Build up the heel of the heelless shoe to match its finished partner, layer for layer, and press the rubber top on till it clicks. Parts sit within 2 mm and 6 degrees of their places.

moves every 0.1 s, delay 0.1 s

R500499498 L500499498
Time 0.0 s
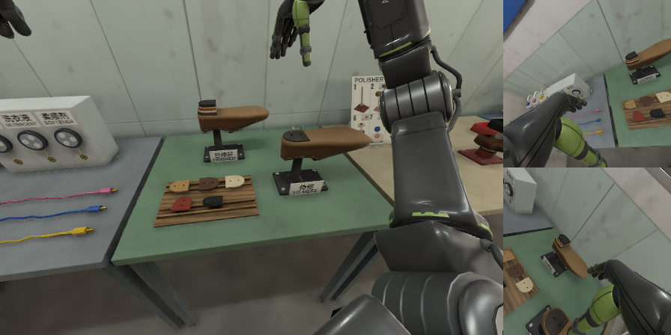C539 R524517372500600500452500588096t515488623i521606624m504606625r487607622l472604602e574530329 L439502308499600500547500412096t515512623i521394624m504394625r487393622l472396602e408503246 E471539

R499497498 L500497498
R499491499e500493500 L499492498e500493500
R500484499e500485500 L499485499e499485500
R500477498e500479500 L499478498e500479500
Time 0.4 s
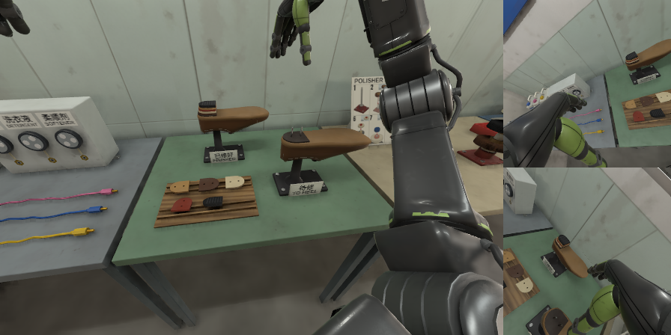C539 R524517372500600500452500588096t515488623i521606624m504606625r487607622l472604602e574530329 L439501308499600500547500412096t515512623i521394624m504394625r487393622l472396602e408502246 E471539

R499473498e498476500 L500474498e503477501
R499473498e498476500 L500474498e503477501
R500475498e499477500 L500475498e502478500
R500477498e500479500 L499477498e501479500
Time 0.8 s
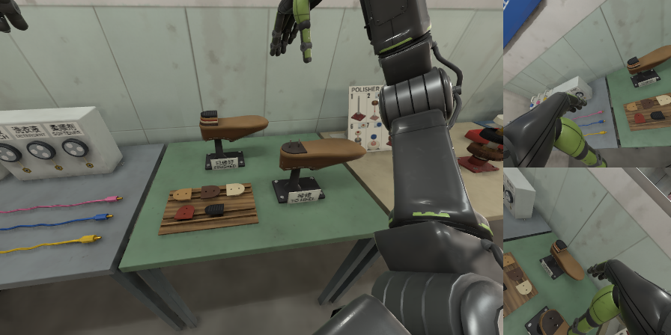C539 R524515372500600500452500588096t515488623i521606624m504606625r487607622l472604602e573529329 L439500308499600500547500412096t515512623i521394624m504394625r487393622l472396602e409502246 E471539

R499478498e500480500 L499479498e500480500
R499479498e500481500 L499480498e499480500
R499479498e501481500 L499480498e499480500
R499479498e501480500 L500479498e500480501
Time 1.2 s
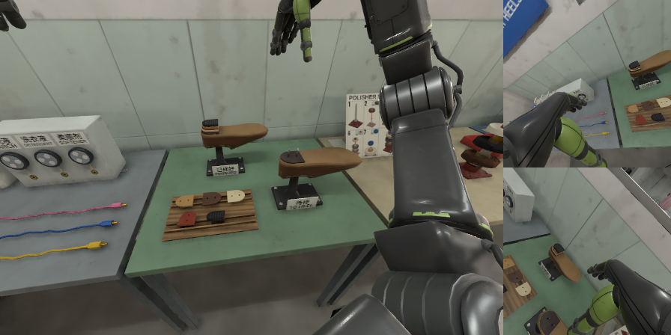C539 R524515372500600500452500588096t515488623i521606624m504606625r487607622l472604602e573529329 L439500308499600500547500412096t515512623i521394624m504394625r487393622l472396602e409502246 E471539

R500479498e500480500 L500479498e500480501
R500478498e500480500 L500478498e500480501
R500481498e501482501 L499481498e498481500
R500487498e503487501 L499487498e496485500
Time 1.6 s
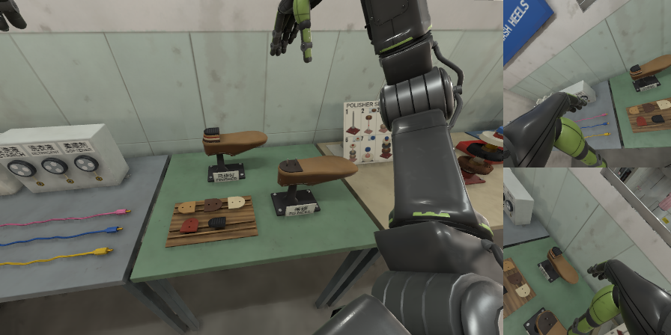C539 R524516372500600500452500588096t515488623i521606624m504606625r487607622l472604602e573529329 L439500308499600500547500412096t515512623i521394624m504394625r487393622l472396602e408502246 E471539

R499494499 Le497493500
hold
hold
hold
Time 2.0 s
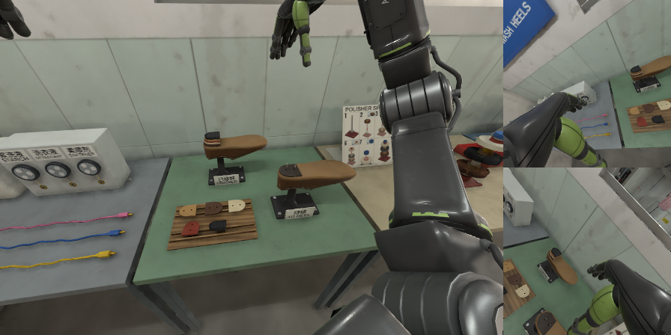C539 R524517372500600500452500588096t515488623i521606624m504606625r487607622l472604602e574530329 L439502308499600500547500412096t515512623i521394624m504394625r487393622l472396602e408502246 E471539

L500498498
B500500499
B500500494
B501501484
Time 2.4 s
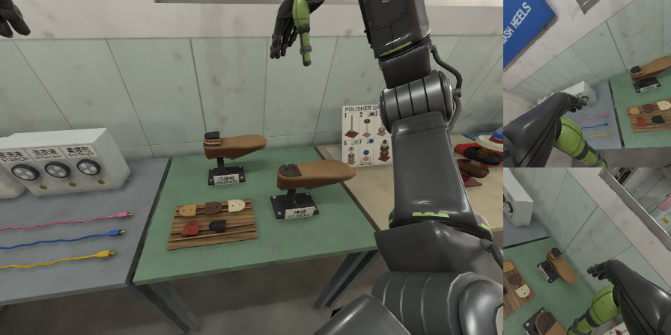C539 R524517372500600500452500588096t515488623i521606624m504606625r487607622l472604602e574530329 L439502308499600500547500412096t515512623i521394624m504394625r487393622l472396602e408502246 E471539

B501502473
B501503463
B502504453
B502505444
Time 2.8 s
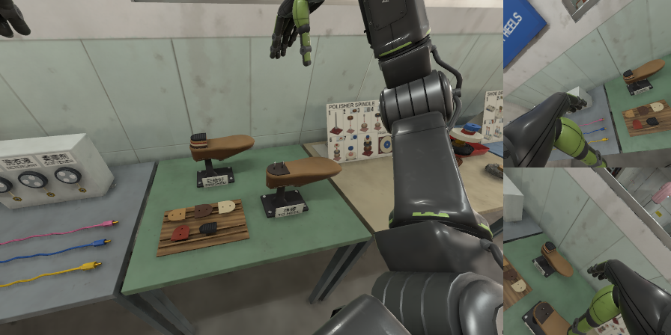C539 R524517372500600500452500588096t515488623i521606624m504606625r487607622l472604602e574530329 L439502308499600500547500412096t515512623i521394624m504394625r487393622l472396602e408502246 E471539

B502505437
B503505431
B503506425
B503506422
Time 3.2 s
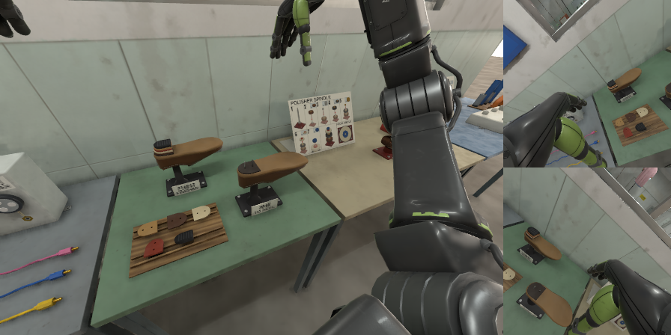C539 R524517372500600500452500588096t515488623i521606624m504606625r487607622l472604602e574530329 L439502308499600500547500412096t515512623i521394624m504394625r487393622l472396602e408502246 E471539

B503506420
R500498497 B503506420
B503506421
B503506423
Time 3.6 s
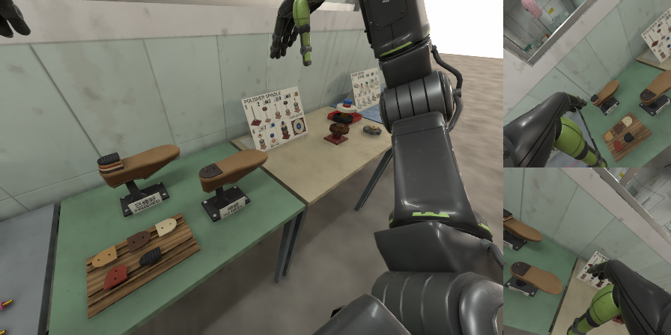C539 R524517372500600500452500588096t515488623i521606624m504606625r487607622l472604602e574530329 L439502308499600500547500412096t515512623i521394624m504394625r487393622l472396602e408502246 E471539

B503506427
B503506432
B503505440
B502504448
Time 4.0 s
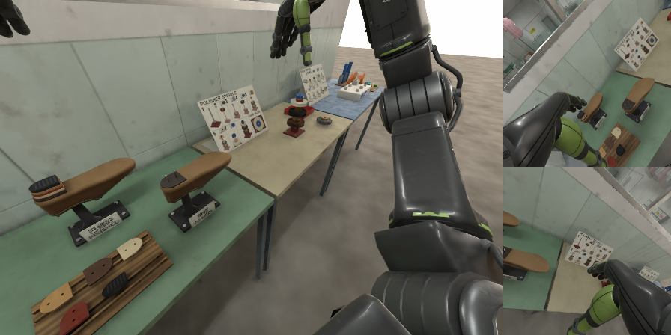C539 R524517372500600500452500588096t515488623i521606624m504606625r487607622l472604602e574530329 L439501308499600500547500412096t515512623i521394624m504394625r487393622l472396602e408502246 E471539

B501503457
B501503466
B501502476
B501501487
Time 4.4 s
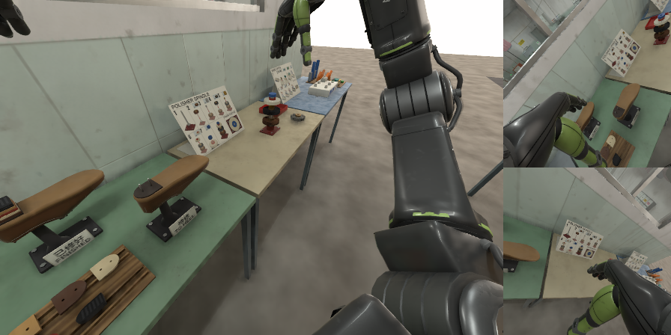C539 R524517372500600500452500588096t515488623i521606624m504606625r487607622l472604602e573530330 L439501308499600500547500412096t515512623i521394624m504394625r487393622l472396602e407502245 E471539

hold
hold
hold
hold
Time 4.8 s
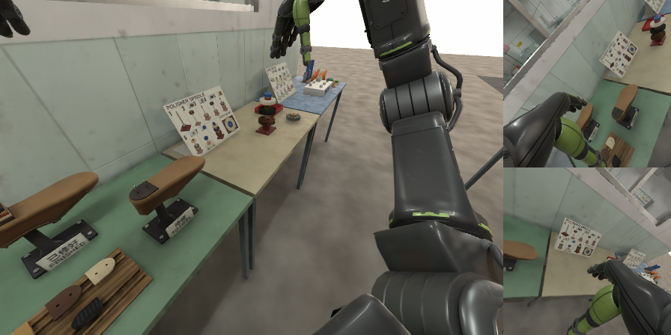C539 R524517372500600500452500588096t515488623i521606624m504606625r487607622l472604602e574530329 L439502308499600500547500412096t515512623i521394624m504394625r487393622l472396602e408502246 E471539

hold
E507501
E529502
E560505
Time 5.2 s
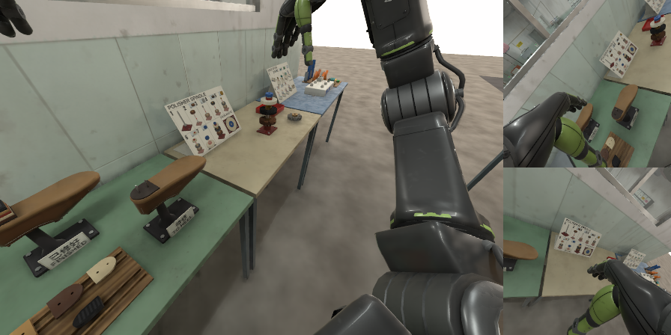C539 R529517371500600500455500589096t515488623i521606624m504606625r487607622l472604602e577530327 L442501310499600500544500410096t515512623i521394624m504394625r487393622l472396602e408502249 E473539

E594507
E621510
E638511
E642511
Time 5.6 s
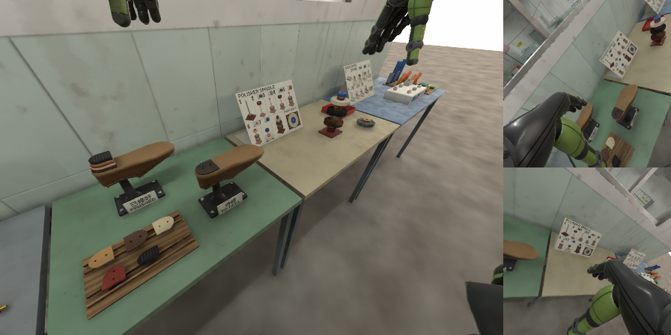C541 R589516345500600500500500600096t515488623i521606624m504606625r487607622l472604602e612529283 L484501328499600500499500400096t515512623i521394624m504394625r487393622l472396602e427502289 E500541

E632511
E610509
E577506
hold
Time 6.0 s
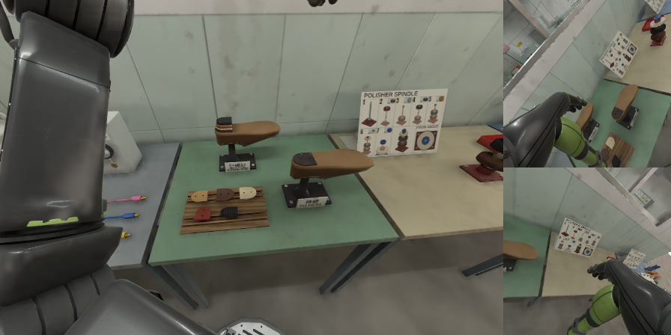C544 R634515288500600500548500588096t515488623i521606624m504606625r487607622l472604602e624528224 L534500325499600500451500413096t515512623i521394624m504394625r487393622l472396602e465501318 E529543

hold
hold
hold
hold
hold
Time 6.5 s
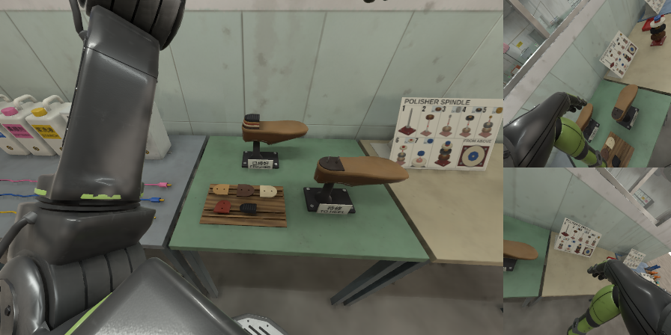C544 R637515280500600500554500584096t515488623i521606624m504606625r487607622l472604602e624528216 L540500323499600500445500416096t515512623i521394624m504394625r487393622l472396602e470501321 E532544

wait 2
Li498500500m500512501r500507501l500501500
Li496500500m500543488r500533498l502518507
Li495500500m502558464r502561474l505549500
Lm502543455r502554453l507562474
Li498500500m502519466r504530452l505543455
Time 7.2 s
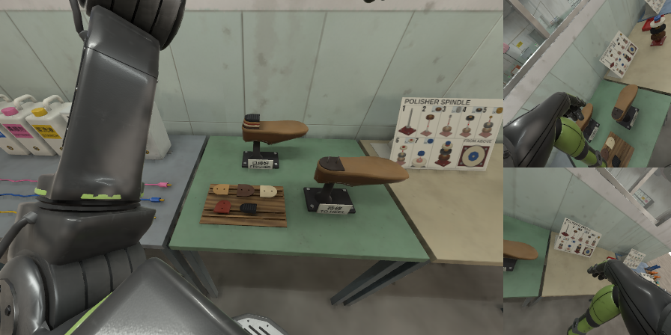C544 R637515280500600500554500584096t515488623i521606624m504606625r487607622l472604602e624528216 L540500323499600500445500416076t515512623i517395624m505447602r487445608l474433608e470501321 E532544

Lr502507473l503514462
Lm500502493r500501491l501500481
Lm500500495r500499495l501500493
L495506502500505500500t500490501i500510501m500500497l500500496
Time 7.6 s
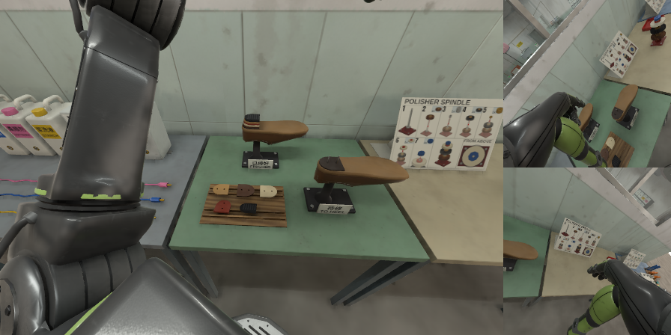C544 R637515280500600500554500584096t515488623i521606624m504606625r487607622l472604602e624528216 L540500323499600500445500416072t515512623i515395624m506457576r490460570l479461562e470501321 E532544

L489520508501514501500t500488501i500511501l500500498e475512515
L483534515502524501500t500486501i500513501r500500499e458521521
L477545519503532502500t500494501i500506501e453535527
L475551520503536502500t501479500i501522500m500500498r500500497l500500498e457547529
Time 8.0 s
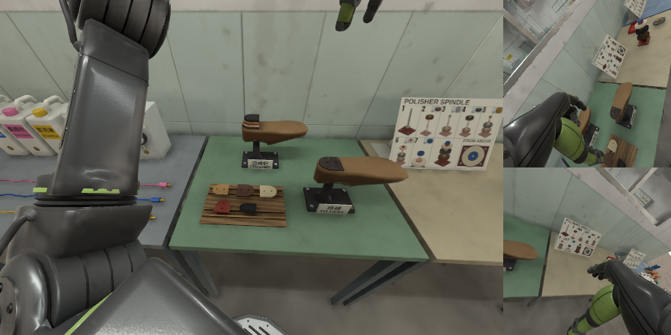C544 R637515280500600500554500584096t515488623i521606624m504606625r487607622l472604602e623528216 L535510328498600503426501433052t515499624i515408625m506456574r490460566l479461560e456510330 E532544

L475552520503537501500t500493500i500507500m500500499r500500499l500500499
L476553519503537501500t501477498i501521498m500500498r500500498l500500498
L476553519504537501500t499508499i499490499m500500501r500500501l500500501
L475552519504536500500i499489500
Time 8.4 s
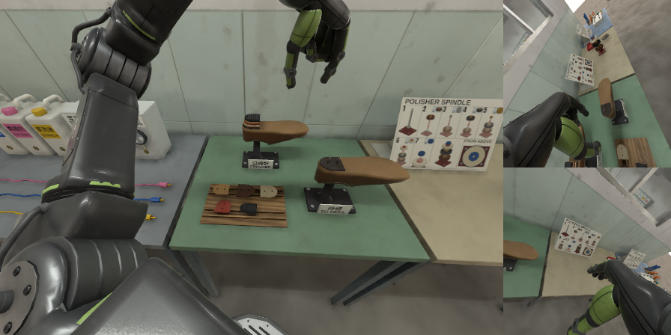C544 R637515280500600500554500584096t515488623i521606624m504606625r487607622l472604602e624528215 L526533336499600509402500482025t516481624i516426625m506456573r490460564l478461558e440532338 E532544

L474552520504536499500i499486500
L475552520504537499500r500500501e473537497
L475552520504537499500
L475553521503537499500
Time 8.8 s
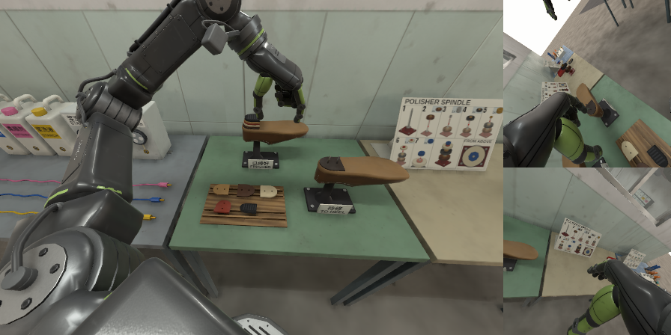C544 R637515280500600500554500584096t515488623i521606624m504606625r487607622l472604602e624528215 L516556346506599513406501535045t515494624i515412625m506456574r490460566l478461559e428549337 E532544

L476553521503537498500
L476552520503537497500
L475552520503538497500
L475552521503538497500
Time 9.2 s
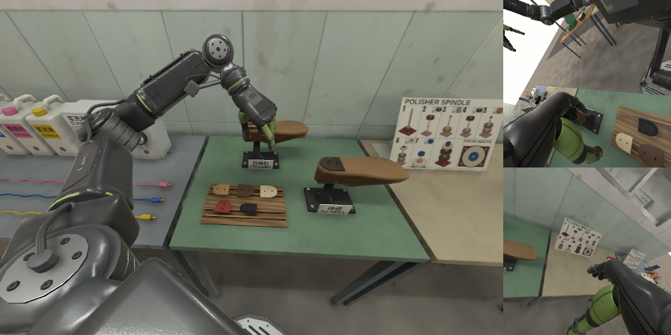C544 R637515280500600500554500584096t515488623i521606624m504606625r487607622l472604602e624528215 L506579355517598510439502579046t515495624i515412625m506456574r490460566l478461559e427561337 E532544

L476552521502537497500e516516505
L477553520502536497500e519513506
L479554518501534497500e523515506
L484552514501527498500e520509505
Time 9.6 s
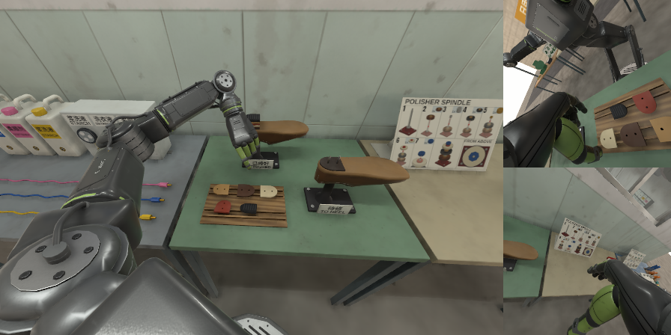C544 R637515280500600500554500584096t515488623i521606624m504606625r487607622l472604602e624528215 L497602364526596500488503599046t515495624i515412625m506456574r490460566l478461559e434567338 E532544

L490546508501514500500e513507503
L494532504502504501500
L497516501
hold
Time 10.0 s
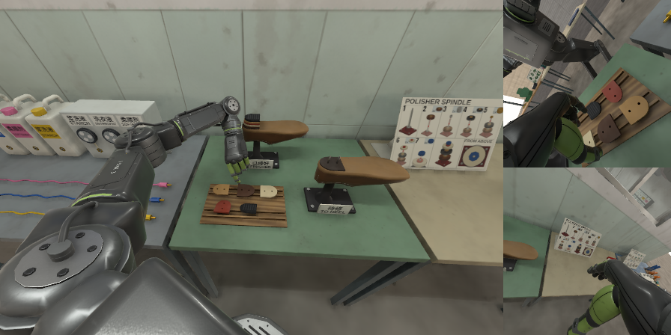C544 R637515280500600500554500584096t515488623i521606624m504606625r487607622l472604602e624528215 L493619367527596496506503600046t515495624i515412625m506456574r490460566l478461559e437570339 E532544

hold
hold
hold
hold
L500498498
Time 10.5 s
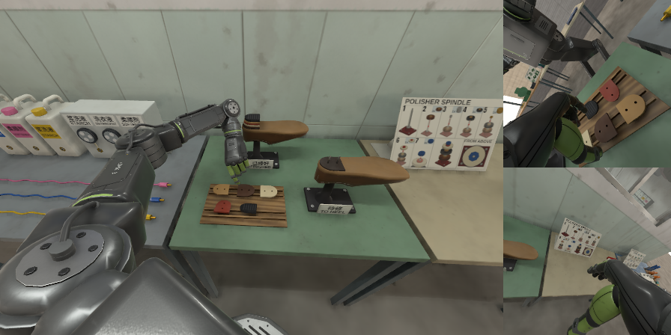C544 R637515280500600500554500584096t515488623i521606624m504606625r487607622l472604602e624528215 L493620368527596496506502600046t515495624i515412625m506456574r490460566l478461559e437570339 E532544

hold
hold
hold
L502511496500501499500
L504524493
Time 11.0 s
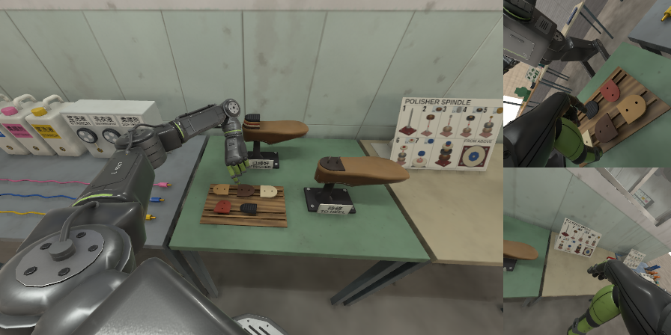C544 R637515280500600500554500584096t515488623i521606624m504606625r487607622l472604602e624528215 L493620367527596496506502600046t515495624i515412625m506456574r490460566l478461559e437571339 E532544

L505532491501501499500
L506532492
L506526494501500499500
L505519497
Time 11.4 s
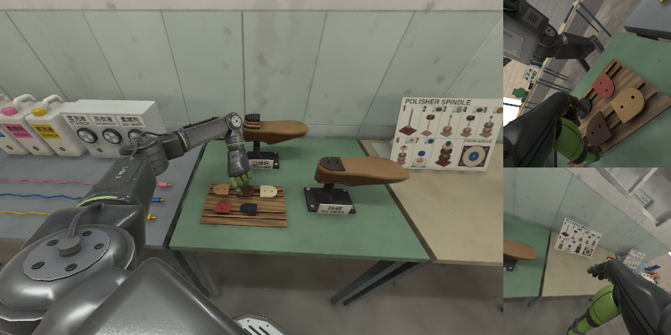C544 R637515280500600500554500584096t515488623i521606624m504606625r487607622l472604602e624528215 L496633364528596497508501600046t515495624i515412625m506456574r490460566l478461559e438577337 E532544

L503511499
L502506499
hold
L499500499
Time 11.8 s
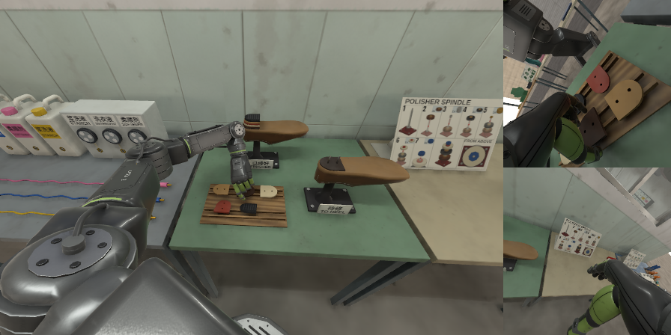C544 R637515280500600500554500584096t515488623i521606624m504606625r487607622l472604602e624528215 L497638364529596497507501600046t515495624i515412625m506456574r490460566l478461559e439578337 E532544

L499499499
hold
Lt500492500i500506500
Lt500486500i500512500
Li500512500
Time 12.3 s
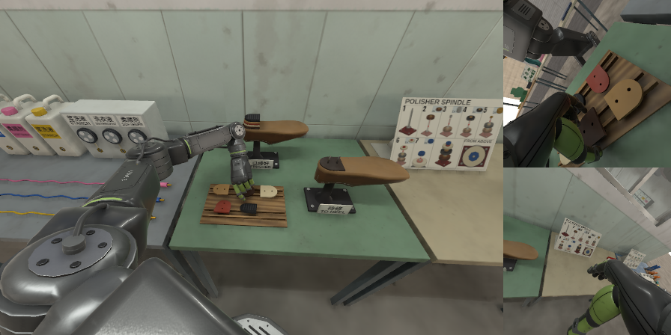C544 R637515280500600500554500584096t515488623i521606624m504606625r487607622l472604602e624528215 L497638364529596497507501600040t515491624i515415625m506456574r490460566l478461559e439578337 E532544

Lt500498500i500502500
Lt501494500i501506500m500500498r500500498l501500498
Lt501490499i501511499m500500497r500500497
L500497499t501489499m500500497r500500497l501499497
L500486499t501488499i501512499m500500497r500500497
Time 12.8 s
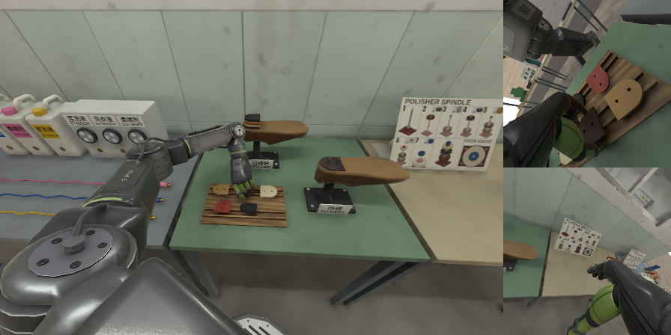C544 R637515280500600500554500584096t515488623i521606624m504606625r487607622l472604602e624528215 L497638364529596497507501600036t515488624i515418625m506456571r490460564l479461557e439578337 E532544

L500473499500498500500m500500497r500500497l501500498e495488502
L502464498500489500500m500500497r500500497l500500498e486484500
L505461498500478500500t500488499m501500497r500500497l500500498
L510462497500469500500
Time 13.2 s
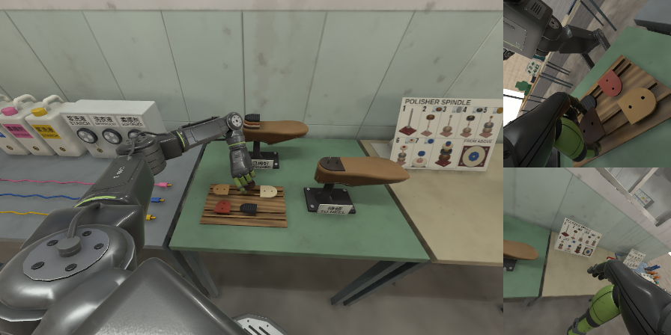C544 R637515280500600500554500584096t515488623i521606624m504606625r487607622l472604602e624528215 L498625364528596502491501600036t515488624i515418625m506456568r490460560l479460554e433573337 E532544

R499499499 L515465496500464499500m500500497r500499497l500499498
L520469495500462499500
L524472495499461499500m500500497l500499498
L526473495499461499500m500499498r499499499e486488495
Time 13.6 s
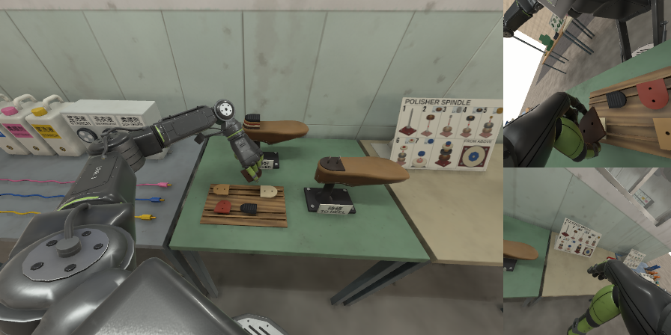C544 R637515280500600500554500584096t515488623i521606624m504606625r487607622l472604602e624528215 L506612363523596516440501580036t515488624i515418625m506456564r490459557l479459552e423569334 E532544

L527472495500461499500e490486497
L527472495500461499500e497488500
L527473495500462499500r500499499l500499499e503490503
L527473495500462499500e510487507
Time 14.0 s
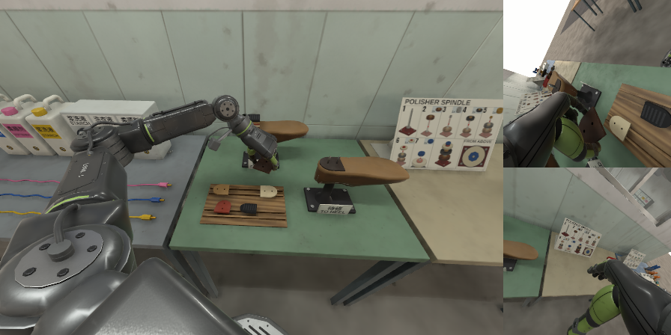C544 R637515280500600500554500584096t515488623i521606624m504606625r487607622l472604602e624528215 L517600361511596526406501535036t515488624i515418625m506455563r490458557l478459551e421564334 E532544

L527473495500461500500e519488511
L528472495500461500500
L528473495500461499500
L528474496500461499500
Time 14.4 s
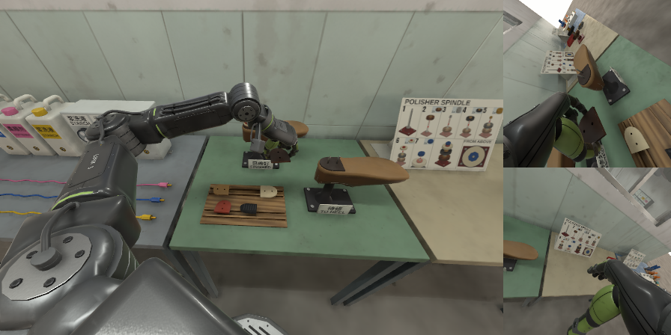C544 R637515280500600500554500584096t515488623i521606624m504606625r487607622l472604602e624528215 L528589359495596527402501478036t515488624i515418625m506455563r490458556l478458551e432559339 E532544

L527474496500461500500
L529477496500461500500
L531480496500461500500e568479505
L533485496500461500500
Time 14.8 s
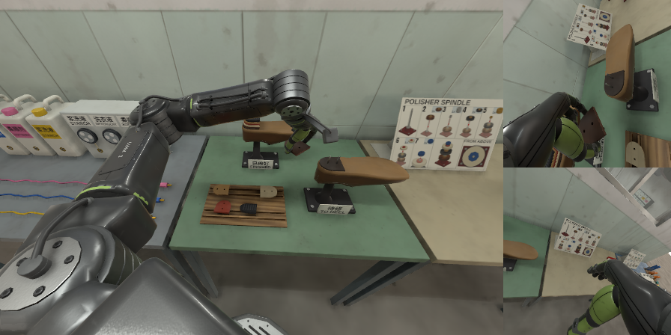C544 R637515280500600500554500584096t515488623i521606624m504606625r487607622l472604602e624528215 L539581358484596522425502434036t515488624i515418625m506455563r490458556l478458551e450554343 E532544

L534490495500461500500e570478492
L535495494499461501500e568470484
L535498495500463501500e565466476
L532500496501474500500e554472474
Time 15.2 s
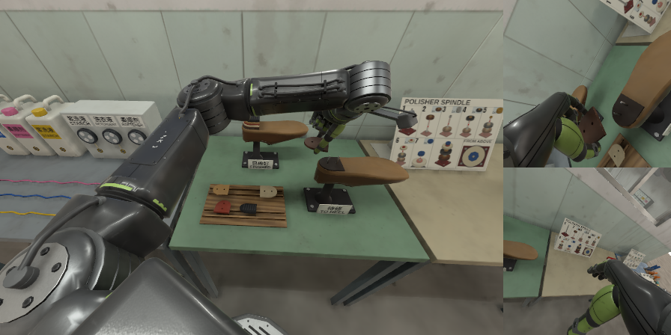C544 R637516280500600500554500584096t515488623i521606624m504606625r487607622l472604602e624528215 L555578355473596506479501402036t515488624i515418625m506455563r490458556l478458551e486540337 E532544

L528499496501485499500e541484477
L515499498
hold
L498500500500500500500
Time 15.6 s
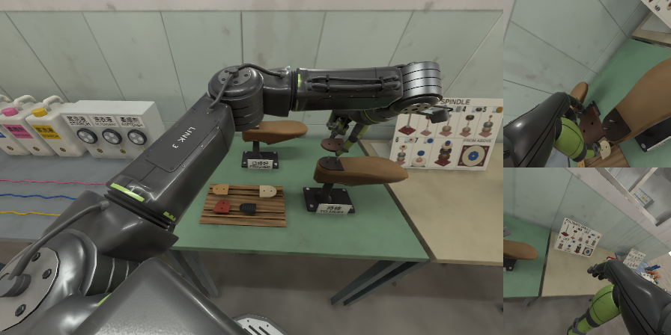C544 R637515280500600500554500584096t515488623i521606624m504606625r487607622l472604602e623528216 L563577354473596504492502400036t515488624i515418625m506455563r490458556l478458551e496535331 E532544

hold
hold
L499499499
hold
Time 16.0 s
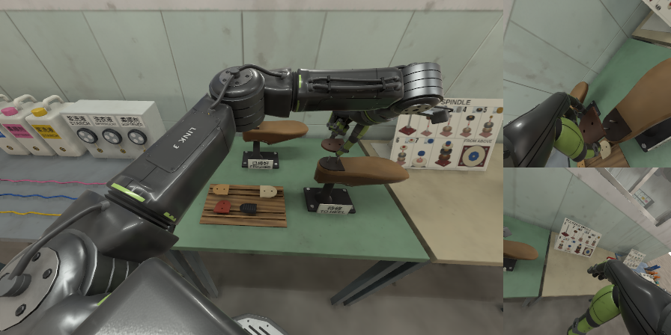C544 R637515280500600500554500584096t515488623i521606624m504606625r487607622l472604602e623528215 L563578354473596503492501400036t515488624i515418625m506455563r490458556l478458551e497535330 E532544

L497499500
hold
hold
hold
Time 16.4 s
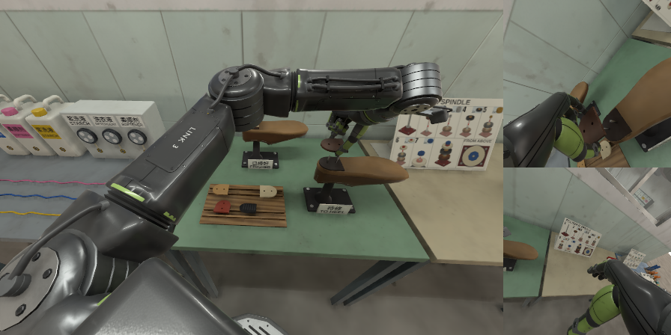C544 R637515280500600500554500584096t515488623i521606624m504606625r487607622l472604602e623528215 L563578354473596504492501400036t515488624i515418625m506455563r490458556l478458551e496536331 E532544

hold
L504508499
L508516500500499501500
L508519500
L505516500
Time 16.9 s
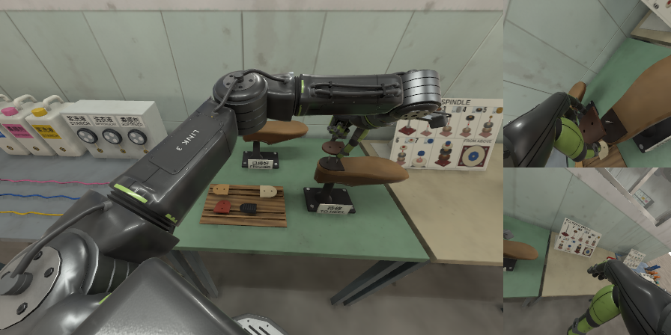C544 R637515280500600500554500584096t515488623i521606624m504606625r487607622l472604602e623528216 L565582354472596503493501400036t515488624i515418625m506455563r490458556l478458551e500539329 E532544

L502512499
L499508499
hold
hold
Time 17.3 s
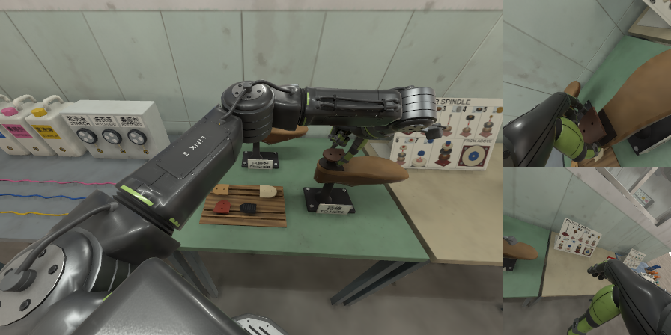C544 R637515280500600500554500584096t515488623i521606624m504606625r487607622l472604602e623528216 L567587354472596503493501400036t514488624i515418625m506455563r490458556l478458551e500541329 E532544

hold
Lt502488499r500499500
L498500500
L498503500
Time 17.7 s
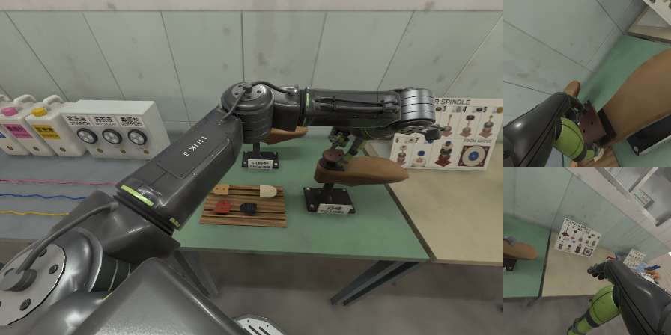C544 R637515280500600500554500584096t515488623i521606624m504606625r487607622l472604602e623528216 L567587354472596503493501400036t515488624i515418625m506455563r490457556l478458551e500541329 E532544

L498507499499499499500
L499509499
L499510499
L499510499
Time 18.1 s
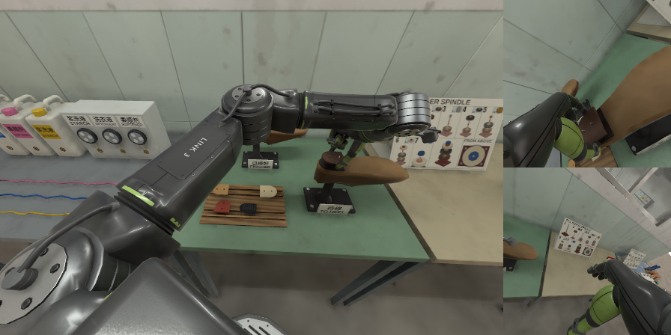C544 R637515280500600500554500584096t515488623i521606624m504606625r487607622l472604602e623528215 L567590354473596502494500400036t515488624i515418625m506455563r490457556l478458551e500543330 E532544

L498509499
L498505499
hold
hold
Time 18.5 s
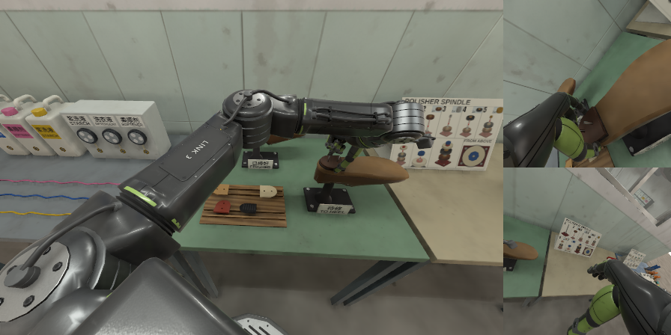C544 R637515280500600500554500584096t515488623i521606624m504606625r487607622l472604602e623528216 L567594354473596502494501400036t515487624i515418625m506455563r490457556l478458551e500545330 E532544

hold
Lt500494500i500506500
L499500499t500499500i500500501
L499499499t500502500i500498500
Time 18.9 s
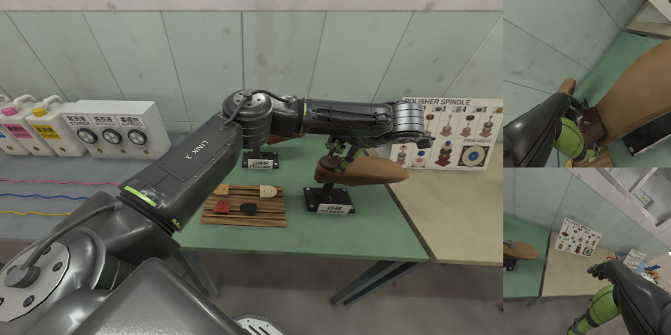C544 R637515280500600500554500584096t515488623i521606624m504606625r487607622l472604602e623528216 L567594354473596502494501400037t515488624i515417625m506455563r490457556l478458551e501545330 E532544

L498497499t500504500i500496500
L498487500t500507500i500495500m500501503r500501502l500501501e500491498
L497475500500502500500i500495500m500500506r500500504l501503503e498484498
L488470501500510500500i500498500m500500506r500501504l500501504
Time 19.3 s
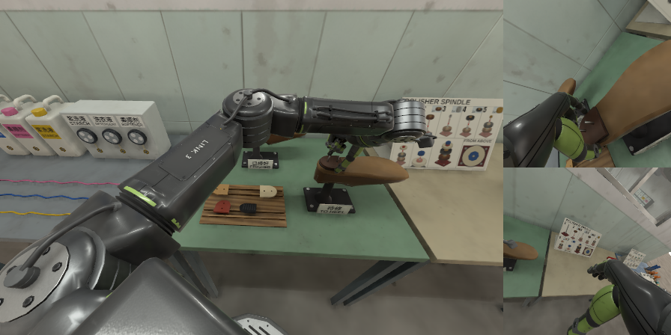C544 R637515280500600500554500584096t515488623i521606624m504606625r487607622l472604602e623528215 L567592354473596502494500400043t515492624i514413626m506456564r490457556l478458551e500544330 E532544

L477475501500519500500m500500506r500503504l500501503
L470485503500529499500m500501505r500502504l501501505
L468494503500536500500m500501504r500502504
L468500503500538500500r500500502l501500504e437503517
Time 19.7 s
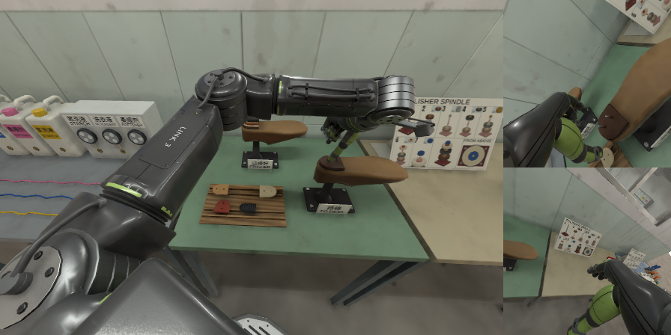C544 R637515280500600500554500584096t515488623i521606624m504606625r487607622l472604602e623528216 L557582356475596511461501408047t515495624i515411626m506457573r490460563l479461557e479538339 E532544

L469502502500539500500r500500502l500500502e436506512
L469504502499539500500
L470506503499539499500r500500502
L470511503499539499500
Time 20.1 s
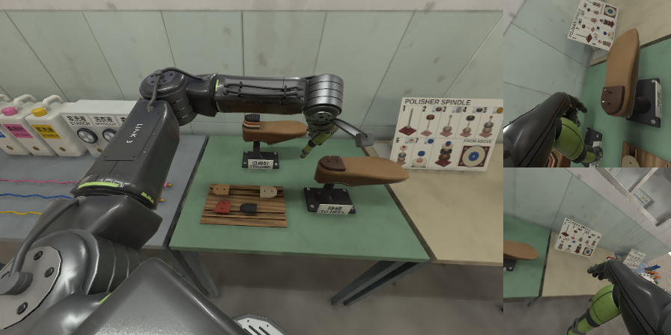C544 R637515280500600500554500584096t515488623i521606624m504606625r487607622l472604602e624528215 L545584357485596524417501444047t515495624i515411626m506457574r490460565l479461560e452543342 E532544

L471514503500539500500
L475518503500538500500
L478520504499537499500
L480521504499537499500
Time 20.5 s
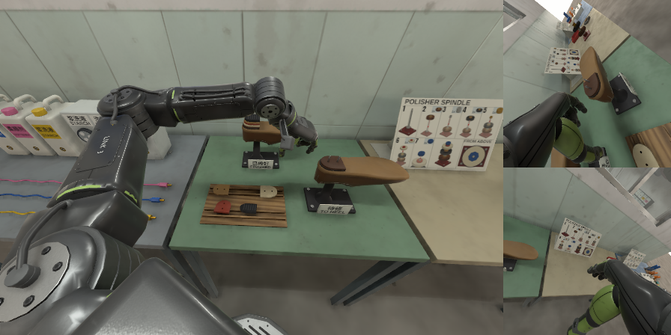C544 R637515280500600500554500584096t515488623i521606624m504606625r487607622l472604602e624528215 L535590359500596528400501499047t515495624i515411626m506457574r490460566l479461560e434551340 E532544

L481523503500537500500
L481524503500538500500
L481524503500539500500e506515502
L482524503500539500500e512512504
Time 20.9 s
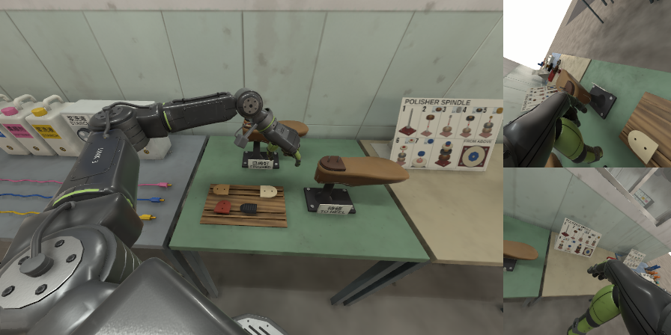C544 R637515280500600500554500584096t515488623i521606624m504606625r487607622l472604602e624528215 L528600360515596523414502552047t515495624i515411626m506457574r490460566l479461560e431559339 E532544

L483524502500539500500
L483525502500540500500
L484524502500540500500
L486526502500540501500
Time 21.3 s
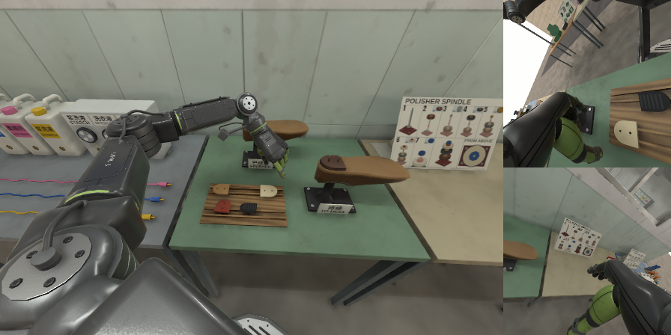C544 R637515280500600500554500584096t515488623i521606624m504606625r487607622l472604602e624528216 L521610361526596510457502590047t515495624i515411626m506457574r490460566l479461560e440564341 E532544

L488527502500538501500
L490530501500529501500e531509503
L493533500501516501500e520509501
L495524500501507501500
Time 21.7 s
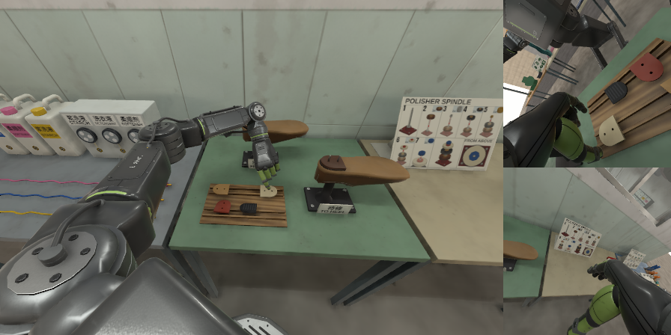C544 R637515280500600500554500584096t515488623i521606624m504606625r487607622l472604602e624528215 L516623362528596496503503600047t515495624i515411626m506457574r490460566l479461560e451569342 E532544

hold
hold
hold
hold
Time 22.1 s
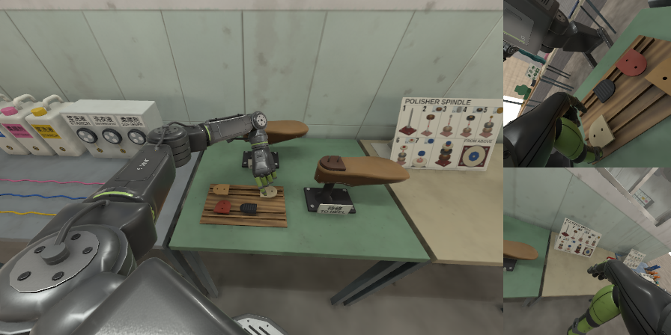C544 R637515280500600500554500584096t515488623i521606624m504606625r487607622l472604602e624528215 L516628362527596496507503600047t515495624i515411626m506457574r490460566l479461560e452570342 E532544

hold
L500499499
hold
L500499499
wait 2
L502510500t500498500i500502500
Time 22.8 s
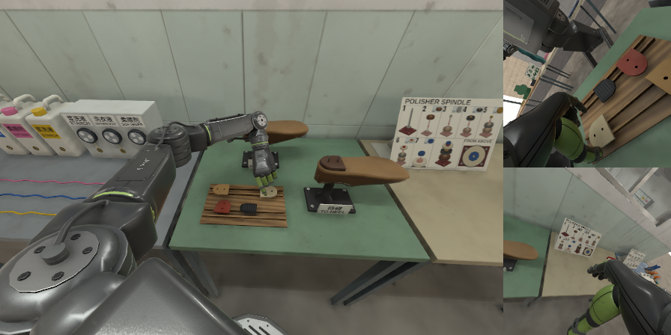C544 R637515280500600500554500584096t515488623i521606624m504606625r487607622l472604602e624528215 L516628362527596496506502600047t515495624i515411626m506457574r490460566l479461560e453570342 E532544

L505521500501500499500t500497500r500499499
L505523499t501492500i501506500m500500498r500499498l500499498
L504517500t500498500i500501500m500499500r500499500l501500500
L503511499t500502500m500500501r500500501l500500501
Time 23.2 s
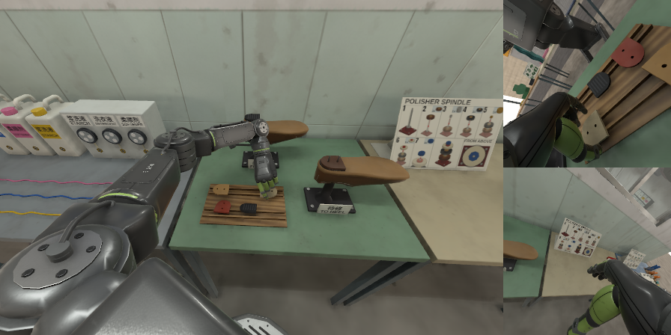C544 R637515280500600500554500584096t515488623i521606624m504606625r487607622l472604602e624528215 L518636362528596496506502600039t515490624i515415626m506457573r490459565l479461559e456574341 E532544

L501505499
L500502499t500502500m500500501
L499500499
hold
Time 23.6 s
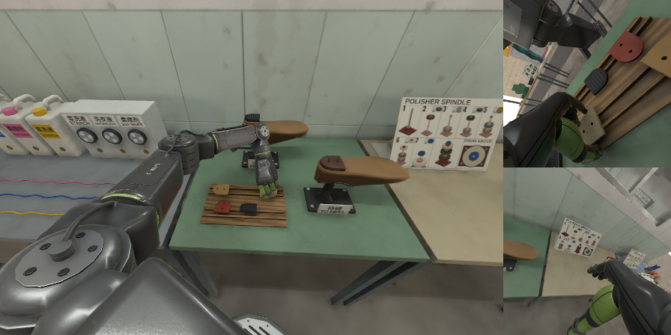C544 R637515280500600500554500584096t515488623i521606624m504606625r487607622l472604602e624528215 L519638362528596497506502600044t515493624i515413626m506457575r490460566l478461560e457575341 E532544

hold
Lt500495500i501504500
Lt500489500i501510500
Lt500489500i500510500
Lt500499500i500503500
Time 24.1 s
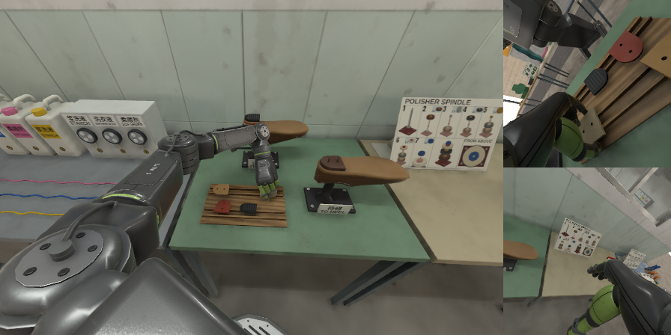C544 R637515280500600500554500584096t515488623i521606624m504606625r487607622l472604602e624528215 L519638362528596497506502600035t515487625i515419626m506456575r490460566l478461560e457575341 E532544

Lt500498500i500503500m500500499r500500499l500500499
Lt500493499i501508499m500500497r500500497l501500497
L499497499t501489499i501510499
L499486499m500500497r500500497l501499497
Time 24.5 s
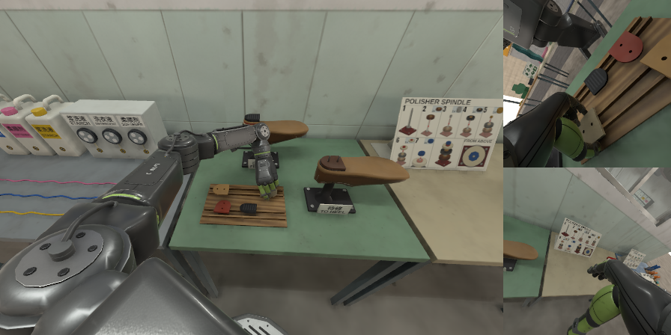C544 R637515280500600500554500584096t515488623i521606624m504606625r487607622l472604602e624528215 L519638362528596497506502600035t515487624i515420626m506456572r490460564l479461558e457575341 E532544

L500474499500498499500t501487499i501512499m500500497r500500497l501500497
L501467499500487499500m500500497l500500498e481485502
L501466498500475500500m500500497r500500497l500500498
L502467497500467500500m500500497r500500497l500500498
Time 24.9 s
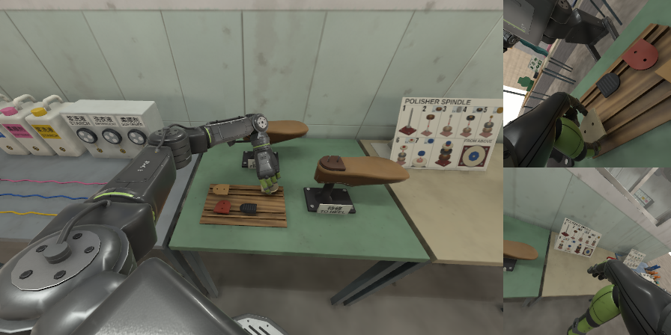C544 R637515280500600500554500584096t515488623i521606624m504606625r487607622l472604602e624528215 L519626362528596502488501599034t515487625i515420626m506456568r490460561l479460555e448569341 E532544

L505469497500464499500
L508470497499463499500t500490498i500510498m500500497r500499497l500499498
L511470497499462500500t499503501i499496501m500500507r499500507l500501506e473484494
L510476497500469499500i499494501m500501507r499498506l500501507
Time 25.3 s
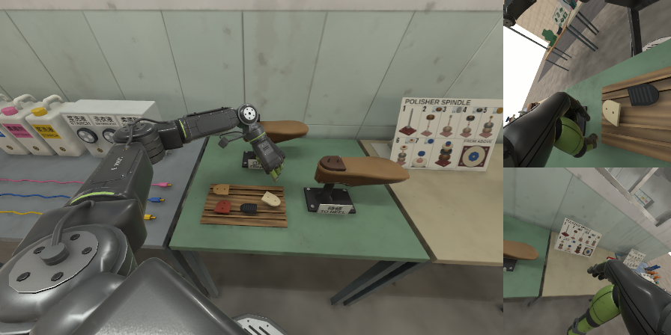C544 R637515280500600500554500584096t515488623i521606624m504606625r487607622l472604602e624528215 L523613362523596516438501578013t516473623i516434624m506457567r490460559l479460554e434564339 E532544

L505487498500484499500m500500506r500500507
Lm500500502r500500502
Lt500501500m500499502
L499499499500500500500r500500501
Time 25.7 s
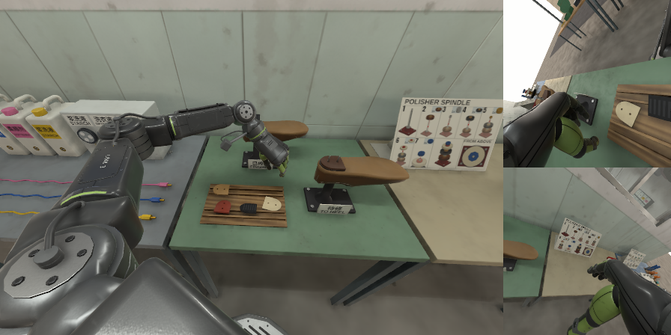C544 R637515280500600500554500584096t515488623i521606624m504606625r487607622l472604602e624528215 L524610361521596519427502569022t515479625i515427625m506457573r490459566l479461560e432563338 E532544

Lt500502500i500497501
Lt500510501i500492501
Lt500518502i499479501
Lt500526499i500476499
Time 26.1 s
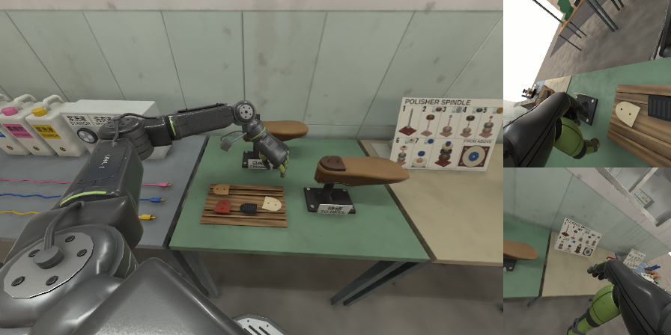C544 R637515280500600500554500584096t515488623i521606624m504606625r487607622l472604602e624528215 L524610361521596519427502569037t515488626i515416627m506456575r490459566l479461560e431562338 E532544

Lt501520498i501478497
Lt501515497i501488497
Lt500508498
hold
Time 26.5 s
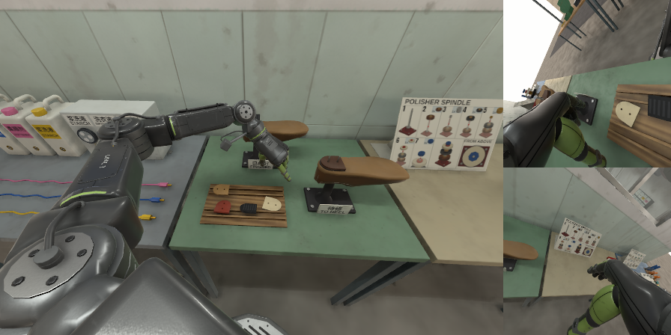C544 R637515280500600500554500584096t515488623i521606624m504606625r487607622l472604602e624528215 L524610361520596519427502569070t515511623i515395624m506456575r490459566l479461560e431562338 E532544

hold
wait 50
L500507489496493503500t500485501i499511501
L500515479492485507500t500484501
L500525474489479509500t500489501i500512500
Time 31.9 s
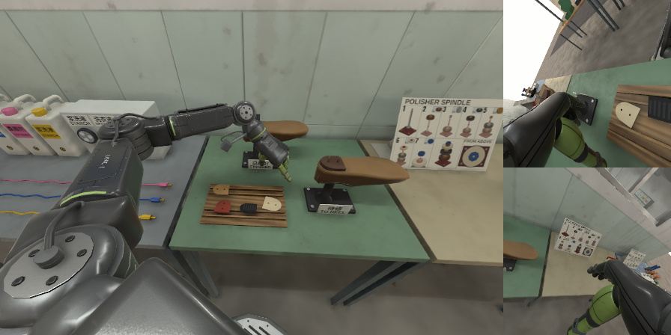C544 R637515280500600500554500584096t515488623i521606624m504606625r487607622l472604602e624528215 L524613358516597517423502563060t515504624i515402625m506456575r490459566l479461560e431563338 E532544

L500531475488477508500t500496501i500505501m500500499r500500499l500500499
L499533482488480507500t500499500i500503500m500501500
L499529490491485505500t499499499
L499518496495492502500i500501499
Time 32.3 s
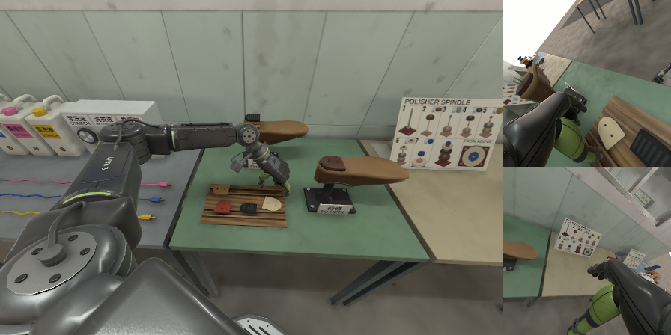C544 R637515280500600500554500584096t515488623i521606624m504606625r487607622l472604602e624528216 L523626350501600502407500537048t515496625i515410625m506457574r490459566l478461559e431566338 E532544

Lt500500499r500500501l500500501
L499499499t501500500m500499500
hold
hold
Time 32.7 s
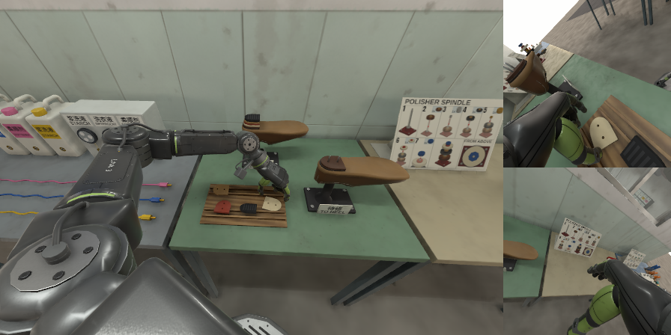C544 R637515280500600500554500584096t515488623i521606624m504606625r487607622l472604602e624528215 L523629349500600500406500533048t515496624i515410625m506457574r490460566l478461560e431567337 E532544

hold
L499511499e503501501
L499522499
L499523499
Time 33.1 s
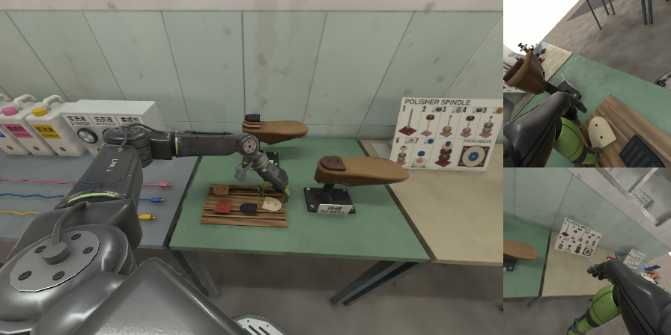C544 R637515280500600500554500584096t515488623i521606624m504606625r487607622l472604602e624528215 L523634349500600500406500533048t515496624i515410625m506456575r490459566l478461560e432568338 E532544

L499518499500499500500
L499512499
L499507499500500500500
hold
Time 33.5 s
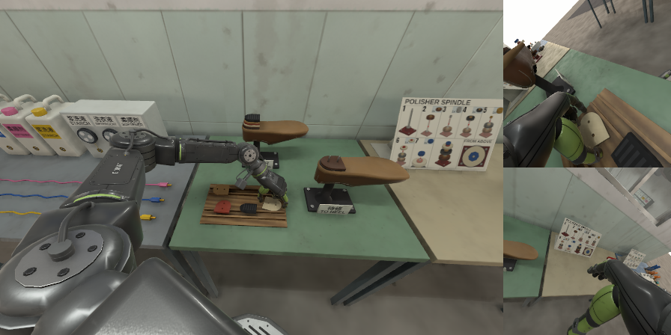C544 R637515280500600500554500584096t515488623i521606624m504606625r487607622l472604602e624528215 L523640349500600499405500532048t515496624i515410625m506456575r490459566l478461560e432571337 E532544

hold
hold
L499503499t499498498i500503495
L499505499t500492492i501512483
L499506499t500487484
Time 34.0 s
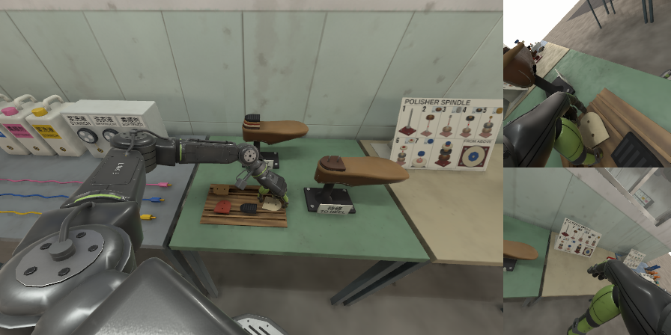C544 R637515280500600500554500584096t515488623i521606624m504606625r487607622l472604602e624528216 L523640349500600500405500532044t515495621i515417618m506456575r490459566l478461560e433571338 E532544

L499506498t501489485i501508489
L499503499t500498497i500499500l501500499
Lt500497499i501504498m500500498r500500498l501500498
L499498499t500498499i500501500m500501500r500501500l501500500
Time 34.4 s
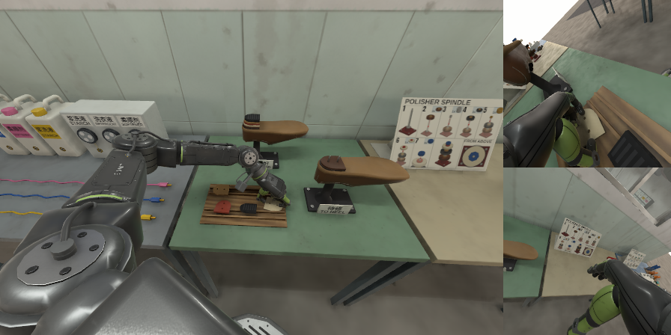C544 R637515280500600500554500584096t515488623i521606624m504606625r487607622l472604602e624528215 L523642349500600499405500533030t516485611i516424608m506456574r490459566l479461559e433572337 E532544

L499498499i501503499m500500499r500500499l500499500
L500496500t500497499i500504499m500500498r500500498l500499498
L500495500t500499498i499500500m500500501r500500501l500500501
L500493499t500501500i500501500m500500501r500500501l500500501
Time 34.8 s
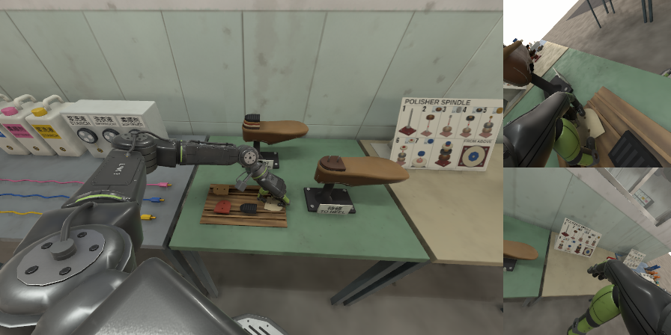C544 R637515280500600500554500584096t515488623i521606624m504606625r487607622l472604602e624528215 L523641349500600499405500533025t516481608i517428607m506456572r490460564l479460558e433572337 E532544

L499492499t501500499i500498501
L499491499
L500490499
L500489499
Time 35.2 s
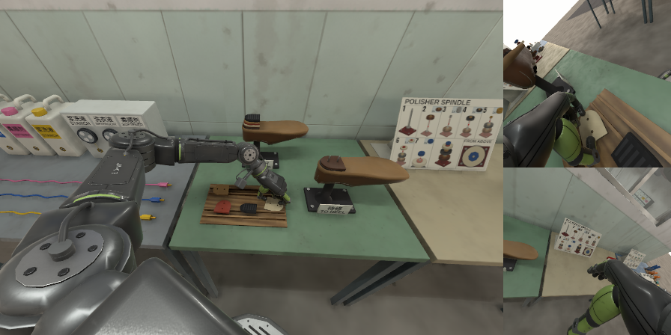C544 R637515280500600500554500584096t515488623i521606624m504606625r487607622l472604602e624528215 L523638348500600499405500533025t517481607i517426608m506456574r490460566l479461560e432570337 E532544

L499489500
L499492500
hold
hold
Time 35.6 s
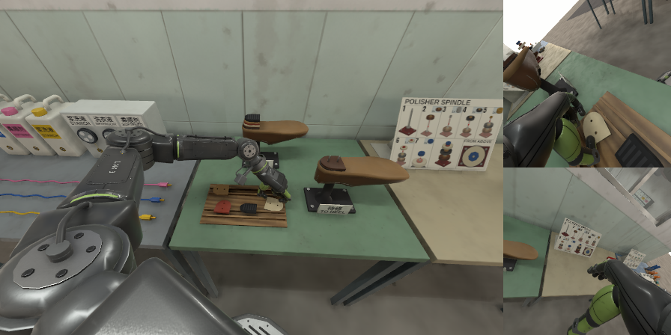C544 R637515280500600500554500584096t515488623i521606624m504606625r487607622l472604602e624528215 L523635349500600499405500533025t517481607i517426608m506456574r490460566l479461560e431569337 E532544

hold
Lt500500501i500498502
Lt500504508i498492510
Lt501514515i498481516
Lt499524515i499474512
Lt497524508i501482506
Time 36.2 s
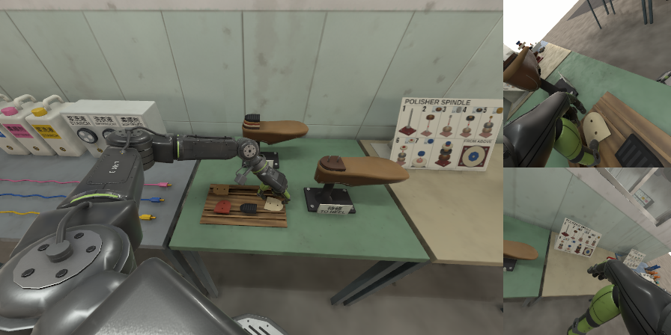C544 R637515280500600500554500584096t515488623i521606624m504606625r487607622l472604602e624528215 L523635349500600499405500533042t517490619i514410622m506456574r490460566l479461560e431569337 E532544

Lt499517501
Lt499508499i500498500
Li500497499
hold
L499498499500501500500t500489501i500507501
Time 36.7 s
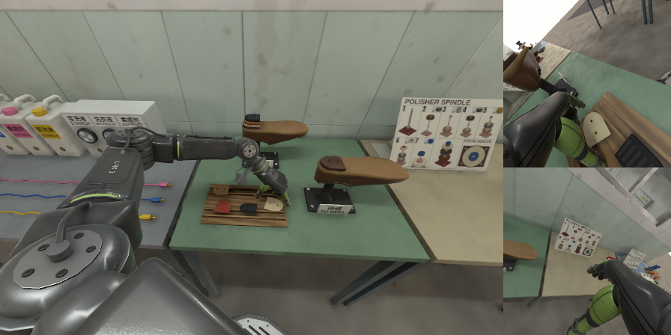C544 R637515280500600500554500584096t515488623i521606624m504606625r487607622l472604602e624528215 L523635349500600499405500533071t515512623i515395624m506456574r490460566l479461560e431569337 E532544

L500494499500505500500i499512501
L500490499500510500500t500486501i500512501
L499490500500516500500t500488500i500507499
L498492500500520500500t500488500i500509499e514498505
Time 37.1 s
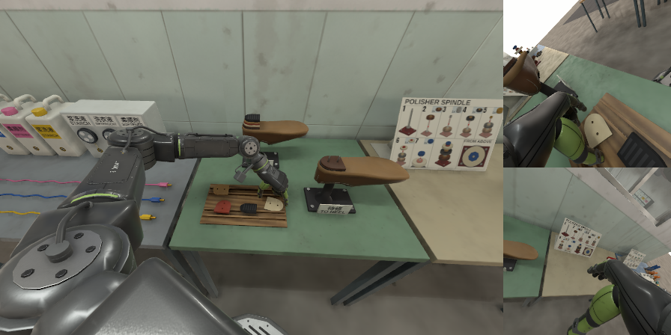C544 R637515280500600500554500584096t515488623i521606624m504606625r487607622l472604602e624528215 L523633349500600499409500542051t515498625i515409626m506456574r490460566l479461560e434569338 E532544

L497493499500521500500t500488500i500510500
L495494500500521500500t500489500i500512500
L493495500500522500500t500490500i500512500
L492497500500522501500t500491500i500512500
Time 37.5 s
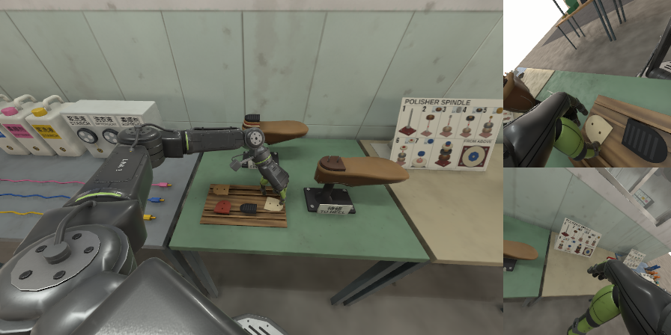C544 R637515280500600500554500584096t515488623i521606624m504606625r487607622l472604602e624528215 L521630349500600500427500569030t515484625i515421626m506456574r490460566l479461560e439569340 E532544

L493498500500521501500t500492500i500505500
L493499501500521500500t500498500i500506500
L492499501500521500500t500497500
L492499500500522500500t500498499i500505499e515497503
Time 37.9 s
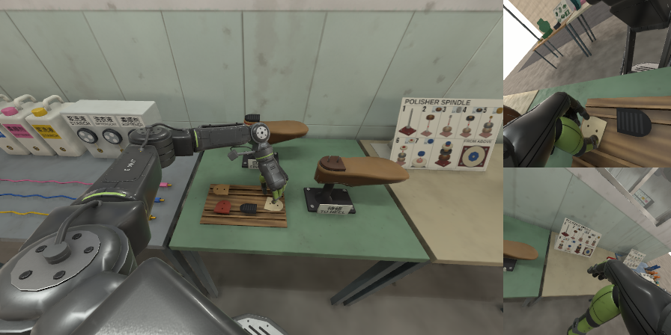C544 R637515280500600500554500584096t515488623i521606624m504606625r487607622l472604602e624528215 L518630349500600500453500588018t515476625i515431626m506456574r490460566l479461560e445570341 E532544

L492499500500522500500t501492498i501508498m500500498r500500498l500500498
L493499500500521500500t500498500i500503500m499500500r499500500l500501500
L493499500500521501500t500496499i500505499m500500499r500500499l500500499
L493500500500521501500t500493498i501507498m500500497r500500497l501500497
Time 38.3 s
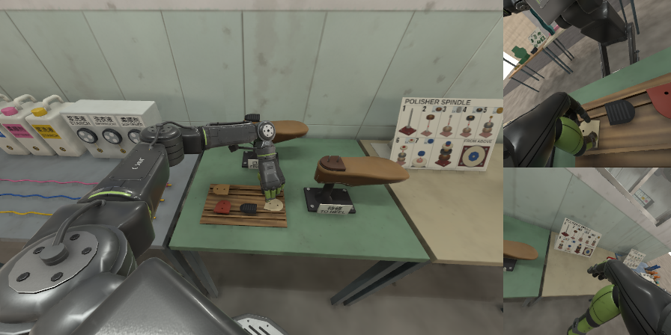C544 R637515280500600500554500584096t515488623i521606624m504606625r487607622l472604602e624528215 L515630350500600500483500599010t515472624i516436625m506456573r490460565l478461559e451569342 E532544

L494503500500518500500t500502501i500496501m500500501r500500501l500500501
L495504500500513500500
L497503500500507500500r500500502l500500502
Li499498500r500500501
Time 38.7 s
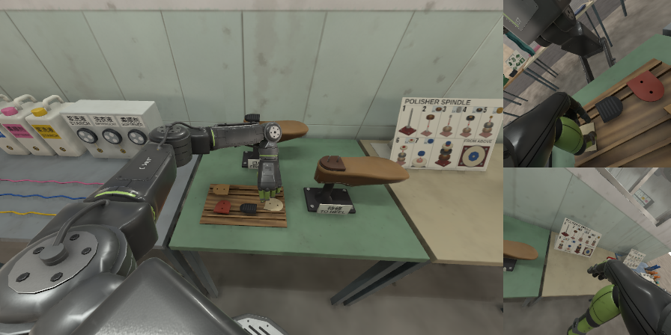C544 R637515280500600500554500584096t515488623i521606624m504606625r487607622l472604602e624528215 L513631350500600500507500600012t515472624i516434626m506457574r490460566l478461559e454570342 E532544

L499499499
hold
L499501499
L499508500501500500500
L499514500
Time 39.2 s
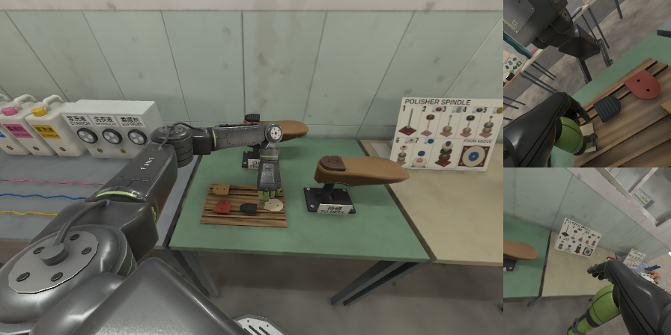C544 R637515280500600500554500584096t515488623i521606624m504606625r487607622l472604602e624528215 L513632350500600500507500600014t515473625i515434625m506456574r490460566l479461559e454570342 E532544

L500515500
L500513499e506503500
L500509499
L501504500
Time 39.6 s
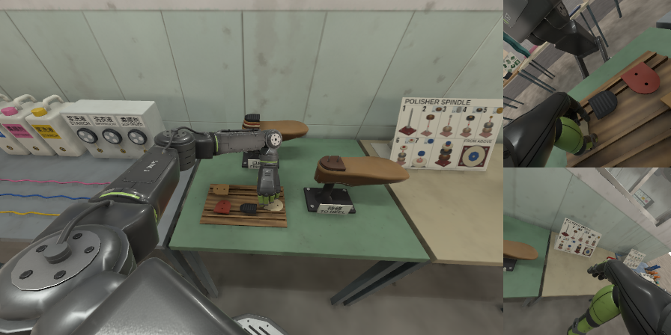C544 R637515280500600500554500584096t515488623i521606624m504606625r487607622l472604602e624528215 L513638350500600500508500600014t515473625i515434625m506456574r490460566l479461559e456572341 E532544

L504502499
L507500499
L510499499
L512499499
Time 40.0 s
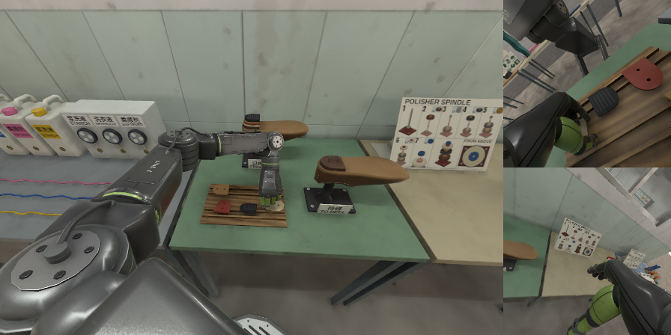C544 R637515280500600500554500584096t515488623i521606624m504606625r487607622l472604602e624528215 L515639350500600500507500600014t515473625i515434625m506456574r490460566l479461559e458572341 E532544

L512500499
L513500498i500499500
L513500498
L513500498
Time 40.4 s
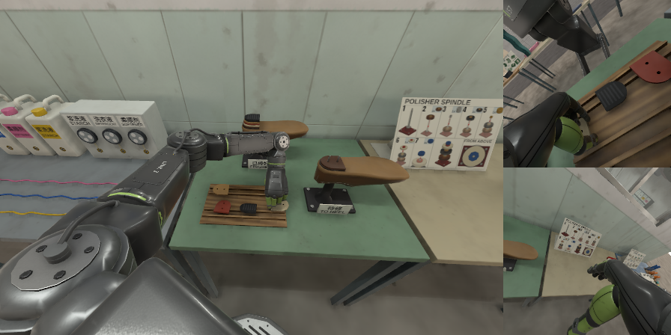C544 R637515280500600500554500584096t515488623i521606624m504606625r487607622l472604602e624528215 L522639350500600500508500600013t516473625i515434625m506456574r490460566l479461559e465573341 E532544

L512500499
L512500499t499500499
L511499499
L508499499i499498501
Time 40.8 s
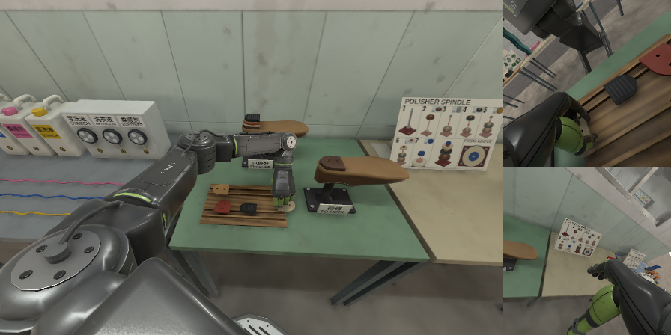C544 R637515280500600500554500584096t515488623i521606624m504606625r487607622l472604602e624528215 L527639350500600500507500600013t515473624i515434625m506456574r490460566l479461559e470574340 E532544

hold
Lt500497500i500503500r500500499
L499500499t501492499i501508498m500500498r500500498l500500498
Lt500500501i500500499m500500501r500499500l501500500
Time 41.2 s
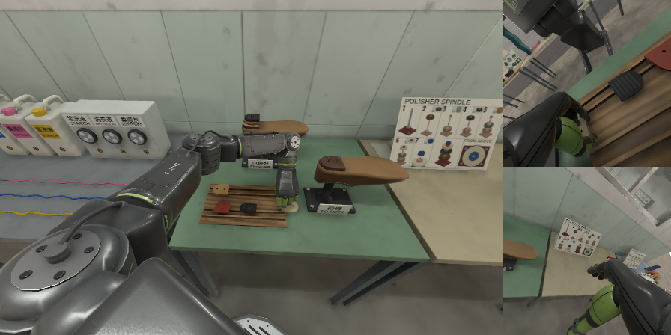C544 R637515280500600500554500584096t515488623i521606624m504606625r487607622l472604602e624528215 L529639349500600500508500600012t515472624i515434626m506456574r490460566l479461559e471574340 E532544

Lm500500501r500500501l500500501
Li499495501
L498499500t500503500
Lt500503500
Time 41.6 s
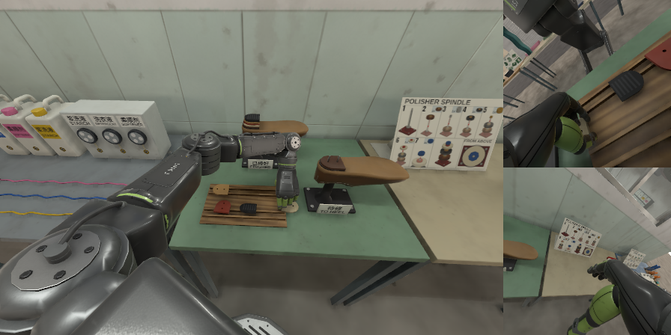C544 R637515280500600500554500584096t515488623i521606624m504606625r487607622l472604602e624528215 L529639349500600500508500600012t515472624i515434625m506456575r490460566l478461560e471574340 E532544

hold
L498500499t500501500
Lt500499500
Lt500501500i500498500
L498497500t500513500i500484500
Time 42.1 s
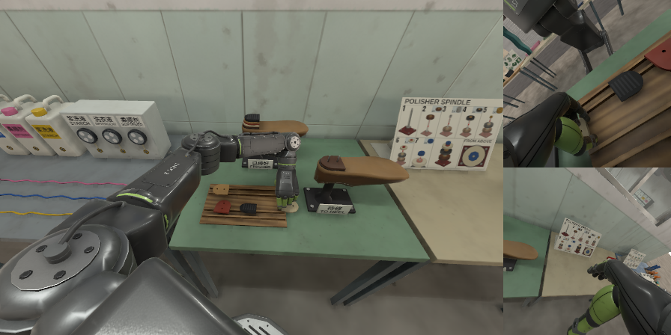C544 R637515280500600500554500584096t515488623i521606624m504606625r487607622l472604602e624528215 L529639349500600500507500600014t515473624i515434625m506456575r490460566l478461560e471574340 E532544

L497492500t500520500i500473499
L499487500500500499500i500478499
L500485499500500497500t500515500i500482499
L504487498499500494500t500509500i500493500
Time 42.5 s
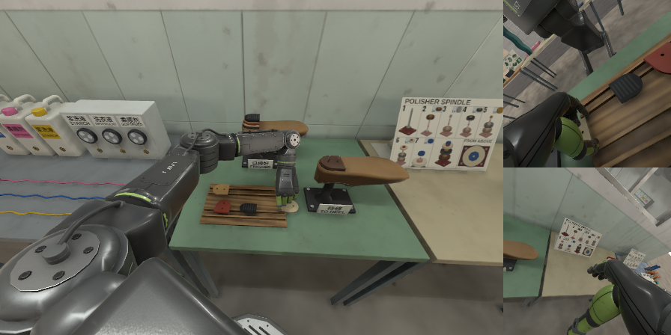C544 R637515280500600500554500584096t515488623i521606624m504606625r487607622l472604602e624528215 L529636349501600500507500600041t515490625i515411625m506456575r490460566l478461560e469572341 E532544

L509490499499499493500t500502500i500503501
L511495500499500493500i500505501
L513498500499500492500e506498500
L509499500499500494500t500499500e505498500
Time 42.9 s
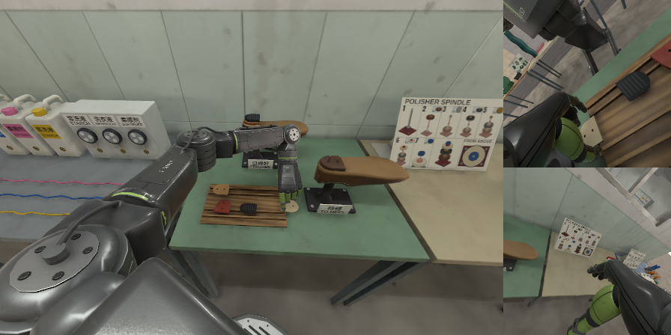C544 R637515280500600500554500584096t515488623i521606624m504606625r487607622l472604602e624528215 L533632349511599499507500600045t515494624i515412625m506456575r490460566l478461560e469572341 E532544

L503498500e502501499
L500499499e502502499
hold
hold
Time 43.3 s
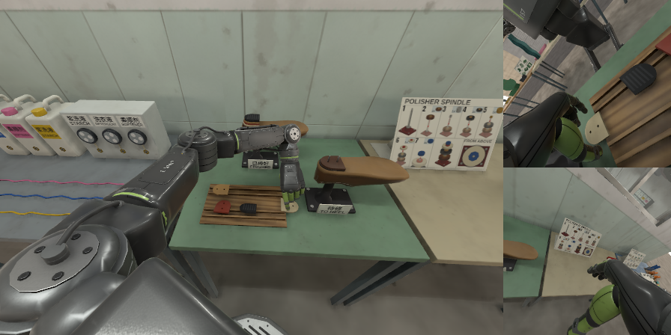C544 R637515280500600500554500584096t515488623i521606624m504606625r487607622l472604602e624528215 L535633349514599498507501600044t515494624i515413626m506456575r490460566l478461560e469572341 E532544

L500505498499499499500
L502514495499499498500
L503518494
L502515496500499499500
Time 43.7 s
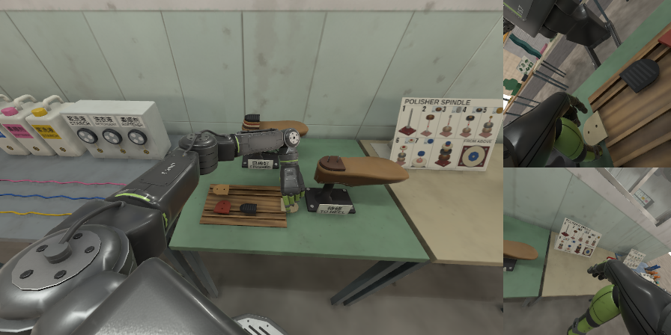C544 R637515280500600500554500584096t515488623i521606624m504606625r487607622l472604602e624528215 L536638348516599497506502600044t515494624i515413626m506456575r490460566l478461560e470575340 E532544

L501510498
L499506500
L499503500
hold
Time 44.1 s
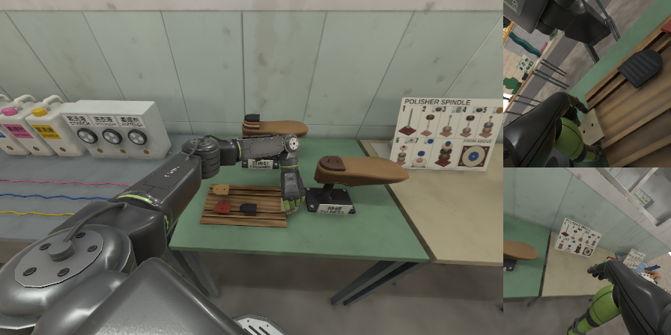C544 R637515280500600500554500584096t515488623i521606624m504606625r487607622l472604602e624528215 L537641348517599497505502600044t515493624i515413626m506456575r490460566l478461560e471577339 E532544

hold
Li500501500
L499501499t500489500i500512500
hold
Lt500489500i500511500
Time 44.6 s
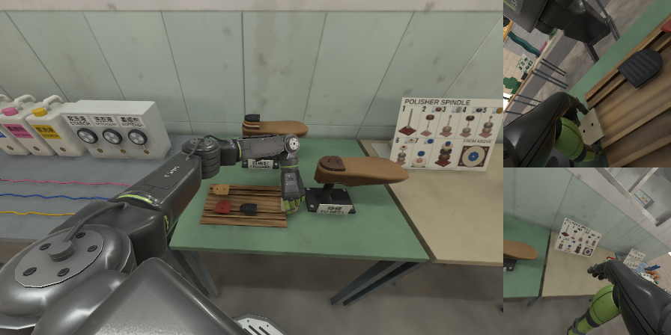C544 R637515280500600500554500584096t515488623i521606624m504606625r487607622l472604602e624528215 L537641348517599498505501600037t514490624i515421626m506456575r490460566l478461560e471577339 E532544

Lt501500500i500501500
Lt501495500i501505499m500500498r500500499l501500499
Lt501490499i501510498m500500497r500500497l501500497
Lt501488499i501511498m500500497
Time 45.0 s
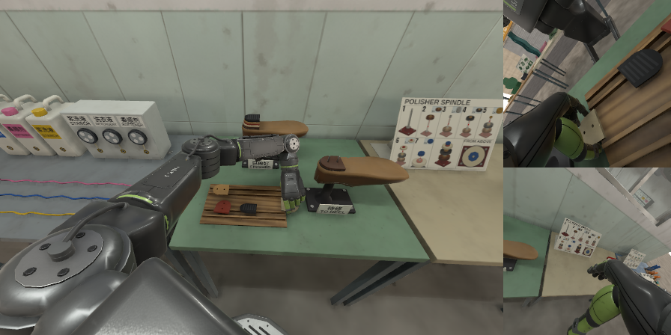C544 R637515280500600500554500584096t515488623i521606624m504606625r487607622l472604602e624528215 L537641348517599498505501600037t515490625i515422625m506456573r490460566l479461559e471577339 E532544

Lt501487499i501511499m500500497r500500497l501500497
L498493499m500500497r500500497l501500497
L498480499m500500497r500500497
L499469499500492499500t501487499m500500497r500500497l500500498
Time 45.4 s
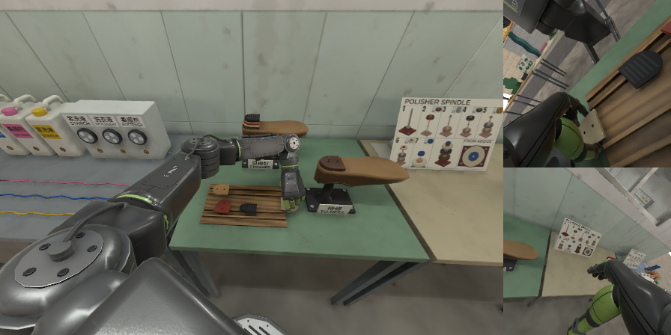C544 R637516280500600500554500584096t515488623i521606624m504606625r487607622l472604602e624528215 L537637348517599498505502600035t515489624i516422625m506456569r490460561l479461555e470575340 E532544

L499466499500479499500m500500497r500500497l500500498e472486506
L499467499499469499500e463484505
L499468499500464498500i500512498m500500497r500499498l500499498
L499469499500462498500
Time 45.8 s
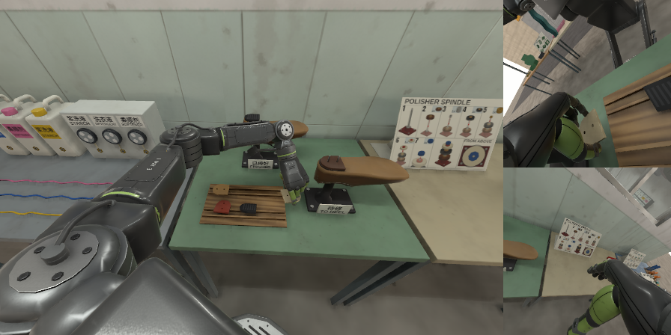C544 R637515280500600500554500584096t515488623i521606624m504606625r487607622l472604602e624528215 L537624348517598505465501594035t515489624i515422625m506456566r490460558l479460553e455569342 E532544

L500469499500462498500
L501469499500462498500m500499498r500499499l500499499
L502469499501462499500e473477497
L501469499501461499500
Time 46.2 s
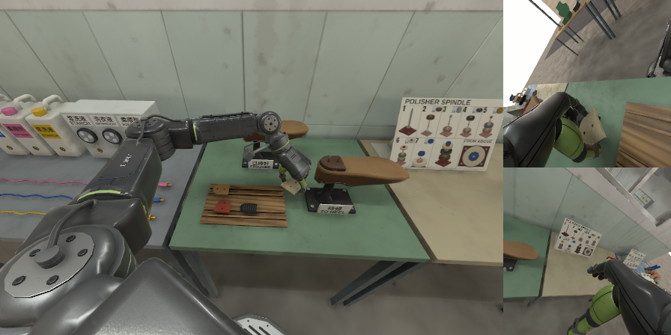C544 R637515280500600500554500584096t515488623i521606624m504606625r487607622l472604602e624528215 L538611348513598515420501560036t515489624i514422625m506455563r490459557l478459551e441562341 E532544

L501468498501461499500t500488499i502512499r499499499l500499499
L502469498500462499500
L502469498500462499500
L502469499501461500500t499487499r500498499
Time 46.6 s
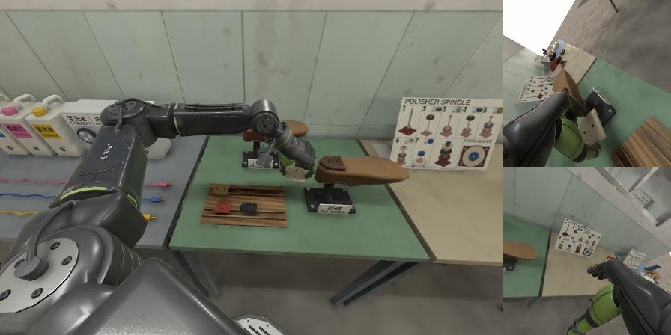C544 R637515280500600500554500584096t515488623i521606624m504606625r487607622l472604602e624528216 L538598348503598521400501508036t515489624i515422626m506455563r490458556l478458551e437552340 E532544

L503469499501461500500
L505469500501461500500
L507470501501461500500e535474503
L512473503501461501500
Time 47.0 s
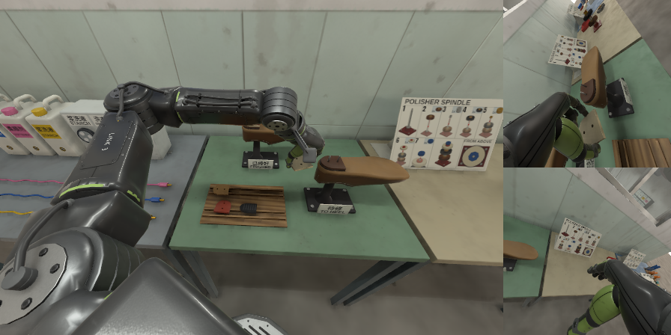C544 R637515280500600500554500584096t515488623i521606624m504606625r487607622l472604602e624528216 L540586348491597521412502453036t514489624i515422626m506455563r490457555l478458550e447543342 E532544

L518477505501461502500t502488499i501512498
L523484507500461502500
L526491508500461502500
L527496509501461502500
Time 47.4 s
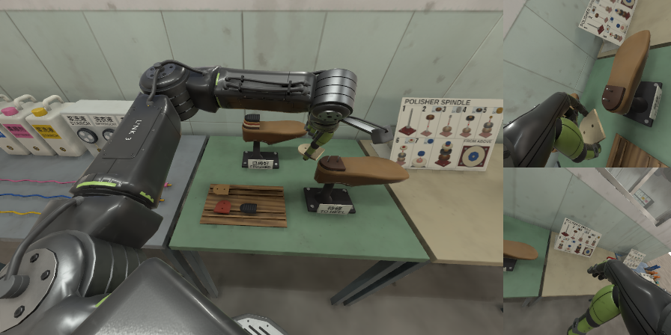C544 R637515280500600500554500584096t515488623i521606624m504606625r487607622l472604602e624528216 L549578351479597513452501412036t515489624i515422625m506455563r490457555l478458550e471535340 E532544

L527499509501462502500e566496481
L527501508500469502500e557500479
L526501508500479501500e548503479
L518501505500489500500
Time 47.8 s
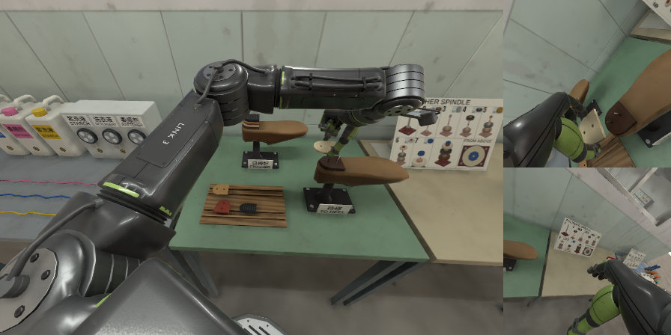C544 R637515280500600500554500584096t515488623i521606624m504606625r487607622l472604602e623528215 L560578354473596502495501400036t515489624i515422625m506455563r490457555l478458550e494535331 E532544

hold
L499500501
hold
hold
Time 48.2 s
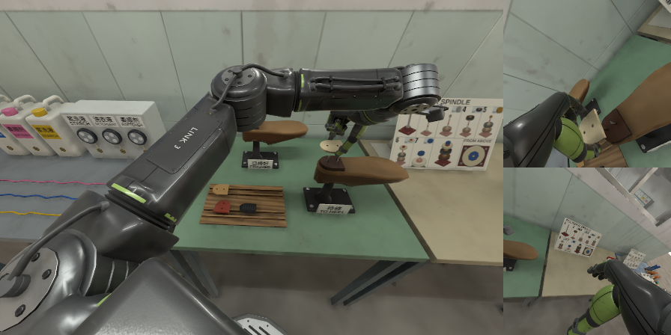C544 R637515280500600500554500584096t515488623i521606624m504606625r487607622l472604602e623528216 L563579355473596501498501400036t515489624i515422625m506455563r490457555l478458550e497535330 E532544

L503504499501500501500
L509511499501500502500
L510515499500499502500
L507515500500499502500
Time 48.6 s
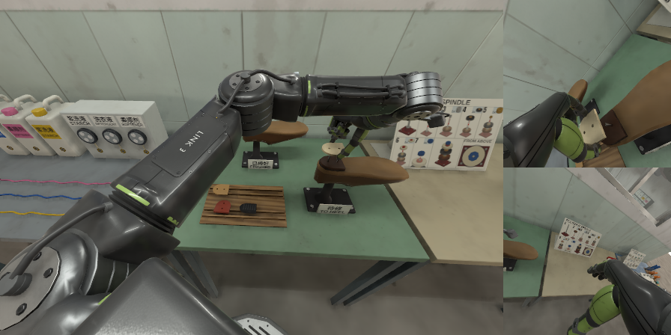C544 R637515280500600500554500584096t515488623i521606624m504606625r487607622l472604602e623528216 L566583355471596502499501400036t515489624i515422625m506455563r490457555l478458550e502538328 E532544

L503512500
L499509500
L498505500
L498502499
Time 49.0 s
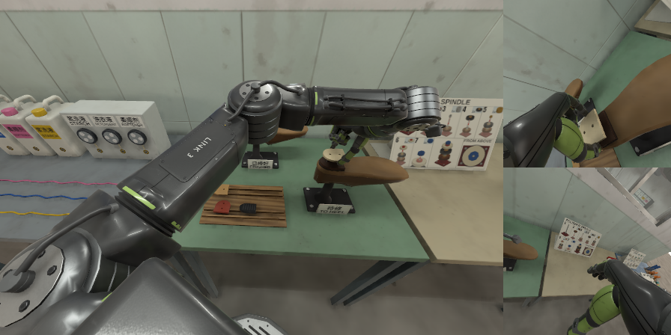C544 R637515280500600500554500584096t515488623i521606624m504606625r487607622l472604602e623528216 L567587355470595502499502400036t515489624i515422625m506455563r490457555l478458550e503540327 E532544

hold
hold
L498500500
L498504500
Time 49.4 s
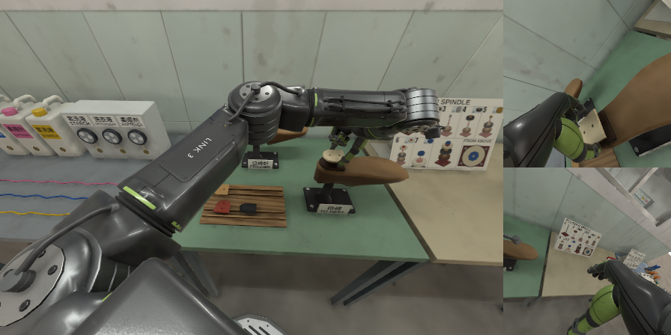C544 R637515280500600500554500584096t515488623i521606624m504606625r487607622l472604602e623528216 L567588355470595502499502400036t515489624i515422625m506455563r490457555l478458550e503541327 E532544

L498508500499500499500
L498510500
L498510500
L498506500
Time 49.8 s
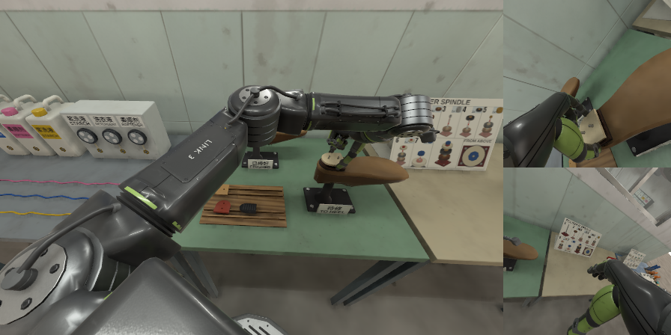C544 R637515280500600500554500584096t515488623i521606624m504606625r487607622l472604602e623528215 L567592355471596501499501400036t515489624i515422625m506455563r490457555l478458550e503543328 E532544

hold
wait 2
Lt501491500i500508499
Lt500497500i500503500
L498499499t500501500i500499500
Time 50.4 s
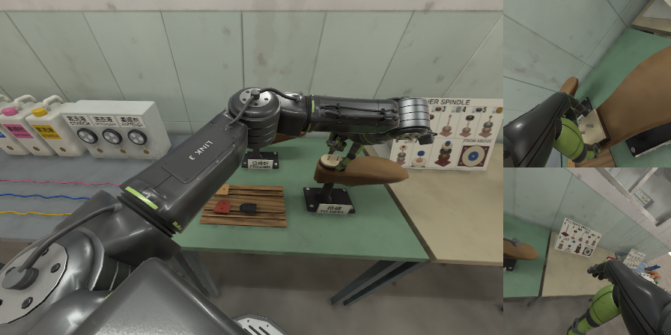C544 R637515280500600500554500584096t515488623i521606624m504606625r487607622l472604602e623528216 L567592355471596501499501400036t514490624i515423625m506455563r490457555l478458550e503543328 E532544

L498497499t500503500i500497500
L498487500t500505500i500495500
L495477500500502500500t500505500i500492500m500501505r500502504l500502504
L481475498500507498500t501501500i500494500m500501506l500501503e474482512
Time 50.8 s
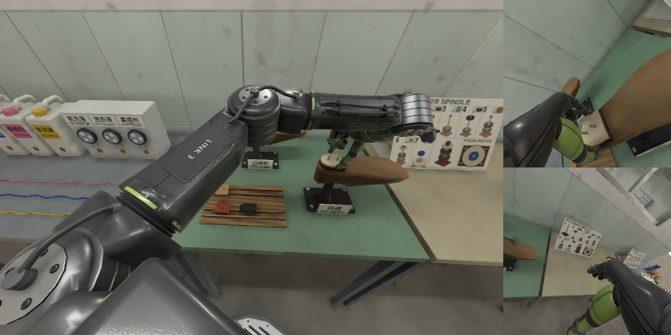C544 R637515280500600500554500584096t515488623i521606624m504606625r487607622l472604602e623528215 L566588355470596501498501400044t514495624i515417625m506456564r490457556l478459551e502541328 E532544

L464479496500513495500t501499500m500500506r500502507l501502506
L452488495499519493500t501498500m500500506r500501504l501501503
L447497495498524492500m500500505
L444505495497527491500m500500504r500500502l500500502
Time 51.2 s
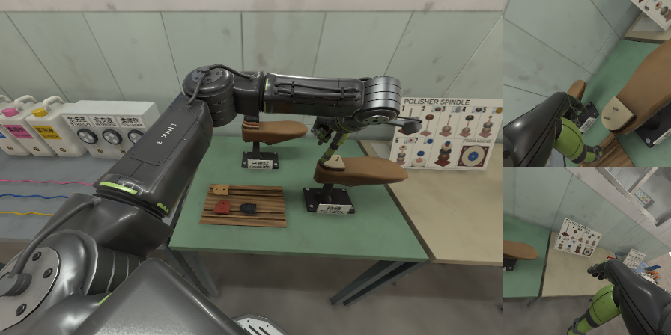C544 R637516280500600500554500584096t515488623i521606624m504606625r487607622l472604602e624528216 L549583354480598507472502404044t515494624i515413625m506456572r490459562l479461556e475537340 E532544

L443511495496528491500m500500502r500500502
L442518495494529492500r500500502e405522497
L444524496493530492500r500500502l500500502e407527485
L445528497493530492500e414528474
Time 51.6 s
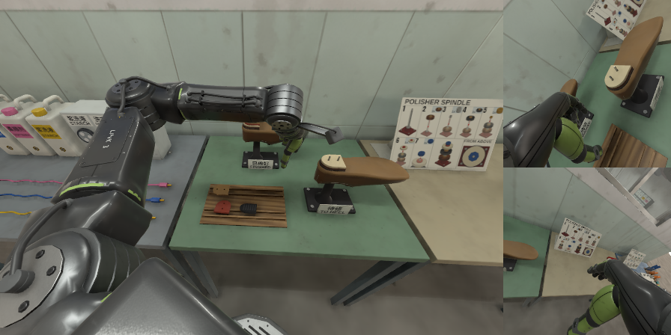C544 R637515280500600500554500584096t515488623i521606624m504606625r487607622l472604602e624528215 L526590353496600505435501424044t515494624i515413625m506456574r490459565l478461558e435546339 E532544

L445529498492529493500
L448529498492528494500
L452528499492527495500l501500500
L454526499492526496500
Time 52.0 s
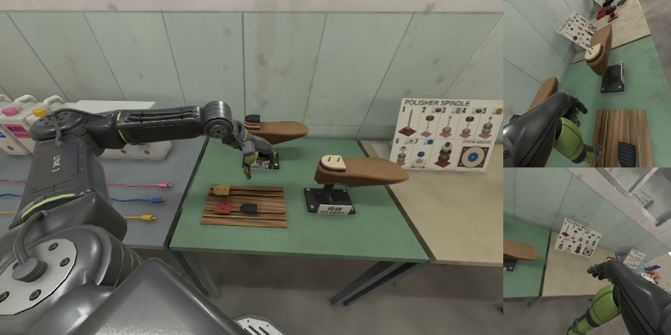C544 R637516280500600500554500584096t515488623i521606624m504606625r487607622l472604602e625529215 L505604351504600493409500458044t515494624i515413625m506456574r490459566l478461559e408555325 E532544

L454526500491525496500
L454528499491526497500
L455532498491527499500
L460536498491526499500
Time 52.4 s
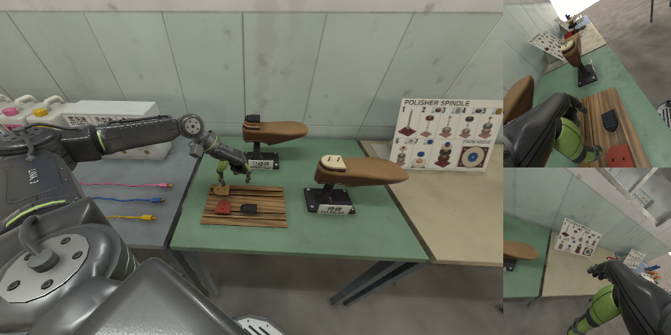C544 R637516280500600500554500584096t515488623i521606624m504606625r487607622l472604602e625529215 L486616351502598479400501494044t515494624i515413625m506456574r490459566l479461559e401557319 E532544

L473538498495516499500
L485534498499506500500
L493519498
L498505498
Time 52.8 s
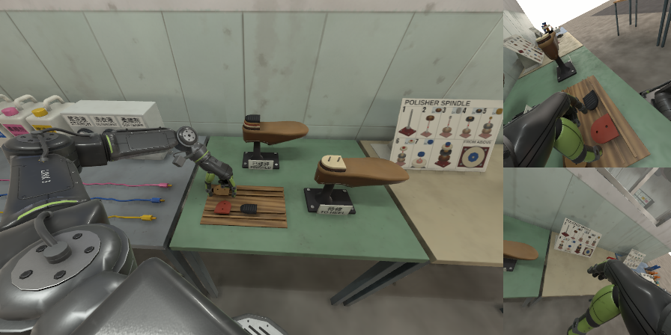C544 R637516280500600500554500584096t515488623i521606624m504606625r487607622l472604602e625529215 L478629351500597474400502509044t515494624i515413625m506456574r490459566l479461559e402560320 E532544

hold
hold
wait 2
L501499499
L502499499
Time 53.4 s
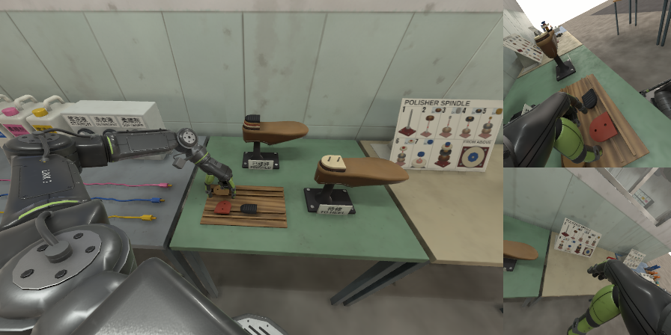C544 R637516280500600500554500584096t515488623i521606624m504606625r487607622l472604602e625529215 L478629351500597474400502509044t515494624i515413625m506456574r490459566l479461559e402560320 E532544

hold
hold
L500500498
L500509494
L500518489500499500500
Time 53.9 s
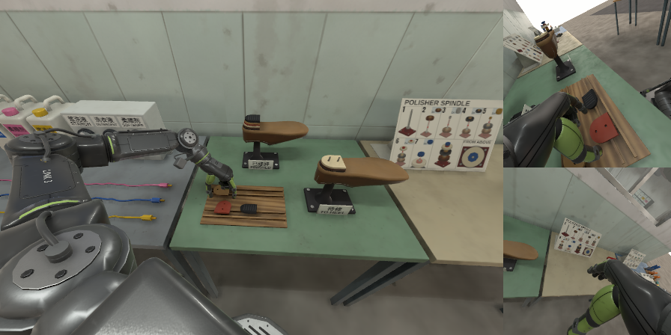C544 R637516280500600500554500584096t515488623i521606624m504606625r487607622l472604602e624529215 L479630350500597474400502509044t515494624i515413625m506456574r490459566l479461559e402560320 E532544

L501520490
L500517493
L500511496501500500500
L500506497
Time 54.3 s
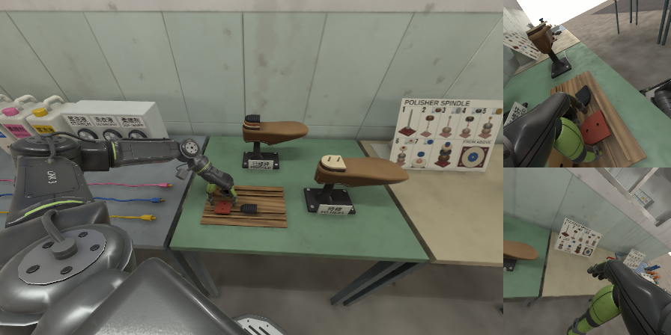C544 R637516280500600500554500584096t515488623i521606624m504606625r487607622l472604602e624529215 L479638347500597474400502508044t515494624i515413625m506456574r490459566l479461559e403562320 E532544

L500502498
hold
hold
Lt500494500i500506500
Lt500488500i500512500
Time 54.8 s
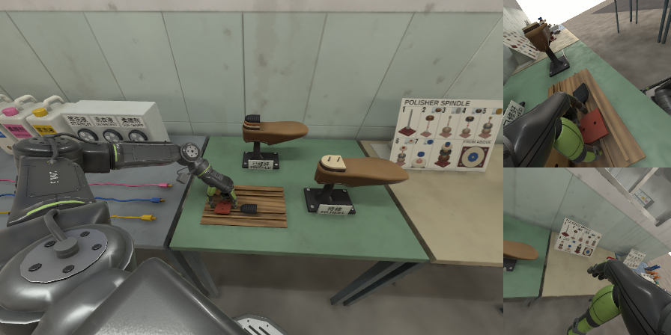C544 R637516280500600500554500584096t515488623i521606624m504606625r487607622l472604602e624529215 L479639347500597475400502508044t515494624i515413625m506456574r490459566l479461559e403562320 E532544

Lt500488500i500512500
Lt500490500i500505500
Lt500499500
Lt500495499i501508499m500500498r500500498l500500498
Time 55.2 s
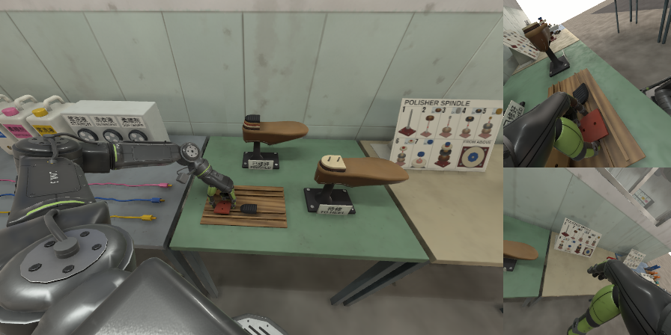C544 R637516280500600500554500584096t515488623i521606624m504606625r487607622l472604602e624529215 L479639347500597475400502508033t515486625i515420626m506456574r490459566l479461559e403562320 E532544

L500497499t501491499i502513498m500500497r500500497
L500486499m500500497l501500497
L501472499500498500500t501487499i501512499m500500497r500500497
L507457500501491500500m500500497r500500497l501500498
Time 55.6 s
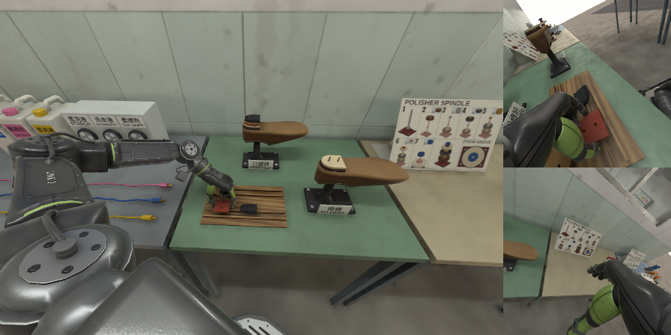C544 R637516280500600500554500584096t515488623i521606624m504606625r487607622l472604602e624529215 L479634347500597475400502507033t515487624i516423625m506456571r490459563l479461556e401561319 E532544

L515448500503483500500m500500497l500500498
L527451502504477500500i501512498m500500497r500500497l500500498
L537458503504473500500
L543463503504472501500m500500497r500499497l500499498
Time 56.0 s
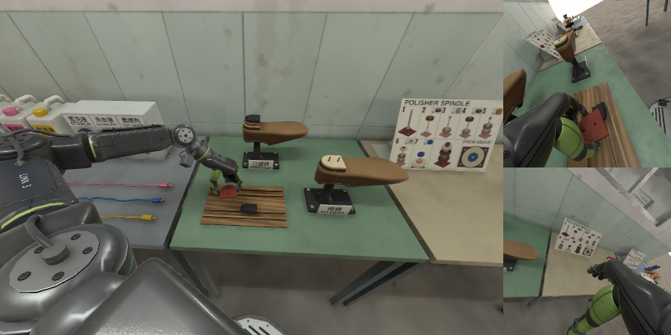C544 R637516280500600500554500584096t515488623i521606624m504606625r487607622l472604602e625529216 L489614348506598481403501475033t515487625i515422625m506456567r490460559l479460554e398557316 E532544

L543466502503473501500
Re499500500 L543467502503473502500m500500497l500499498e525494525
L545466503504471502500m500499498r499499498e535489532
L546464503504470502500
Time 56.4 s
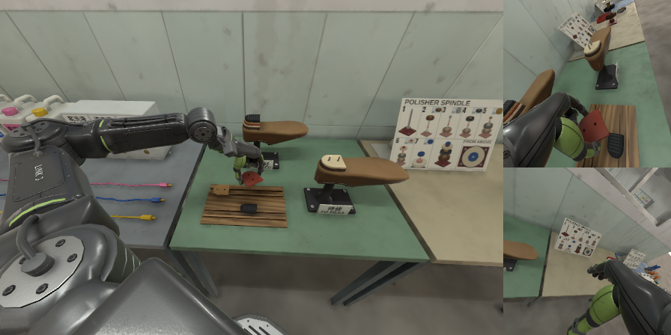C544 R637515280500600500554500584096t515488623i521606624m504606625r487607622l472604602e624528215 L508600349509599490421501439033t515487625i515422625m506456563r490458557l479459552e409554326 E532544

L549463503503469503500
L551463504503468504500r500499499l500499499
L553464504503467504500e583471529
L554468504502467504500e589469518
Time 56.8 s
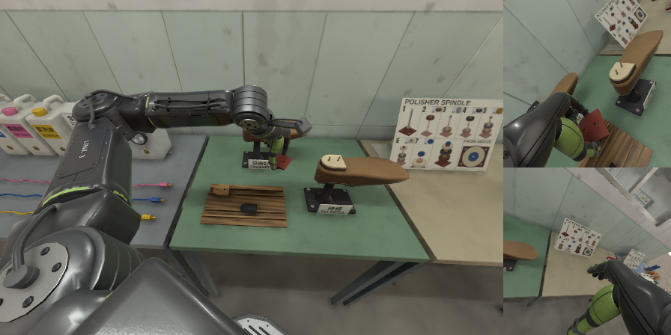C544 R637515280500600500554500584096t515488623i521606624m504606625r487607622l472604602e624528215 L529584351507600498456502410033t515487625i515422625m506455563r490457556l478458551e438545340 E532544

L556476505501468505500e593472506
L555485506500471505500
L548495506500480504500
L535501505500490502500
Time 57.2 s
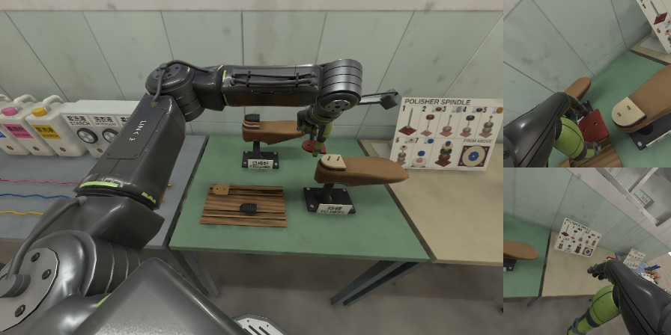C544 R637515280500600500554500584096t515488623i521606624m504606625r487607622l472604602e623528215 L552577354500600501495501400033t515487625i515422625m506455563r490457556l478458551e473536339 E532544

L516502503500496500500
hold
hold
hold
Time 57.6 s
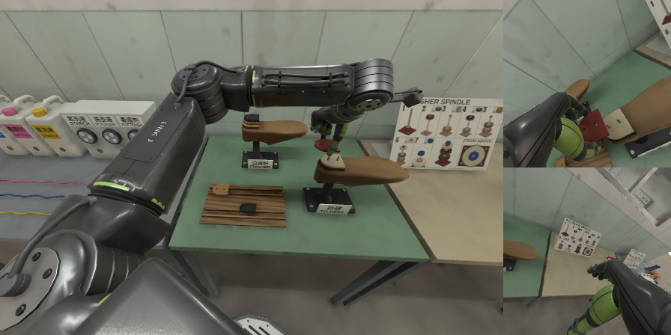C544 R637515280500600500554500584096t515488623i521606624m504606625r487607622l472604602e624528215 L556578355500600501499501400033t515487625i515422625m506455563r490457556l478458551e479536338 E532544

hold
hold
hold
L498500500
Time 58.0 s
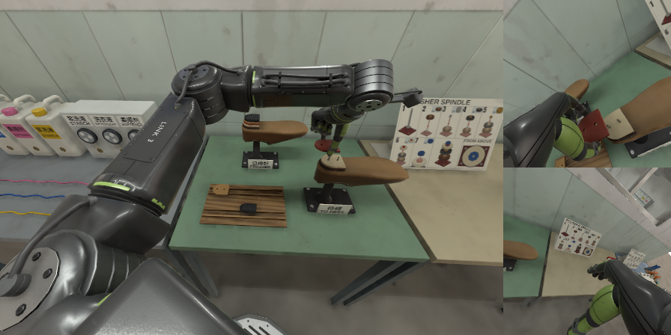C544 R637515280500600500554500584096t515488623i521606624m504606625r487607622l472604602e623528215 L556578355500600501498501400033t515487625i515422625m506455563r490457556l478458551e479536338 E532544

hold
hold
hold
L510506500
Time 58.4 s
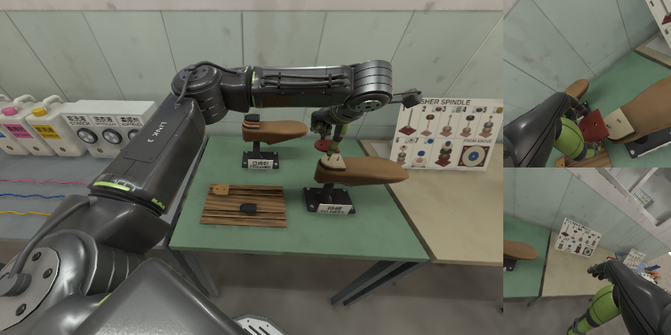C544 R637515280500600500554500584096t515488623i521606624m504606625r487607622l472604602e624528215 L556578355500600501498501400033t515487625i515422625m506455563r490457556l478458551e479536338 E532544

L521513500500500499500
L522517499499500499500
L515517499
L507513500
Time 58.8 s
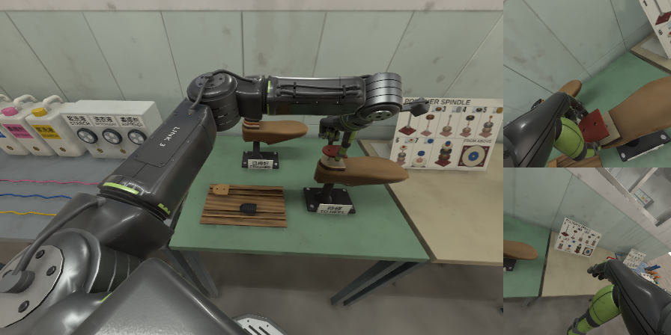C544 R637516280500600500554500584096t515488623i521606624m504606625r487607622l472604602e623528215 L565585355501600500498500400033t515487625i515422625m506455563r490457556l478458551e486540337 E532544

L500508500
L498503499
hold
hold
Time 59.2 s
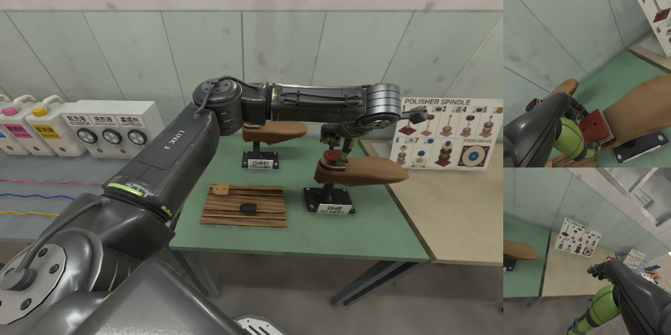C544 R637515280500600500554500584096t515488623i521606624m504606625r487607622l472604602e624528215 L566587355501600500498500400033t515487625i515422625m506455563r490457556l478458551e487542337 E532544

L499499500
hold
hold
L497498500
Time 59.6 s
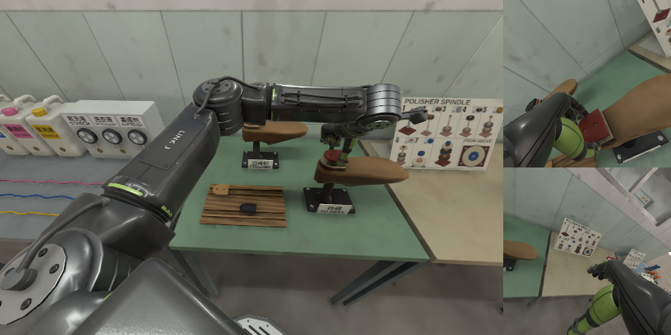C544 R637515280500600500554500584096t515488623i521606624m504606625r487607622l472604602e623528215 L566587355501600500498500400033t515487625i515422625m506455563r490457556l478458551e487542337 E532544

hold
hold
L498499499
hold
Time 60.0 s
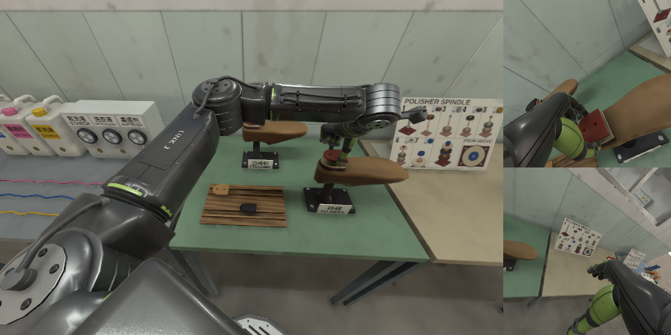C544 R637515280500600500554500584096t515488623i521606624m504606625r487607622l472604602e623528215 L565587355501600500498500400033t515487625i515422625m506455563r490457556l478458551e487542337 E532544

hold
L498502500500501499500
L498506500
L498508500e501501500
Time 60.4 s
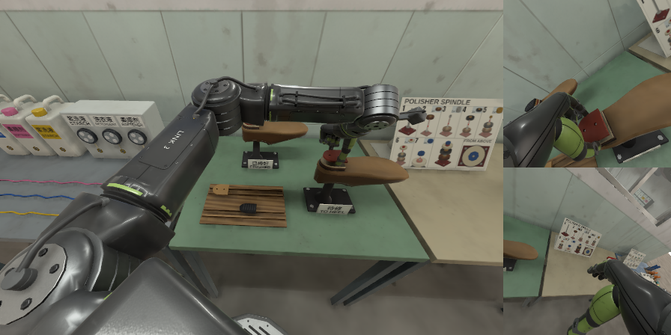C544 R637515280500600500554500584096t515488623i521606624m504606625r487607622l472604602e623528215 L565589355502600500497500400033t515487625i515422625m506455563r490457556l478458551e486543337 E532544

L498508500
L498504499
hold
hold
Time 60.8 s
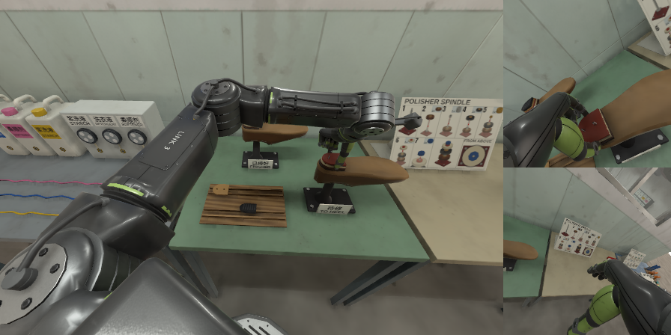C544 R637515280500600500554500584096t515488623i521606624m504606625r487607622l472604602e623528215 L565591355502600500498500400033t516487625i515422625m506455563r490457556l478458551e486543337 E532544

hold
L499500500t500494499i500506499
L499499500t500499500i500500501
Lt500502500i500498500
L498496500t500504500i500496500
L497487500t500506500i500494500m500501503r500501502l500501501
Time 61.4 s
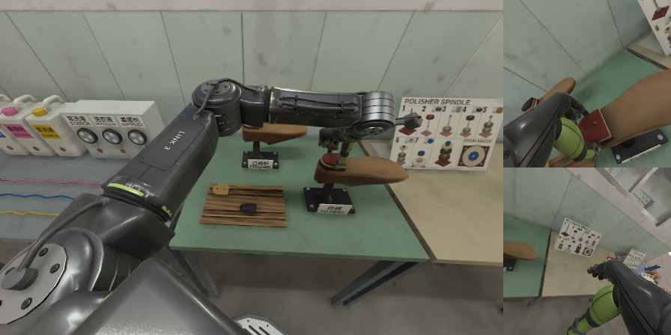C544 R637515280500600500554500584096t515488623i521606624m504606625r487607622l472604602e623528215 L565590355502600500497500400037t515489624i515420625m506455563r490457556l478458551e486542337 E532544

L493478500i500494500m500500506r500502506l501502505
L477478501t500502500i500497500m500500506r500501504l500501504
L459484503m500500506r500501503l501502504
L446493505500501500500t500499500m500501505r500501505l500501504
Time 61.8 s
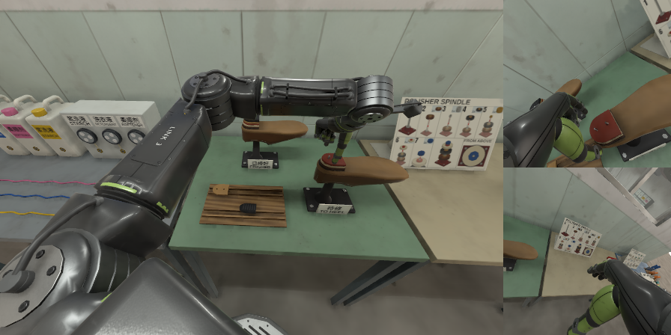C544 R637515280500600500554500584096t515488623i521606624m504606625r487607622l472604602e623528215 L556583356502600500498500400043t515493624i515414626m506456570r490459560l478460555e477539339 E532544

L442502505m500501504l501501504e445502509
L442511505500501500500r500500504e445505505
L444517504e444511502
L446522504500501501500l500500501e447513498
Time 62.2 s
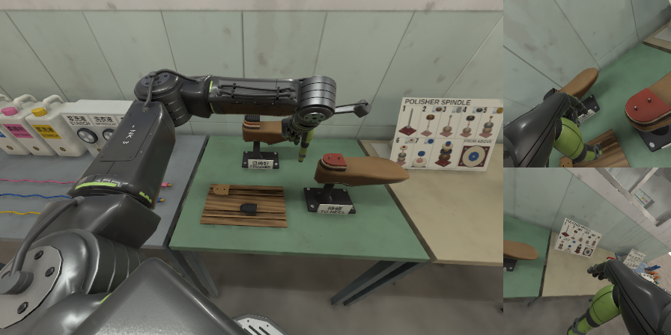C544 R637515280500600500554500584096t515488623i521606624m504606625r487607622l472604602e624528215 L533587358503600501496501400042t515492624i515414626m506457574r490460565l479461559e453542342 E532544

L447525505
L447527505
L447527504500501500500
L447527504
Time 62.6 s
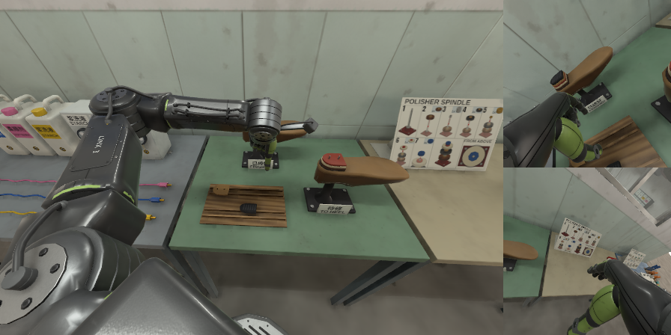C544 R637515280500600500554500584096t515488623i521606624m504606625r487607622l472604602e624528215 L510598361502600501495501400042t515492624i515414626m506457574r490460566l479461560e430549338 E532544

L447527504500501501500
L448526505500501501500
L449528505
L451531504500501500500
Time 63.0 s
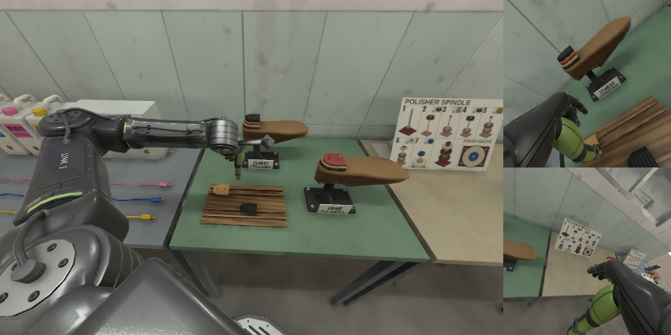C544 R637515280500600500554500584096t515488623i521606624m504606625r487607622l472604602e624528215 L488610364501600501494501400042t515492624i515414626m506457574r490460566l479461560e410555327 E532544

L456534503
L469536501
L484534500501500500500
L494521500
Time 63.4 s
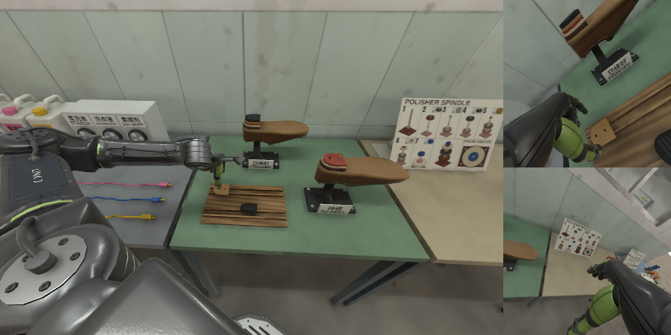C544 R637515280500600500554500584096t515488623i521606624m504606625r487607622l472604602e624528216 L475626365502600501492501400042t515492624i515414626m506457574r490460566l479461560e401558318 E532544

L498507500
L500499499
hold
hold
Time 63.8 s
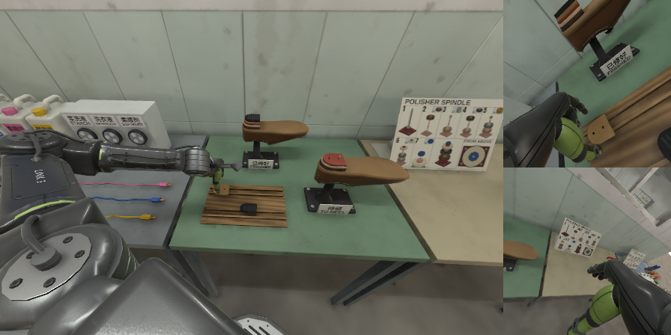C544 R637515280500600500554500584096t515488623i521606624m504606625r487607622l472604602e624528215 L475628365502600501493501400042t515492624i515414626m506457574r490460566l479461560e400558318 E532544

hold
L501498499
hold
L501499499
hold
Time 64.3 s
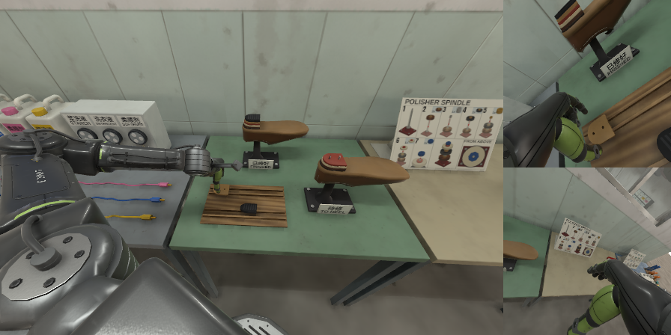C544 R637515280500600500554500584096t515488623i521606624m504606625r487607622l472604602e624528215 L475628365502600501493501400042t515492624i515414626m506457574r490460566l479461560e401558318 E532544

L500499499
hold
L500505499500500501500
L500516500
L500522500500500501500e509502509
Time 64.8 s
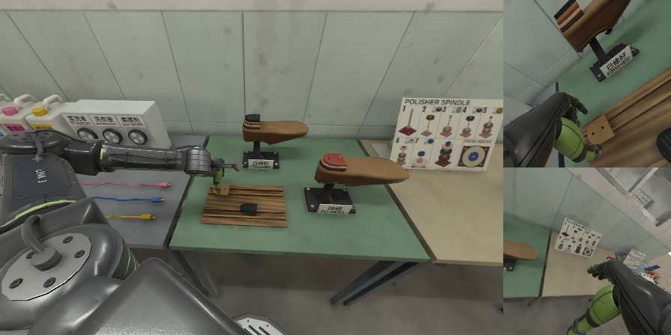C544 R637515280500600500554500584096t515488623i521606624m504606625r487607622l472604602e624528215 L475629365501600501493501400042t515492624i515414626m506457574r490460566l479461560e402559320 E532544

L500521500
L500514500
L499509498500499501500
L499504498
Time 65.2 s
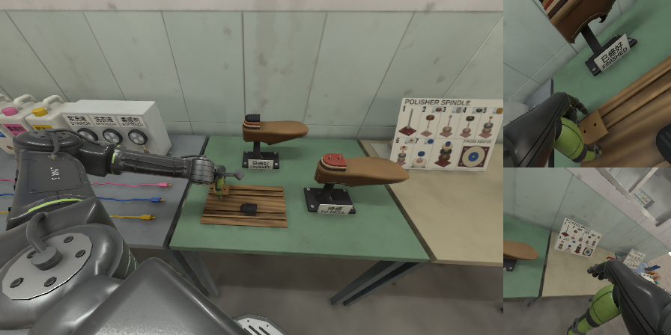C544 R637516280500600500554500584096t515488623i521606624m504606625r487607622l472604602e624528215 L475637366500600501493501400042t515492624i515414626m506457574r490460566l479461560e404560322 E532544

hold
hold
hold
Lt500489500i500511500
hold
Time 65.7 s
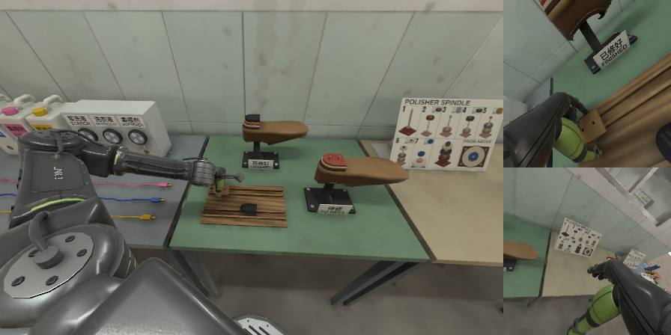C544 R637515280500600500554500584096t515488623i521606624m504606625r487607622l472604602e624528215 L475639365499600501493501400042t515492624i515415626m506457574r490460566l479461560e405560322 E532544

Lt499489500i500511500
Lt499502500i500502500
Lt500498499i501506499m500500499r500500499l500500499
Lt501492499i501511498m500500497r500500497l501500497
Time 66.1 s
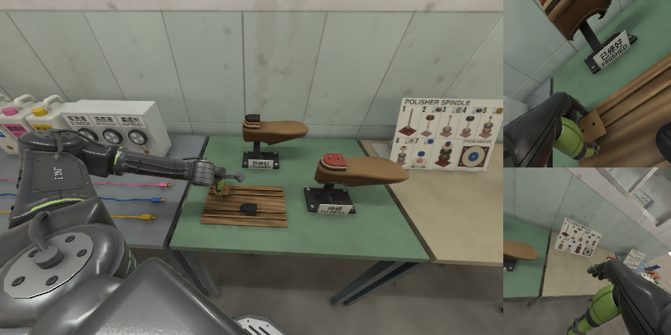C544 R637515280500600500554500584096t515488623i521606624m504606625r487607622l472604602e624528215 L475639366499600501493501400032t515486625i515422626m506457574r490460566l479461560e405560322 E532544

Lt501488498i501511498
Lt501488499m500500497r500500497l501499497
L501492499t501486499i501511499m500500497r500500497l501499497
L502479499m500500497
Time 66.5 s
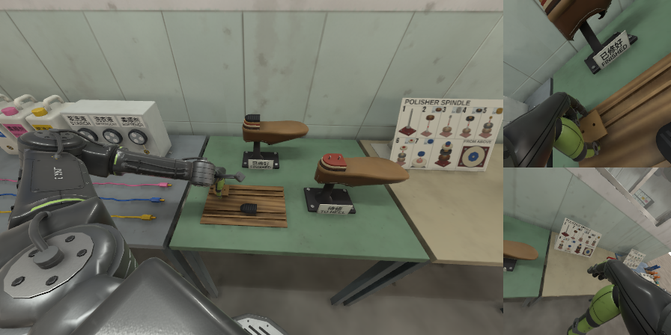C544 R637515280500600500554500584096t515488623i521606624m504606625r487607622l472604602e624528215 L475639365499600501493501400031t515486624i515424625m506457570r490460562l479461556e404560322 E532544

L510465499i501512498m500500497r500500497l500500498
L523456497
L535453495t501489498m500500497r500499497l500500498
L544456495
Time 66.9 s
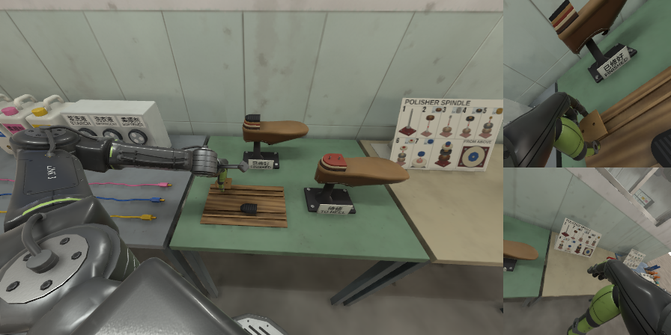C544 R637515280500600500554500584096t515488623i521606624m504606625r487607622l472604602e624528215 L482623365500600501493501400030t515485625i515424625m506457567r490460559l479460554e408557325 E532544

Re500501500 L549459495500500499500e539486528
L550460494m500499498r499499499l500499499
L550459493
L549459493
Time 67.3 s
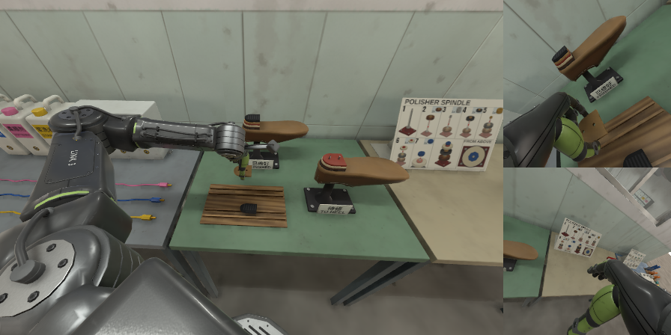C544 R637516280500600500554500584096t515488623i521606624m504606625r487607622l472604602e624528215 L502606362500600501493501400031t515486624i515424625m506456564r490459557l479460552e425551336 E532544

L549459493m500499499r500499499l500499499
L549459494e551476512
L550460494
L550461494
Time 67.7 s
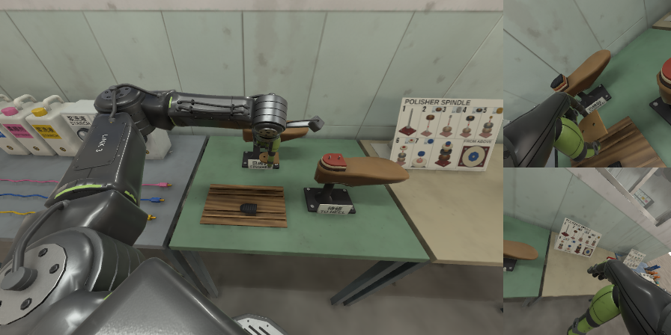C544 R637515280500600500554500584096t515488623i521606624m504606625r487607622l472604602e624528215 L523588359500600501493501400032t515486624i515424625m506455563r490458556l478458551e447542341 E532544

L553467492
L556476492501501499500
L553487492e554490493
L545496493
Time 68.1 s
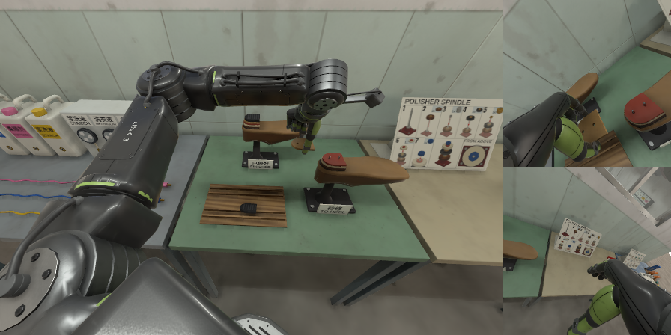C544 R637515280500600500554500584096t515488623i521606624m504606625r487607622l472604602e624528215 L546576356500600502492502400032t515486624i515424625m506455563r490458556l478458551e471536340 E532544

L530500495
L512500497
hold
hold
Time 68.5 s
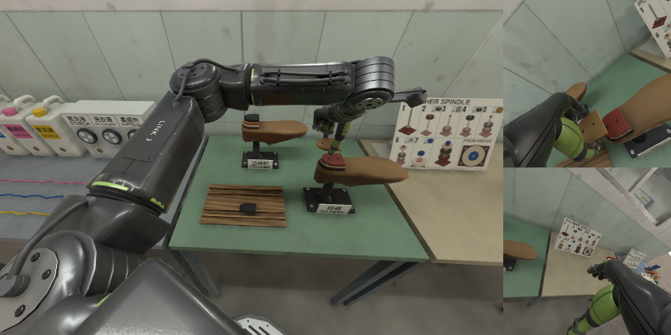C544 R637516280500600500554500584096t515488623i521606624m504606625r487607622l472604602e623528215 L557576354500600502492502400032t515486624i515424625m506455563r490458556l478458551e478535338 E532544

hold
hold
hold
L498500500
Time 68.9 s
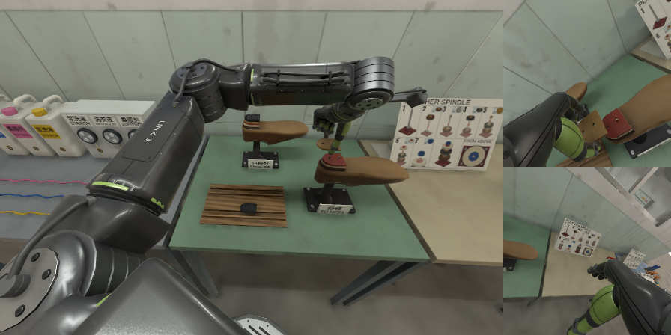C544 R637515280500600500554500584096t515488623i521606624m504606625r487607622l472604602e624528215 L557576354500600502492502400032t515486624i515424625m506455563r490458556l478458551e478535338 E532544

hold
hold
hold
hold
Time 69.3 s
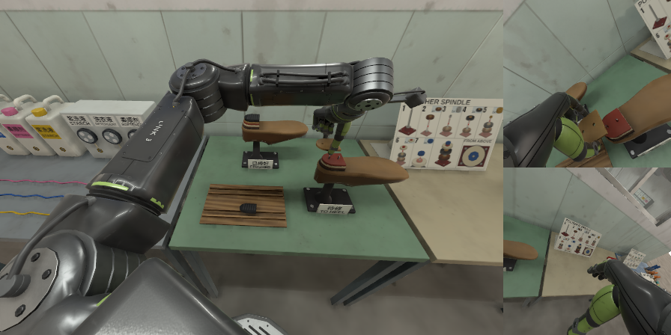C544 R637515280500600500554500584096t515488623i521606624m504606625r487607622l472604602e624528215 L557577354500600502492502400032t515486624i515424625m506455563r490458556l478458551e478536338 E532544

L505505500499500500500
L512510501
L517514501499500500500
L517515501
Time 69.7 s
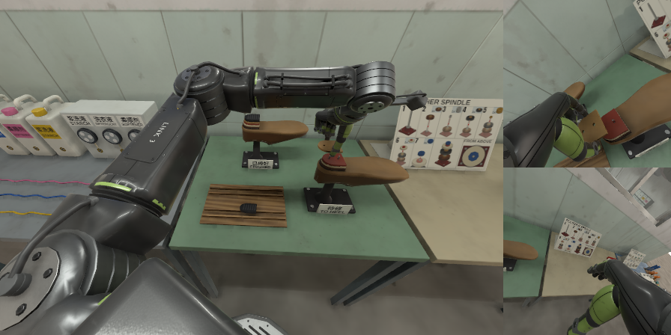C544 R637515280500600500554500584096t515488623i521606624m504606625r487607622l472604602e624528215 L561580355500600501492501400032t515486624i515424625m506455563r490458556l478458551e483538337 E532544

L512515501499500500500
L506512500
L501509500500500499500
L499507499
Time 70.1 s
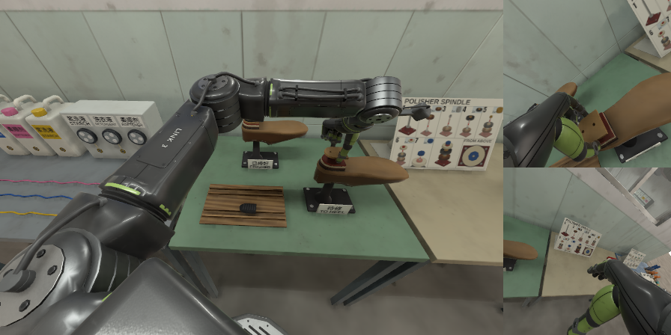C544 R637515280500600500554500584096t515488623i521606624m504606625r487607622l472604602e623528215 L566586355500600500493500400032t515486624i515424625m506455563r490458556l478458551e486541337 E532544

L498504500
hold
hold
hold
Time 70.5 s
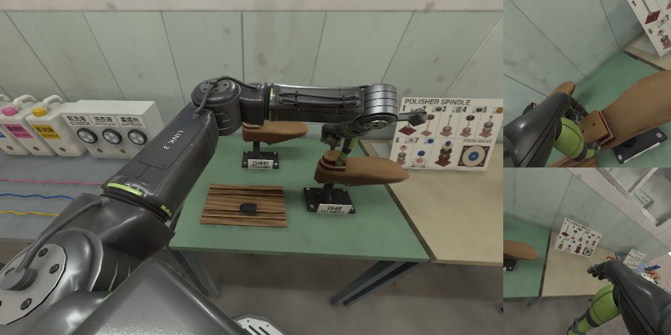C544 R637515280500600500554500584096t515488623i521606624m504606625r487607622l472604602e623528215 L566588355501600500493500400032t516486624i515424625m506455563r490458556l478458551e486542337 E532544

hold
hold
L498498499t500488499r500499499
hold
hold
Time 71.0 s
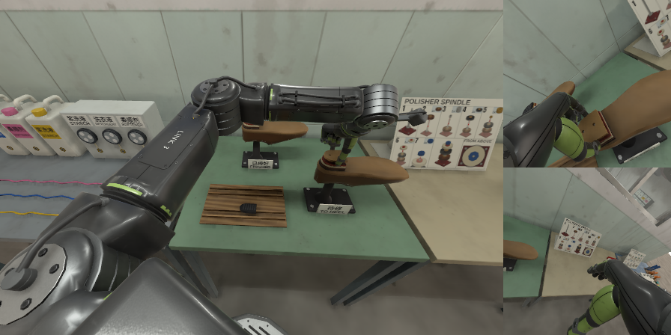C544 R637515280500600500554500584096t515488623i521606624m504606625r487607622l472604602e623528215 L566588355501600500493500400032t516486624i515424625m506455563r490457556l478458551e486542337 E532544

hold
L498503500500500503500
L498507500500500505500
L499506499
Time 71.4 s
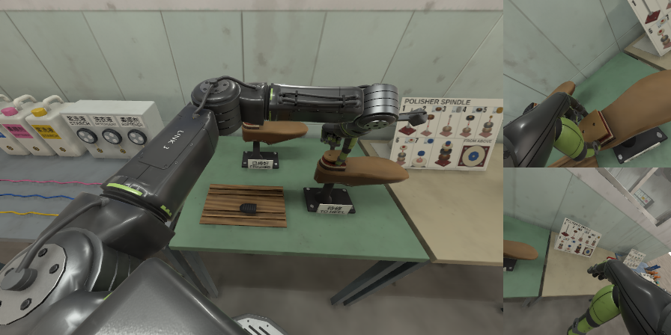C544 R637515280500600500554500584096t515488623i521606624m504606625r487607622l472604602e623528215 L566588355499600500492500400032t516486624i515424625m506455563r490457556l478458551e487542337 E532544

hold
hold
L498501500500500500500t499491499i501509499
L498500500t500497500i501503500
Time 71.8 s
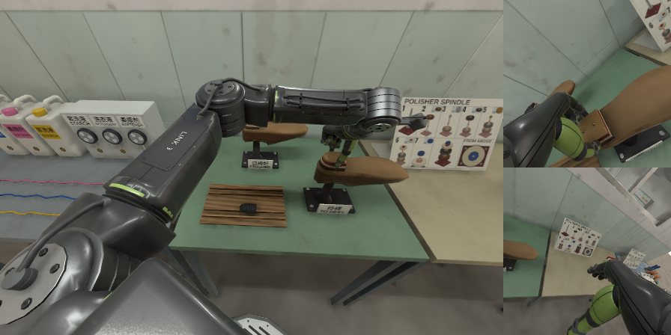C544 R637515280500600500554500584096t515488623i521606624m504606625r487607622l472604602e623528215 L566589355496600500493500400032t515486624i515424625m506455563r490457556l478458551e488542336 E532544

Lt500501500i500499500
L498498499t500503500i500497500
L496489499t500505500i500495500e499492499
L492480499500502500500t500510500i500488500m500501505r500502504l500501504e493487500
L476480497500511497500t500506500i500490500m500502507r500501503l500501503
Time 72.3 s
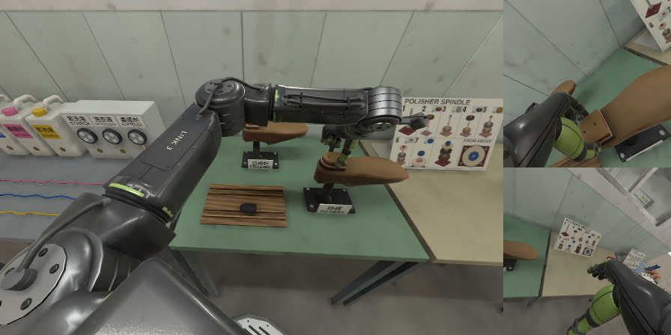C544 R637515280500600500554500584096t515488623i521606624m504606625r487607622l472604602e623528215 L565587355496600500492500400038t515490624i515419625m506455563r490457556l478458551e487539336 E532544

L459487495500522494500i500495500m500502507r500502507l501502506
L448495495499530493500m500500506r500501504l500501503
L445503494498534492500m500500504l500500503
L446512494497535492500m500499503r500500502l500500502e410521497
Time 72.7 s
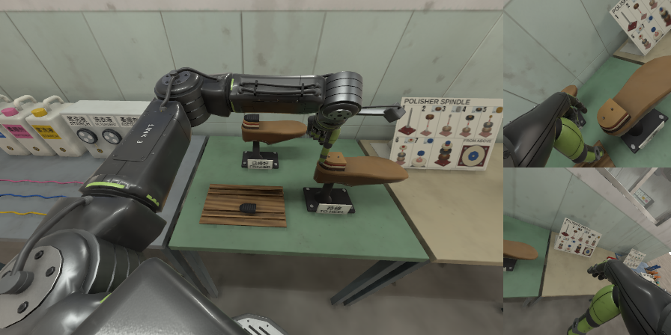C544 R637515280500600500554500584096t515488623i521606624m504606625r487607622l472604602e623528215 L549583353504600500459501409046t515495624i515412625m506457572r490459562l478461557e455543342 E532544

L449519494496535492500m500500502r500500502
L454526495495535492500r500500502
L458531496495535493500r500500502l501500501
L461533497495533494500
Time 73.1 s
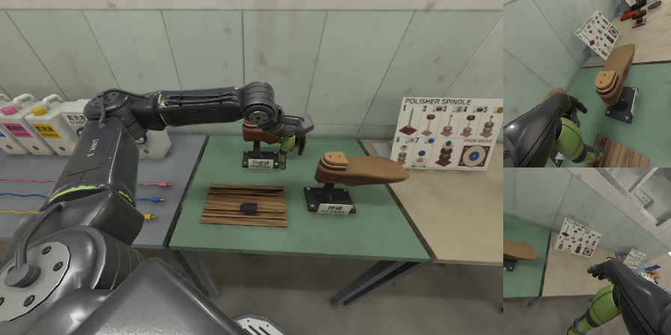C544 R637515280500600500554500584096t515488623i521606624m504606625r487607622l472604602e624528215 L529592351512599489420503440046t515495624i515412625m506457574r490459564l478461558e424553336 E532544

L463532498494531495500
L464532499493531496500l500500501
L465534498492532496500
L466537497492533497500
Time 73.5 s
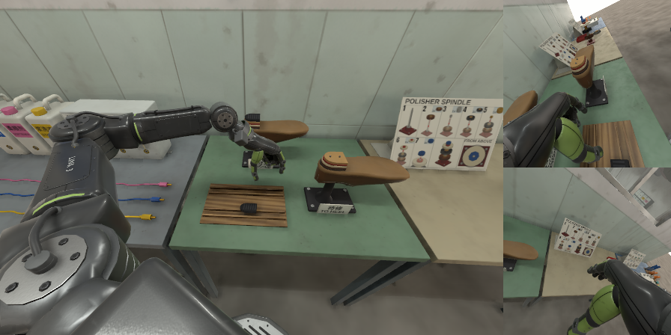C544 R637515280500600500554500584096t515488623i521606624m504606625r487607622l472604602e624528216 L513606350510596474402505483046t515495624i515412625m506457574r490459566l479461559e415560330 E532544

L469540497492534498500
L477540497494527499500
L486538497497514500500
L492527497499505500500
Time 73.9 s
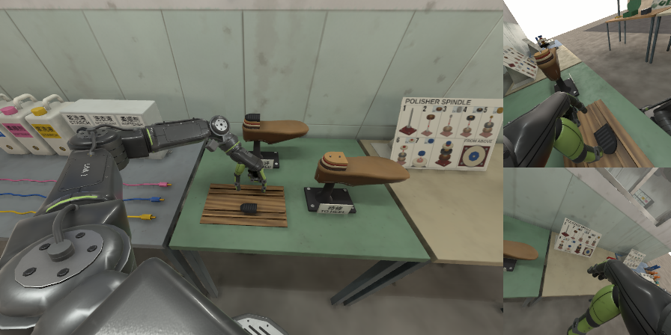C544 R637515280500600500554500584096t515488623i521606624m504606625r487607622l472604602e624528215 L502623349499593463403509524046t515495624i515412625m506457574r490459566l479461560e420568332 E532544

L496512498
hold
hold
hold
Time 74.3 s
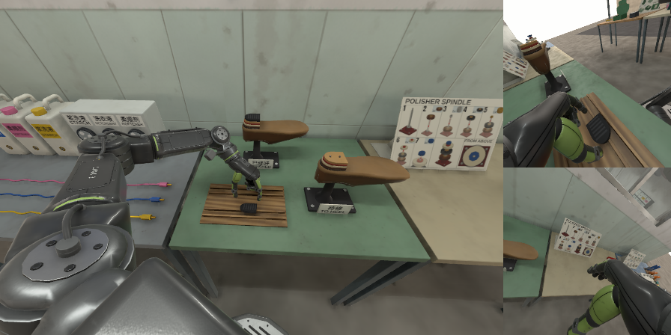C544 R637515280500600500554500584096t515488623i521606624m504606625r487607622l472604602e624528215 L500628348499593462404509526046t515495624i515412625m506457574r490459566l479461560e420569332 E532544

hold
hold
L502499499
hold
hold
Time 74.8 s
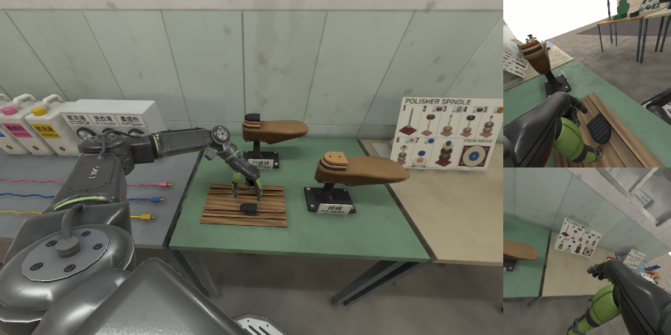C544 R637515280500600500554500584096t515488623i521606624m504606625r487607622l472604602e624528215 L501628348499593462404509526046t515495624i515412625m506457574r490459566l479461560e421569332 E532544

L500500499
L499509494
L499518489501499500500
L499520489
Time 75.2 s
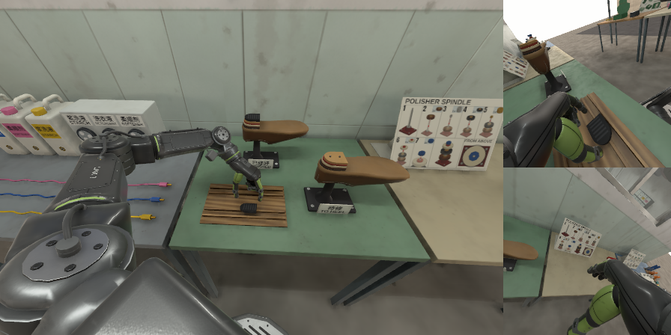C544 R637515280500600500554500584096t515488623i521606624m504606625r487607622l472604602e624528215 L501631347499593462404509525046t515495624i515412625m506457574r490459566l479461560e420571332 E532544

L500516491
L500511494
L500506496
hold
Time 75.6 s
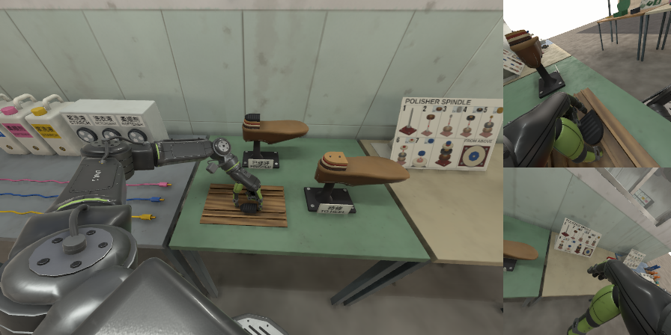C544 R637515280500600500554500584096t515488623i521606624m504606625r487607622l472604602e624528215 L501637344499593463404509525046t515495624i515412625m506457574r490459566l479461560e420572331 E532544

hold
Lt499494500i500506500
Lt499488500i500512500
Lt500489500
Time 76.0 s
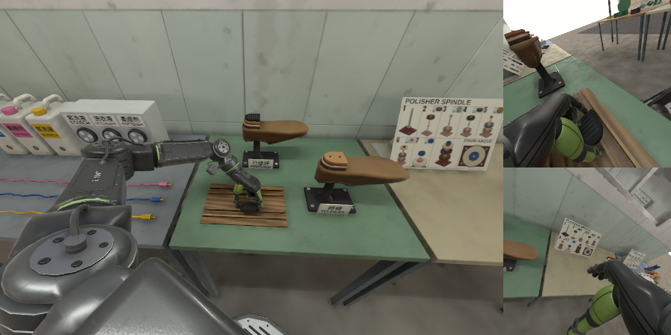C544 R637515280500600500554500584096t515488623i521606624m504606625r487607622l472604602e624528216 L501637344500593463404510525040t515490625i515415625m506457574r490459566l479461560e420573331 E532544

L498501499t500496500i500507500
Lt501499500i501504500m500500499l500500499
Lt501494500i501508500m500500497r500500497l500500497
L498499499t501491499i501512499l501500497
L499489499t500491499m500500497r500500497
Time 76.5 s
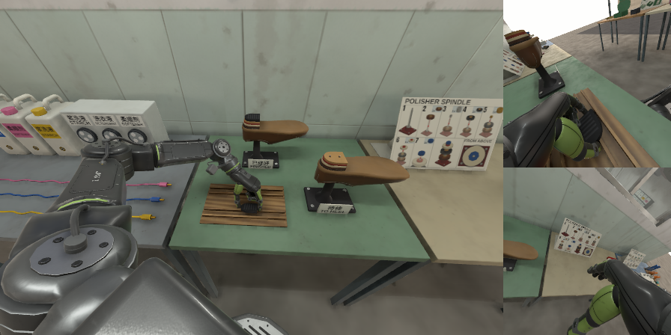C544 R637515280500600500554500584096t515488623i521606624m504606625r487607622l472604602e624528216 L501637344500593463404510525036t515487625i515416626m506457572r490459564l478461558e420573331 E532544

L502475500t500489499i501513499m500500497r500500497l501499498
L509459501502500500500t500488499i501512499m500500497l500500498
L517450502504500500500m500500497r500500497l500500498
L526448503506499500500t501487499m500500497r500500497l500500498e509482508
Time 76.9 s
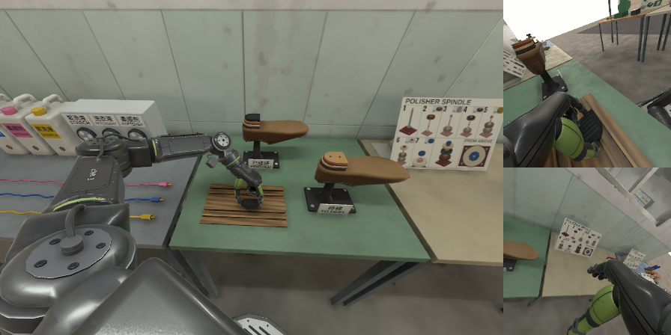C544 R637515280500600500554500584096t515488623i521606624m504606625r487607622l472604602e624528215 L504625344499594465404509525036t515488624i515418625m506457569r490460561l479460555e419568332 E532544

L533449503507499500500
L535450504507499499500m500500497r500499497l500499498
L535451504507499499500
L535450504508499499500
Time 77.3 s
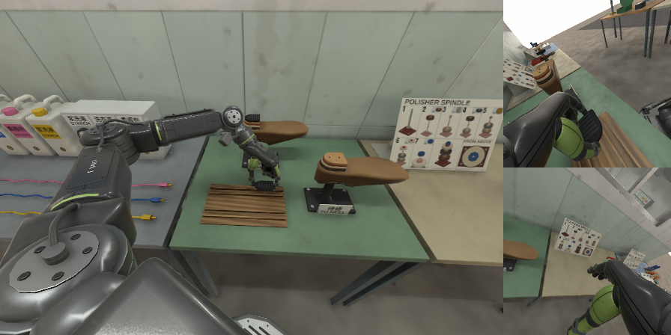C544 R637515280500600500554500584096t515488623i521606624m504606625r487607622l472604602e624528215 L515607346500596473403507524035t515487625i515418625m506457566r490459558l479460553e425563336 E532544

L535449504508499500500m500499498r499499499l500499499e531478513
L535451505507499500500e534477511
L537454505507499499500e538475510
L543463508508499499500
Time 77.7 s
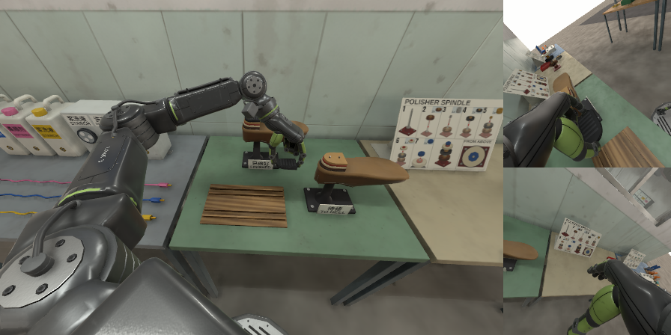C544 R637515280500600500554500584096t515488623i521606624m504606625r487607622l472604602e624528215 L532584349501599485403504523036t515487625i515418625m506456563r490458556l478458552e442552342 E532544

L549473511508499500500
L553487514508499500500
L553497515508499500500
L545501513506500499500
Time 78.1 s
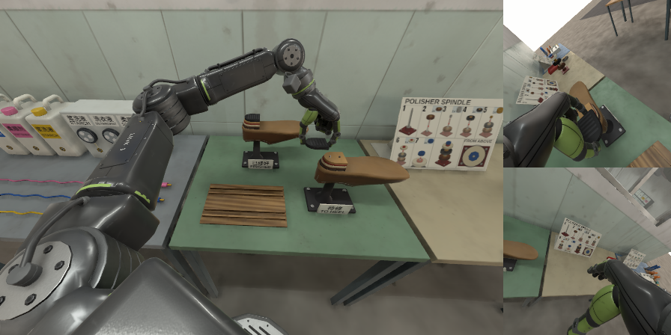C544 R637515280500600500554500584096t515488623i521606624m504606625r487607622l472604602e624528215 L554574354501600496403502522036t515487625i515418625m506456563r490458556l478458552e464546343 E532544

L535501510503500499500
L518501506
hold
hold
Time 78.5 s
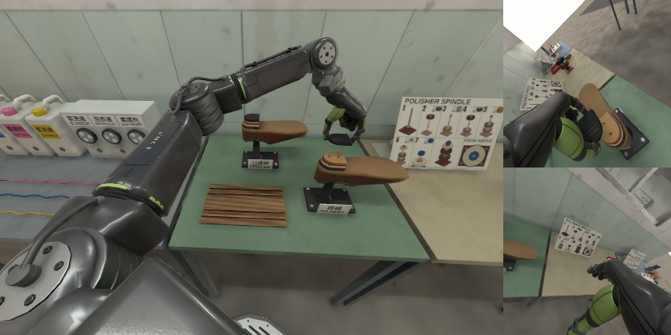C544 R637515280500600500554500584096t515488623i521606624m504606625r487607622l472604602e623528215 L567575358501600500403501522036t515487625i515418625m506456563r490458556l478458552e474545341 E532544

L498500500
hold
hold
hold
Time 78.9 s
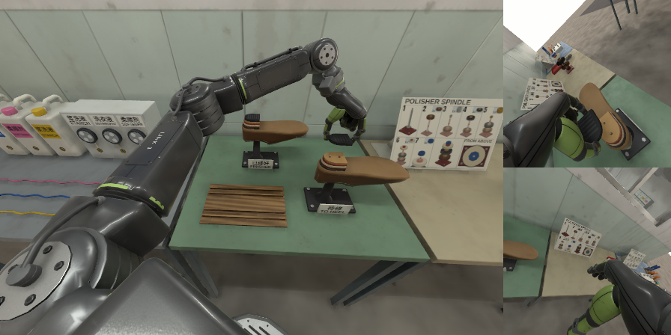C544 R637515280500600500554500584096t515488623i521606624m504606625r487607622l472604602e624528215 L567575358501600500403501522036t515487625i515418625m506456563r490458556l478458552e475546341 E532544

hold
L497499499
L496498499
hold
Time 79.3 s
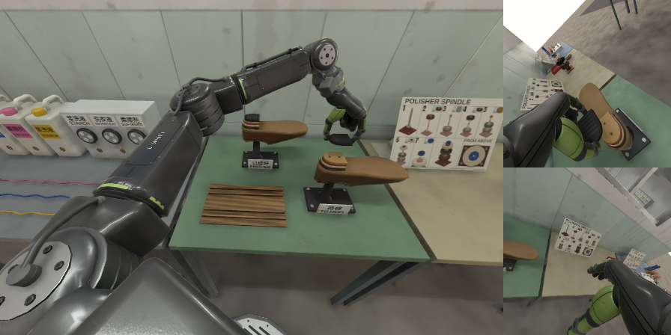C544 R637515280500600500554500584096t515488623i521606624m504606625r487607622l472604602e623528215 L567575358501600500403501522036t515487625i515418625m506456563r490458556l478458552e474546341 E532544

hold
hold
L498509493501500499500
L497518487e489507503
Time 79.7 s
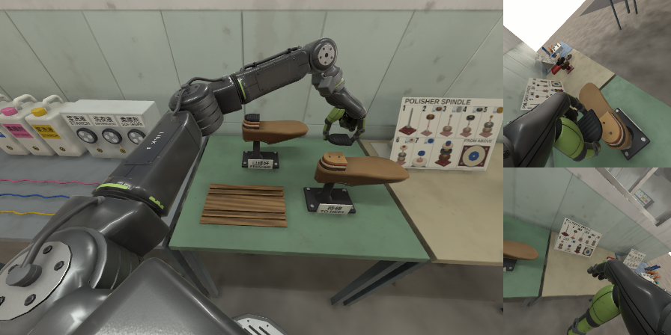C544 R637515280500600500554500584096t515488623i521606624m504606625r487607622l472604602e623528215 L566576357502600501403502522036t515487625i515418625m506456563r490458556l478458552e473546341 E532544

L496522488501500499500
L497518492500500498500t502488498m500499500r500499499l500500499
L498515495
L498509498
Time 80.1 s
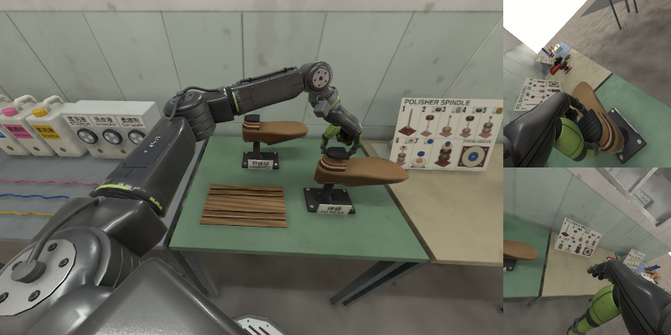C544 R637516280500600500554500584096t515488623i521606624m504606625r487607622l472604602e624528215 L566586353504600501403503522036t515488624i515418625m506455563r490457556l478458551e469551342 E532544

L498504499
hold
hold
L499498500498501501500
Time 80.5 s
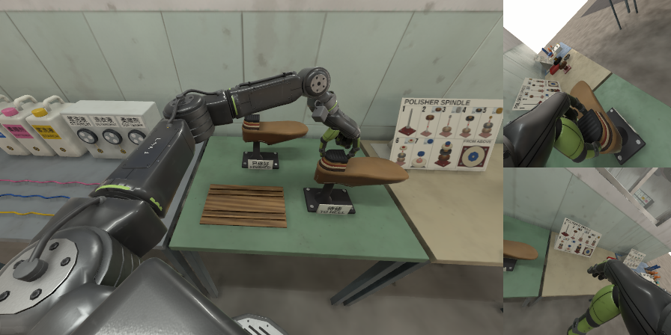C544 R637516280500600500554500584096t515488623i521606624m504606625r487607622l472604602e624528215 L566587353504600501403503522037t516488624i515418625m506455563r490457555l478458551e469552343 E532544

L500496501496501501500
L500497501
L499499500
L498501500
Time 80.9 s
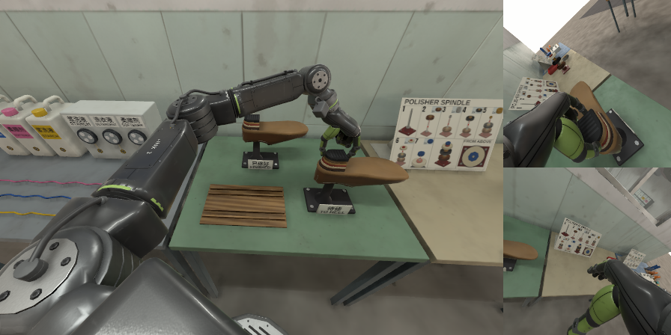C544 R637516280500600500554500584096t515488623i521606624m504606625r487607622l472604602e624528215 L566586354502600497403503523037t516488624i515418625m506455563r490457555l478458551e470552342 E532544

L498503500
hold
hold
hold
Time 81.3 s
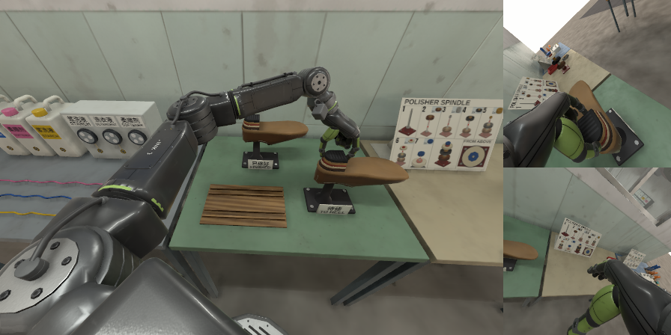C544 R637516280500600500554500584096t515488623i521606624m504606625r487607622l472604602e624528215 L566587354503600498403503523037t516488624i515418625m506455563r490457555l478458551e470552342 E532544

Lt500494500i500506500
L499498499t500499500i500500501
L499497499t500502500i500498500
L498496499t500504500i500496500
L498491500501500501500t500504500
L498487500502500503500t500504500i500498500m500500501r500500501l500500501
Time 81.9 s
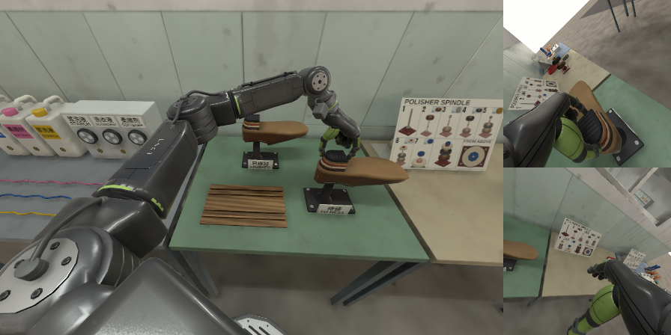C544 R637516280500600500554500584096t515488623i521606624m504606625r487607622l472604602e624528215 L566586354502600498403503523042t516491624i515414626m506455563r490457555l478458551e471551342 E532544

L499489499502500502500t500502500m500501505r500501504l501501504
Lm500502507r500503505l500501503
Lm500502508r500502506l501502505
Lm500500506r500501503l500500503
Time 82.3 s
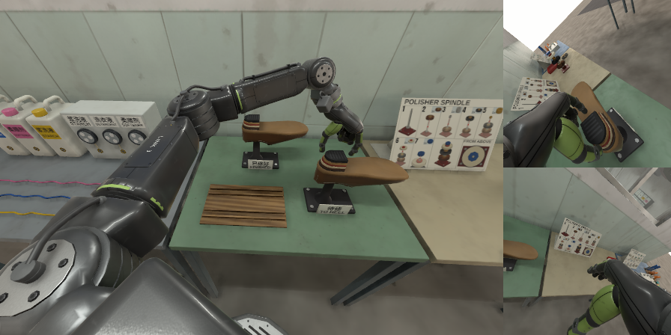C544 R637516280500600500554500584096t515488623i521606624m504606625r487607622l472604602e624528215 L566583354500600500403500523044t516494624i515413626m506456569r490460560l478459554e472549342 E532544

Lm500500504r500500502l500500503
Lr500500502l500500502
Lt499487500i500511500m500500501r500500504l501501503
hold
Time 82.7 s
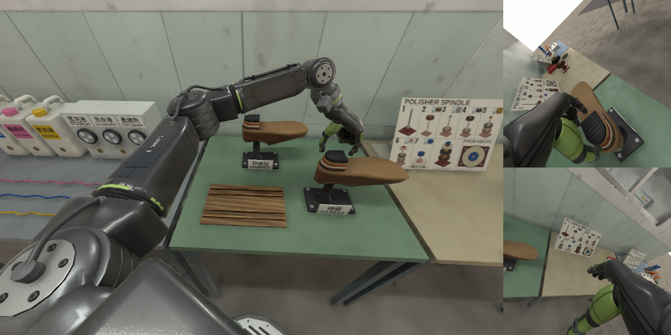C544 R637516280500600500554500584096t515488623i521606624m504606625r487607622l472604602e624528215 L566583354500600500403500523044t516493624i515413626m506457574r490460563l478460558e472549342 E532544

Lt500488500i500511500
Lt500491500i500506500
Li500506500
Lt500499500i500506500
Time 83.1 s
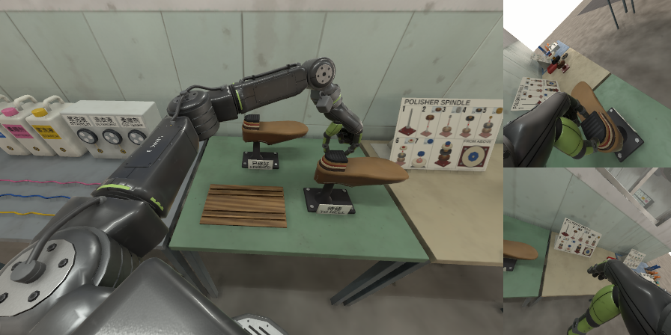C544 R637516280500600500554500584096t515488623i521606624m504606625r487607622l472604602e624528215 L566583354500600500403500523022t515478624i515426626m506456574r490460566l479461560e472549342 E532544

Li500502500
Lt501491498i501511497m500500499r500500499l500500499
Lt500498500i500501500m500500501r501500500l501500500
Lt501492499i501510498m500500499r500500499l500500499
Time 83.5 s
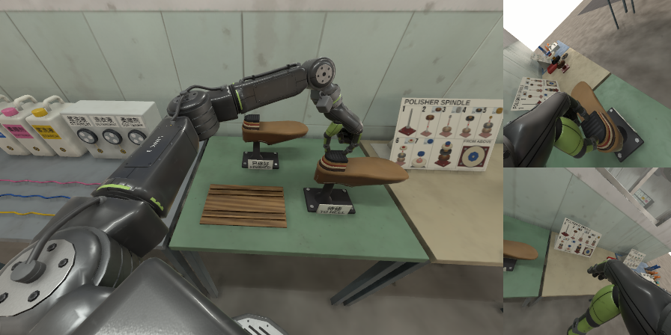C544 R637516280500600500554500584096t515488623i521606624m504606625r487607622l472604602e624528215 L566583354500600500403500523013t515473623i516435624m506457573r490460566l479461559e472549342 E532544

L498501500t499503501i499496501m500500501r500500501l500500501
L498504500
L498508499
L498510499t500502500
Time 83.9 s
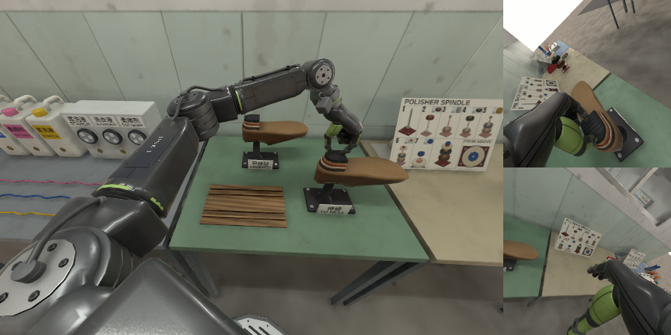C544 R637516280500600500554500584096t515488623i521606624m504606625r487607622l472604602e624528215 L566584354500600500403500523014t515474624i515433625m506457574r490460566l479461560e471550342 E532544

L498514499
L498518500i500497501
L498519500
Lt501502501i500496501
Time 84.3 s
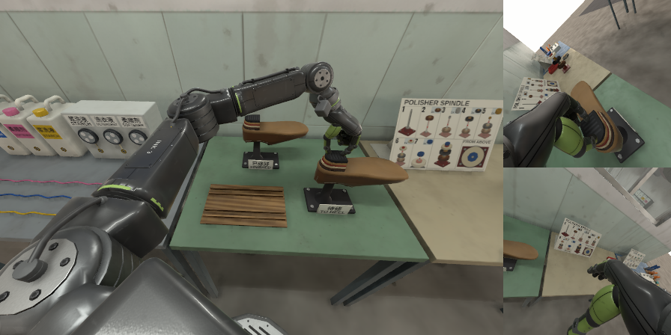C544 R637516280500600500554500584096t515488623i521606624m504606625r487607622l472604602e624529216 L566585355502600500403502523015t514474623i515433625m506457575r490460566l479461560e472551343 E532544

L499515500
L499509500e501500500
L498503500t501502502i500495501e501497500
L498497499t501502502
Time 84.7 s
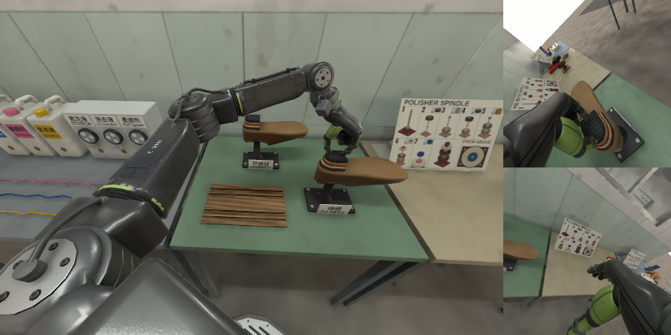C544 R637516280500600500554500584096t515488623i521606624m504606625r487607622l472604602e624529216 L566585355500600500403500523015t515474624i515433625m506457575r490460566l479461560e472550342 E532544

L498494499i500494501
Li500497500
Lt500500499i500502500
Lt500499499
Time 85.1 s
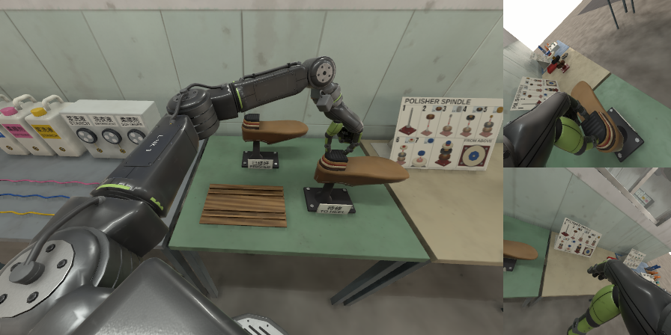C544 R637515280500600500554500584096t515488623i521606624m504606625r487607622l472604602e623528215 L566583354500600500403500523019t515476626i515428626m506457575r490460566l479461560e471548342 E532544

L498498499
L498492499t500511500i500490500
L498479498t500519500i500482500
L496468493
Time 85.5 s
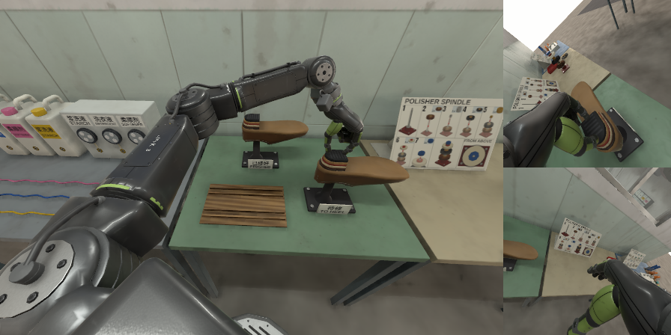C544 R637515280500600500554500584096t515488623i521606624m504606625r487607622l472604602e624528215 L565581354500600500403500523026t515481625i515425626m506457574r490460566l479461560e472547342 E532544

L492463485i500491499
L487465477e489481499
L483471470e482482499
L483478468
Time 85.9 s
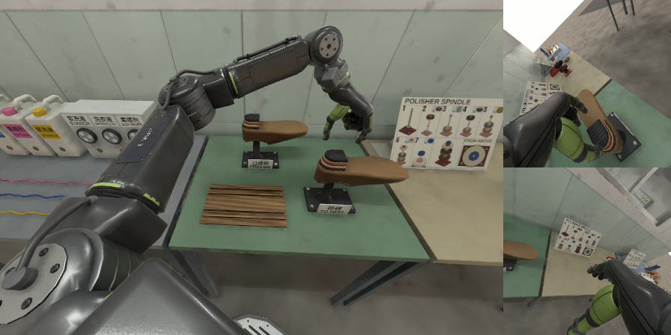C544 R637515280500600500554500584096t515488623i521606624m504606625r487607622l472604602e624528215 L562567347500600500403500523045t516494625i515412625m506457574r490460566l479461560e466539341 E532544

L484483471
L489488479
L494494490
L498498498
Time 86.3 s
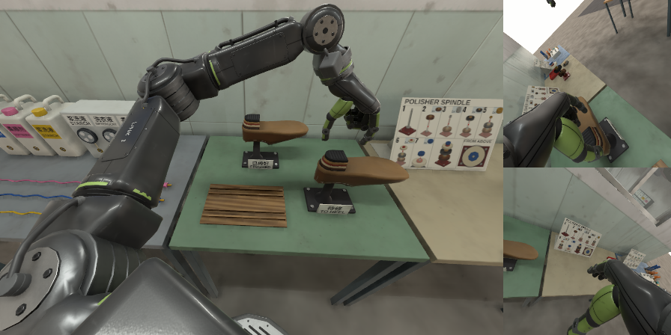C544 R637515280500600500554500584096t515488623i521606624m504606625r487607622l472604602e624528215 L556560336500600501403500523046t516495625i515412625m506457574r490460566l479461560e462537341 E532544

hold
hold
hold
hold
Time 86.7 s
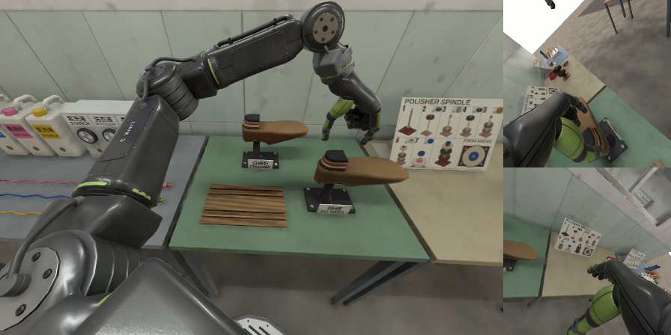C544 R637515280500600500554500584096t515488623i521606624m504606625r487607622l472604602e624528215 L556560336500600500403500523046t516495625i515412625m506457574r490460566l479461560e462537341 E532544

hold
hold
hold
hold
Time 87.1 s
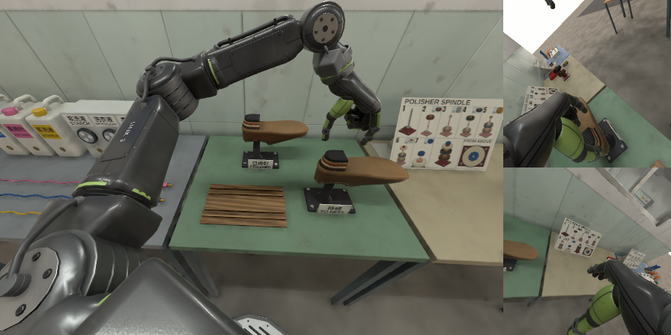C544 R637515280500600500554500584096t515488623i521606624m504606625r487607622l472604602e624528215 L556560336500600500403500523046t516495625i515412625m506457574r490460566l479461560e462537341 E532544

hold
hold
hold
hold
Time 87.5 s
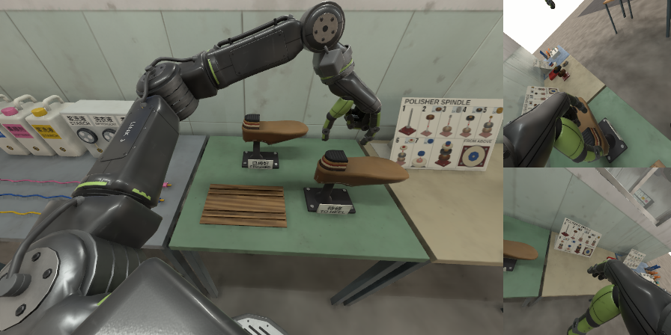C544 R637515280500600500554500584096t515488623i521606624m504606625r487607622l472604602e624528215 L556560336500600500403500523046t516495625i515412625m506457574r490460566l479461560e462537341 E532544

done
